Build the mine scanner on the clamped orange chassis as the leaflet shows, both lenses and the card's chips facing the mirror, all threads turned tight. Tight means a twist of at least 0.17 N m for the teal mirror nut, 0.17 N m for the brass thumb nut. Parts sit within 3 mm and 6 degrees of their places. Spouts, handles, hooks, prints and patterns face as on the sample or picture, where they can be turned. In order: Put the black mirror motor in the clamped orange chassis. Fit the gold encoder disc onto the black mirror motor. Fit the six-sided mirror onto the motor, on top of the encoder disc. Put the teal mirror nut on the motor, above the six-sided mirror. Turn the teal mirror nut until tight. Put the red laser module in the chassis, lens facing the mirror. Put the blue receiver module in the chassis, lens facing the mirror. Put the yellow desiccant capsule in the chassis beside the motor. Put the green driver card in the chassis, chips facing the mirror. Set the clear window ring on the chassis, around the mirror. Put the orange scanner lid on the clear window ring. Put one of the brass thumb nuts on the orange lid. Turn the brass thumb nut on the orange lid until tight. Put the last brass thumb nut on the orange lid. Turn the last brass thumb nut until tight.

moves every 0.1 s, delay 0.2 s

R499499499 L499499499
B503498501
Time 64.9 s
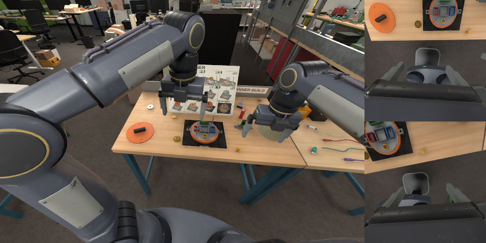C546 R570604321500600500598500480110e579544243 L500584329500600500598500480110e446541275

B512493503
R501500500 B523487506
L503501502 B534482509
B542477511
B549473513
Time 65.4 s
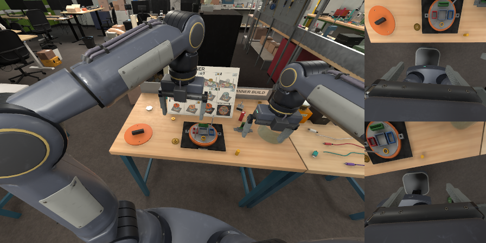C546 R570604321500600500598500480110e579544242 L500583329500600500598500480110e445541274

B554470514
B555470514
B553471514
B550473514
B543476512
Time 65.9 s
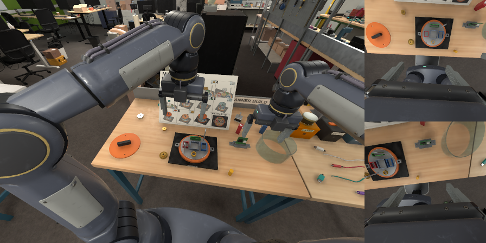C546 R570604321500600500598500480110e577544240 L500584329500600500598500480110e443541272

B535481509
B524487506
B512493503
hold
hold
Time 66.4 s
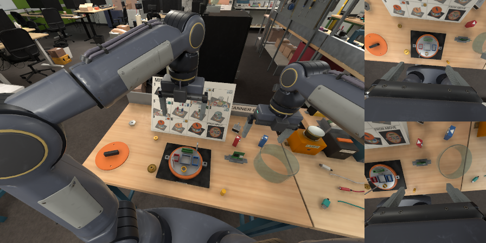C546 R570604320500600500598500480110e579544241 L500584328500600500598500480110e444541274

hold
hold
hold
hold
hold
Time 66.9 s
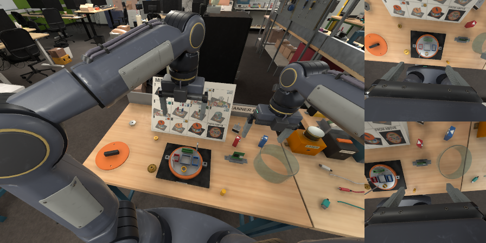C546 R570604321500600500598500480110e579544243 L500584329500600500598500480110e446541275

R501506510501494500460 L493510498500504500460
R504513524503488500460 L487523497500508500460
R506519536504483499460 L481534497500512500460
R507523543505479499460 L476541495500515500500
R506525547506477500472 L474544494500516500460
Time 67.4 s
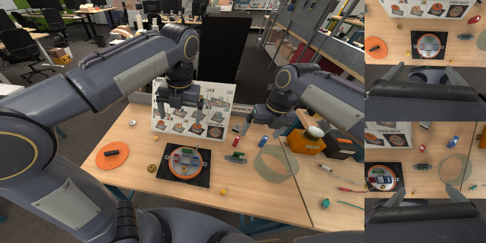C546 R572608328500600502600500492098e579544247 L496590328500600500596500472103e443541274

R507525548507476501500 L474545494500516500460
R507525547506476502500 L475544494501516500500
R507526547506476502500 L475544494501516500500
R506526547506476502500 L475545494500516500500
R506527546506477503500 L475545495500516500500
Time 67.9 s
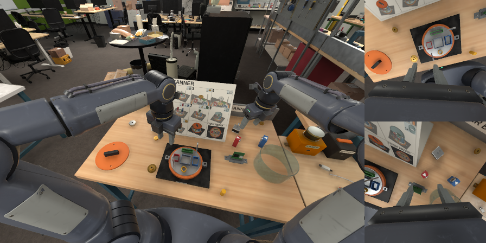C546 R576622354495599511594501535063e580550268 L483615326500600500583500444041e431543269

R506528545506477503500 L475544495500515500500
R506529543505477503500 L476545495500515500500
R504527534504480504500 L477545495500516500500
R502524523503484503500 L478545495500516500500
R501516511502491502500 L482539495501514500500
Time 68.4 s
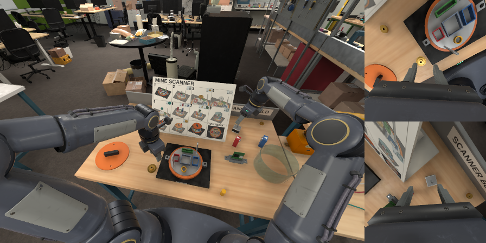C546 R580638378484597515570500572063e585565290 L469641324500600500562500422041e429544268

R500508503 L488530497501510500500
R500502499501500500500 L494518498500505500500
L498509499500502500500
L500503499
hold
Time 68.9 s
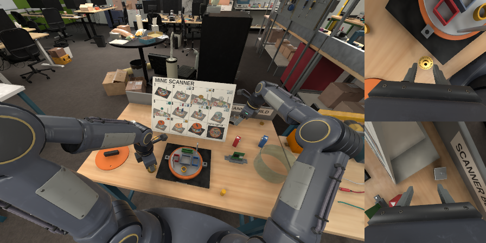C546 R580645383480597516561500579063e588574296 L462658322500600500546500411041e434543275

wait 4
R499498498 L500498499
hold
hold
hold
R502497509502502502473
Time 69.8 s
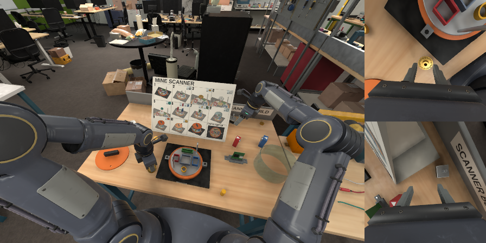C546 R580644383480597516561500579063e587573296 L462658322500600500546500411041e434543275

R504494521504505504500
R503491533505508506500
R500490539507509508500
R496498534507509507500
R495506523506507505500
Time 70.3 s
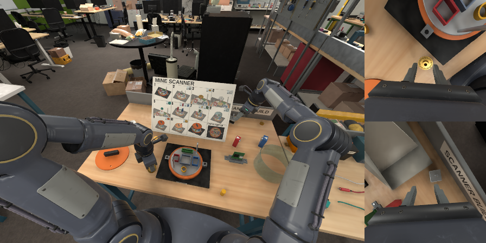C546 R581641394475594523568500574036e586582303 L462658322500600500546500411041e434543275

R496507512504504503500
R499505503
hold
hold
hold
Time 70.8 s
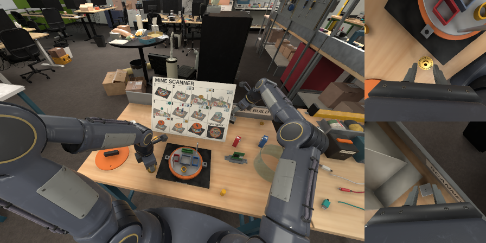C546 R580644403471590532574500568036e586586306 L462658322500600500546500411041e434543275

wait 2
R500509499500498500500
R500519499500497500500
R500521499
R500515499500499500500
R500509499
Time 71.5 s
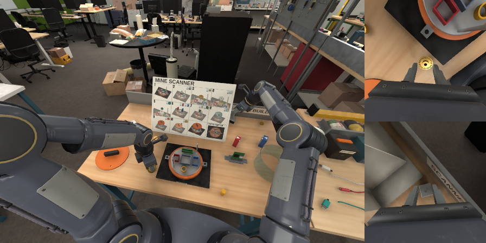C546 R580648403470590531572500569036e587588307 L463658322500600500546500411041e434543275

R500505499
hold
hold
R499499499500500500464
hold
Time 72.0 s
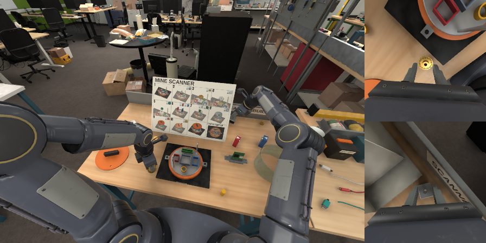C546 R580653403470590531571500570036e588590307 L462658322500600500546500411041e434543275

hold
R500499498
hold
hold
hold
hold
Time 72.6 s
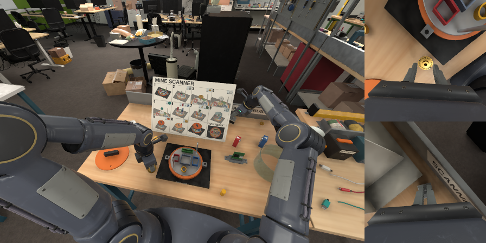C546 R580654403470590531571500570007e588590307 L462658322500600500546500411041e434543275

R500490497
R499480492501499500500
R500471477501497500500
R501467460500495500500
R499469452500495500500
R495472450500495500500
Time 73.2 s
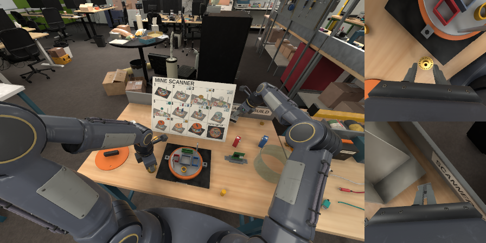C546 R580645396469590531569499572007e589583302 L462658322500600500546500411041e434543275

R490477450500495500500
R485481450499495500500
R479485448499494500500
R476489449500494501500
R472493452500495501500
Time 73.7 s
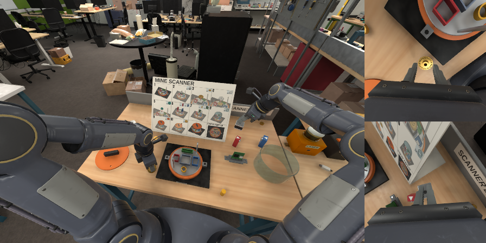C546 R575633369467590527562499578007e593562279 L462658322500600500546500411041e434543275

R468495454500495500500
R463497457499495500500
R459499461499494500500
R456500466500494500500
R454500469500495500500
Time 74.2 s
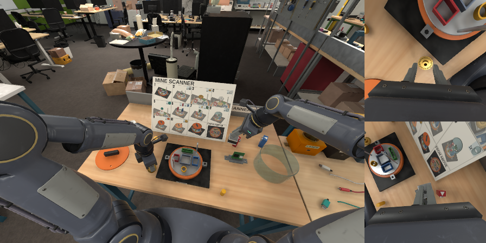C546 R557630345464590524554500584007e589551259 L463658322500600500546500411041e434543276

R452501473500495500500
R450502477500495500500
R448503481500495501500
R447505486500495501500
R448508496500495500500
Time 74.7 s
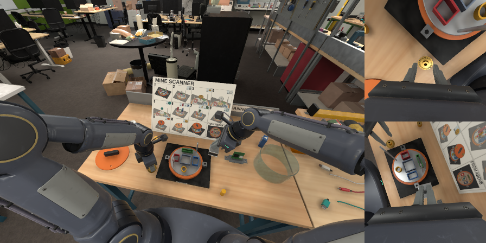C546 R527632329461590520545500589007e583547255 L463658323500600500546500411041e434543276

R449511503500495500500
R458513504500495500500
R470513501
R485510499500499501500 L500499498
R496506499500499501500
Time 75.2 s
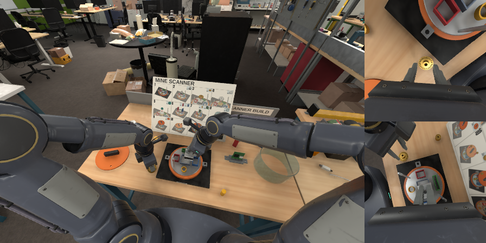C546 R503639330460590516537500593007e576549271 L463658322500600500546500411041e434543275

R501502499
R501500499
hold
hold
hold
R501500498
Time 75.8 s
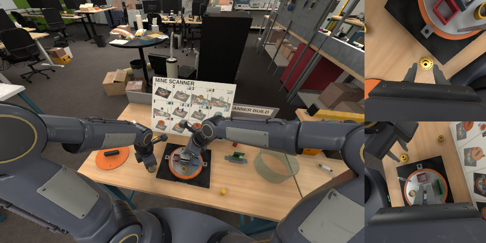C546 R502641330459590516537500593007e575550273 L463658322500600500546500411041e434543275

R501502497
R501503498
R501504499
R501504499
R501505499
R501504499
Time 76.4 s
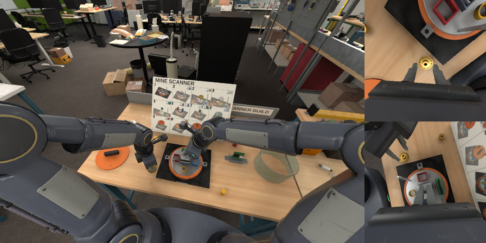C546 R502643329459590516537500593007e575550274 L463658322500600500546500411041e434543276

R501504499
R501503499
hold
hold
R501500499500500499515 L500509498
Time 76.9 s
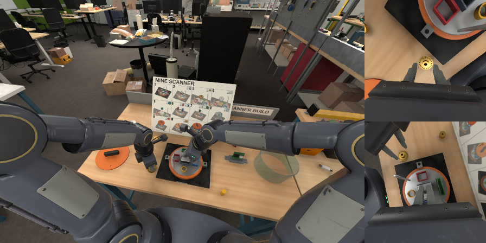C546 R502646329459590516537500593007e575551275 L463658322500600500546500411041e434543275

L500516497
L500514497
L500507498
hold
hold
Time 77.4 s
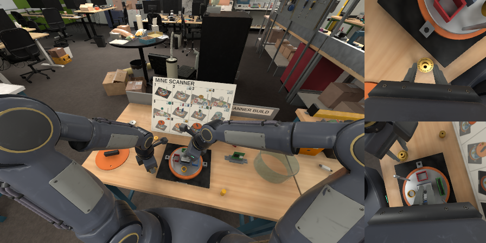C546 R502646329460590516537500593007e575551275 L462663322500600500546500411041e437544279

L501499499500500500472
hold
hold
hold
hold
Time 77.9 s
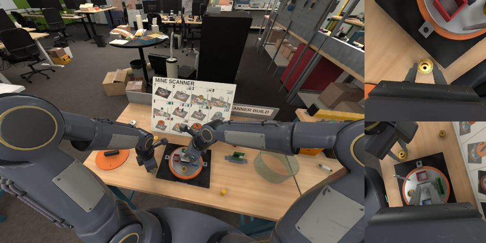C546 R502646329460590516537500593022e574551275 L463664322500600500546500411031e438544280

hold
hold
L500499499500500500493
L500499499500500500504
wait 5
R500491499 L500490500
R500482500 L502479502
R502471499500501499500 L511468510
R506464501500502498500 L521463519
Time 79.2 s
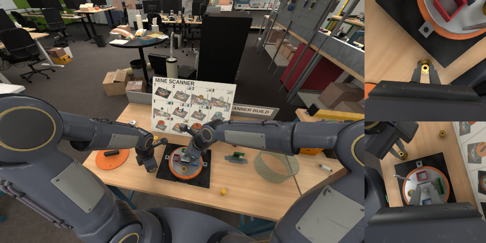C546 R502644329460590516537500593022e575550274 L462662322500600500546500411018e437543278

R519462506499504496500 L531464525
R532467512497505494525 L537469525e522498511
R543477516496506493500 L543472518
R547487517497505493500 L546476508
R549493517497505493500 L547479497
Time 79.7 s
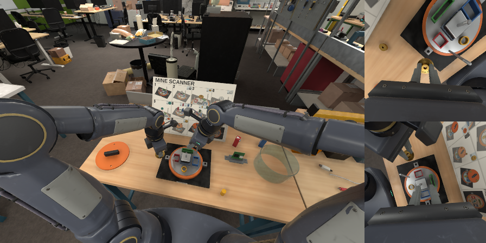C546 R513625333468593515543500590022e577547264 L478643333500600500546500411018e442543279

R550497518497506493500 L548482488
R550500519497506493500 L540492484
R550500519497505494500 L529501486
R549501518496505494500 L515506492
R549503518496506493500 L505505497
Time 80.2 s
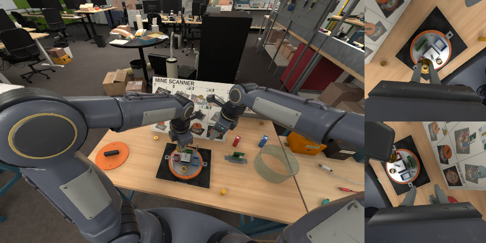C546 R537623342480597513551500586047e580549265 L500635330500600500546500411018e450542280

R548508518496506493500 L499503499
R545515516496505494500
R540526514496505494500
R531534511496506494500
R519535506497505494500
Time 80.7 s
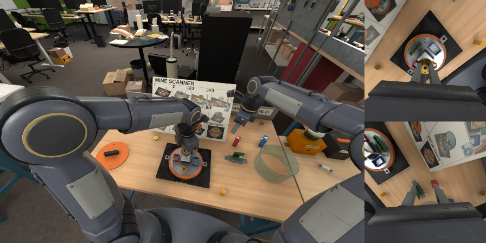C546 R564627352492599506559500580047e583553273 L504637328500600500546500411018e452542281

R509530502498503496500
R502519500499502498500
R501510499
hold
hold
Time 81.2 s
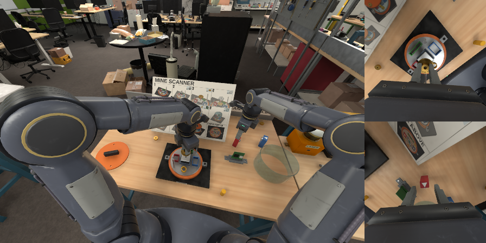C546 R574644356500600500566500575047e583559282 L503637328500600500546500411018e452542281

R499499499
hold
L500500499
L500502499
L499504498
L499504498
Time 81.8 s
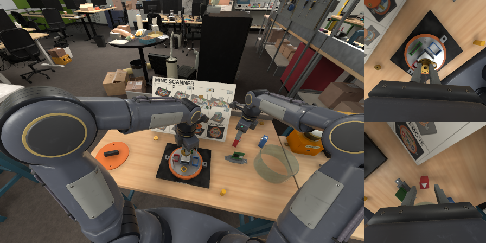C546 R574645356500600500566500575047e583559282 L504637328500600500546500411018e452542281

L499504499
L500504499
L500505499
L499505499
L499504499
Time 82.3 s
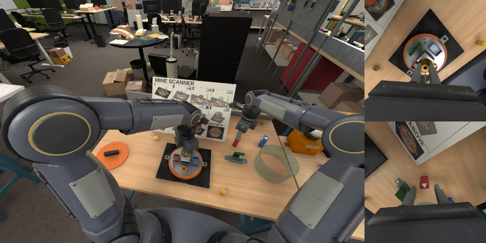C546 R574644356500600500566500575047e583559282 L504640328500600500546500411018e453542282

L500504499
L500504499
L499504499
L499504499
L499505499
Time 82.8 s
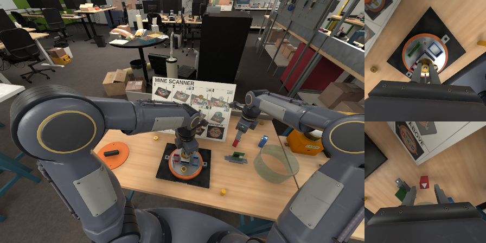C546 R574644356500600500566500575047e583559282 L504643328500600500546500411018e454543283

L500505499
L500504499
L499504499
L499505499
L499505499
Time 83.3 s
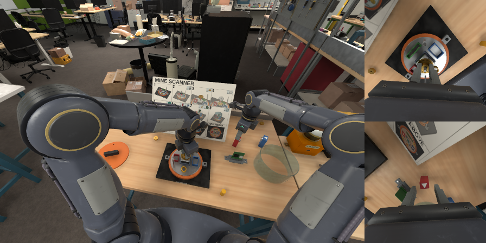C546 R574644356500600500566500575047e583559282 L503646328500600500546500411018e456543284

L500504499
L500504499
hold
hold
hold
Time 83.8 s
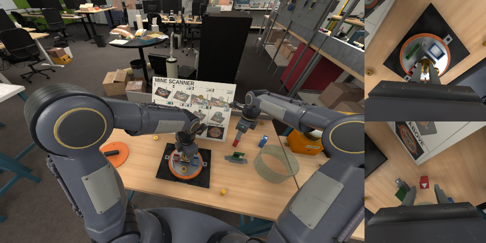C546 R574644356500600500566500575047e583559282 L504648328500600500546500411019e457543285

hold
L499500499500500500511
hold
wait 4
L500495499
L500487499
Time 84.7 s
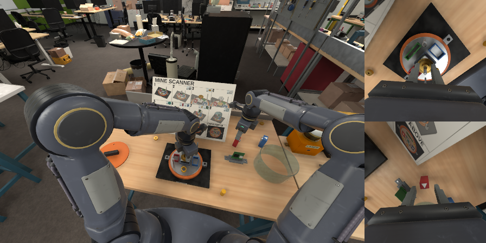C546 R574644356500600500566500575047e583559282 L503648328500600500546500411029e457543285

L495476504
L485464511500501500500
L474465519500502500529
L465476527500503500500
L459487532500503501500
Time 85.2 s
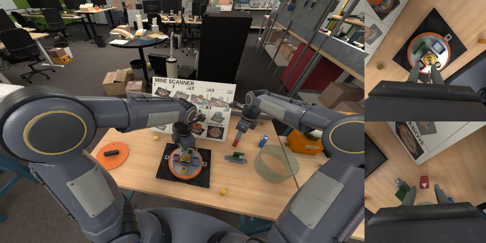C546 R574644356500600500566500575047e583559282 L499636332500600500545500411029e451543282

L457494534500503501500
L457497534500503500500
L456499534500503500500
L456499534501503500500
L457499534501503500500e502506517
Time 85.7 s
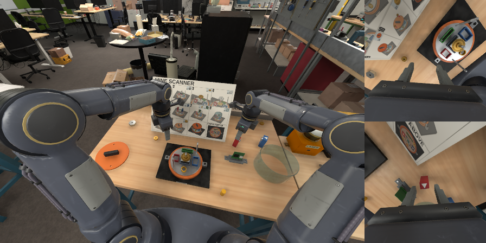C546 R574644356500600500566500575047e583559282 L475631352500600499539499408058e444544286

L458500533501503501500
L458500533500503501500
L458499534500503500500
L458499534501503500500
L457501534501503500500
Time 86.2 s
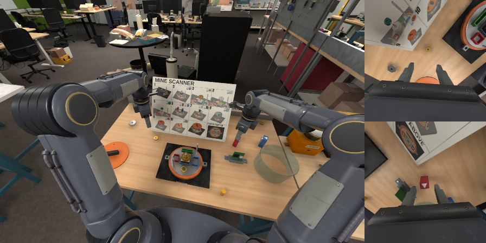C546 R574644355500600500566500575047e583559282 L452631371500600499534499406058e444549297

L457503534
L459509532500502501500
L461517530501503501500
L466528526501503500500
L474539520501503500500
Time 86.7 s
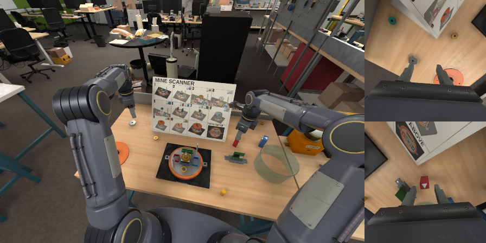C546 R574644355500600500566500575047e584558282 L431634389500600499530499404058e441558311

L484542513501503500500
L492539506
L498527502501501500500
L500515499
L500506498
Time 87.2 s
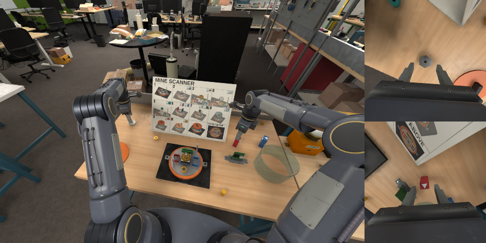C546 R574644355500600500566500575047e584558282 L421655397500600500525500403058e436573324

L500501499500500501500
hold
hold
hold
hold
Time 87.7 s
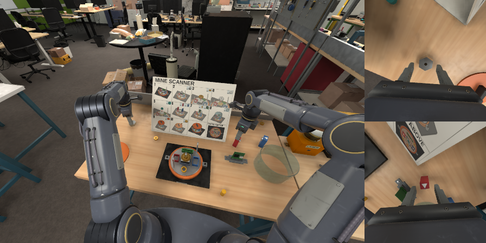C546 R574644355500600500566500575047e584558282 L420657397500600500525500403058e436573324

L500506498
L500513498
L500515498
L500512498
L501507499
L501503499
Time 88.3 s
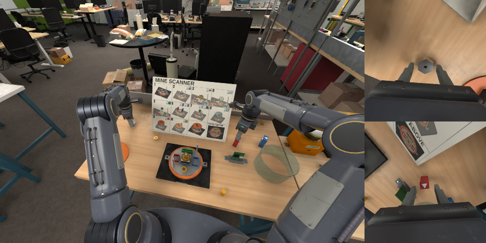C546 R574644355500600500566500575047e584558282 L420662397500600500525500403058e436575325

hold
hold
L500499499500499500475
hold
hold
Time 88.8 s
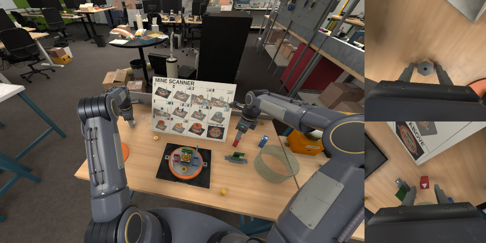C546 R574644355500600500566500575047e584558282 L420664397500600500525500403058e436575326

hold
hold
hold
hold
hold
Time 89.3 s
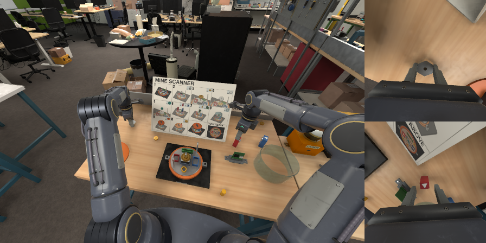C546 R574644355500600500566500575047e584558282 L420664397500600500525500403039e436575326

L502490498500500500494
L506481495e506490495
L518476485e511479486
L530475474500499500500e513470477
L536478468e513469473
L539482467500499500500e513472473
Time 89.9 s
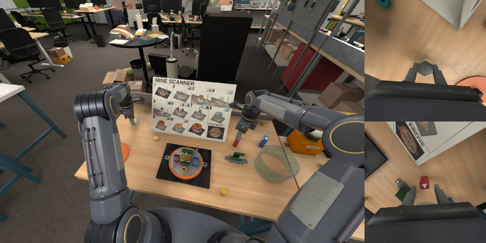C546 R574645355500600500566500575047e584558282 L428655391500600500526500403038e440566319

L541485467
L539487468499498499500
L540487466
L540487466500499500500
L540487467500499500500
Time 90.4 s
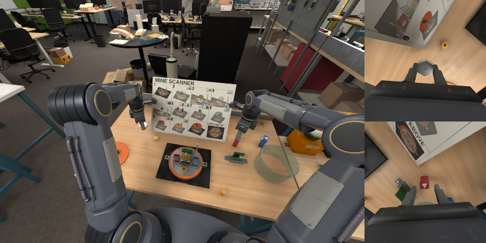C546 R574644355500600500566500575047e584559282 L449647373500600500528500404038e445552303

L540487467
L540487466499499500500
L540487467500498500500
L540487467
L540487466499499499500
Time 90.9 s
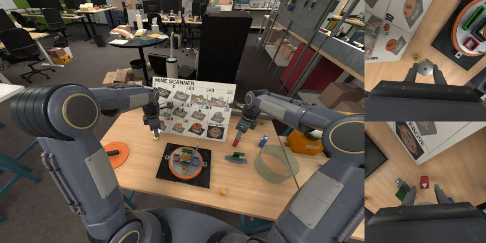C546 R574644355500600500566500575047e583559282 L469641357500600500530500405038e446546292

L540487466499499499500
L540488466500498500500
L540490467e510496488
L539493468
L531501473499499500500
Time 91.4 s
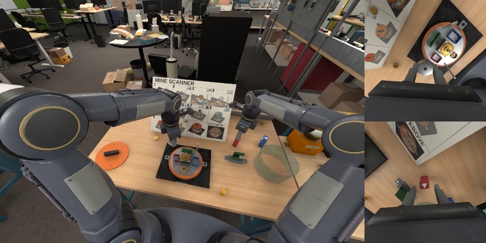C546 R574644355500600500566500575047e583559282 L491635339500600501533501406038e447543283

L522507480
L512507489
L504505496
L500503499
hold
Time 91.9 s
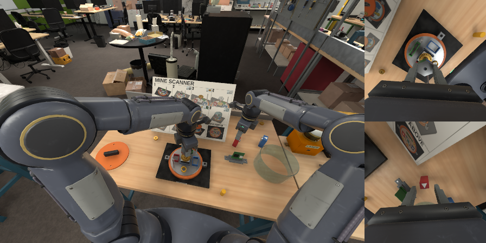C546 R574644356500600500566500575047e583559282 L503636328500600500534500406038e452542280

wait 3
L499500500
L499503499
L499505499
L499505499
L500504499
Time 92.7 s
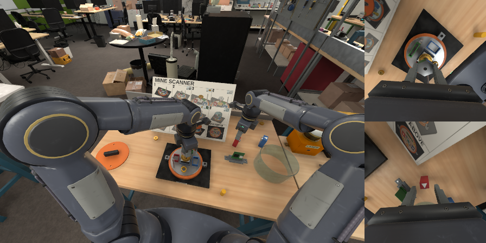C546 R574644356500600500566500575047e583559282 L503638328500600500534500406038e453542281

L500504499
L499505499
L499505499
L499505499
L500505499
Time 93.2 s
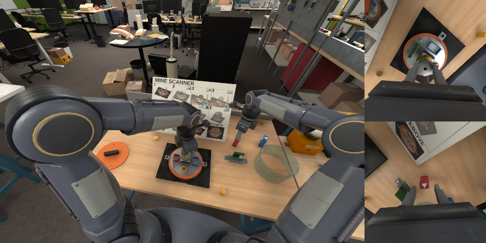C546 R574644356500600500566500575047e583559282 L503641328500600500534500406038e454542282

L500505499
L500499499
hold
L499497499
hold
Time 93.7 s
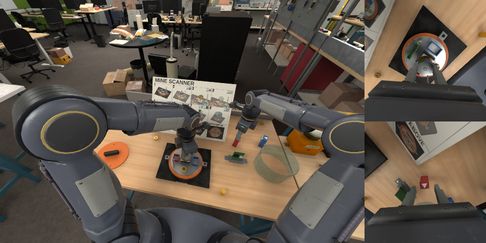C546 R574645356500600500566500575047e583559282 L503643328500600500534500406038e455543282

hold
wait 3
L500499500
hold
L499500499
hold
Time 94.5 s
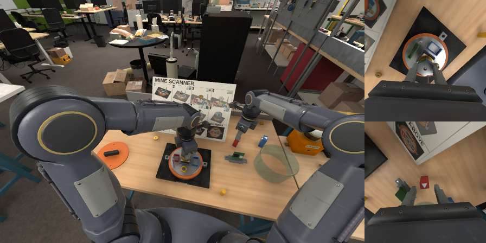C546 R574644356500600500566500575047e583559282 L503642328500600500534500406038e455543282

L498500498
L499500498
hold
L501499499
hold
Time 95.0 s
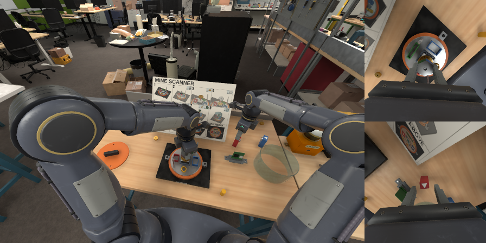C546 R574644356500600500566500575047e583559282 L503642328500600500534500406038e455543282

L500501499
L499503499
L499504500
L499504500
L499504499
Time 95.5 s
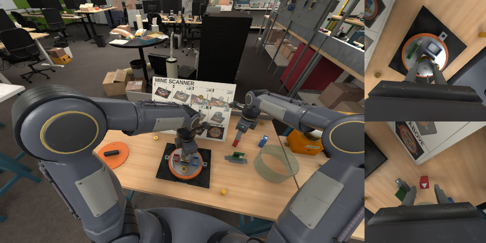C546 R574644356500600500566500575047e583559282 L503643328500600500534500406038e455543282

L499504498
hold
hold
L500500499500499500511
hold
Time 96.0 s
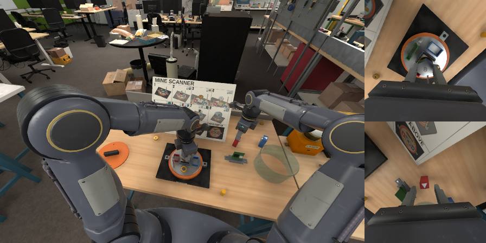C546 R574644356500600500566500575047e583559282 L503645328500600500534500406038e456543283

hold
hold
hold
L499493499
L499485500
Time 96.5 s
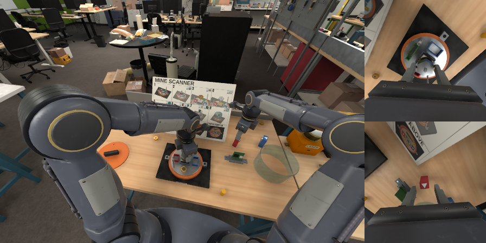C546 R574644356500600500566500575047e583559282 L503646328500600500535500406049e456543283

L490480505501499499500
L476479513501496497495
L463486521501494497500
L457497525502494497500
L455503527502493497500
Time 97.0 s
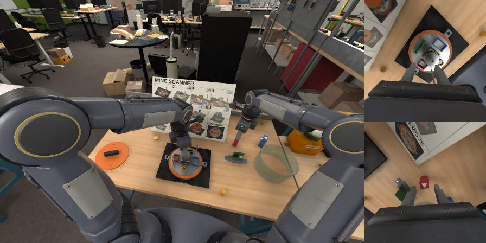C546 R574644356500600500566500575047e583559282 L496637332503600501538500408049e450542281

L456505527502493497500
L457505529502493497500
L458505531502493497500
L460505534502494497500
L460505537503493497500
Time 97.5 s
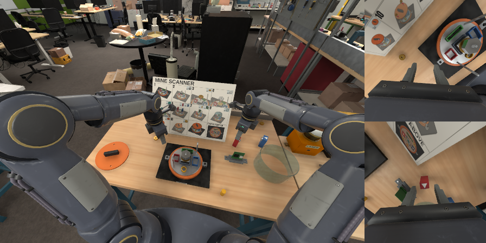C546 R574644356500600500566500575047e584559282 L473639349508600504550500414044e441543282

L464506538503493498500
L467506539503493498500
L469506543503493497500e505514532
L473505545503493497500
L478504547503492497500
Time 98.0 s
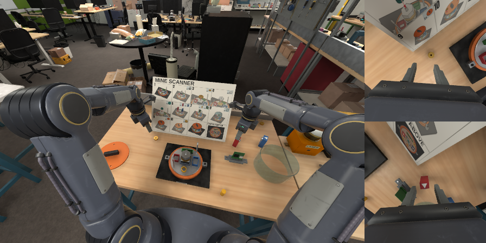C546 R574644355500600500566500575047e584559282 L452643371513599510561500421044e441548293

L482503550503492497500
L486503553504492497500
L490504553504492497500
L494505552503492497500
L496507553504492498500
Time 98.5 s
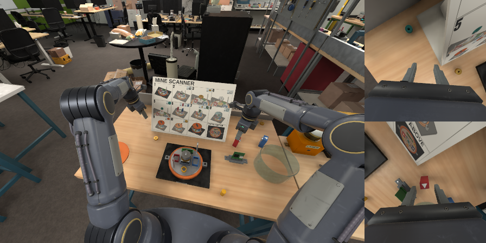C546 R574644355500600500566500575047e584558282 L442645398517597517572500430044e442560313

L508508549504492498500
L522508542504492497500
L526513530505492497500
L521519517504493498500
L512517507503496499500
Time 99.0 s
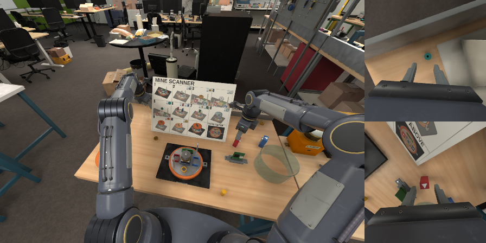C546 R574644355500600500566500575047e584558281 L446650424519595525581499442044e445582331

L504510502
L501504499
hold
hold
hold
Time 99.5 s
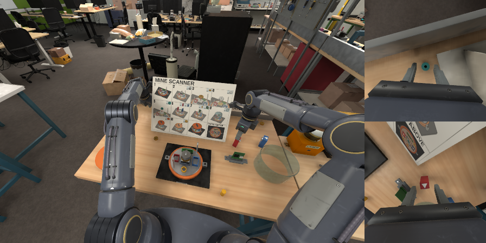C546 R574644355500600500566500575047e584558282 L451657428519594529584500446044e447586334

hold
L501506498
L501512497
L501513498499499500500
L501510498
L500506498
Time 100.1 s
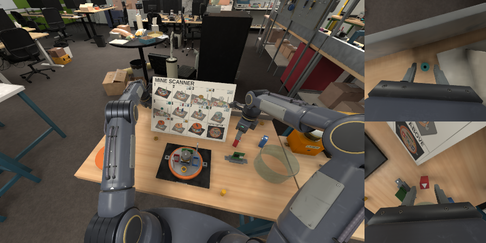C546 R574644355500600500566500575047e584558282 L451661427519594529584500446044e447586334

L500503499
hold
hold
L500499498
L500499498501500500471
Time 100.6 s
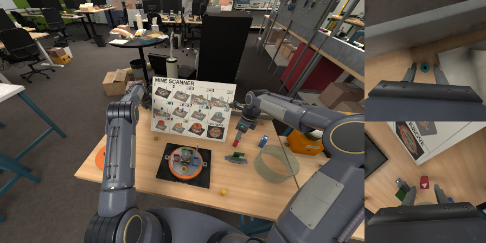C546 R574644355500600500566500575047e584558282 L451664427518594529585499447044e448588335

hold
hold
hold
hold
hold
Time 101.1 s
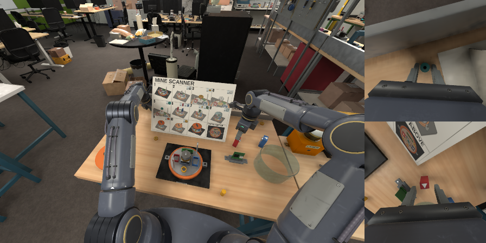C546 R574644355500600500566500575047e584558282 L451664427518594529585500447025e448587335

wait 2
L500489499
L498479497
L488468491
L479462483e494477487
L478467470e493466477
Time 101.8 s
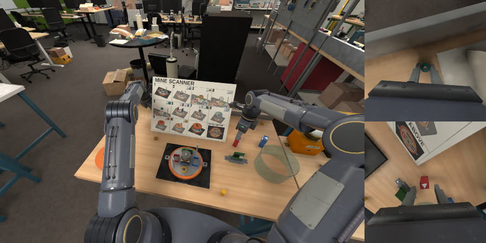C546 R574644355500600500566500575047e583558281 L450658427518594529585500447024e446583332

L485476458e492458469
L493484451
L500487447
L507491447499501501500
L511492447
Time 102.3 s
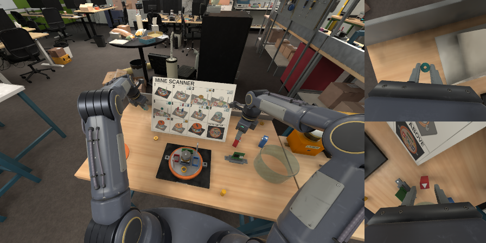C546 R574644355500600500566500575047e584558282 L442645410519594530585500447024e443565318

L515492447499500500500
L518492449
L522493452
L527493453
L530492455
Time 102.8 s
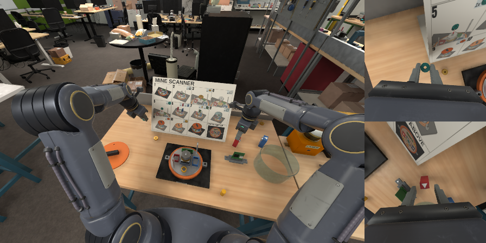C546 R574645355500600500566500575047e584559282 L448640382518594530585500447024e440549295

L533492458
L535492460
L538492462
L539493465
L541493467
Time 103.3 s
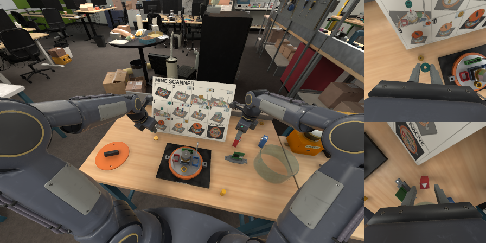C546 R574645356500600500566500575047e584559282 L465636358518594529585500447024e434543275

L543494468
L544495468
L544496469
L543499471
L535505477
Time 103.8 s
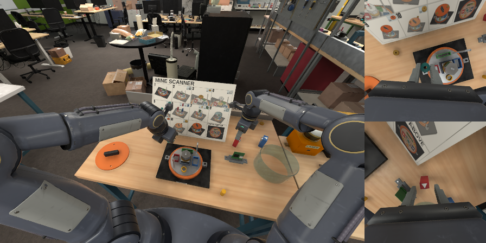C546 R574645356500600500566500575047e584559282 L487633340518594529585501447024e431543269

L526509483
L514509491
L504506497
hold
L499500499
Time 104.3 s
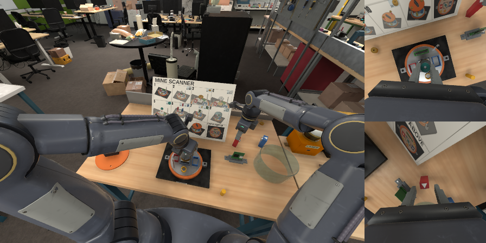C546 R574645356500600500566500575047e583559282 L504636329518594529585500447024e439542271

L499500499
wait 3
L499500499
L498503499e504499498
L498505498500501500500
L500505498
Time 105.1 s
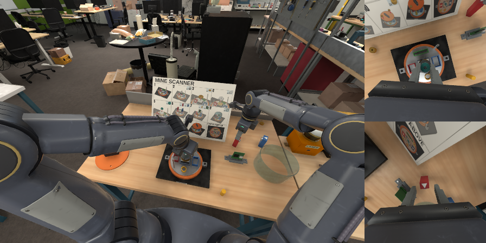C546 R574645356500600500566500575047e583559282 L504637329518594529585500447024e439542271

L500504499
L500504499
L499503499
L499502499
hold
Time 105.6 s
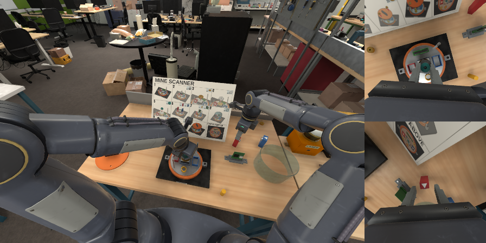C546 R574645356500600500566500575047e583559282 L504640328518594529584500446024e441541271

hold
L500501499500518500500
L500501499500537500500e484505511
L499501499500542500500
L499500499500542500500
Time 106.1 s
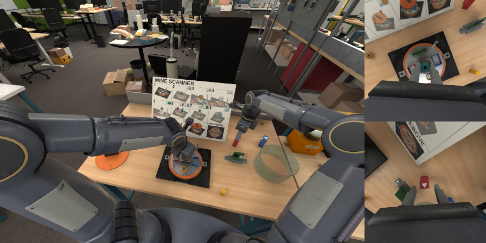C546 R574645356500600500566500575047e583559283 L504640329524594525573500432024e440541272

L500500498500542501500
L500500499500545501500
L499500499500546500500
L499500499500546500510
L499500499500534500500
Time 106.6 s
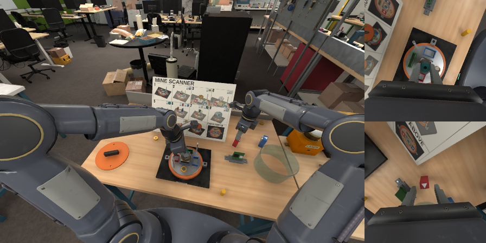C546 R574644356500600500566500575047e583559282 L504640328534594500500500400024e437544279

L499500499500516500500
hold
hold
L501499500501486502500
L501500502501464504500
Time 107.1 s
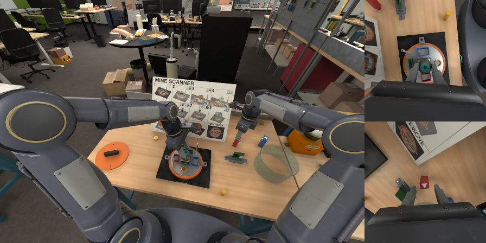C546 R574644355500600500566500575047e583559282 L504640328532594486461499408034e439545287

L500500502501453504500
L499499502500452503500
L498499502499453503500
L498500502498452504500
L498500502498452503500
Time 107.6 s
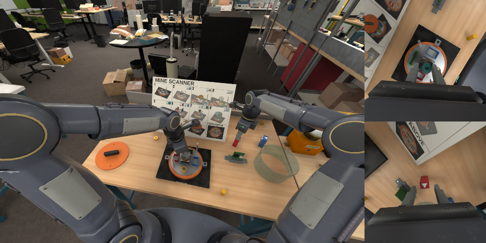C546 R574644356500600500566500575047e583559282 L504640330528596508531499405034e438543280

L498500501497450503500
L497500500497447502500
L497500499496446501500
L497500498496447501500e527498499
L498500498496446500500
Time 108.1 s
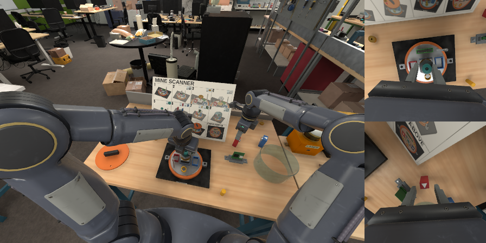C546 R574645356500600500566500575047e583559282 L503640330507598521595500469034e446542277

L499500497496447499500
L498500497496447498500
L499500497497447497500
L500500496498448497500
L501500496498448496500
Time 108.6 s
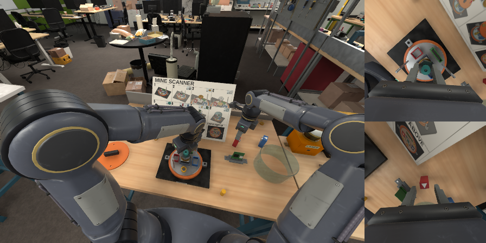C546 R574645356500600500566500575047e583559282 L502640329490599509569500572034e461541276

L501499497499448496500
L501499498499448496500e513501494
L501500498500448496500
L502500498502448496500
L501500499503448496500e513500487
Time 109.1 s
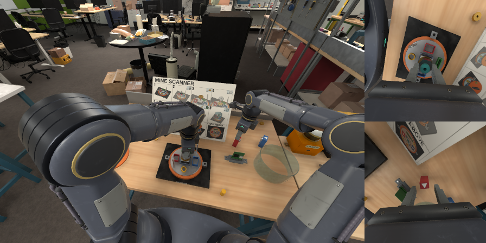C546 R574644356500600500566500575047e583559282 L503640328494600499486500599034e466542274

L501500499502452497481e524502481
L501499499501472498500
L500499499501491499500
hold
hold
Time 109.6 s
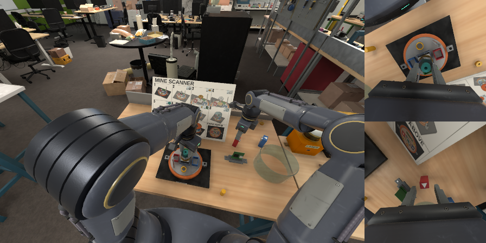C546 R574645356500600500566500575047e583559282 L504640328500600500422500563024e474542267

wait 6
L499500499
hold
hold
L499500499500522501500e504501499
L498500499500545501500
L499500499500553500500
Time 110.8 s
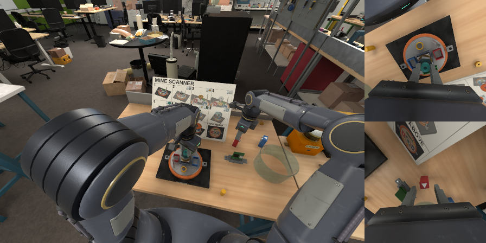C546 R574645356500600500566500575047e583559282 L503640328500600500425500566024e474542267

L498500499500552500500
L498500499500552500500
L499500499500553500500
L499500499500553500500
L499500499500553500500
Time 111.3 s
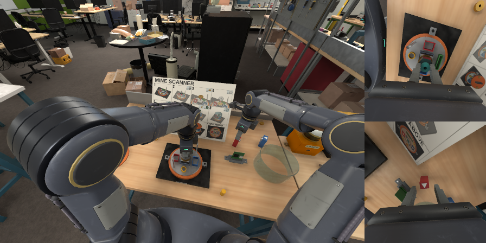C546 R574645356500600500566500575047e583559282 L503640328500600499514500599024e467541272

L499500499500553500500
L499500499500552500500
L499500500500553500500
L499500500500552499500
L499500499500553499500
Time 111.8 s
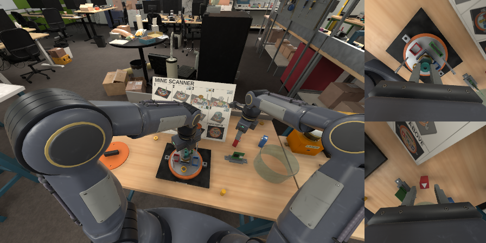C546 R574644356500600500566500575047e583559282 L503641328500600500591501541024e459542277

L499500499500552500500
L499500499500552500500
L499500499500552500500
L499500499500553500500
L499500499500553500500
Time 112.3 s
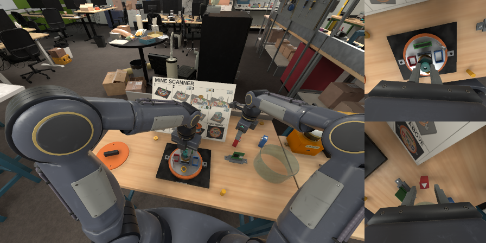C546 R574645356500600500566500575047e583559282 L503641328500600500584500445024e454543282

L499500499500553500500
L500500499500552500500
L500500499499553500500
L499500499499553500500e497502505
L499500499500552500500
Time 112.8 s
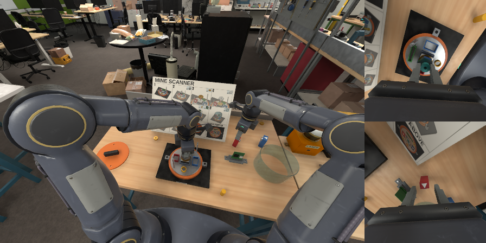C546 R574644356500600500566500575047e583559282 L503641328500600500498500400024e450544285

L499500498500552500500
L499500499500553500500
L499500499500552500500
L499500499500553500500
L499500499500552501500
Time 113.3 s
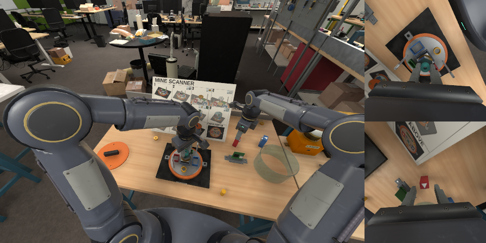C546 R574644356500600500566500575047e583559282 L503641328500600500415500448024e447545288

L499500499500552501500
L499500499500553500500
L499500499500553500500
L499500499500549501511
L499500499500530501500
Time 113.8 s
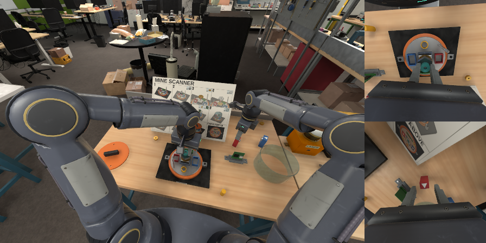C546 R574644355500600500566500575047e583559282 L503641328501600500410501543024e443547292

L499500499500510500500
hold
L500499499500496500500
L500499499500478500500
L500500499500459500500
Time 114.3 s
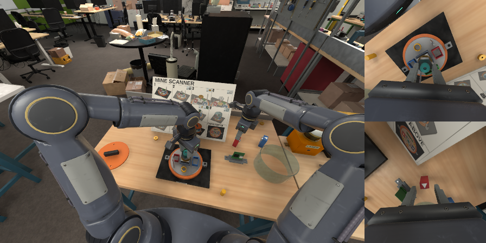C546 R574644355500600500566500575047e583559282 L503641328500600500431500573035e442548293

L499500499500451500500e508495493
L499499499500448500500
L500499499501447501500
L500499499500448501500
L500499499500449500500
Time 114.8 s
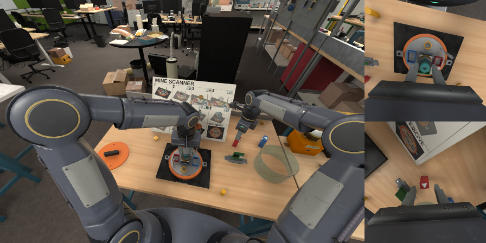C546 R574645356500600500566500575047e583559282 L503641328500600500400500500035e445546291

L499499499500449500500
L499500499500447500500
L500500499501448500500
L500499499500449500500
L500499499500449500500
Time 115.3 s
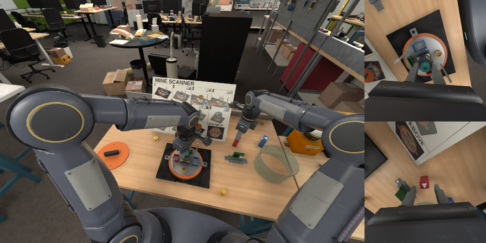C546 R574645355500600500566500575047e583559282 L503641328500600500453500412035e448544287

L499500499500449500500
L499500499500448500500
L500499499500448500500e510498493
L500499499500449500500
L500499499500448500500
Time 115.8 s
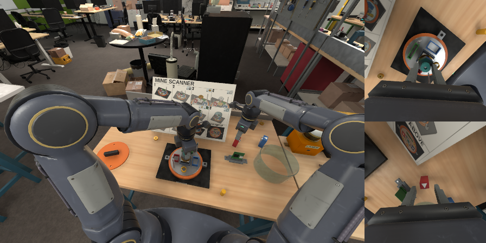C546 R574645355500600500566500575047e583559282 L503641328500600500547500412035e452543284

L499500499500448500500
L499500499500447500500
L499500499500449500500
L500499499500448500500
L500499499500449500500
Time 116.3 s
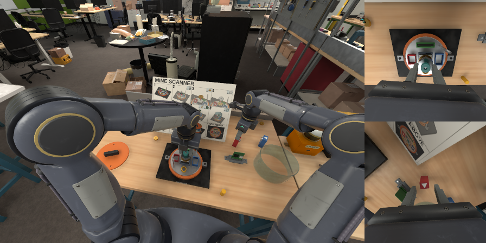C546 R574645356500600500566500575047e583559282 L503641328500600500598500481035e455542281

L500499499500449500500
L499500499500449500500e514499491
L499500499500448500500
L500499499500452500500
L500499499500470500500
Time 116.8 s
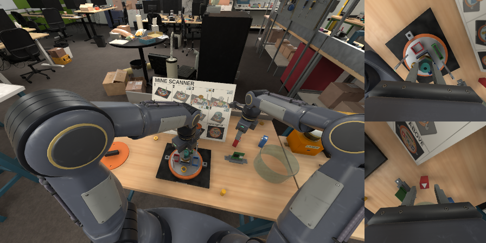C546 R574645356500600500566500575047e583559282 L503641328500600500570500571035e460542277

L499500499500490500500
hold
L499499499500500500480
hold
hold
hold
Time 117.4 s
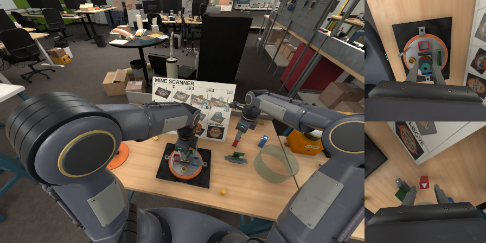C546 R574645356500600500566500575047e583559282 L503641328500600499540501592035e463541274

hold
hold
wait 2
L499500499501522500500
L499500499501544500500
L499500499500551500500
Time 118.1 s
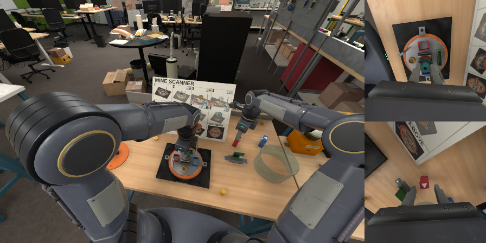C546 R574645356500600500566500575047e583559282 L503641328500600499540501592024e463541274

L499500499500551500500
L499500499500551500500
L499500499500552500500
L499500499500551500500
L499500499500551500500
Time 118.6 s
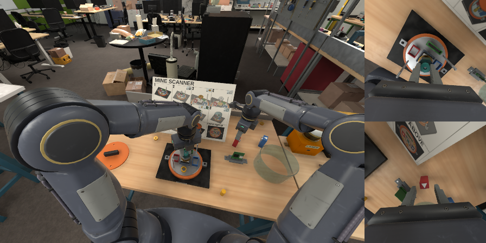C546 R574645356500600500566500575047e583559282 L503641328500600500599500514024e456542280

L499500499500552500500
L499500499500552500500
L499500499500551500500
L499500499500552500500
L499500499500551500500
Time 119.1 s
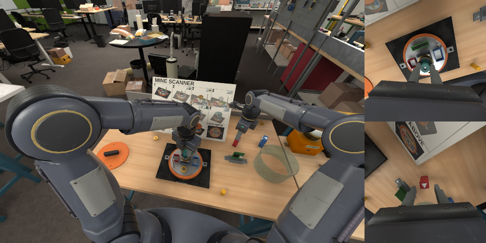C546 R574645356500600500566500575047e583559282 L503641328500600500574500433024e452543283

L499500499500551500500e497502505
L499500499500551500500
L499500499500551500500
L499500499500552500500
L499500499500552501500
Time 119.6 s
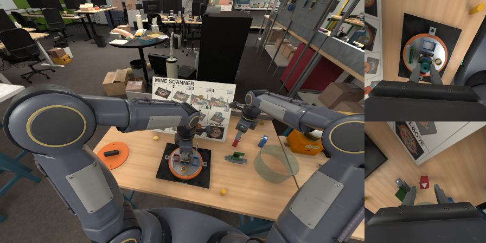C546 R574645356500600500566500575047e583559282 L503641328500600500485500401024e449544286

L499500499500553501500
L499500499500552500500
L499500499500552500500
L499500499500552501500
L499500499500552501500
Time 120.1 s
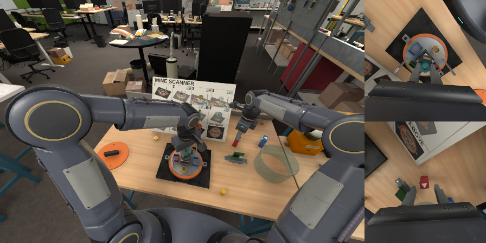C546 R574645356500600500566500575047e583559282 L503641328500600500409500458024e446545289

L499500499500551500500
L499500500500552500500e498503505
L499500499500548501510
L499500499500531501500
L499500499500511500500
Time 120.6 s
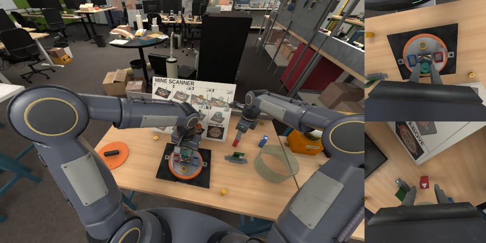C546 R574645356500600500566500575047e583559282 L503641328500600500420500559024e443547293

hold
L500499499500496500500
L500499499500478500500
L500499499500458500500
L500499499500450500500
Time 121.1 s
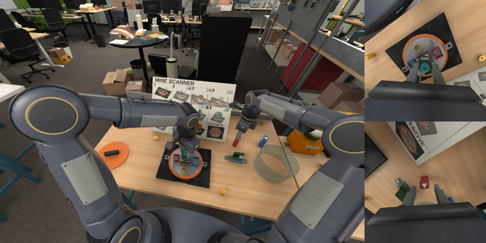C546 R574644356500600500566500575047e583559282 L503641328500600500430500572034e443547293

L500499499500448500500
L499500499500448500500
L499500499500448500500
L499499499500449501500
L500499499500448501500
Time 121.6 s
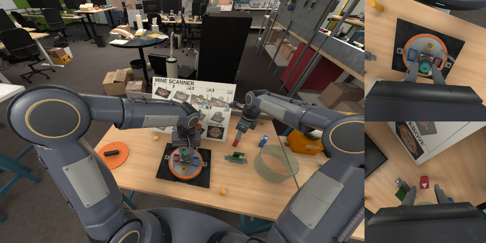C546 R574644356500600500566500575047e583559282 L503641328500600499402500480034e445546290

L500500499501448500500
L500500500501448500500
L499499499500449500500
L499499499500448500500e509497493
L499499499500448500500
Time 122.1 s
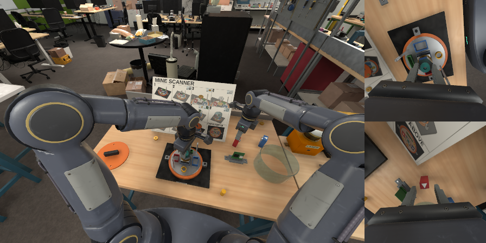C546 R574644356500600500566500575047e583559282 L503641328500600500453500412034e448545288

L500499499500448500500
L500500499500448500500
L500500499500448500500
L499500499500448500500
L499499499500449500500
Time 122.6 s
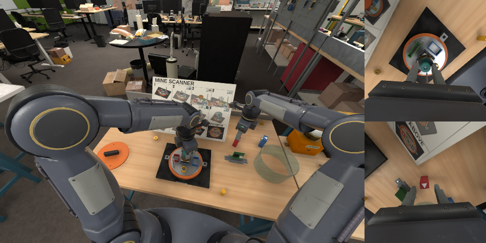C546 R574645356500600500566500575047e583559282 L503641328500600500548500412034e452543284

L500499499500449500500
L500500499500449500500
L499500499500448500500e512498492
L499499499500449500500
L500499499500447500500
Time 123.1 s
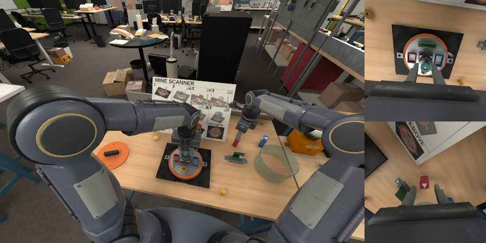C546 R574645356500600500566500575047e583559282 L503641328500600500600500492034e456542281

L500500499500449500500
L499500499501449500500
L499499499501452500500
L500499499500471500500
L500499499500490500500
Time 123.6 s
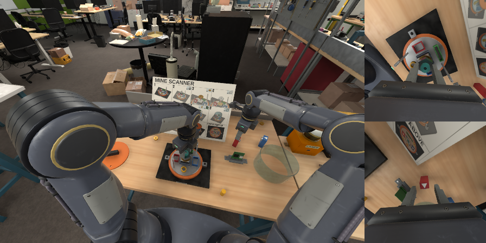C546 R574645356500600500566500575047e583559282 L503641328500600500561500579034e461541276

hold
L499500499500500500481
hold
hold
hold
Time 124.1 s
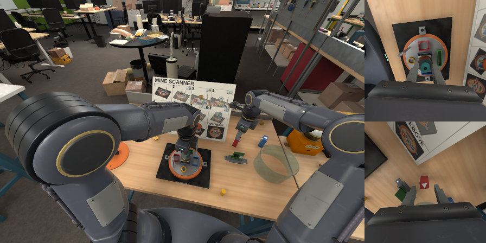C546 R574645356500600500566500575047e583559282 L503641328500600500539500592034e463541275

hold
hold
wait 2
L499499499500522500500
L499499499500544500500
L499499499500552500500
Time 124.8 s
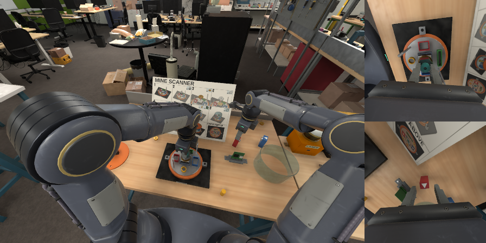C546 R574645356500600500566500575047e583559282 L503641328500600500542500591024e463541275

L499499499500552500500
L499499499500552500500
L499499499500552500500
L499499499500551500500
L499499499500552500500
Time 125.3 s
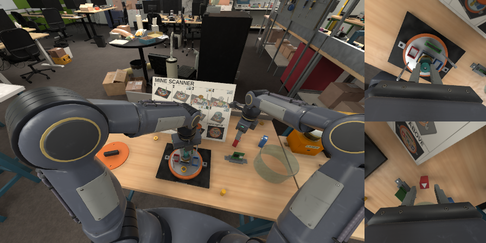C546 R574645356500600500566500575047e583559282 L503641328500600500600500506024e456542280

L499499499500551500500
L499499499500552500500
L499499499500552500500e497502505
L499499499500551500500
L499499499500552501500
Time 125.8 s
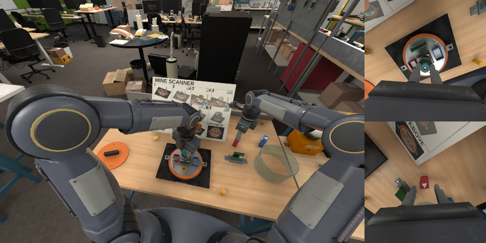C546 R574645355500600500566500575047e583559282 L503641328500600500567500426024e452543283

L499499499500551501500
L499499499500552500500
L499499499500553500500
L499499499500552500500
L499499499500551500500
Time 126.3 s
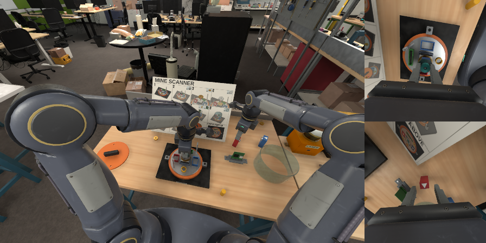C546 R574645355500600500566500575047e583559282 L503641328500600500465500406024e448544287

L499499499500551500500
L499499499500552500500
L499499499500552500500
L499499499500553500500
L499499499500553500500
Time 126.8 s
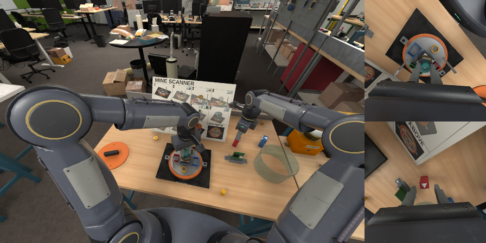C546 R574645355500600500566500575047e583559282 L503641328500600500403500476024e445546290

L499499499500552500500
L499499499501552500500e498502504
L499499499501547500510
L499499499500531500500
hold
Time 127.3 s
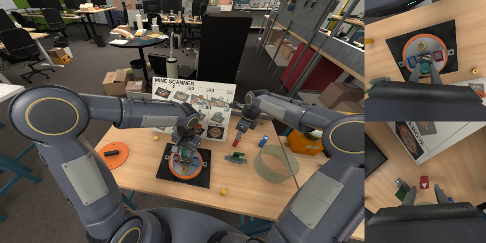C546 R574645355500600500566500575047e583559282 L503642328500600500426500567024e442547293

hold
L500500499500496501500
L500500499500478501500
L500499499500459500500
L500499499501451500500
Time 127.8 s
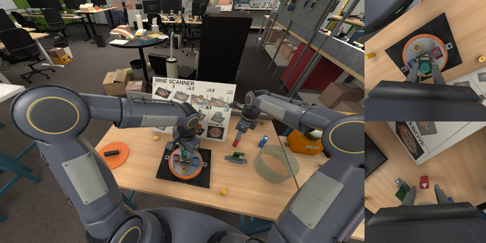C546 R574645355500600500566500575047e583559282 L503642328499600499427500568034e443547293

L500499499501448500500
L500499499500447500500
L499500499500448500500
L499500499500448500500
L500499499500448500500
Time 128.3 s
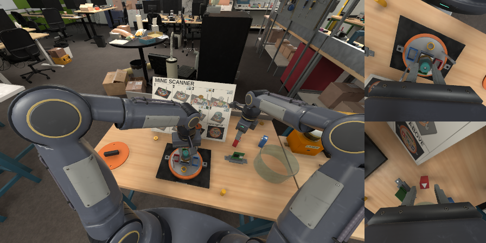C546 R574645356500600500566500575047e583559282 L503641328500600500402500481034e445546291

L500499499500448500500
L500499499500448500500
L499500499500449500500
L499500499500448500500e509497493
L499499499500449500500
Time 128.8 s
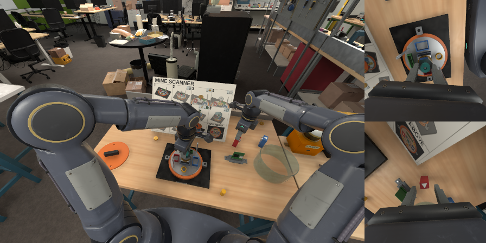C546 R574645356500600500566500575047e583559282 L503641328500600500462500408034e448545288

L500499499500448500500
L500500499500448500500
L500500499500448501500
L499499499500450501500
L499499499500449500500
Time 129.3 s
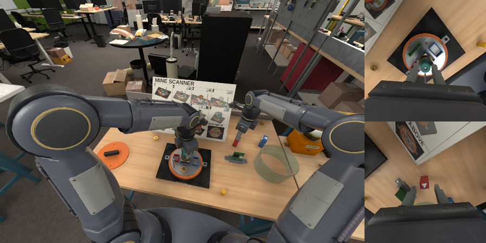C546 R574645356500600500566500575047e583559282 L503642328500600500556500417034e452543284

L500499499500448500500
L500500499500449500500
L499500499501448500500
L499499499500448500500e511499491
L500499499500448500500
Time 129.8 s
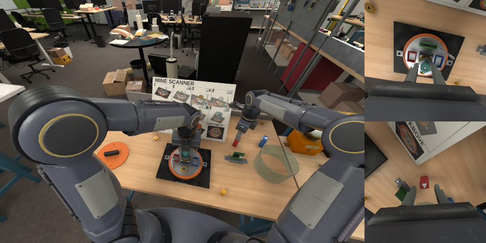C546 R574645356500600500566500575047e583559282 L503642328500600500599500510034e456542280

L500499499500448500500
L499500499500448500500
L499500499500453500500
L499499499501471500500
hold
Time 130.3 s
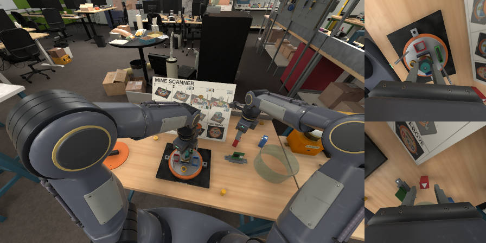C546 R574644356500600500566500575047e583559282 L503641328500600499548501588034e462542275

L500500499500499500500
L500500500500500500481
hold
L499499499
hold
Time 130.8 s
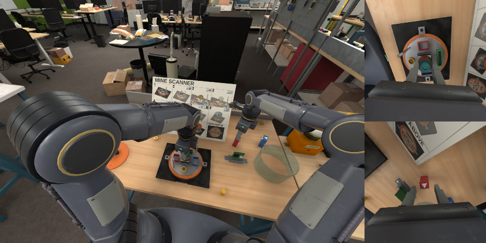C546 R574644356500600500566500575047e583559282 L503641328500600500540500592034e463541275

hold
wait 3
L499499499500522500500
L499499499500544500500
L499499499500551500500
L499499499500551500500
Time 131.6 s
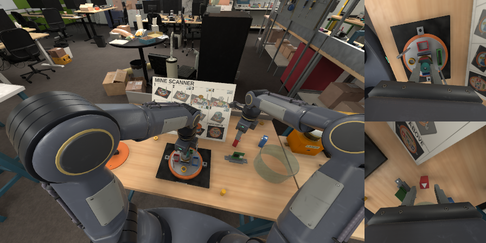C546 R574644356500600500566500575047e583559282 L503641328500600500552500585024e462541276

L499499499500551500500
L499499499500552500500
L499499499500551500500
L499499499500552500500
L499499499500551500500
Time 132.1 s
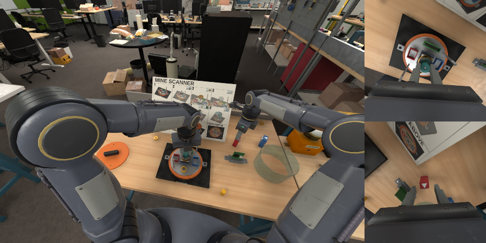C546 R574644356500600500566500575047e583559282 L503641328500600500600500505024e456542280

L499499499500551501500
L499499499500552501500e497501505
L499499499500551500500
L499499499500552500500
L499499499500553500500
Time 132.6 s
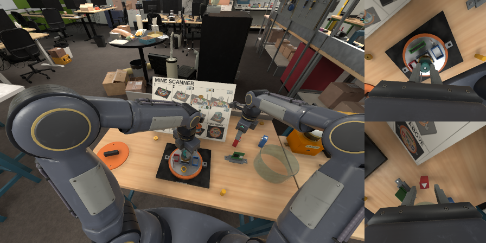C546 R574644355500600500566500575047e583559282 L503642328500600500559500419024e452543284

L499499499500551500500
L499499499500551500500
L499499499500552500500
L499499499500553501500
L499499499500551500500
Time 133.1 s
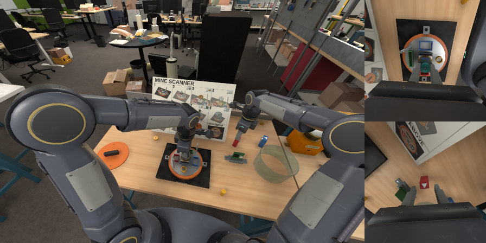C546 R574645355500600500566500575047e583559282 L503642328500600500466500406024e448544287

L499499499500551500500
L499499499501552500500
L499499499501552500500
L499499499500551500500e498502505
L499499499500552500500
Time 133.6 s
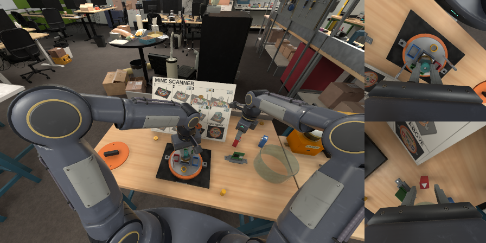C546 R574645355500600500566500575047e583559282 L503642328500600500403500478024e445546291

L500499499500551500500
L499499499500549500500
L499499499500529500500
L499499499500511500500
hold
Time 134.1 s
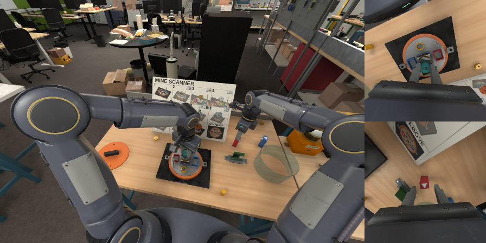C546 R574645355500600500566500575047e583559282 L503642328500600500425500567024e442548293

hold
L499499499500500501511
hold
hold
hold
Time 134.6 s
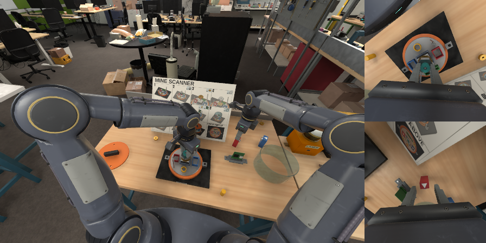C546 R574645355500600500566500575047e583559282 L503642328500600500432500574024e442548294

hold
hold
L500500499500496500500
L500499499500478500500
L500499499501458500500
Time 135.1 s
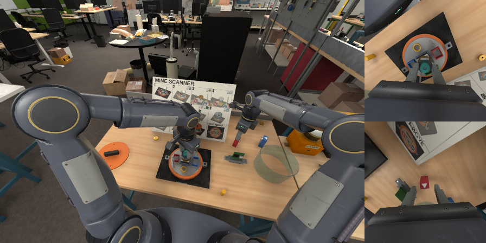C546 R574645355500600500566500575047e583559282 L503642328499600500432500573035e442548294

L500499499501450500500
L499500499500447500500
L499500499500448500500
L500499499500448500500
L500499499500448500500
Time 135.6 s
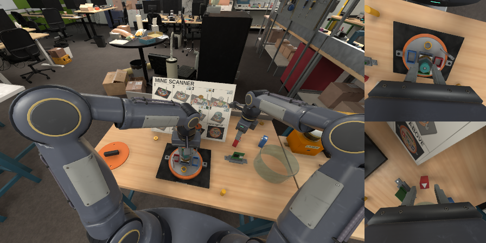C546 R574645356500600500566500575047e583559282 L503642328500600500400500499035e444546292

L500499499501448500500
L500500499501448500500
L499500499500448500500e509497493
L499499499500447500500
L500499499500447500500
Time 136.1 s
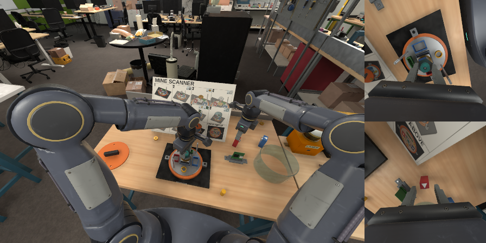C546 R574645356500600500566500575047e583559282 L503642328500600500446500416035e447545289

L500499499500447500500
L500500499500447500500
L499500499500447500500
L499500499500447500500
L500499499500448500500
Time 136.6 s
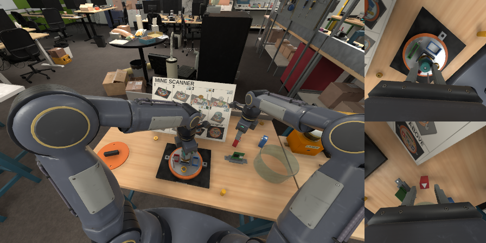C546 R574645356500600500566500575047e583559282 L503642328500600500542500409035e451543285

L500499499500447500500
L499499499500448500500
L499500499500452500500e510498492
L499500499500469500500
L500499499
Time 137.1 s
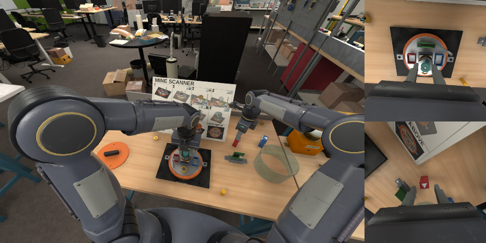C546 R574645356500600500566500575047e583559282 L503642328500600500599500486035e455542282

hold
L500499499500500500480
hold
hold
L499500499
hold
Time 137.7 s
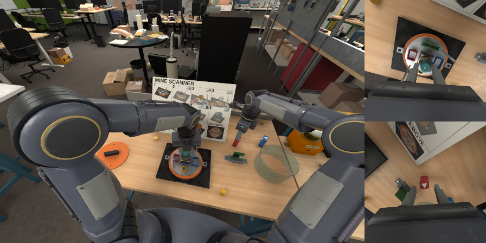C546 R574645356500600500566500575047e583559282 L503642328500600500600500504029e457542280

hold
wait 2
L499500499500522500500
L499500499500545500500
L499500499500553500500
L499500499500552500500
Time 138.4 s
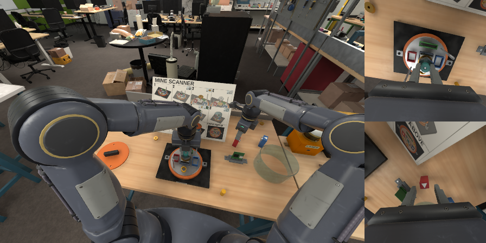C546 R574645356500600500566500575047e583559282 L503642328500600500598500481024e456542281

L499499499500496500500
L499499499500474500500
hold
hold
hold
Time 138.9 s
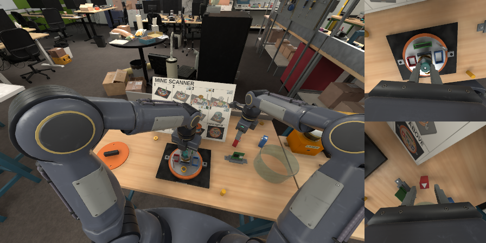C546 R574645356500600500566500575047e583559282 L503642328500600500590500456024e454543282

L499499499500505500500
L499499499500510500500
L500499499500508500500
hold
hold
R498510498500499500500 L499499499500502500512
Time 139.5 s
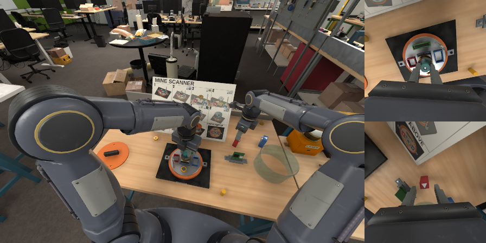C546 R574645355500600500566500575047e583559282 L503642328500600500586500449024e454543283

R497520498500497500500
R498521498
R499517499
R499511499 L500500499
R500506499
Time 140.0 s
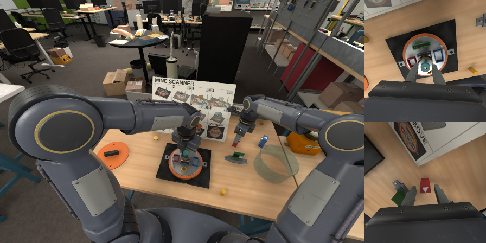C546 R573651355500600500564500577047e584560284 L503641328500600500585500448036e454543283

hold
hold
R499499499500500500474
hold
hold
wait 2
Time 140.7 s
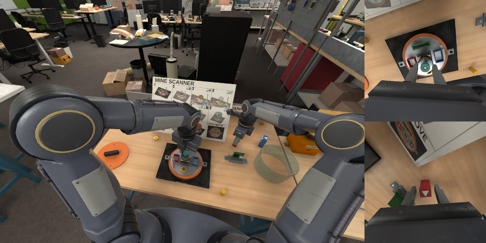C546 R573655355500600500564500577047e584561285 L504642328500600500585500447036e454543283

hold
hold
hold
R500499499500500500493
R500499499500500500504
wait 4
R499499499
hold
hold
R499490499 L499491499
R499479499500499500500 L496483499
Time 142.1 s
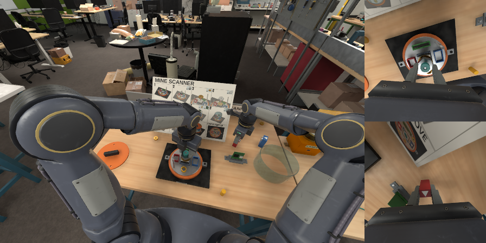C546 R573655355500600500564500577027e584561285 L504642328500600500585500447036e454543283

R497464498500497500500 L480482501500505500500
R494454498500495500500 L463486504500510500500
R489448496500494500500 L451493506500512500500
R483451494500494500500 L448501506500512500500
R475457492500494500500 L447506506500512500500
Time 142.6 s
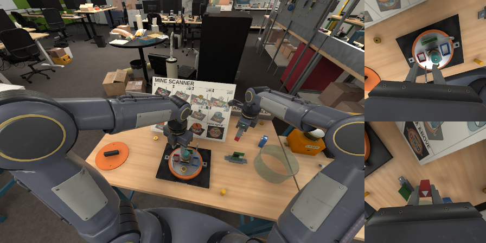C546 R572638355500600500559500580027e583558281 L493634330500600500579500439036e445542279

R468463489500494500500 L448507506501512500500
R461473487500494500500 L449507506501512501500
R456482485500494500500 L449508506500512501500
R452491484500494500500 L447508506500512500500
R451496484500494500500 L447508506500512500500
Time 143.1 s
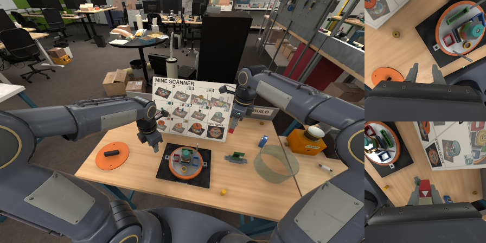C546 R552617349500600500549500587027e577551274 L461639334500600500562500421036e431544272

R451499484500494500500 L449507506501512501500
R452500484500495500500 L450507506501512501500
R451500483499494500500 L448508506500513500500
R452500484500494500500 L450509506500513500500
R451502484500494501500 L449511506500513501500
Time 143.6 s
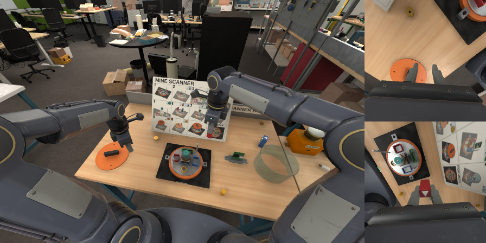C546 R528617342501600500540500592027e570550275 L435643338500600500544500410036e428544270

R451505483500494501500 L450512506501512501500
R455512485500494500500 L461515504501510501500
R458522486500494500500 L472517503500508501500e504505523
R468532488500494501500 L487512501500505500500e504503517
R477539490500495501500 L497506500e502502508
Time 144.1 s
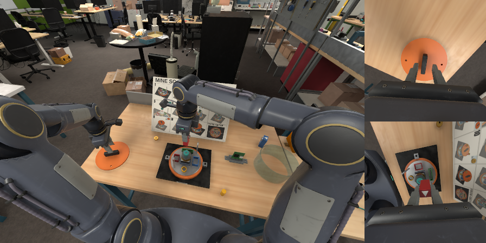C546 R502621334501600500529500596027e559551280 L410650341500600500524500403036e429546279

R487537494500495500500 L501502498
R494530497500496500500
R499520498
R501509499
R501502499 L501499499
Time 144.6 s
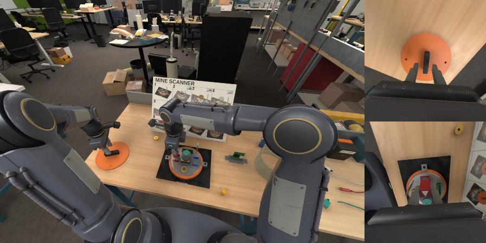C546 R492640331501600499520500598027e552555287 L408653342500600500521500402036e430547284

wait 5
L501499499
R502499499 L502498499
hold
L502499499
hold
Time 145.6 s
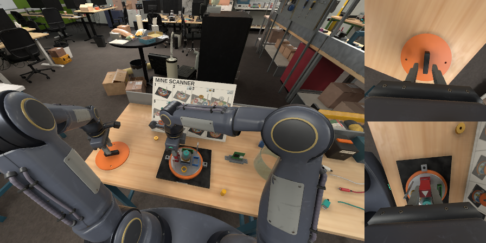C546 R492641331500600500520500598027e552555288 L408653342500600500521500402036e430547284

hold
hold
R501501499
R501504499
R502505499
R501504499501500501500
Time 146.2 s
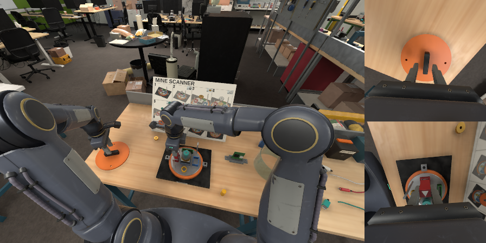C546 R492642331500600500520500598027e552555288 L409653342500600500521500402036e430547284

R501504498
R501504499
R501504499
R501504499
R501504499
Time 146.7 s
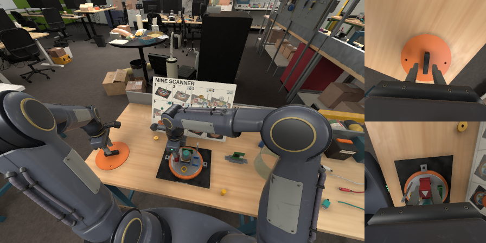C546 R492645331500600500520500598027e552556289 L409653342500600500521500402036e430547284

R501504499
hold
hold
R501500499500500500510
R501500499500500500509
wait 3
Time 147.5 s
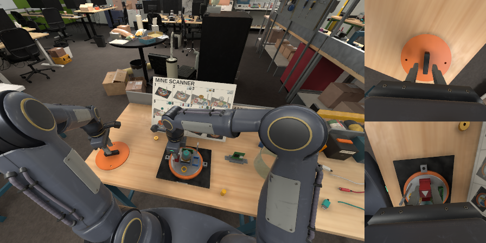C546 R493647331500600500520500598027e551556289 L409653342500600500521500402036e430547284

hold
R500498499
R500491499
R501482499
R505470499500501500500
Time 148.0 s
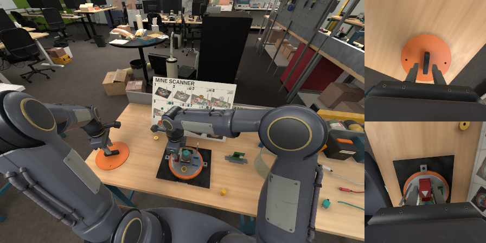C546 R492646331500600500520500598036e551556289 L409653342500600500521500402036e430547283

R512464501500502500520
R527469504500503500500
R542477508500504500500
R551486510500505500500
R553493510500505500500
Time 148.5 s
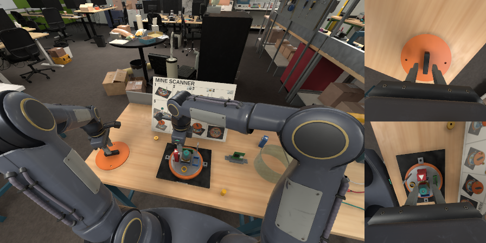C546 R501631332500600500524500597036e557552283 L409653342500600500521500402036e431547284

R552497510500505499500
R554498510500505499500
R553499510500505500500
R553500510500505500500
R554500511500505500500
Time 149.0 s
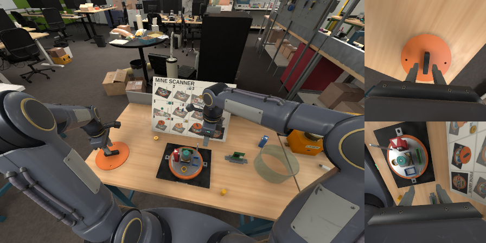C546 R530628338500600500533500594056e571550275 L409653342500600500521500402036e430547284

R553499511500505500500
R552499510500505499500
R553499510501505499500
R554499511501505500500
R552500511500504500500
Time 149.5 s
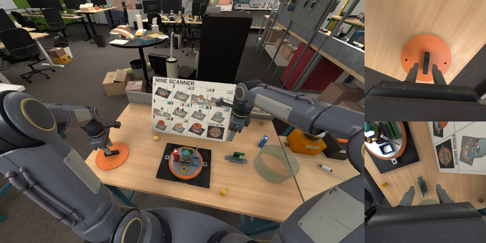C546 R562628345500600500543500590056e581551271 L409653342500600500521500402036e430547284

R553500510500504499500
R552500510500505499500
R551503510500505500500
R551508510500505500500
R548516510501505500500
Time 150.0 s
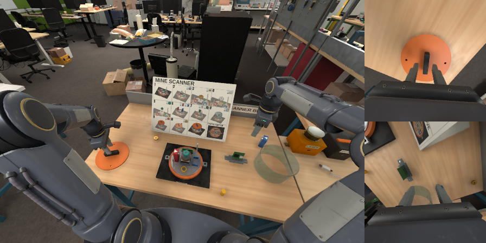C546 R591629351500600500551500586056e588556274 L409653342500600500521500402036e430547284

R543524509501505499500
R530528505500504499500
R515528502500503500500
R505520500
R501510499
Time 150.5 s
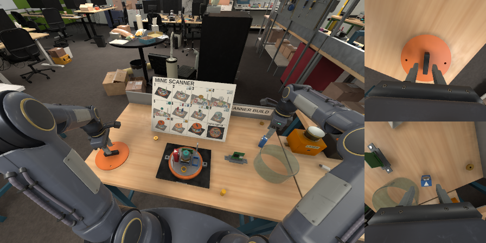C546 R609640355500600500557500582056e593562280 L408653342500600500521500402036e430547283

hold
hold
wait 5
R499500499
hold
hold
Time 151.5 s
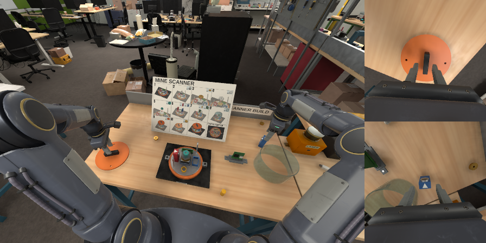C546 R610644355500600500558500582056e594564281 L409653342500600500521500402036e430547283

hold
R499510499
R499520499
R500521499
R500516499
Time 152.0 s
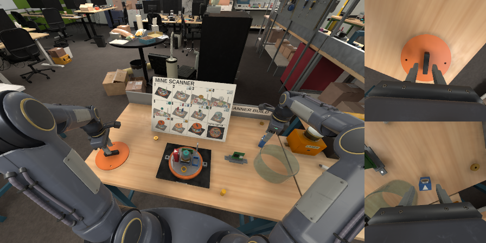C546 R610648355500600500558500582056e594565281 L409653342500600500521500402036e430546284

R500510499
R500506498
hold
R500500499
hold
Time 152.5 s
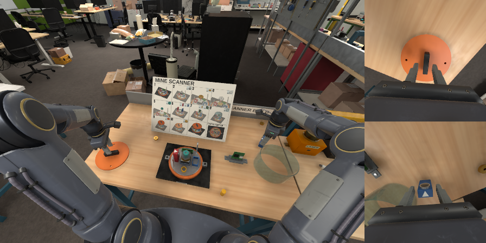C546 R610655355500600500558500582056e595567283 L409653342500600500521500402036e430547283

R500499499500500500474
hold
hold
hold
hold
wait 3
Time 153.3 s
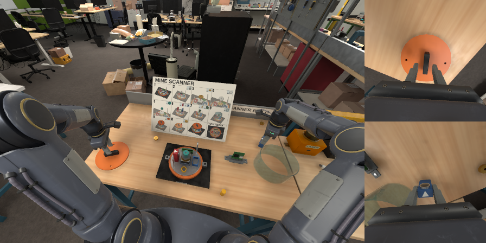C546 R610655355500600500558500582035e595567283 L409653342500600500521500402036e430547283

R500499499500500500493
R500499499500500500504
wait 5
R499490499
R498479499500499500500
R492465497501497499500
R484457494500495500500
R471460490500494500500
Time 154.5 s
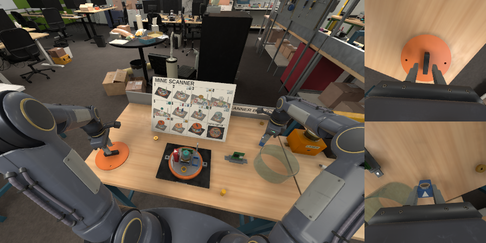C546 R609650355500600500557500582034e595565282 L409653342500600500521500402036e430546283

R461470487500495500500
R454480484500495500500
R451489483500494500500
R450495483500494500500
R451498483499495501500
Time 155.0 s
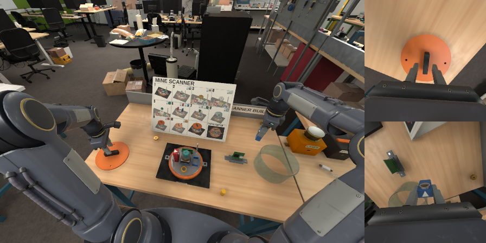C546 R590632349501600501548499588034e587554271 L409653342500600500521500402036e430547284

R451499483499495501500
R449500483500495500500
R450499483500495500500
R451499484500494501500
R450499484500494501500
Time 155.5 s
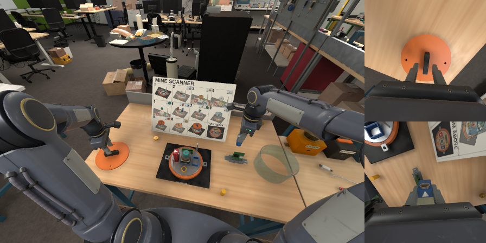C546 R565632341501600500540500592034e582550268 L409653342500600500521500402036e430547284

R450500483500495500500
R450501482500495500500
R450502483500494500500e488500510
R452505484500494500500
R455510485500495501500
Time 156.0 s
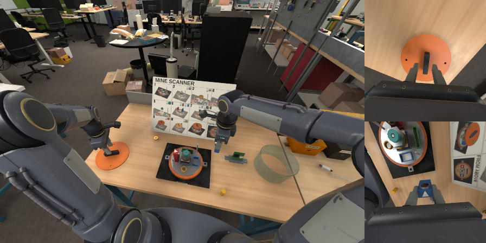C546 R537632333501600500530500596034e575548269 L409653342500600500521500402036e430547284

R466516488500496501500
R478520491500497501500
R491515495500498501500
R498508498
hold
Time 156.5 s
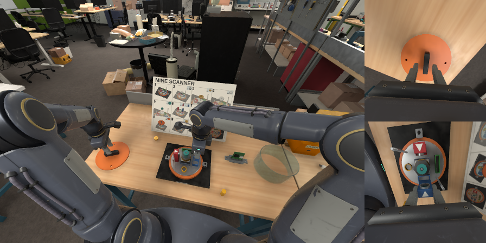C546 R515640326500600500521500598034e568550277 L409653342500600500521500402036e430547284

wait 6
R501499499
hold
hold
R501501499
R501503499
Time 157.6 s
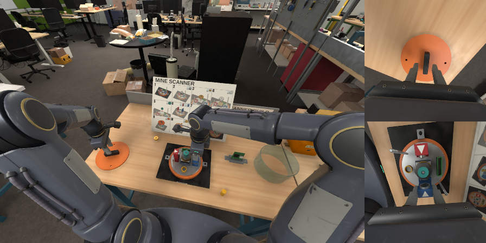C546 R515642326500600500520500598034e568550277 L409653342500600500521500402036e430547284

R502504499
R501504499
R501504499
R501506499
R501506499
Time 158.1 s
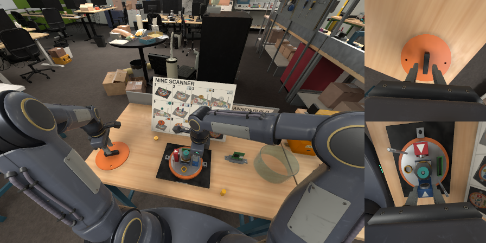C546 R515643326500600500520500598034e567551278 L409653342500600500521500402036e430547284

R501504499
R501504499
R501504499
R501503499
hold
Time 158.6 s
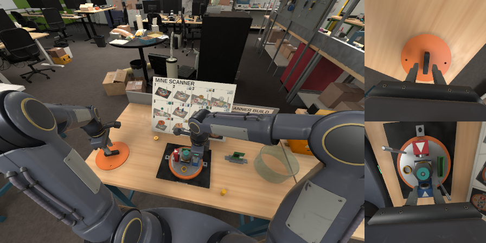C546 R515647326500600500520500598034e567551279 L409653342500600500521500402036e430547284

hold
R501499499
hold
hold
hold
R501499499500500500510
R501499499500500500509
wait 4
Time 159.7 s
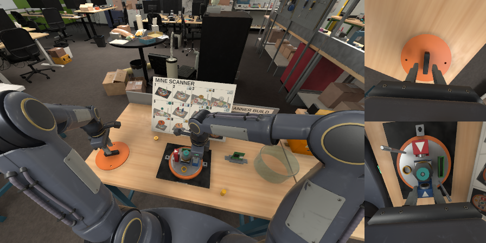C546 R516647326500600500520500598043e567551280 L409653342500600500521500402036e430547284

R500497499
R500490499
R501481497501501499500
R505473493500505499500
R512474485500511500493
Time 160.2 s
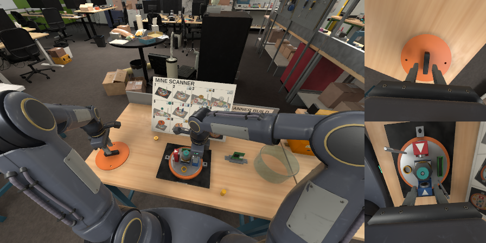C546 R516643326500600500521500598043e567550277 L409653342500600500521500402036e430547284

R523489472500520500500
R532504461500527500500
R535512458500529500500
R535515459500529500500
R534518459500530500500
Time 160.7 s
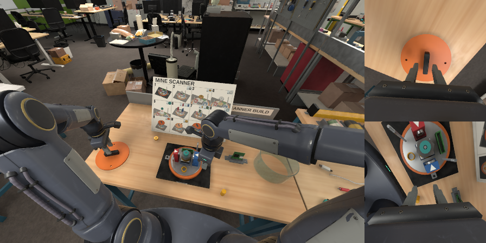C546 R528639311501600500557499582036e575545258 L409653342500600500521500402036e430547284

R530520464500527500500
R523522472500523500500
R515520482500517500500
R507513491499509500500
R502506497
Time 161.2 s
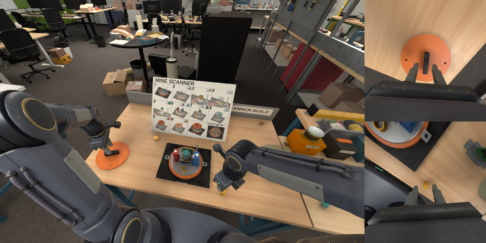C546 R541649295500600501587499550036e579544244 L409653342500600500521500402036e430547284

R500502499
hold
hold
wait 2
R500508499
R501516498
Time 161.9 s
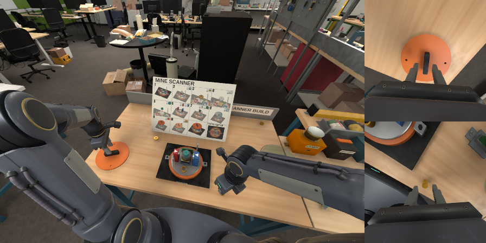C546 R542652293500600500589500546036e579544245 L409653342500600500521500402036e430547284

R501517498
R501514498501500500500
R500509498
R500504498
R500501499
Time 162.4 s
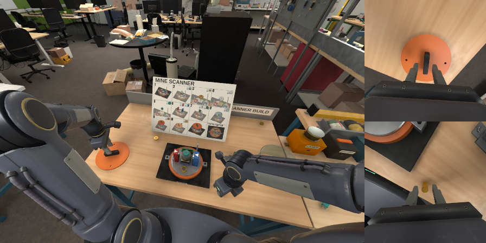C546 R542659293500600500589499546036e578544252 L409653342500600500521500402036e430547284

hold
hold
R501500499500500500477
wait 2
R500499499
hold
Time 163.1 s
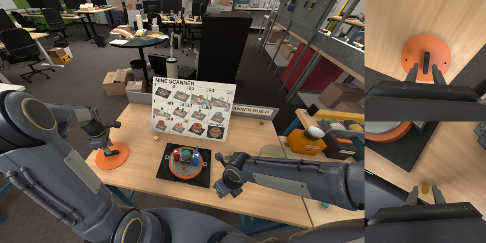C546 R542660293500600500589500546032e577544252 L409653342500600500521500402036e430547284

hold
hold
R500500499500500500496
hold
hold
hold
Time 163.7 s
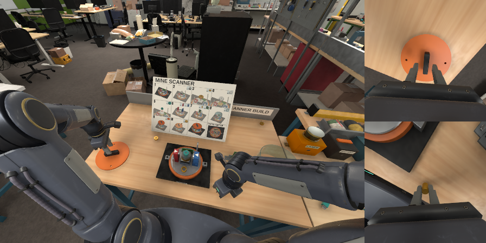C546 R542660293500600500589500546016e577544252 L409653342500600500521500402036e430547284

R500491499
R496482501
R483478508
R470477516
R462481521
R459485522
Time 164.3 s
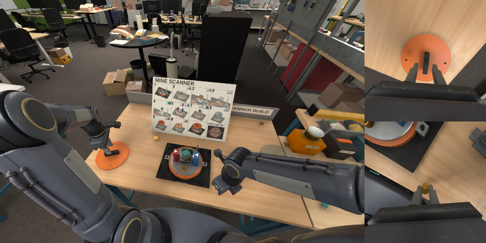C546 R537653296501600500589499546016e576544252 L409653342500600500521500402036e430547284

R458487523
R459489522
R459492522
R459495522
R468502517
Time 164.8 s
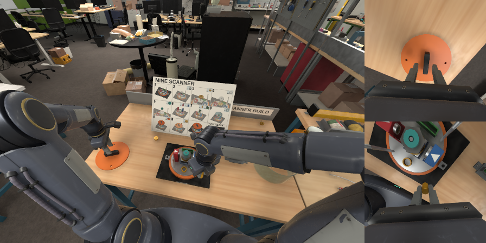C546 R517645307501600500589499546016e568545265 L409653342500600500521500402036e430547284

R477508512
R489509506
R498505501
R501502499
hold
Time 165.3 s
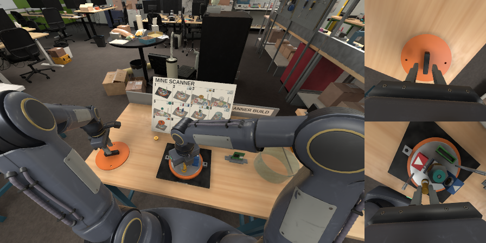C546 R502647316501600500589499546016e557549277 L409653342500600500521500402036e431547284

hold
hold
hold
R501501499
R501503499
R501504498
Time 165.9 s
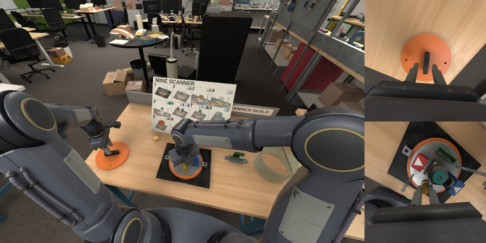C546 R502648316500600500589499546016e556549278 L409653342500600500521500402036e430547284

R501504498
R501504499
R501505499
R501505499
R501505499
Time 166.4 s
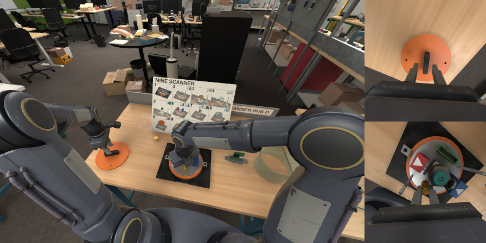C546 R502650316500600500589500546016e556549278 L409653342500600500521500402036e430547284

R501503499
R501501499
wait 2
R500500499500500501510
hold
R501501499500500500500
hold
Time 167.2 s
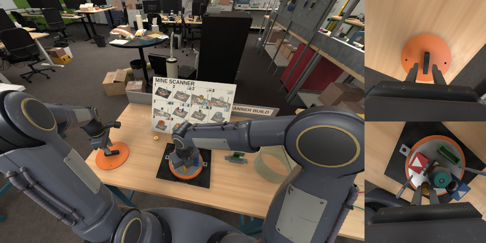C546 R502652316500600500589500546016e556550279 L409653342500600500521500402036e430547284

hold
hold
R501494499
R501486499
R505476500500497500500
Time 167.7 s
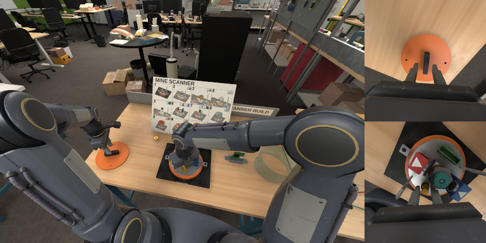C546 R502652316500600500589500546026e555550280 L409653342500600500521500402036e430547284

R512466502500492500500
R525467505500488500497
R540476509500484500500
R549486512500482500500
R554493513500482500500
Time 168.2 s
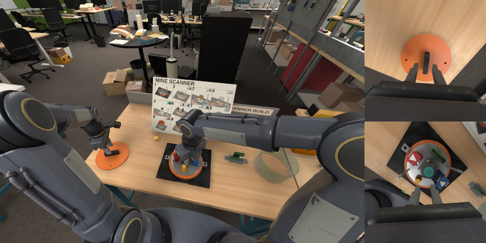C546 R512637319500600500579500561026e566547271 L409653342500600500521500402036e430547284

R554497513500482500500
R555499513500481499500
R553500513501482499500
R553501513501482500500
R554503513500481500500
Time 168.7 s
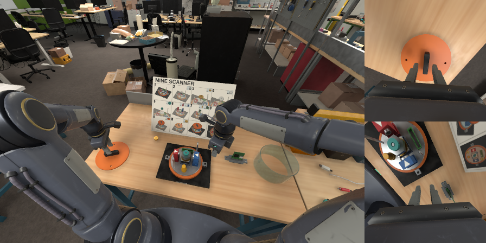C546 R538635326500600500557500582023e577547265 L409653342500600500521500402036e430547284

R553506513500481499500
R545511511500483499500
R533517508500486500500
R520518504500490500500
R508511501
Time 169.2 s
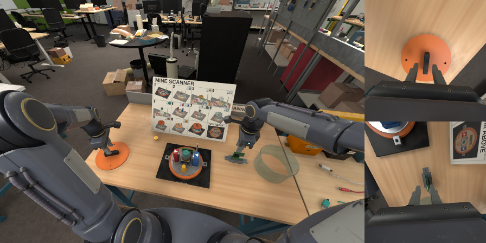C546 R566639333500600500527501596023e585550263 L409653342500600500521500402036e430547284

R501505499
hold
hold
hold
hold
hold
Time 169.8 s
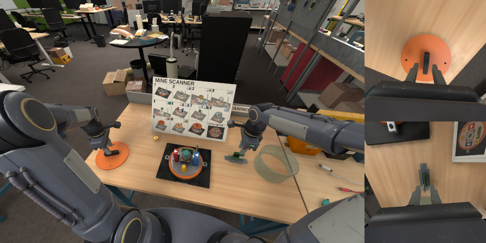C546 R569644333500600500521500598023e586551265 L409653342500600500521500402036e430547284

R500508498
R499515497
R500515498501500500500
R500512499
R500508499
R500504499
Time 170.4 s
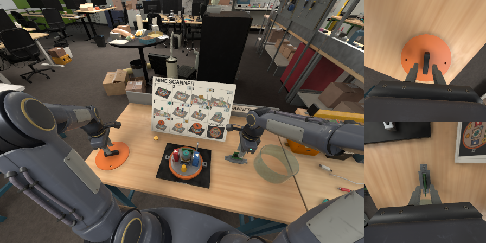C546 R569650333500600500521500598023e587552267 L409653342500600500521500402036e430547284

R501501499
R501500499
R500500499500500500476
hold
R500499499
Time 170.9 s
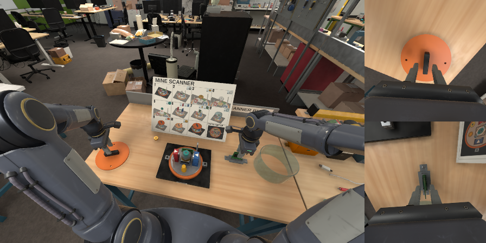C546 R569652333500600500521500598023e587553268 L409653342500600500521500402036e430547284

hold
hold
hold
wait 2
R500492499
R499484500
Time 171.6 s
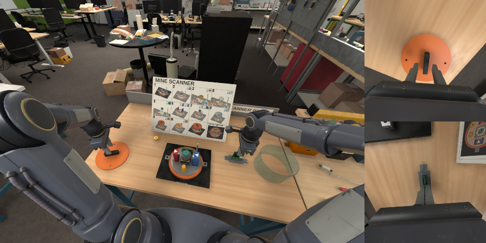C546 R569652333500600500521500598001e587553268 L409653342500600500521500402036e430547284

R493477508
R486475517
R477480526
R470486532
R466491533
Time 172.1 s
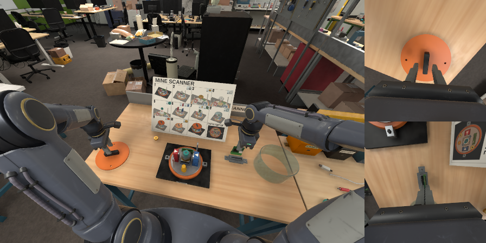C546 R566643337500600500521500598001e585552268 L409653342500600500521500402036e430547284

R464493530
R458493524 L500499498
R456494516
R454494506
R454495495
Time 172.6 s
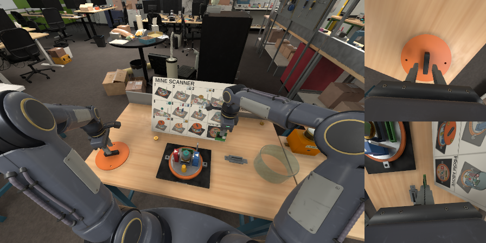C546 R547638354500600500521500598001e577557284 L409653342500600500521500402036e430547283

R455495485
R456497478500499500500
R459499473
R463502472
R470506475
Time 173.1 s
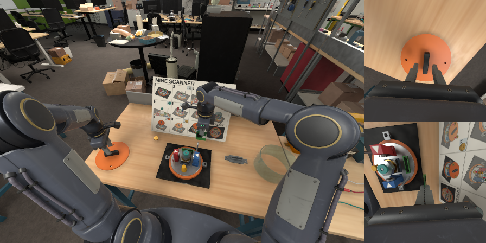C546 R521635351500600500520500598001e565557289 L409653342500600500521500402036e430547283

R479510482
R490509490
R497506496
hold
hold
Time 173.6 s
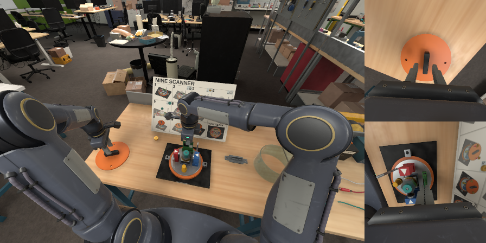C546 R507639340500600500520500598001e559555288 L409653342500600500521500402036e430547284

hold
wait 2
R501501499
R501503499
R501504499
R501504499
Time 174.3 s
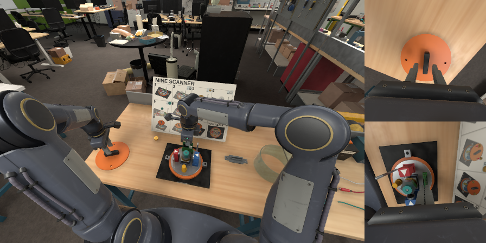C546 R506640340500600500520500598001e559556288 L409653342500600500521500402036e430547284

R501505499
R501505499
R501505499
R501507499
R501509499
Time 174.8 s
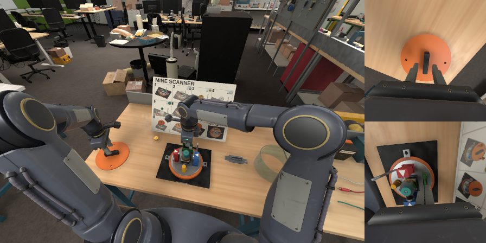C546 R506642341500600500520500598001e559556289 L409653342500600500521500402036e430547284

R501510499
R501510499
R501512499
R501513499
R501514499
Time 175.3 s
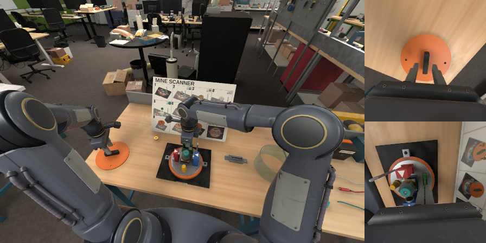C546 R506644341500600500520500598001e559557290 L409653342500600500521500402036e430547284

R501511499
R501507499
R501504499
R501501499
R501500499
hold
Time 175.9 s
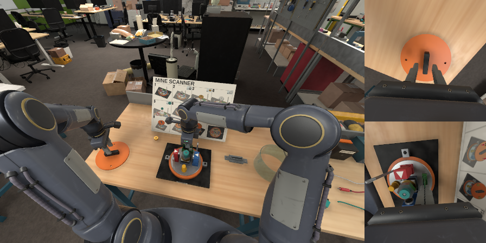C546 R507645341500600500520500598001e559557290 L409653342500600500521500402036e430547284

hold
R501500499500500500513
hold
hold
hold
R500498499
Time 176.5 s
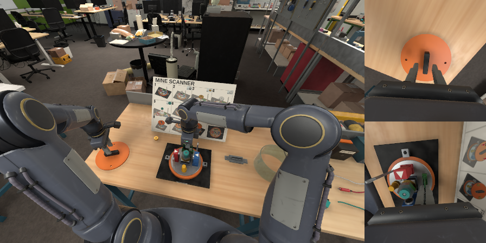C546 R507645340500600500520500598014e559557290 L409653342500600500521500402036e430547284

R500491498
R501483498501501500500
R506471497501504501500
R512463495500507501500
R524463492500510500500
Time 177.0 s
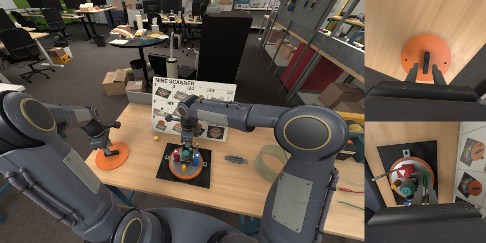C546 R507640340500600500521500598014e559556288 L409653342500600500521500402036e430547283

R535472488500512500512
R543482486500512500500
R547490485499512500500
R548496485499512500500
R549498484500513500500
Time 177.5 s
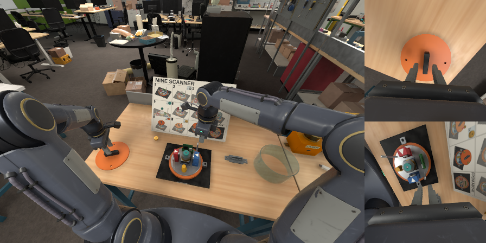C546 R526625334499600500543500590019e571548272 L409653342500600500521500402036e430547284

R547499484500512499500
R549499484500512499500
R549500484500513500500
R548500484500512500500
R547500485500512500500
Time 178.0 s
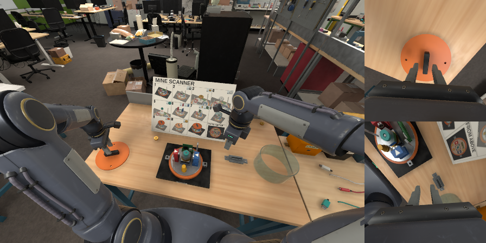C546 R553625325499600501564500577026e580545254 L409653342500600500521500402036e430547284

R548501485499512500500
R547504484499512499500
R547508484500513499500
R543515486500512500500
R539523487500512500500
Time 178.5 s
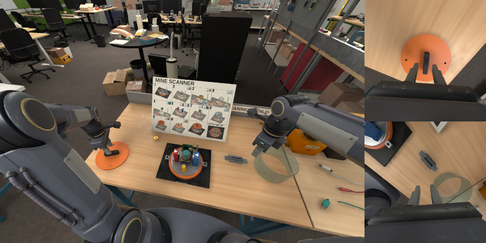C546 R576626318500600500578500562026e582545244 L409653342500600500521500402036e430547284

R527527491500510499500
R513527495500508499500
R504519498
R501509498
hold
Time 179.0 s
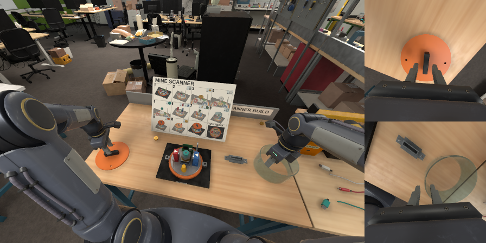C546 R591639313500600500588500547026e583545243 L409653342500600500521500402036e430547284

R500500499
hold
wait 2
R499509498500501500500
R499519498
R500521499
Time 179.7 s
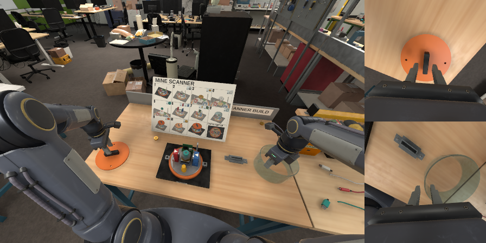C546 R591640313500600500588500547026e583546244 L409653342500600500521500402036e430547284

R500516499
R499511499
R500505499
hold
R500500499
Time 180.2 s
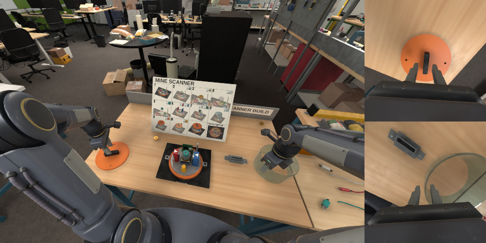C546 R591649313500600500589500546026e584546249 L409653342500600500521500402036e430547284

R500500499500500500474
hold
R500499499
hold
hold
hold
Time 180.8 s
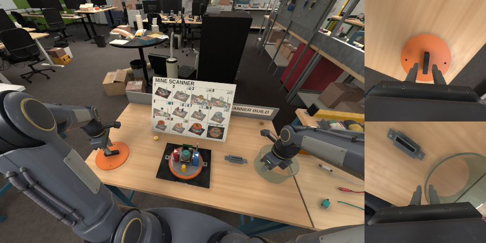C546 R591650313500600500589500546011e585547249 L409653342500600500521500402036e430547284

hold
hold
R500490499501499500500
R499478499501496500500
R496463499500490500500
R492452499500484500500
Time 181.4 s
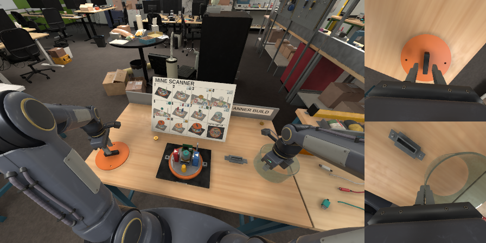C546 R591646313500600501588500548002e584546246 L408653342500600500521500402036e430547284

R485450498500481500500
R476454498500480500500
R466461498500480500500
R458469497500481500500
R452479497500481500500
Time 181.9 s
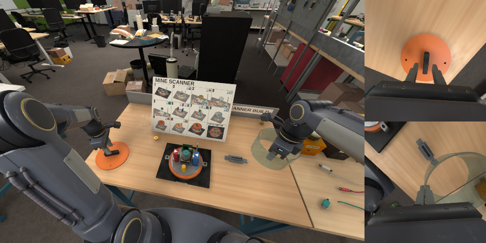C546 R582623313500600501569500573002e581545237 L409653342500600500521500402036e430547284

R449487497500481500500
R448492496500481500500
R448494496500481500500
R446494496500480501500
R447494497500481501500
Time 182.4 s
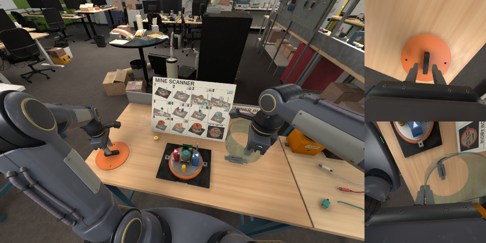C546 R551613312501600500534500594002e580544240 L409653342500600500521500402036e430547284

R447495497501481501500
R447496496501481500500
R446497496500481500500
R449501497500482501500
R458506497500484501500
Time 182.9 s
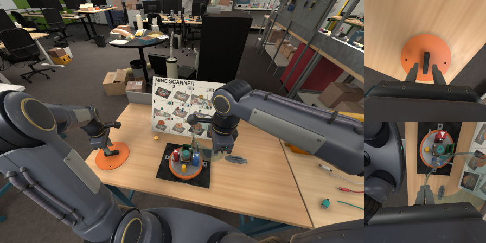C546 R525611311501600500501500600002e577544250 L409653342500600500521500402036e430547284

R470510497501487501500
R485510498501493501500
R497507499
hold
hold
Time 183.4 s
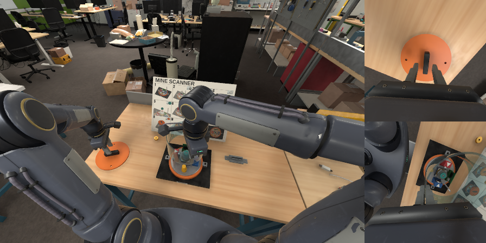C546 R508615310500600500478500598002e570545263 L409653342500600500521500402036e430547284

hold
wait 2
R501509498
R501519498500500499500
R501526499
R501530499
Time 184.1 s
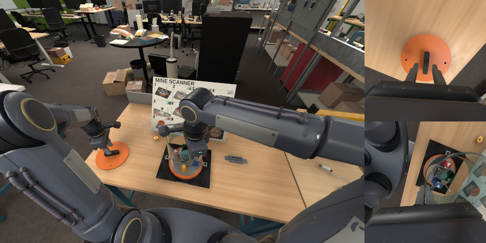C546 R508618310500600500479500598002e570545263 L409653342500600500521500402036e430547284

R501532499
R501532499
R501527498
R501521498
R501514499
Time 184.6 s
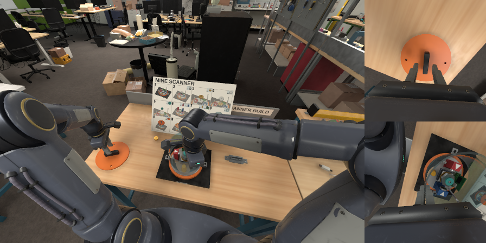C546 R508634310501600500479500598002e568546269 L409653342500600500521500402036e430547284

R501509499
R501505499
R500504499
R500503499
R501503499
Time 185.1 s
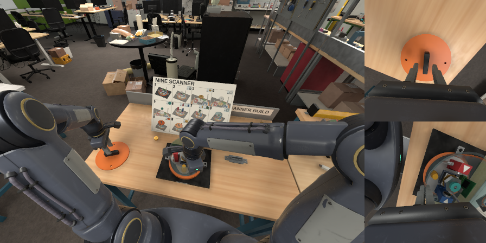C546 R508642310500600500479500598002e567548272 L409653342500600500521500402036e430547284

hold
hold
hold
R500500499500500500510 L500509498
L500518496
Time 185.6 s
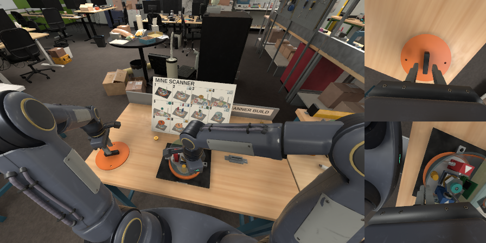C546 R508644310500600500479500598002e566548273 L409653342500600500521500402036e430547284

L501519497
L501515498
L501510499
L501505499
hold
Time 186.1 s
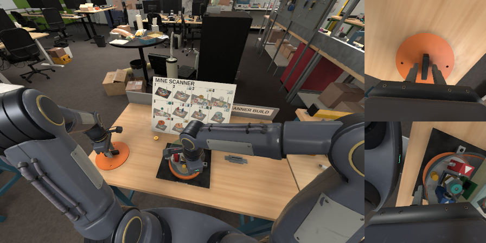C546 R508644310500600500479500598012e566548273 L409662341500600500521500402036e431549289

hold
L500499499500500501474
hold
L501499499500500500500
hold
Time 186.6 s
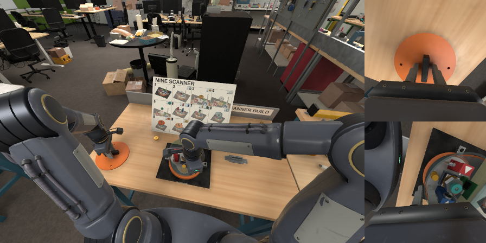C546 R508644310500600500479500598012e566548273 L408663341500600500521500402036e431549290

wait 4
L501499499500500500494
hold
hold
R501491499 L500489499500498500500
R502482499 L501477499500495500500
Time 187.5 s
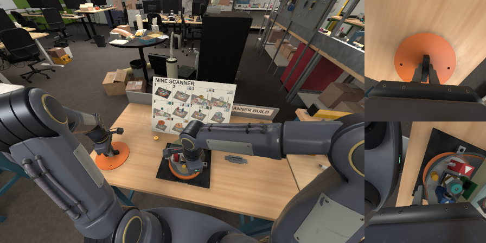C546 R508644310500600500479500598012e566548273 L409663341500600500521500402015e431549290

R505473500500502500500 L505462498501487500500
R510471505500506501533 L509451498500478500500
R523480515500512502500 L517449497500475500500
R536493525500518503500 L526453496500475500500
R542501529500521504500 L536460495500474500500
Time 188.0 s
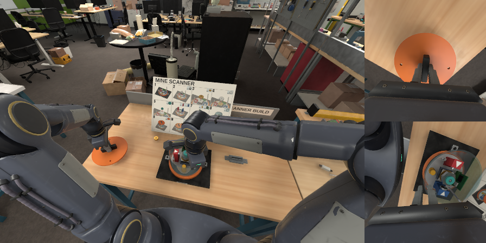C546 R511632312499600500485500599012e571546267 L411645341500600500544500410015e429545275

R542504529500521504500 L544470494500474500500
R543506530501521503500 L550479493500474500500
R542507529501521503500 L552487492500474499500
R542508530501521503500 L554492492500474499500
R541508529502521503500 L554495492500474499500
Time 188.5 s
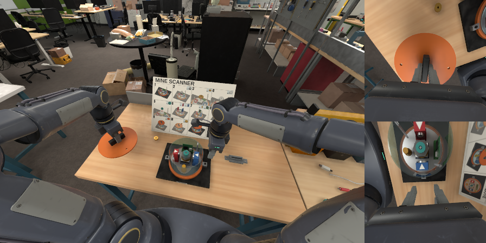C546 R532633327493600501520500598045e577547265 L430629339499600500578501438015e425545264

R542508530502521503500 L555495492500474499500
R542507530502521503500 L555495492500474499500
R542507530503521502500 L554495493500474499500
R542507530503521502500 L554495493500474500500
R541507529503520502500 L553496492500474500500
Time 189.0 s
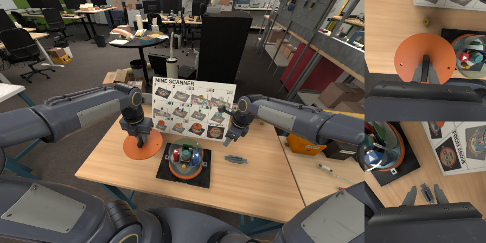C546 R555638344488599507557501582045e581551269 L460626334500600501598500483015e427544267

R542507530503521502500 L553497492500474499500
R542507530503521502500 L553498493500474499500e530496514
R542507530504521502500 L552500493500475499500
R543507530504521501500 L543506494500478499500
R542507530504521501500 L530511495500483499500
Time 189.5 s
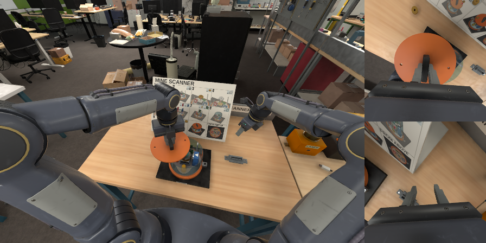C546 R579642361489598517585500553045e585557277 L490624330499600500595501532015e439542275

R542506531504521501500 L515510497500491500500
R542506530504521500500 L503506499500497500500
R542507530504521500500
R542508530504521500500 L498500499
R543510530504521499500
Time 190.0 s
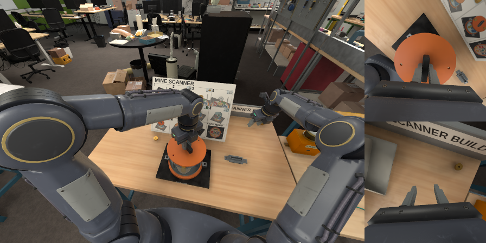C546 R605647379497596527599500511045e590570291 L504629328499600500584501555015e449542279

R541512528504520499500
R533515523504518499500
R522516515503514499500
R511511507502507499500
R503507502
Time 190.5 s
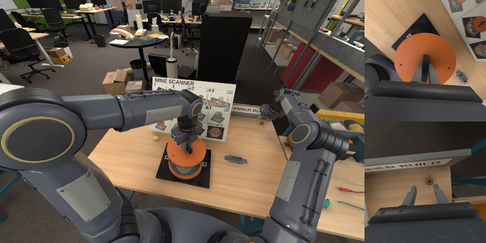C546 R625653393508594532597500476045e591585302 L504629328500600500584500555015e449542279

R499502499500500500500
hold
hold
hold
hold
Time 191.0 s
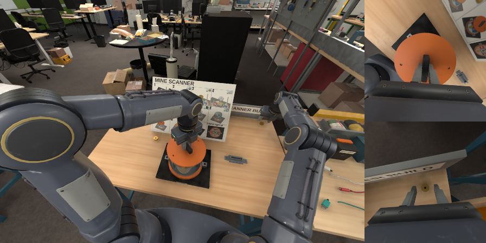C546 R628657395510594533595500470045e592589304 L504629328500600500584500555015e449542279

hold
R497499499 L498499499
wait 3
L499500499
L499502499
L498503499
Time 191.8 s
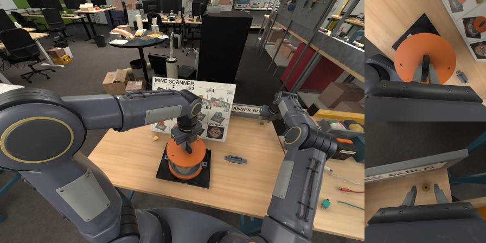C546 R628657395510594533595500470045e592589304 L503629328500600500584500555015e449542279

L498503499
L499504499
L499504499
L499504500
L499504499
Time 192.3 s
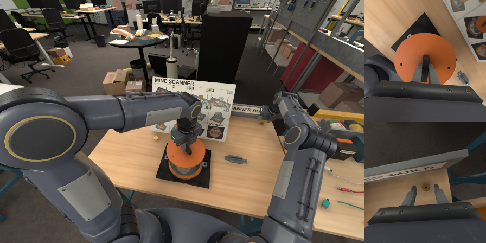C546 R628657395510594533595500470045e592589304 L503631328500600500584501555015e449542279

L499504499
L499503499
L500503499
L500504499
L499504499
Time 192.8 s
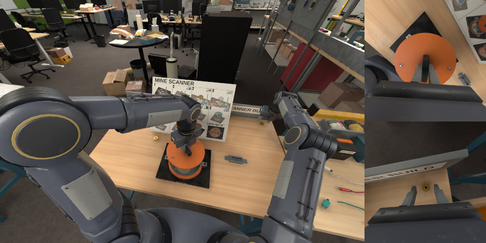C546 R628657395510594533595500470045e592589304 L503634328500600500584500555015e450542280

hold
hold
R500505500 L499501499500500500513
R500512500
R500513499
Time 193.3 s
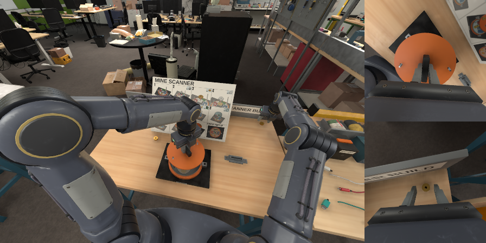C546 R628658395510594533595500470045e592589304 L503635328500600500584500555015e451542281

R500509499
R500506499
R499503499
hold
hold
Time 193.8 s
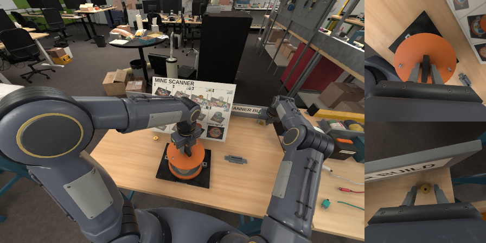C546 R628663395510594533595500470045e592591305 L503635328500600500584500555028e451542281

R500499499500501500470
hold
R499499499
hold
hold
hold
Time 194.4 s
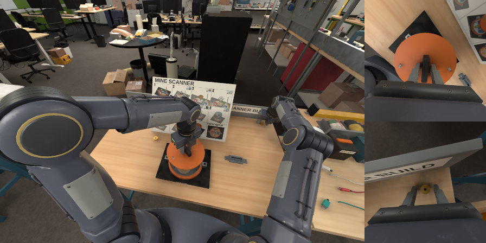C546 R628664395510594532595500469031e592592305 L503635328500600500584500555028e451542281

hold
hold
R499490498500499500500 L499491499
R496480497500498500500 L498483500
R485470492501496499500 L493477504
R472466485500493499500 L486476511501499500517
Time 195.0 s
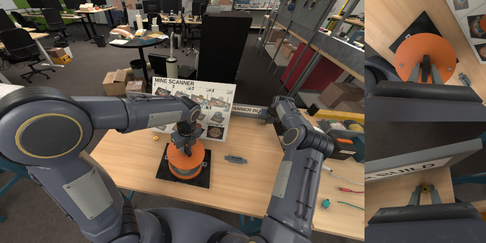C546 R628662395510594532595500470024e592591305 L503634328500600500584500555028e450542280

R463469480500491500500 L474489521500497500500
R458477478500491500500 L465504530500497500500
R456484477499491500500 L462513534500497500500
R455486476499491501500 L462515533500496500500
R455487475500491501500e493475476 L462517533501496500500
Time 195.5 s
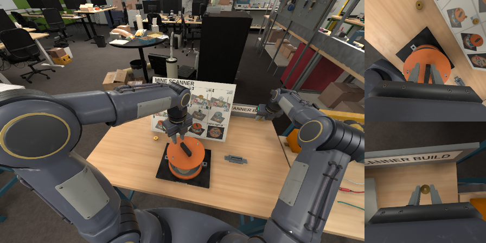C546 R613648388507594534598499482024e587572295 L493627338500600500582500557028e446542280

R454487475500491500500e493478476 L463519532501497500500
R454488475500491500500 L465521531501497500500
R455489476499492500500 L466525529500496500500
R455488475499491500500 L469531527500496500500
R456488476500491500500 L475535522501497500500
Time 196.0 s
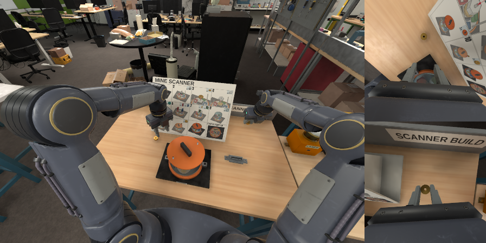C546 R586640373500594535600500501024e581555279 L471639358500600500577500563045e447547293

R455488475500491500500 L483534514501497501500
R455489475499492501500 L491529507
R456489475499492501500 L497519502501499500500
R455488476500491500500 L500510499
R455488475500491500500
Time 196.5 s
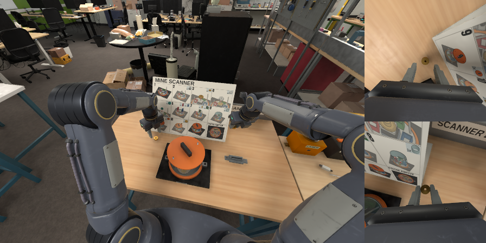C546 R564635362495594534599500516024e577550270 L462655367500600500574500567045e450552303

R456489475500491500500 L500500499
R456490476500491500500
R455490475500491500500
R455491475500492501500
R456494475500492501500
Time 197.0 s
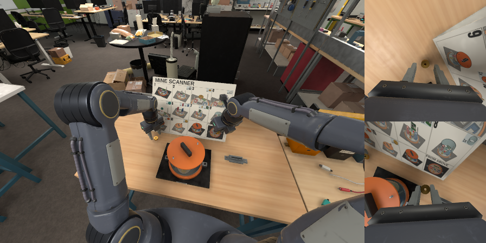C546 R539629349490594533595499532024e573546262 L462658367500600500574500567045e450553305

R464501479499492500500
R475507486499494500500
R487508493
R495506496
R500502498
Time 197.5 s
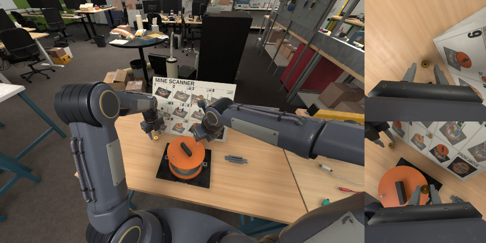C546 R518628338485594530589500545024e569544261 L462658367500600500574500567045e450553305

R501500499
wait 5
R501500499 L501499499
hold
hold
hold
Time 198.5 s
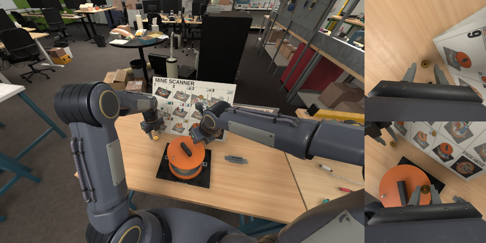C546 R517630338485594530589500546024e569544262 L462658367500600501574500567045e450553305

R501500499
R501502499
R500504499
R500504499
R500504499
R501504499
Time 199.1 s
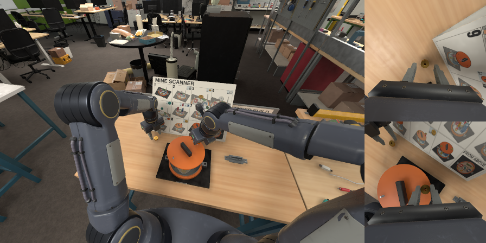C546 R517632338485594530589500546024e569544262 L462658367500600500574500567045e450553305

R501504499
R500504499
R500503499501500500500
hold
hold
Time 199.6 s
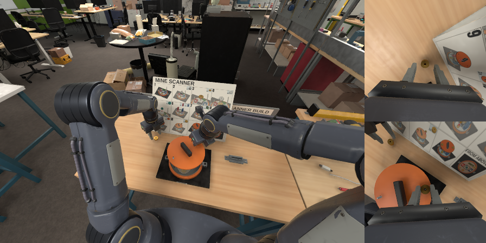C546 R517634338485594530589500546024e568545263 L462658367500600500574500567045e450553305

R501501499500519500500
R501501499500538500500
R501501499500545500500
R501501499500547500500
R501501499500547500500
R501501499500546500500
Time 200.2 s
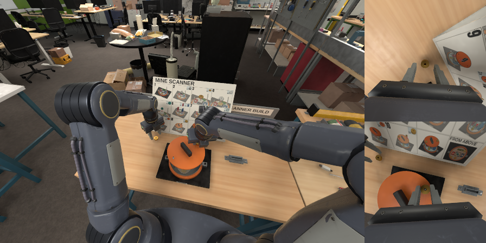C546 R518634338499594534600500503024e561543262 L462658367500600500574500567045e450553305

R501501498500546500500
R501501498501544500510
R501500498501527500500
hold
R501500499500501500500
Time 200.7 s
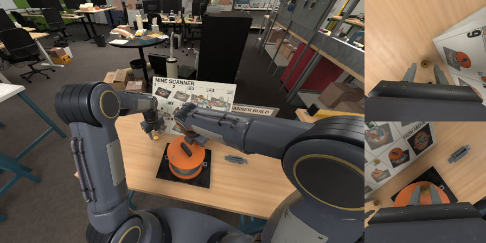C546 R518634338525594523567500426024e544545266 L462658367500600500574500567045e450553305

R500500499500497500500
R499500500499478501500
R498500501497458502500
R498499501497450502500
R497499500497448502500
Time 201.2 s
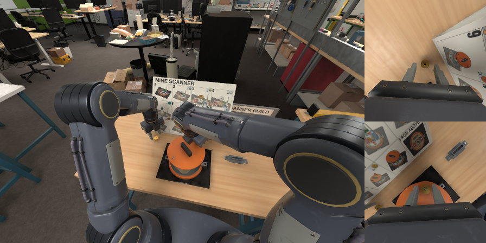C546 R518634338521594525577500436034e549544266 L462658367500600500574500567045e450553305

R497499499496449501500
R497500499496448499500
R498500498496447499500
R498500497496447498500
R498500497497447497500
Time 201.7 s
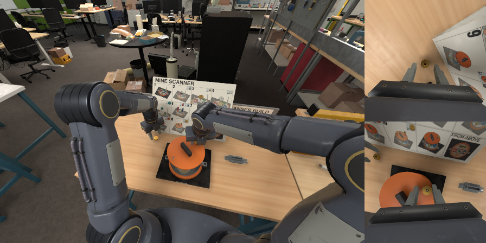C546 R516634338496596526598499519034e562545266 L462658367500600501574500567045e450553305

R498500497498448497500 L500499499
R500500496498448497500
R501500496498448496500
R501500497499447496500
R502500498500449496500
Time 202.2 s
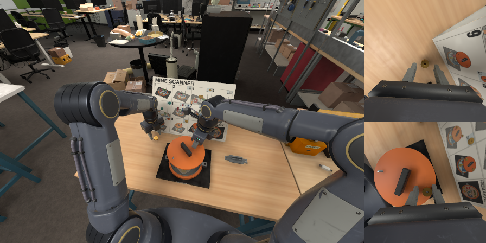C546 R515635337482598508539499592034e571550274 L462658367500600501574500567045e450553304

R503500498501448496500
R503500498502447496500
R502499498503448497500
R502499499503449498500
R502500500503449498500
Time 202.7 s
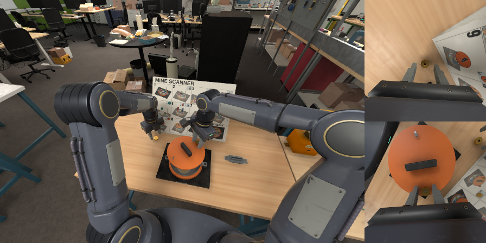C546 R516635336490599493443500582034e573556284 L462658367500600501574500567045e450553304

R503500500504448498500
R502500500504448499500
R501500500504447500500
R501500500504448501500
R501499500503452502481
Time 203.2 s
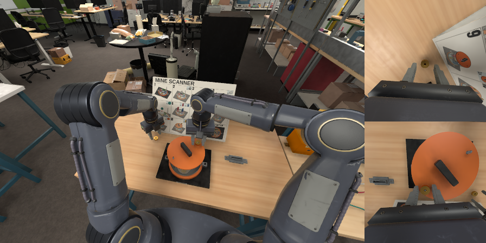C546 R517635337500600495400500498034e575560289 L462658367500600501574500567045e450553304

R500499500502471501500
hold
R500499499500499500500
hold
hold
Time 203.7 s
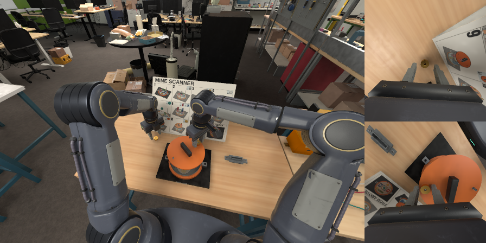C546 R517635337500600501422501437026e579562290 L462658367500600500574500567045e450553304

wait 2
R500499499500522500500
R500500499500544500500
R500500499500552501500
R501499499500553500500
R500499499500552500500
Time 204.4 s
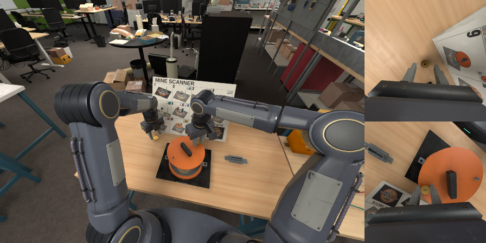C546 R517635337500600500406500465024e577561289 L462658367500600501574500567045e450553304

R500500499501553501500
R500500499501552500500
R500500499501552500500
R500500499501552500500
R500500499501553500500
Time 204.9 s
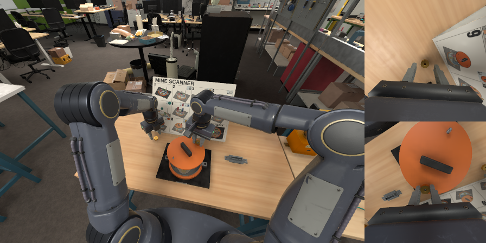C546 R518635337501600500421500561024e572556284 L462658367500600500574500567045e450553305

R500500499501552500500
R500500499501553500500
R500500499501552500500
R500500499501552500500
R500500499501553500500
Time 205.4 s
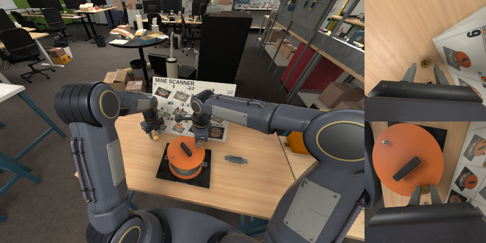C546 R518635337500600500508500600024e566552281 L462658367500600500574500567045e450553305

R500500499501552500500
R500500499501552500500
R500500499501553500500
R501500499501552499500
R501500499500552499500
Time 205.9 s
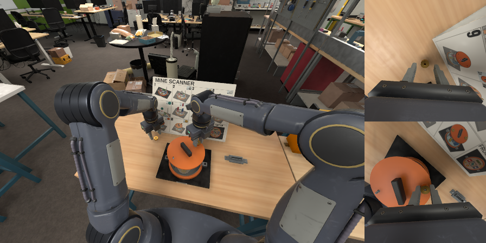C546 R518635337500600500593500538024e559549277 L462658367500600500574500567045e450553305

R501500499500552499500
R501500499500553499500
R501500499500552499500
R501500499500552499500
R501500499500552499500
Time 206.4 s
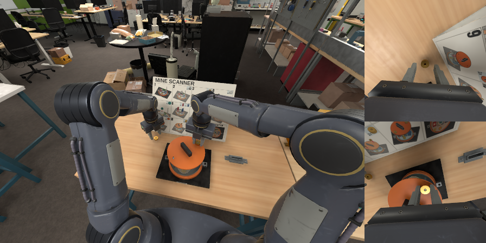C546 R518635337499600500587501451024e555547274 L462658367500600500574500567045e450553305

R501500499500553500500
R501500499500552500500
R501500499500552500500
R501500499500553500500
R501500499500553500500e488500497
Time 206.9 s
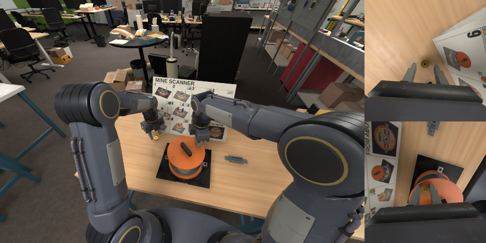C546 R518635337500600501506501400024e548546271 L462658367500600500574500567045e450553305

R501500499500554500500
R501500499500549500511
R501499499500530500500e486500497
R501499499500511500500
hold
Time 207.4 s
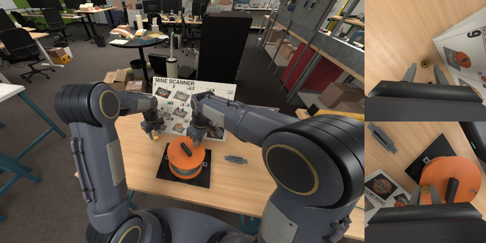C546 R518635337500600500417501444024e539546268 L462658367500600500574500567045e450553305

hold
hold
R500500498500496500500
R500500498500477500500
R500499499500457500500
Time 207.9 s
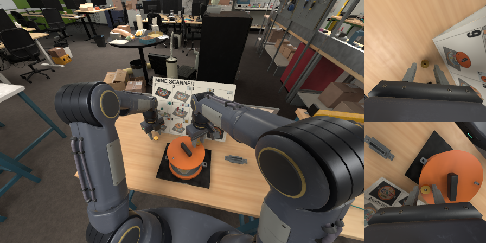C546 R518635337501600500415501448035e538546268 L462658367500600500574500567045e450553305

R500499499500448500500
R501499499500447500500
R501500499500446500500
R500500499500446500500
R500499499500447500500
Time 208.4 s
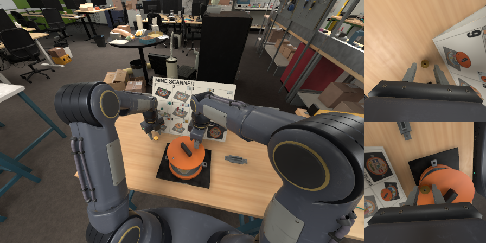C546 R518635337501600500472501404035e545546270 L462658367500600500574500567045e450553305

R501499499499447500500
R501499499499446500500
R500499499500447500500
R500499498500447500500
R500500498500447500500
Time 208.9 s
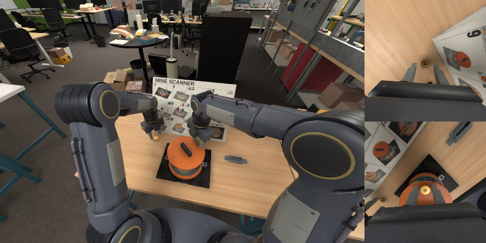C546 R518635337500600500568500426035e552547273 L462658367500600500574500567045e450553305

R501500499500446500500
R501500499500447500500
R500499499500446500500
R500499499500448500500
R500499499500446500500
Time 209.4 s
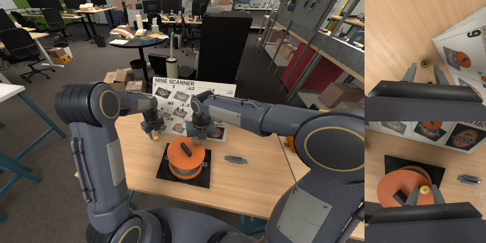C546 R518635337500600500598500519035e559549276 L462658367500600500574500567045e450553305

R500500499500448500500
R500500499500447500500
R500499499500446500500
R501499499500447500500
R501500498500448500500
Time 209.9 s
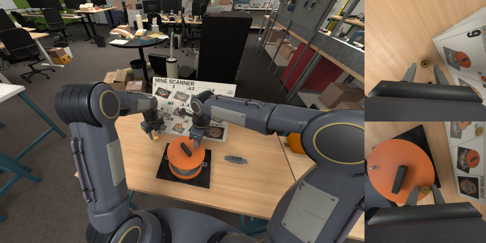C546 R518635337500600500526500597035e566552280 L462658367500600500574500567045e450553305

R500500498500447500500
R500500499501446500500
R500499499501446500500
R501499499500448499500
R500499499500446500500
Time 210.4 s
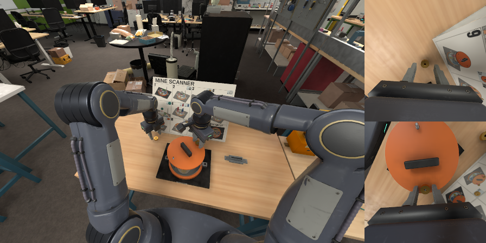C546 R518635337500600500439500579035e570554283 L462658367500600500574500567045e450553305

R500500499500449500500
R501500499500469500500
R500499499500490500500
hold
R500500499500501500480
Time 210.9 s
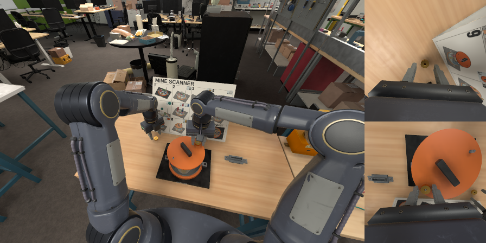C546 R518635337500600500400500505035e575558287 L462658367500600500574500567045e450553305

R501500499500501500500
hold
hold
hold
hold
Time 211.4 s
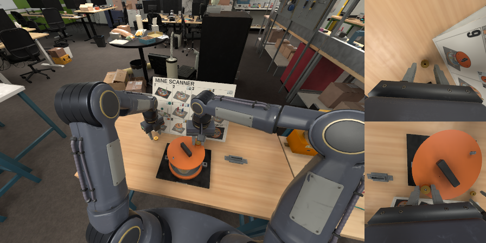C546 R518635337500600500400500504025e575558287 L462658367500600500574500567045e450553305

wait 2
R500499499500523500500
R500499499500545500500
R500499499500553500500
R500499499500553500500
R500499499500553500500
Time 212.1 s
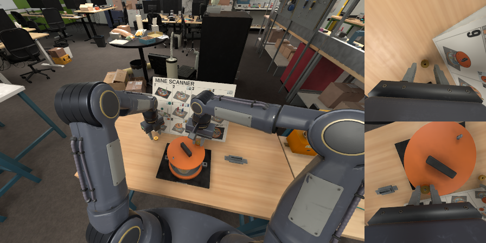C546 R518635337500600500411500546024e573557285 L462658367500600501574500567045e450553305

R500499499500553500500
R500500499500554500500
R500500499500553500500
R500499499500553500500
R500499499500554500500
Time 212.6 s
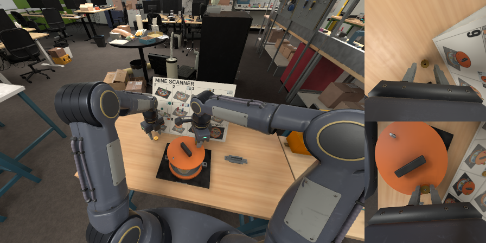C546 R518635337500600500502500600024e566552281 L462658367500600500574500567045e450553305

R500499499500553500500
R500500499501553500500
R500500499501554500500
R500500499500554500500
R500500499501554500500
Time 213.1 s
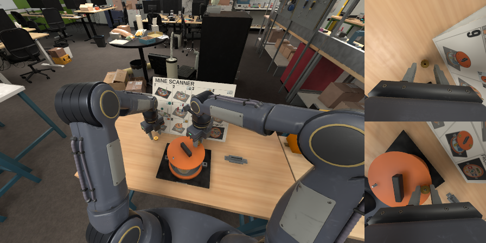C546 R518635337500600500581500559024e561550278 L462658367500600500574500567045e450553305

R500499499501554500500
R501500499500553500500
R501500499500553500500
R501500499501554500500
R501500499501554500500
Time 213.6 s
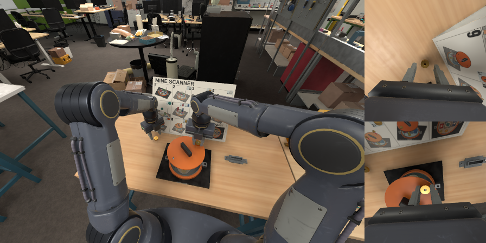C546 R518635337500600500592500462024e555548275 L462658367500600500574500567045e450553305

R501500499500554500500
R501500499500554500500
R501500499500553500500
R501500499500553500500
R501500499500554500500
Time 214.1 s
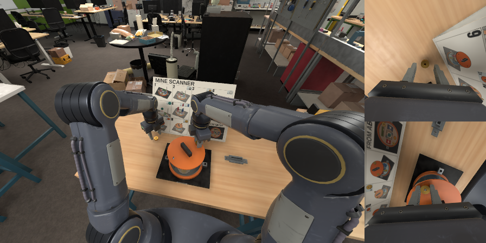C546 R518635337500600500506500400024e547546271 L462658367500600500574500567045e450553305

R501500499500554500500
R501500499500553500500
R501500499500549500510
R501499499500530500500
hold
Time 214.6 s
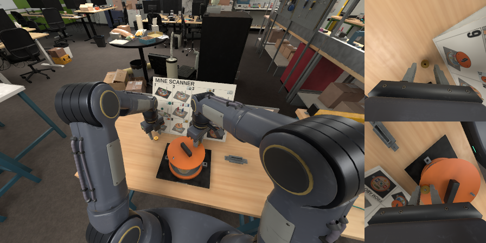C546 R518636337500600500424500434024e540546269 L462658367500600500574500567045e450553305

hold
R501499499500500500500
hold
R500500498500496500500
R500500498500477500500
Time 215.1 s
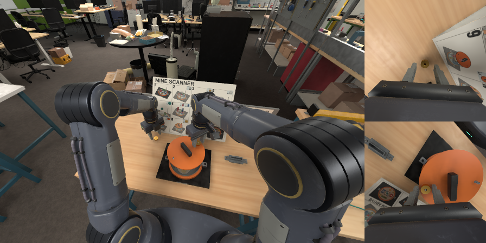C546 R518635337500600500414500449034e538546268 L462658367500600500574500567045e450553305

R500499499500457500500
R501499499500448500500
R501499499500448500500
R500500499500447500500
R500499499500446500500
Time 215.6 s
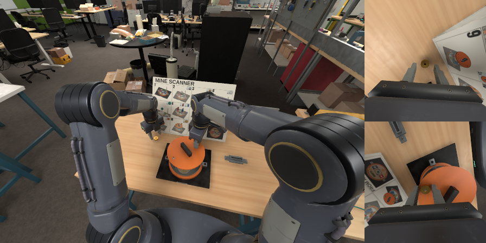C546 R518636337500600500461500408034e542546269 L462658367500600500574500567045e450553305

R501499499500446500500
R501500499500448500500
R500500498500448500500
R500499499500446500500
R500499499500447500500
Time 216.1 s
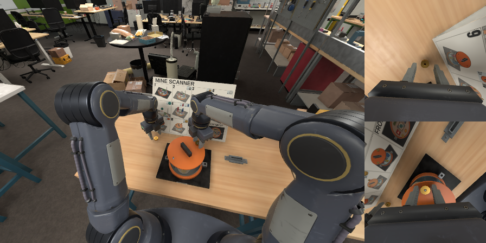C546 R518636337500600500558500418034e550547272 L462658367500600500574500567045e450553305

R500499499500447500500
R501500499500448500500
R501500499500448500500
R501499498500448500500
R500499498500446500500
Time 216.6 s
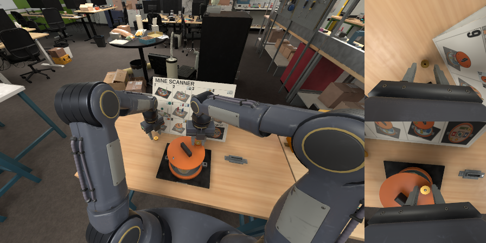C546 R518636337500600501600500506034e557548275 L462658367500600500574500567045e450553305

R500500499500447500500
R500500500500448499500
R500499499500447499500
R501499498500447500500
R501500499500448500500
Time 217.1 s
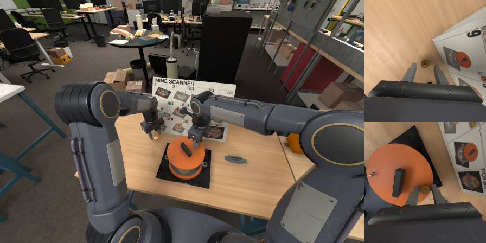C546 R517636337500600500547499588034e563550279 L462658367500600500574500567045e450553305

R500500499500446500500
R500499499500446500500
R500499499500448500500
R500500499500448500500
R500500499500446500500
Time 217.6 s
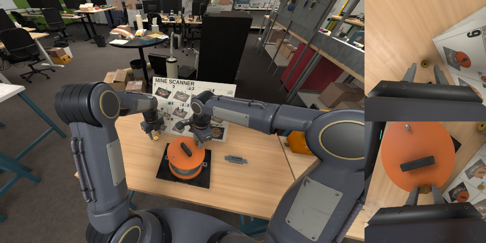C546 R518635337500600500451500587034e569553282 L462658367500600500574500567045e450553305

R500499499500447500500
R500499499500451500500
R501499499500469500500
R501500498500489500500
hold
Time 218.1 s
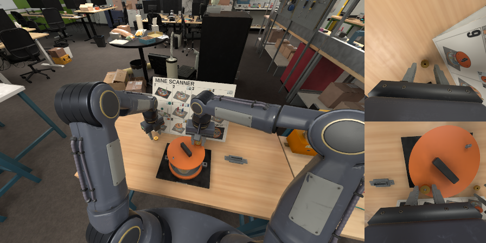C546 R518635337500600500400500509034e574558286 L462658367500600500574500567045e450553304

R500499499501500500481
hold
hold
hold
hold
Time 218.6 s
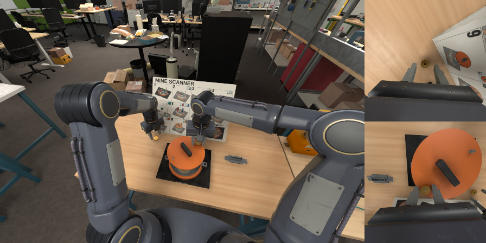C546 R518635337500600501400500507031e575558286 L462658367500600500574500567045e450553305

hold
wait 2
R500500499500523500500
R500500499500545500500
R500500499500553500500
R501500499500552500500
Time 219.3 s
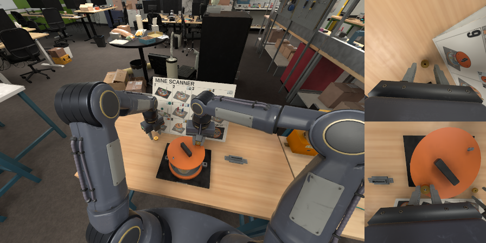C546 R517635337500600501402500520024e574557286 L462658367500600500574500567045e450553305

R501500499500553500500
R501500499500554500500
R500500499500554501500
R500500499500553501500
R500500499500552500500
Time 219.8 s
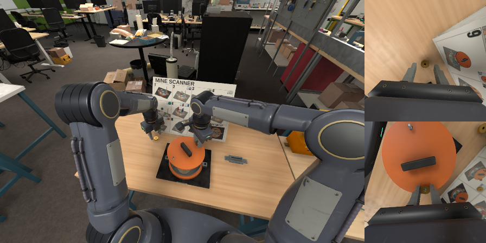C546 R518636337501600500466500594024e568553282 L462658367500600500574500567045e450553305

R500500499500554500500
R501500499501554501500
R501500499501553500500
R501500499500554500500
R501500499500552500500
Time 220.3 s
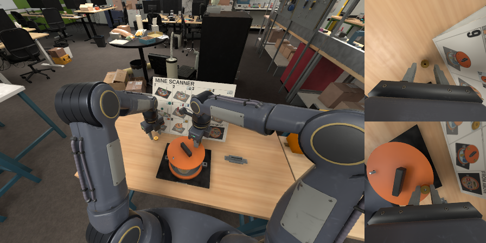C546 R518636337500600500561500579024e562550278 L462658367500600500574500567045e450553305

R500500499501552500500
R500500499501552500500
R500500499501553500500
R501500499501553500500
R501500499501554500500
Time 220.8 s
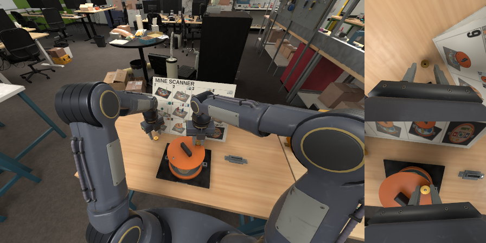C546 R518636337500600500598500480024e555548275 L462658367500600500574500567045e450553305

R501500499501551500500
R500499499500484500500
hold
hold
hold
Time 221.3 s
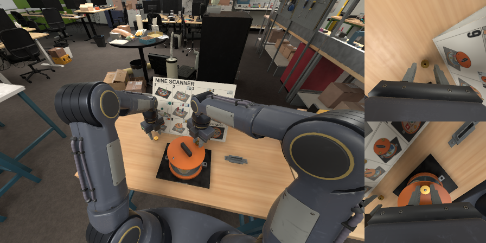C546 R518636337500600500581500441024e553547274 L462658367500600500574500567045e450553305

hold
R500499499500505500500
R500499499500510500500
R500499499500509500500
hold
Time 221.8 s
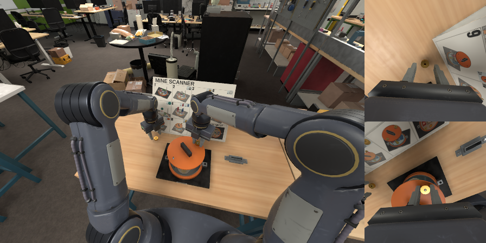C546 R518636337500600500581500442024e553547274 L462658367500600500574500567045e450553305

hold
R500499499500502500512 L500506499
L500512499
L500513498
L500511498
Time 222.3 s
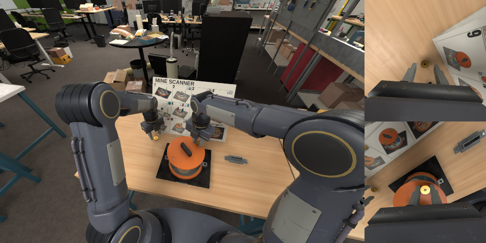C546 R517636337500600500578499438024e552547274 L462659367500600501574500567045e450553305

L500506499
L500503499
hold
hold
L501499499500500500470
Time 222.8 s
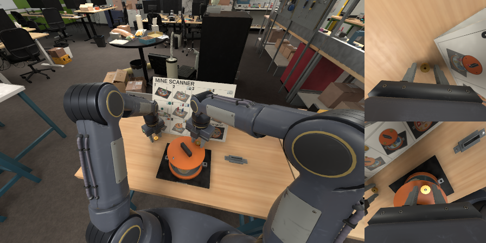C546 R517635337500600500578500437036e552547274 L462665367500600500574500567045e451555308

hold
hold
hold
hold
hold
hold
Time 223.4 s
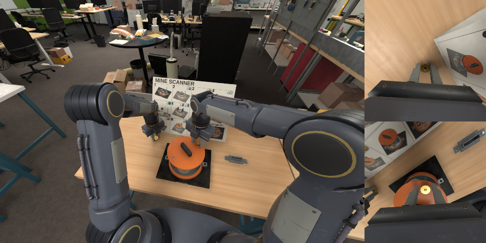C546 R517636337500600500578499437036e552547274 L462665367500600500574500567024e451555308

hold
R501491499 L500491499500499500500
R504483498 L501481498500496500500
R518479492 L503468494500487500500
R535480486 L506457489500478500500
R547486483 L512456481500475500500
R550493482 L516461474500474500500
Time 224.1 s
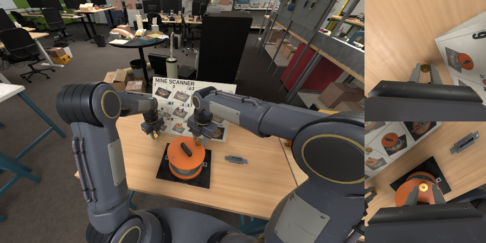C546 R521630336500600500578499437036e555546270 L463657366500600500567500574024e451552303

R552498482 L519468468500474500500
R550499482 L521474465500474500500
R551499481500500500500 L522478462499474500500
R551499481 L523481461499474500500
R551500481 L524484460500473500500
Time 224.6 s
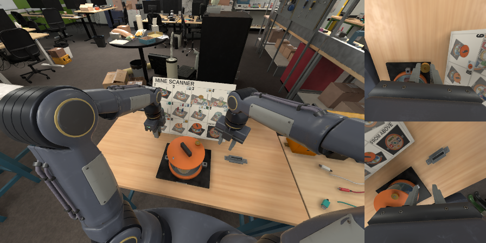C546 R547626327500600500578500437036e570543256 L471637352500600501525499597024e448544285

R549500482 L524486459500474500500
R542499485 L524488459499474500500
R534499487 L524491459499474500500
R522500492 L519499467500478500500
R511500496 L513505477500483499500
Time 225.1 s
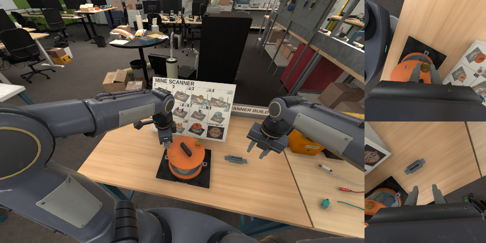C546 R576626317499600500578500437036e578544241 L485629328499600500471499596024e439541270

R504499498 L507507487500491499500
L502505495500497500500
L500502499
hold
L499500499
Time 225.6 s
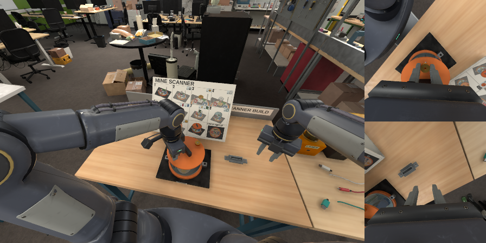C546 R580626315500600500578500437036e579544240 L490631319500600500452499588024e439541269

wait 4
L499500499
L499502499
L499504499
L499505499
L500504499500500499500
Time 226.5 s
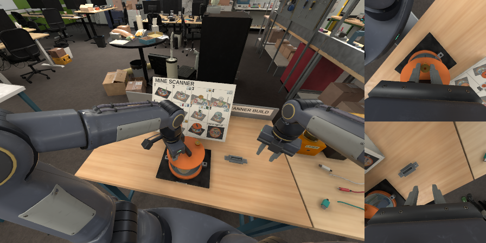C546 R580626315500600500578500437036e579544240 L490632319500600500452499588024e439541269

L500504499
L499504499
L500504499
L500503499
hold
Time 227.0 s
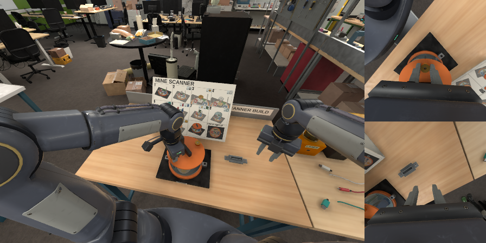C546 R580626315500600500578500437036e579544240 L490635319500600500452500588024e440541270

hold
L500501499500522500500
L500501499500544500500
L500501499500552500500
L500501499500551500500
L500501499500552500500
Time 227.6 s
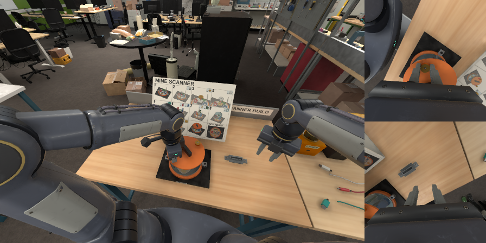C546 R580626315500600500578500437036e579544240 L490635320500600500483500598024e440541271

L500501499500553500500
L500501499500552500500
L500501499500552500500
L500501499500552500500
L500501499500553500500
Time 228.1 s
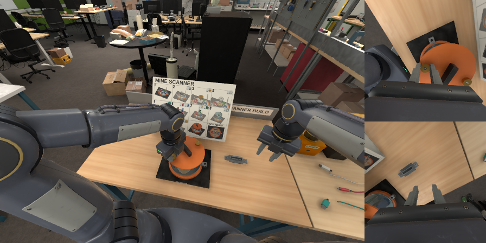C546 R580626315500600500578500437036e579544240 L490635320500600500578500563024e438542272

L500501499500553500500
L500501499500553500500
L500501499500552500500
L500500499500551500500
L500500499500551500500
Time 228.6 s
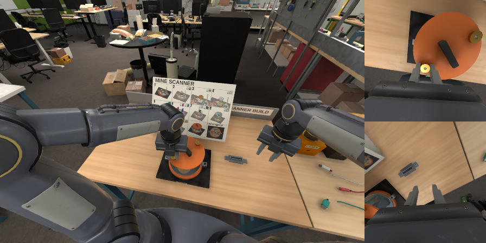C546 R580626315500600500578500437036e579544240 L490635320500600500595500470024e437542273

L500500499501552500500
L500500499501552500500
L500500499500552500500
L500500499500552500500
L500500499500552500500
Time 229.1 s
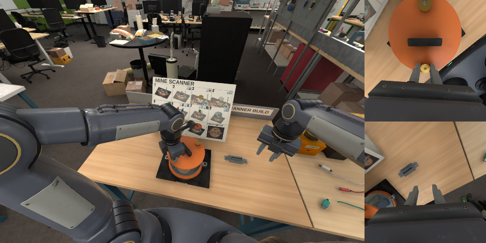C546 R580626315500600500578500437036e579544240 L490635319500600500538500407024e436543274

L500500499500551500500e501500499
L500500499500552500500
L500500499500552500500
L500500499500552500500
L500500499500551500500
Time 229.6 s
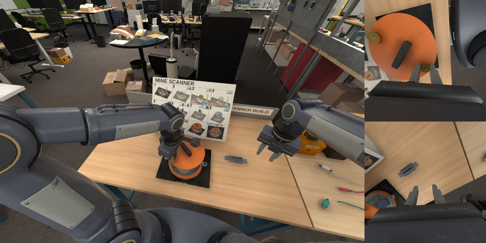C546 R580626315500600500578500437036e579544240 L490635320500600500445500417024e436543274

L500500499500552500500
L500500499500552500500
L500500499500552500500
L500500499500551500500
L500500499500547500511
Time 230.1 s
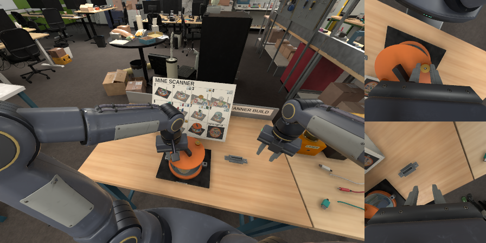C546 R580626315500600500578500437036e579544240 L490635319500600500400500501024e435543275

L500500499500530500500
hold
hold
L499500499500496500500
L499500499500478500500
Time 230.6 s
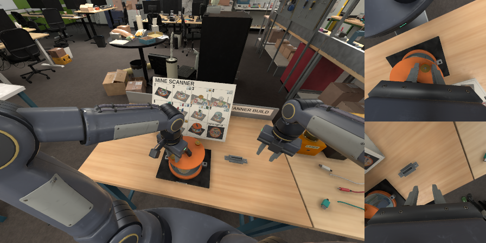C546 R580626315500600500578500437036e579544240 L490635319500600500421500562035e434543276

L500499499500459500500
L500499499500450500500
L499499499500449500500
L499500499500449500500
L499500499501448500500
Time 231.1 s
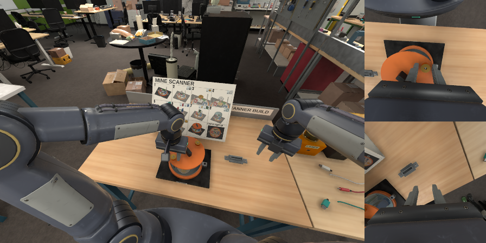C546 R580626315500600500578500437036e579544240 L490635320500600500401500514035e435543276

L500499499501447500500
L500499499500448500500
L500499499500448500500e504498497
L499500499500448500500
L499499498500448500500
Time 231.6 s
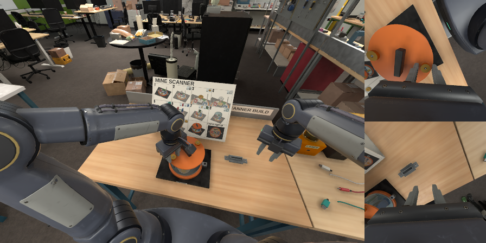C546 R580626315500600500578500437036e579544240 L490635320500600500433500426035e435543275

L499499498500448500500
L500499499500448499500
L500500499500448499500
L499500499500449500500
L500499499500449500500
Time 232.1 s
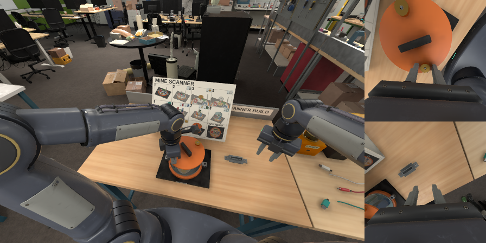C546 R580626315500600500578500437036e579544240 L490635319500600500526500403035e436542274

L500499499500448500500
L500500499500449500500
L499500499500449500500
L499499499500448500500
L500499499500448500500
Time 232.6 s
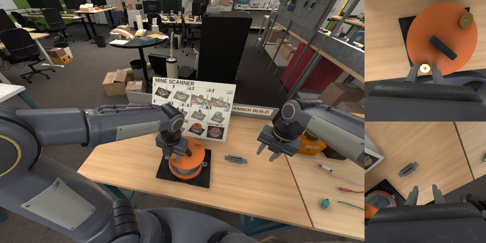C546 R580626315500600500578500437036e579544240 L490635319500600500595500468035e437542273

L500500499500447500500e504498496
L499500499500448500500
L499499499500449500500
L499499499500448500500
L500499499501449500500
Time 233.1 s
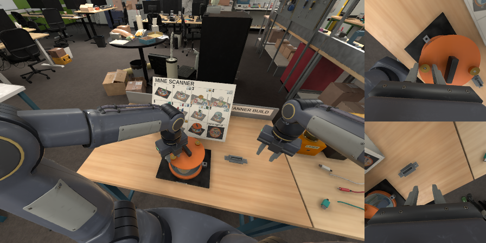C546 R580626315500600500578500437036e579544240 L490635320500600500579500562035e439542272

L500499499501448500500
L500500498500449499500
L500500499500448499500
L499499499500453500500
L499499499500469500500
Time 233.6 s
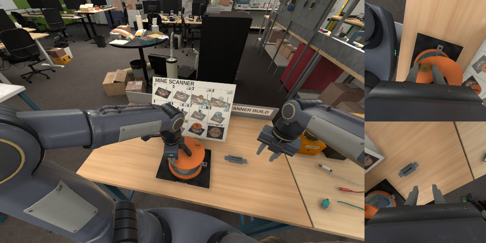C546 R580626315500600500578500437036e579544240 L490635319500600500491500600035e439541271

hold
hold
L500499499500500500480
hold
hold
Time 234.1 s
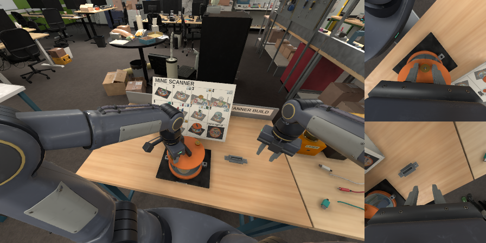C546 R580626315500600500578500437036e579544240 L490635320500600500448500585035e440541270

L499500499
hold
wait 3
L499500499501522500500
L499500499501544500500
L499500499500552500500
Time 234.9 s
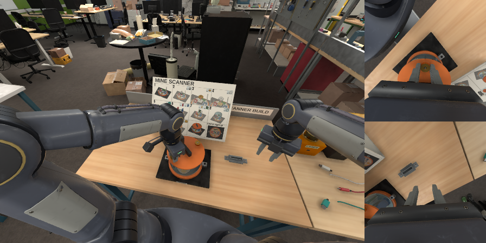C546 R580626315500600500578500437036e579544240 L490635320500600500448500585024e440541270

L499500499501552500500
L499500499501553500500
L499500499501552500500
L499500499501552500500
L499500499501551500500
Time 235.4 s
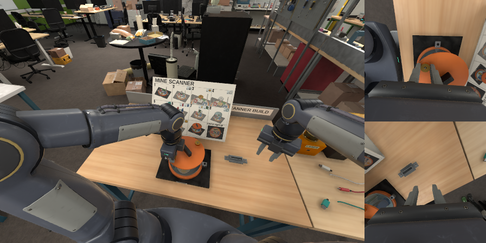C546 R580626315500600500578500437036e579544240 L490635319500600500536500593024e439542272

L499500500501552500500
L499500500500551500500
L499500500500552500500
L500500500501552500500e500499499
L500500500500552500500
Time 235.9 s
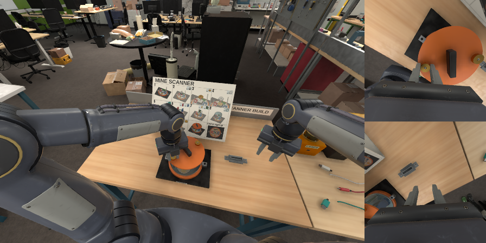C546 R580626315500600500578500437036e579544241 L490635319500600500599500511024e437542273

L500500500500552500500
L500500500500552499500
L500500500500552499500
L500500499500553500500
L500500499500551500500
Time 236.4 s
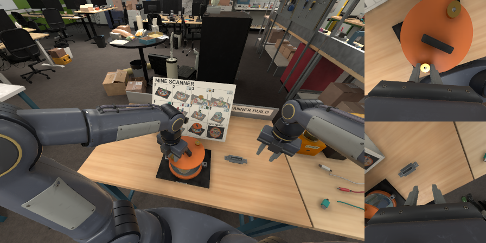C546 R580626315500600500578500437036e579544241 L490635319500600500572500431024e437542273

L500500499500552500500
L500500499500552500500
L501500499500552500500
L501500499500551500500
L500500499500552500500
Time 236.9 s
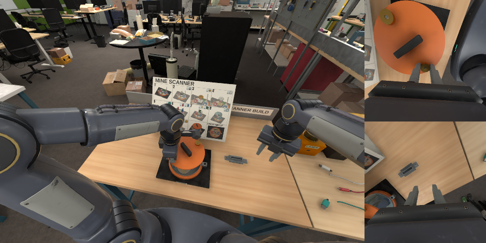C546 R580626315500600500578500437036e579544240 L490635320500600500481500402024e436543274

L500500499500552500500
L500500498500551500500
L500500498500552500500
L500500498500552500500
L500500498500552500500
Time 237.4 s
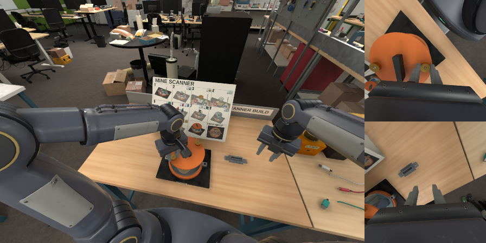C546 R580626315500600500578500437036e579544240 L490635320500600500404500471024e434543275

L500500498500552500500
L500500498500548500510
L500500498500530500500
L499500498500511500500
hold
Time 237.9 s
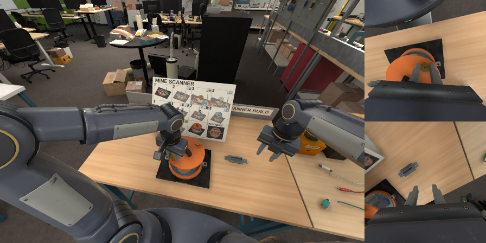C546 R580626315500600500578500437036e579544240 L490635320500600500416500554024e434543276

L499499500500496500500
L500499500500477500500
L500500499500458500500e504499497
L500500499500449500500
L500499499500449500500
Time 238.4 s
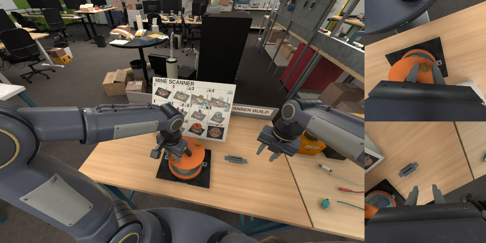C546 R580626315500600500578500437036e579544240 L490635320500600500414500550034e434543276

L499499499500449500500
L499500499500448500500
L500500499500448500500
L500499499500447500500
L500499499500448500500
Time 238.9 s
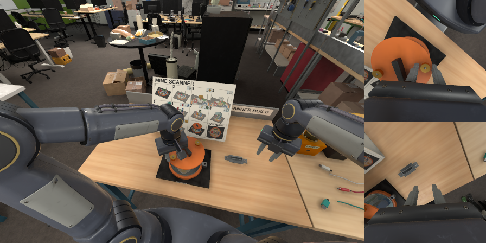C546 R580626315500600500578500437036e579544240 L490635320500600500410500457034e435543275

L499499499500448500500
L499500498500449500500
L500500498500448500500
L500499499500447500500
L500499499500448500500
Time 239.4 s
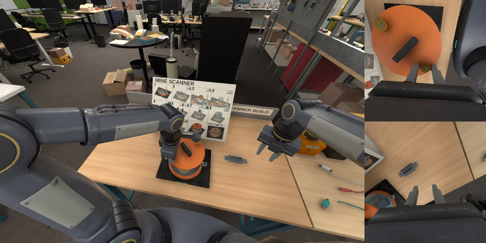C546 R580626315500600500578500437036e579544240 L490635319500600500485500401034e436543274

L499500499500449500500
L499500499500449500500
L499499499500449500500e504498497
L500499499500449500500
L500500499500448500500
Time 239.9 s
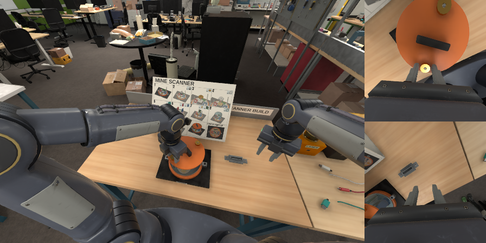C546 R580626315500600500578500437036e579544240 L490635319500600500581500441034e437542273

L499500499500449500500
L499499499500448500500
L500499499500448499500
L500500499500447499500
L499500498500448500500
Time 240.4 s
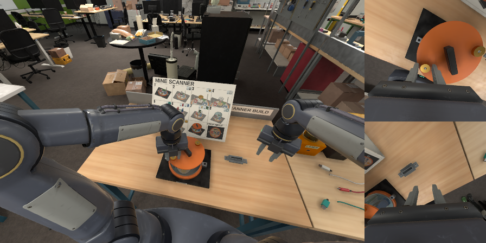C546 R580626315500600500578500437036e579544240 L490635320500600500597500525034e438542273

L499499499500448500500
L500499499500447500500
L500500499500449500500
L499500499500449500500
L499499499500449500500e505499495
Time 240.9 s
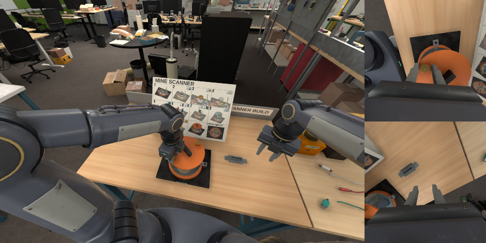C546 R580626315500600500578500437036e579544240 L490635320500600500531500595034e439542272

L500499498500451500500
L500499498500470500500
L499500499500489500500
hold
L499499499500501500481
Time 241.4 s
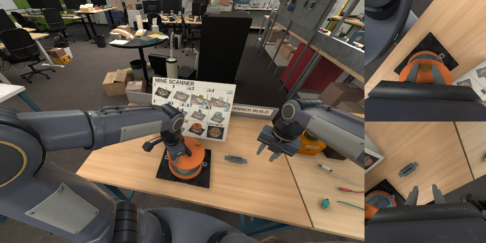C546 R580626315500600500578500437036e579544240 L490635319500600500449500586034e441541270

hold
hold
L500500499
hold
hold
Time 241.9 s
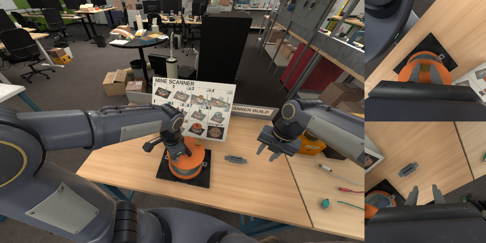C546 R580626315500600500578500437036e579544240 L490635319500600500449500586024e441541270

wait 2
L500500499501521500500
L500500499501543500500
L500500499501552500500
L500500499501553500500
L500500499501552500500
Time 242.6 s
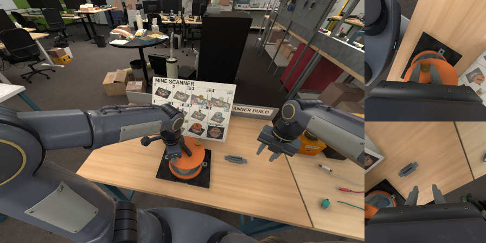C546 R580626315500600500578500437036e579544240 L490635319500600500498500600024e440541271

L500500499501552500500
L500500499501551500500
L500500499500551500500
L500500499500552500500
L500500499500552499500
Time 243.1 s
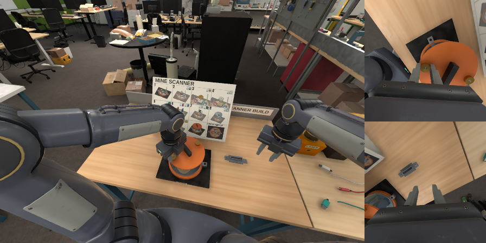C546 R580626315500600500578500437036e579544240 L490635319500600500577500564024e439542272

L500500499500551499500
L500500499500552500500
L500500499500551500500
L500500499500551499500
L500500499500553500500
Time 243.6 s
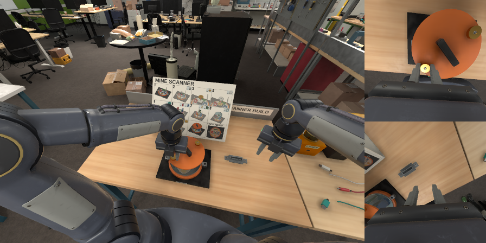C546 R580626315500600500578500437036e579544240 L490635320500600500596500472024e437542273

L500500499500551500500
L500500499500551500500
L500500499500551500500
L500500499500552500500
L500500499500552500500
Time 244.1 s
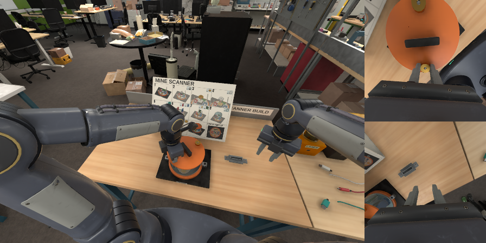C546 R580626315500600500578500437036e579544240 L490635320500600500530500405024e436543274

L500500499500552500500
L500500499500552500500
L500500499500552500500e501499499
L500500499500551500500
L500500499500552500500
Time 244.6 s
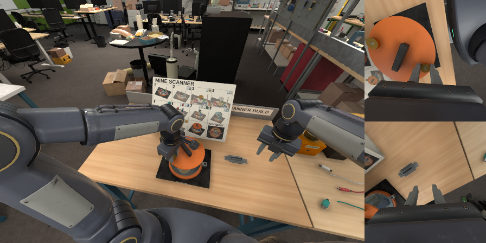C546 R580626315500600500578500437036e579544240 L490636319500600500437500422024e435543275

L500499499500491500500
hold
hold
hold
hold
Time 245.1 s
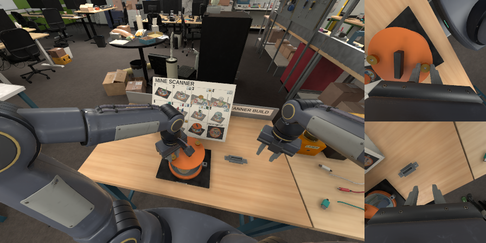C546 R580626315500600500578500437036e579544240 L490636319500600500422500438024e435543275

L500499499500505500500
L500499499500511500500
hold
L500499499500504500500
hold
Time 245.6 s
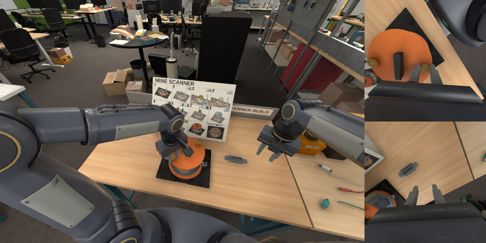C546 R580626315500600500578500437036e579544240 L490636319500600500417500444024e435543275

hold
L500499499500502500512
hold
hold
hold
L499500499
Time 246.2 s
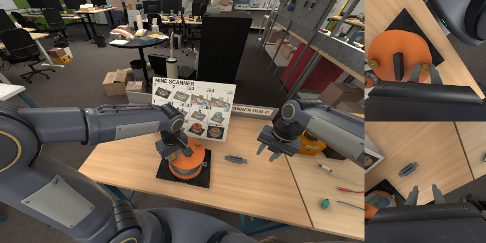C546 R580626315500600500578500437036e579544240 L490636319500600500417500445025e435543275

hold
L499497499
L499490498
L497481499
L491473501
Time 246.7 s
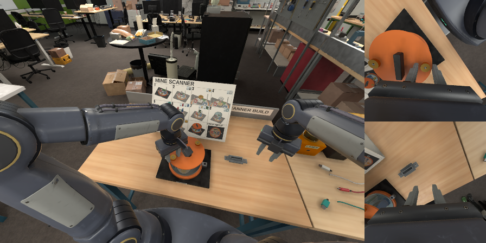C546 R580626315500600500578500437036e579544240 L490635320500600500416500446036e435543275

L482472503
L472476504
L469482505500500500534
L472486505
L479491503
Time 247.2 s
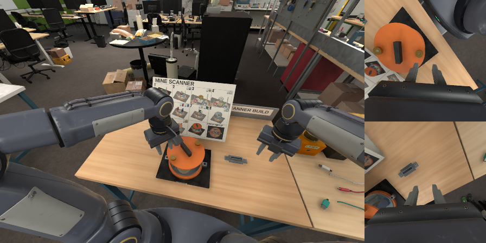C546 R580626315500600500578500437036e579544240 L481622321500600500416500446036e428544268

L487494501
L494497500
L498499500
hold
hold
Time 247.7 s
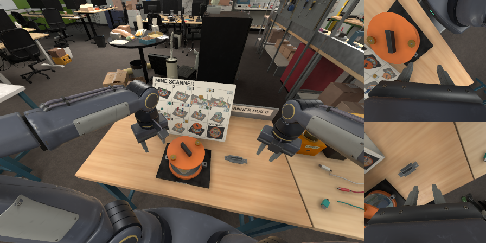C546 R580626315500600500578500437036e579544240 L473618323500600500416500446069e424545264

hold
hold
hold
hold
hold
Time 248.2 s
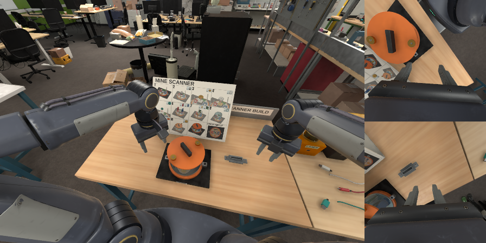C546 R580626315500600500578500437036e579544240 L473618323500600500416500446070e424545264

hold
hold
hold
hold
hold
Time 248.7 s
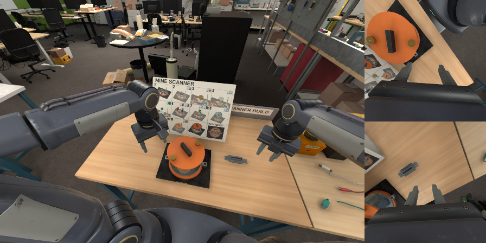C546 R580626315500600500578500437036e579544240 L473618323500600500416500446070e424545264

done
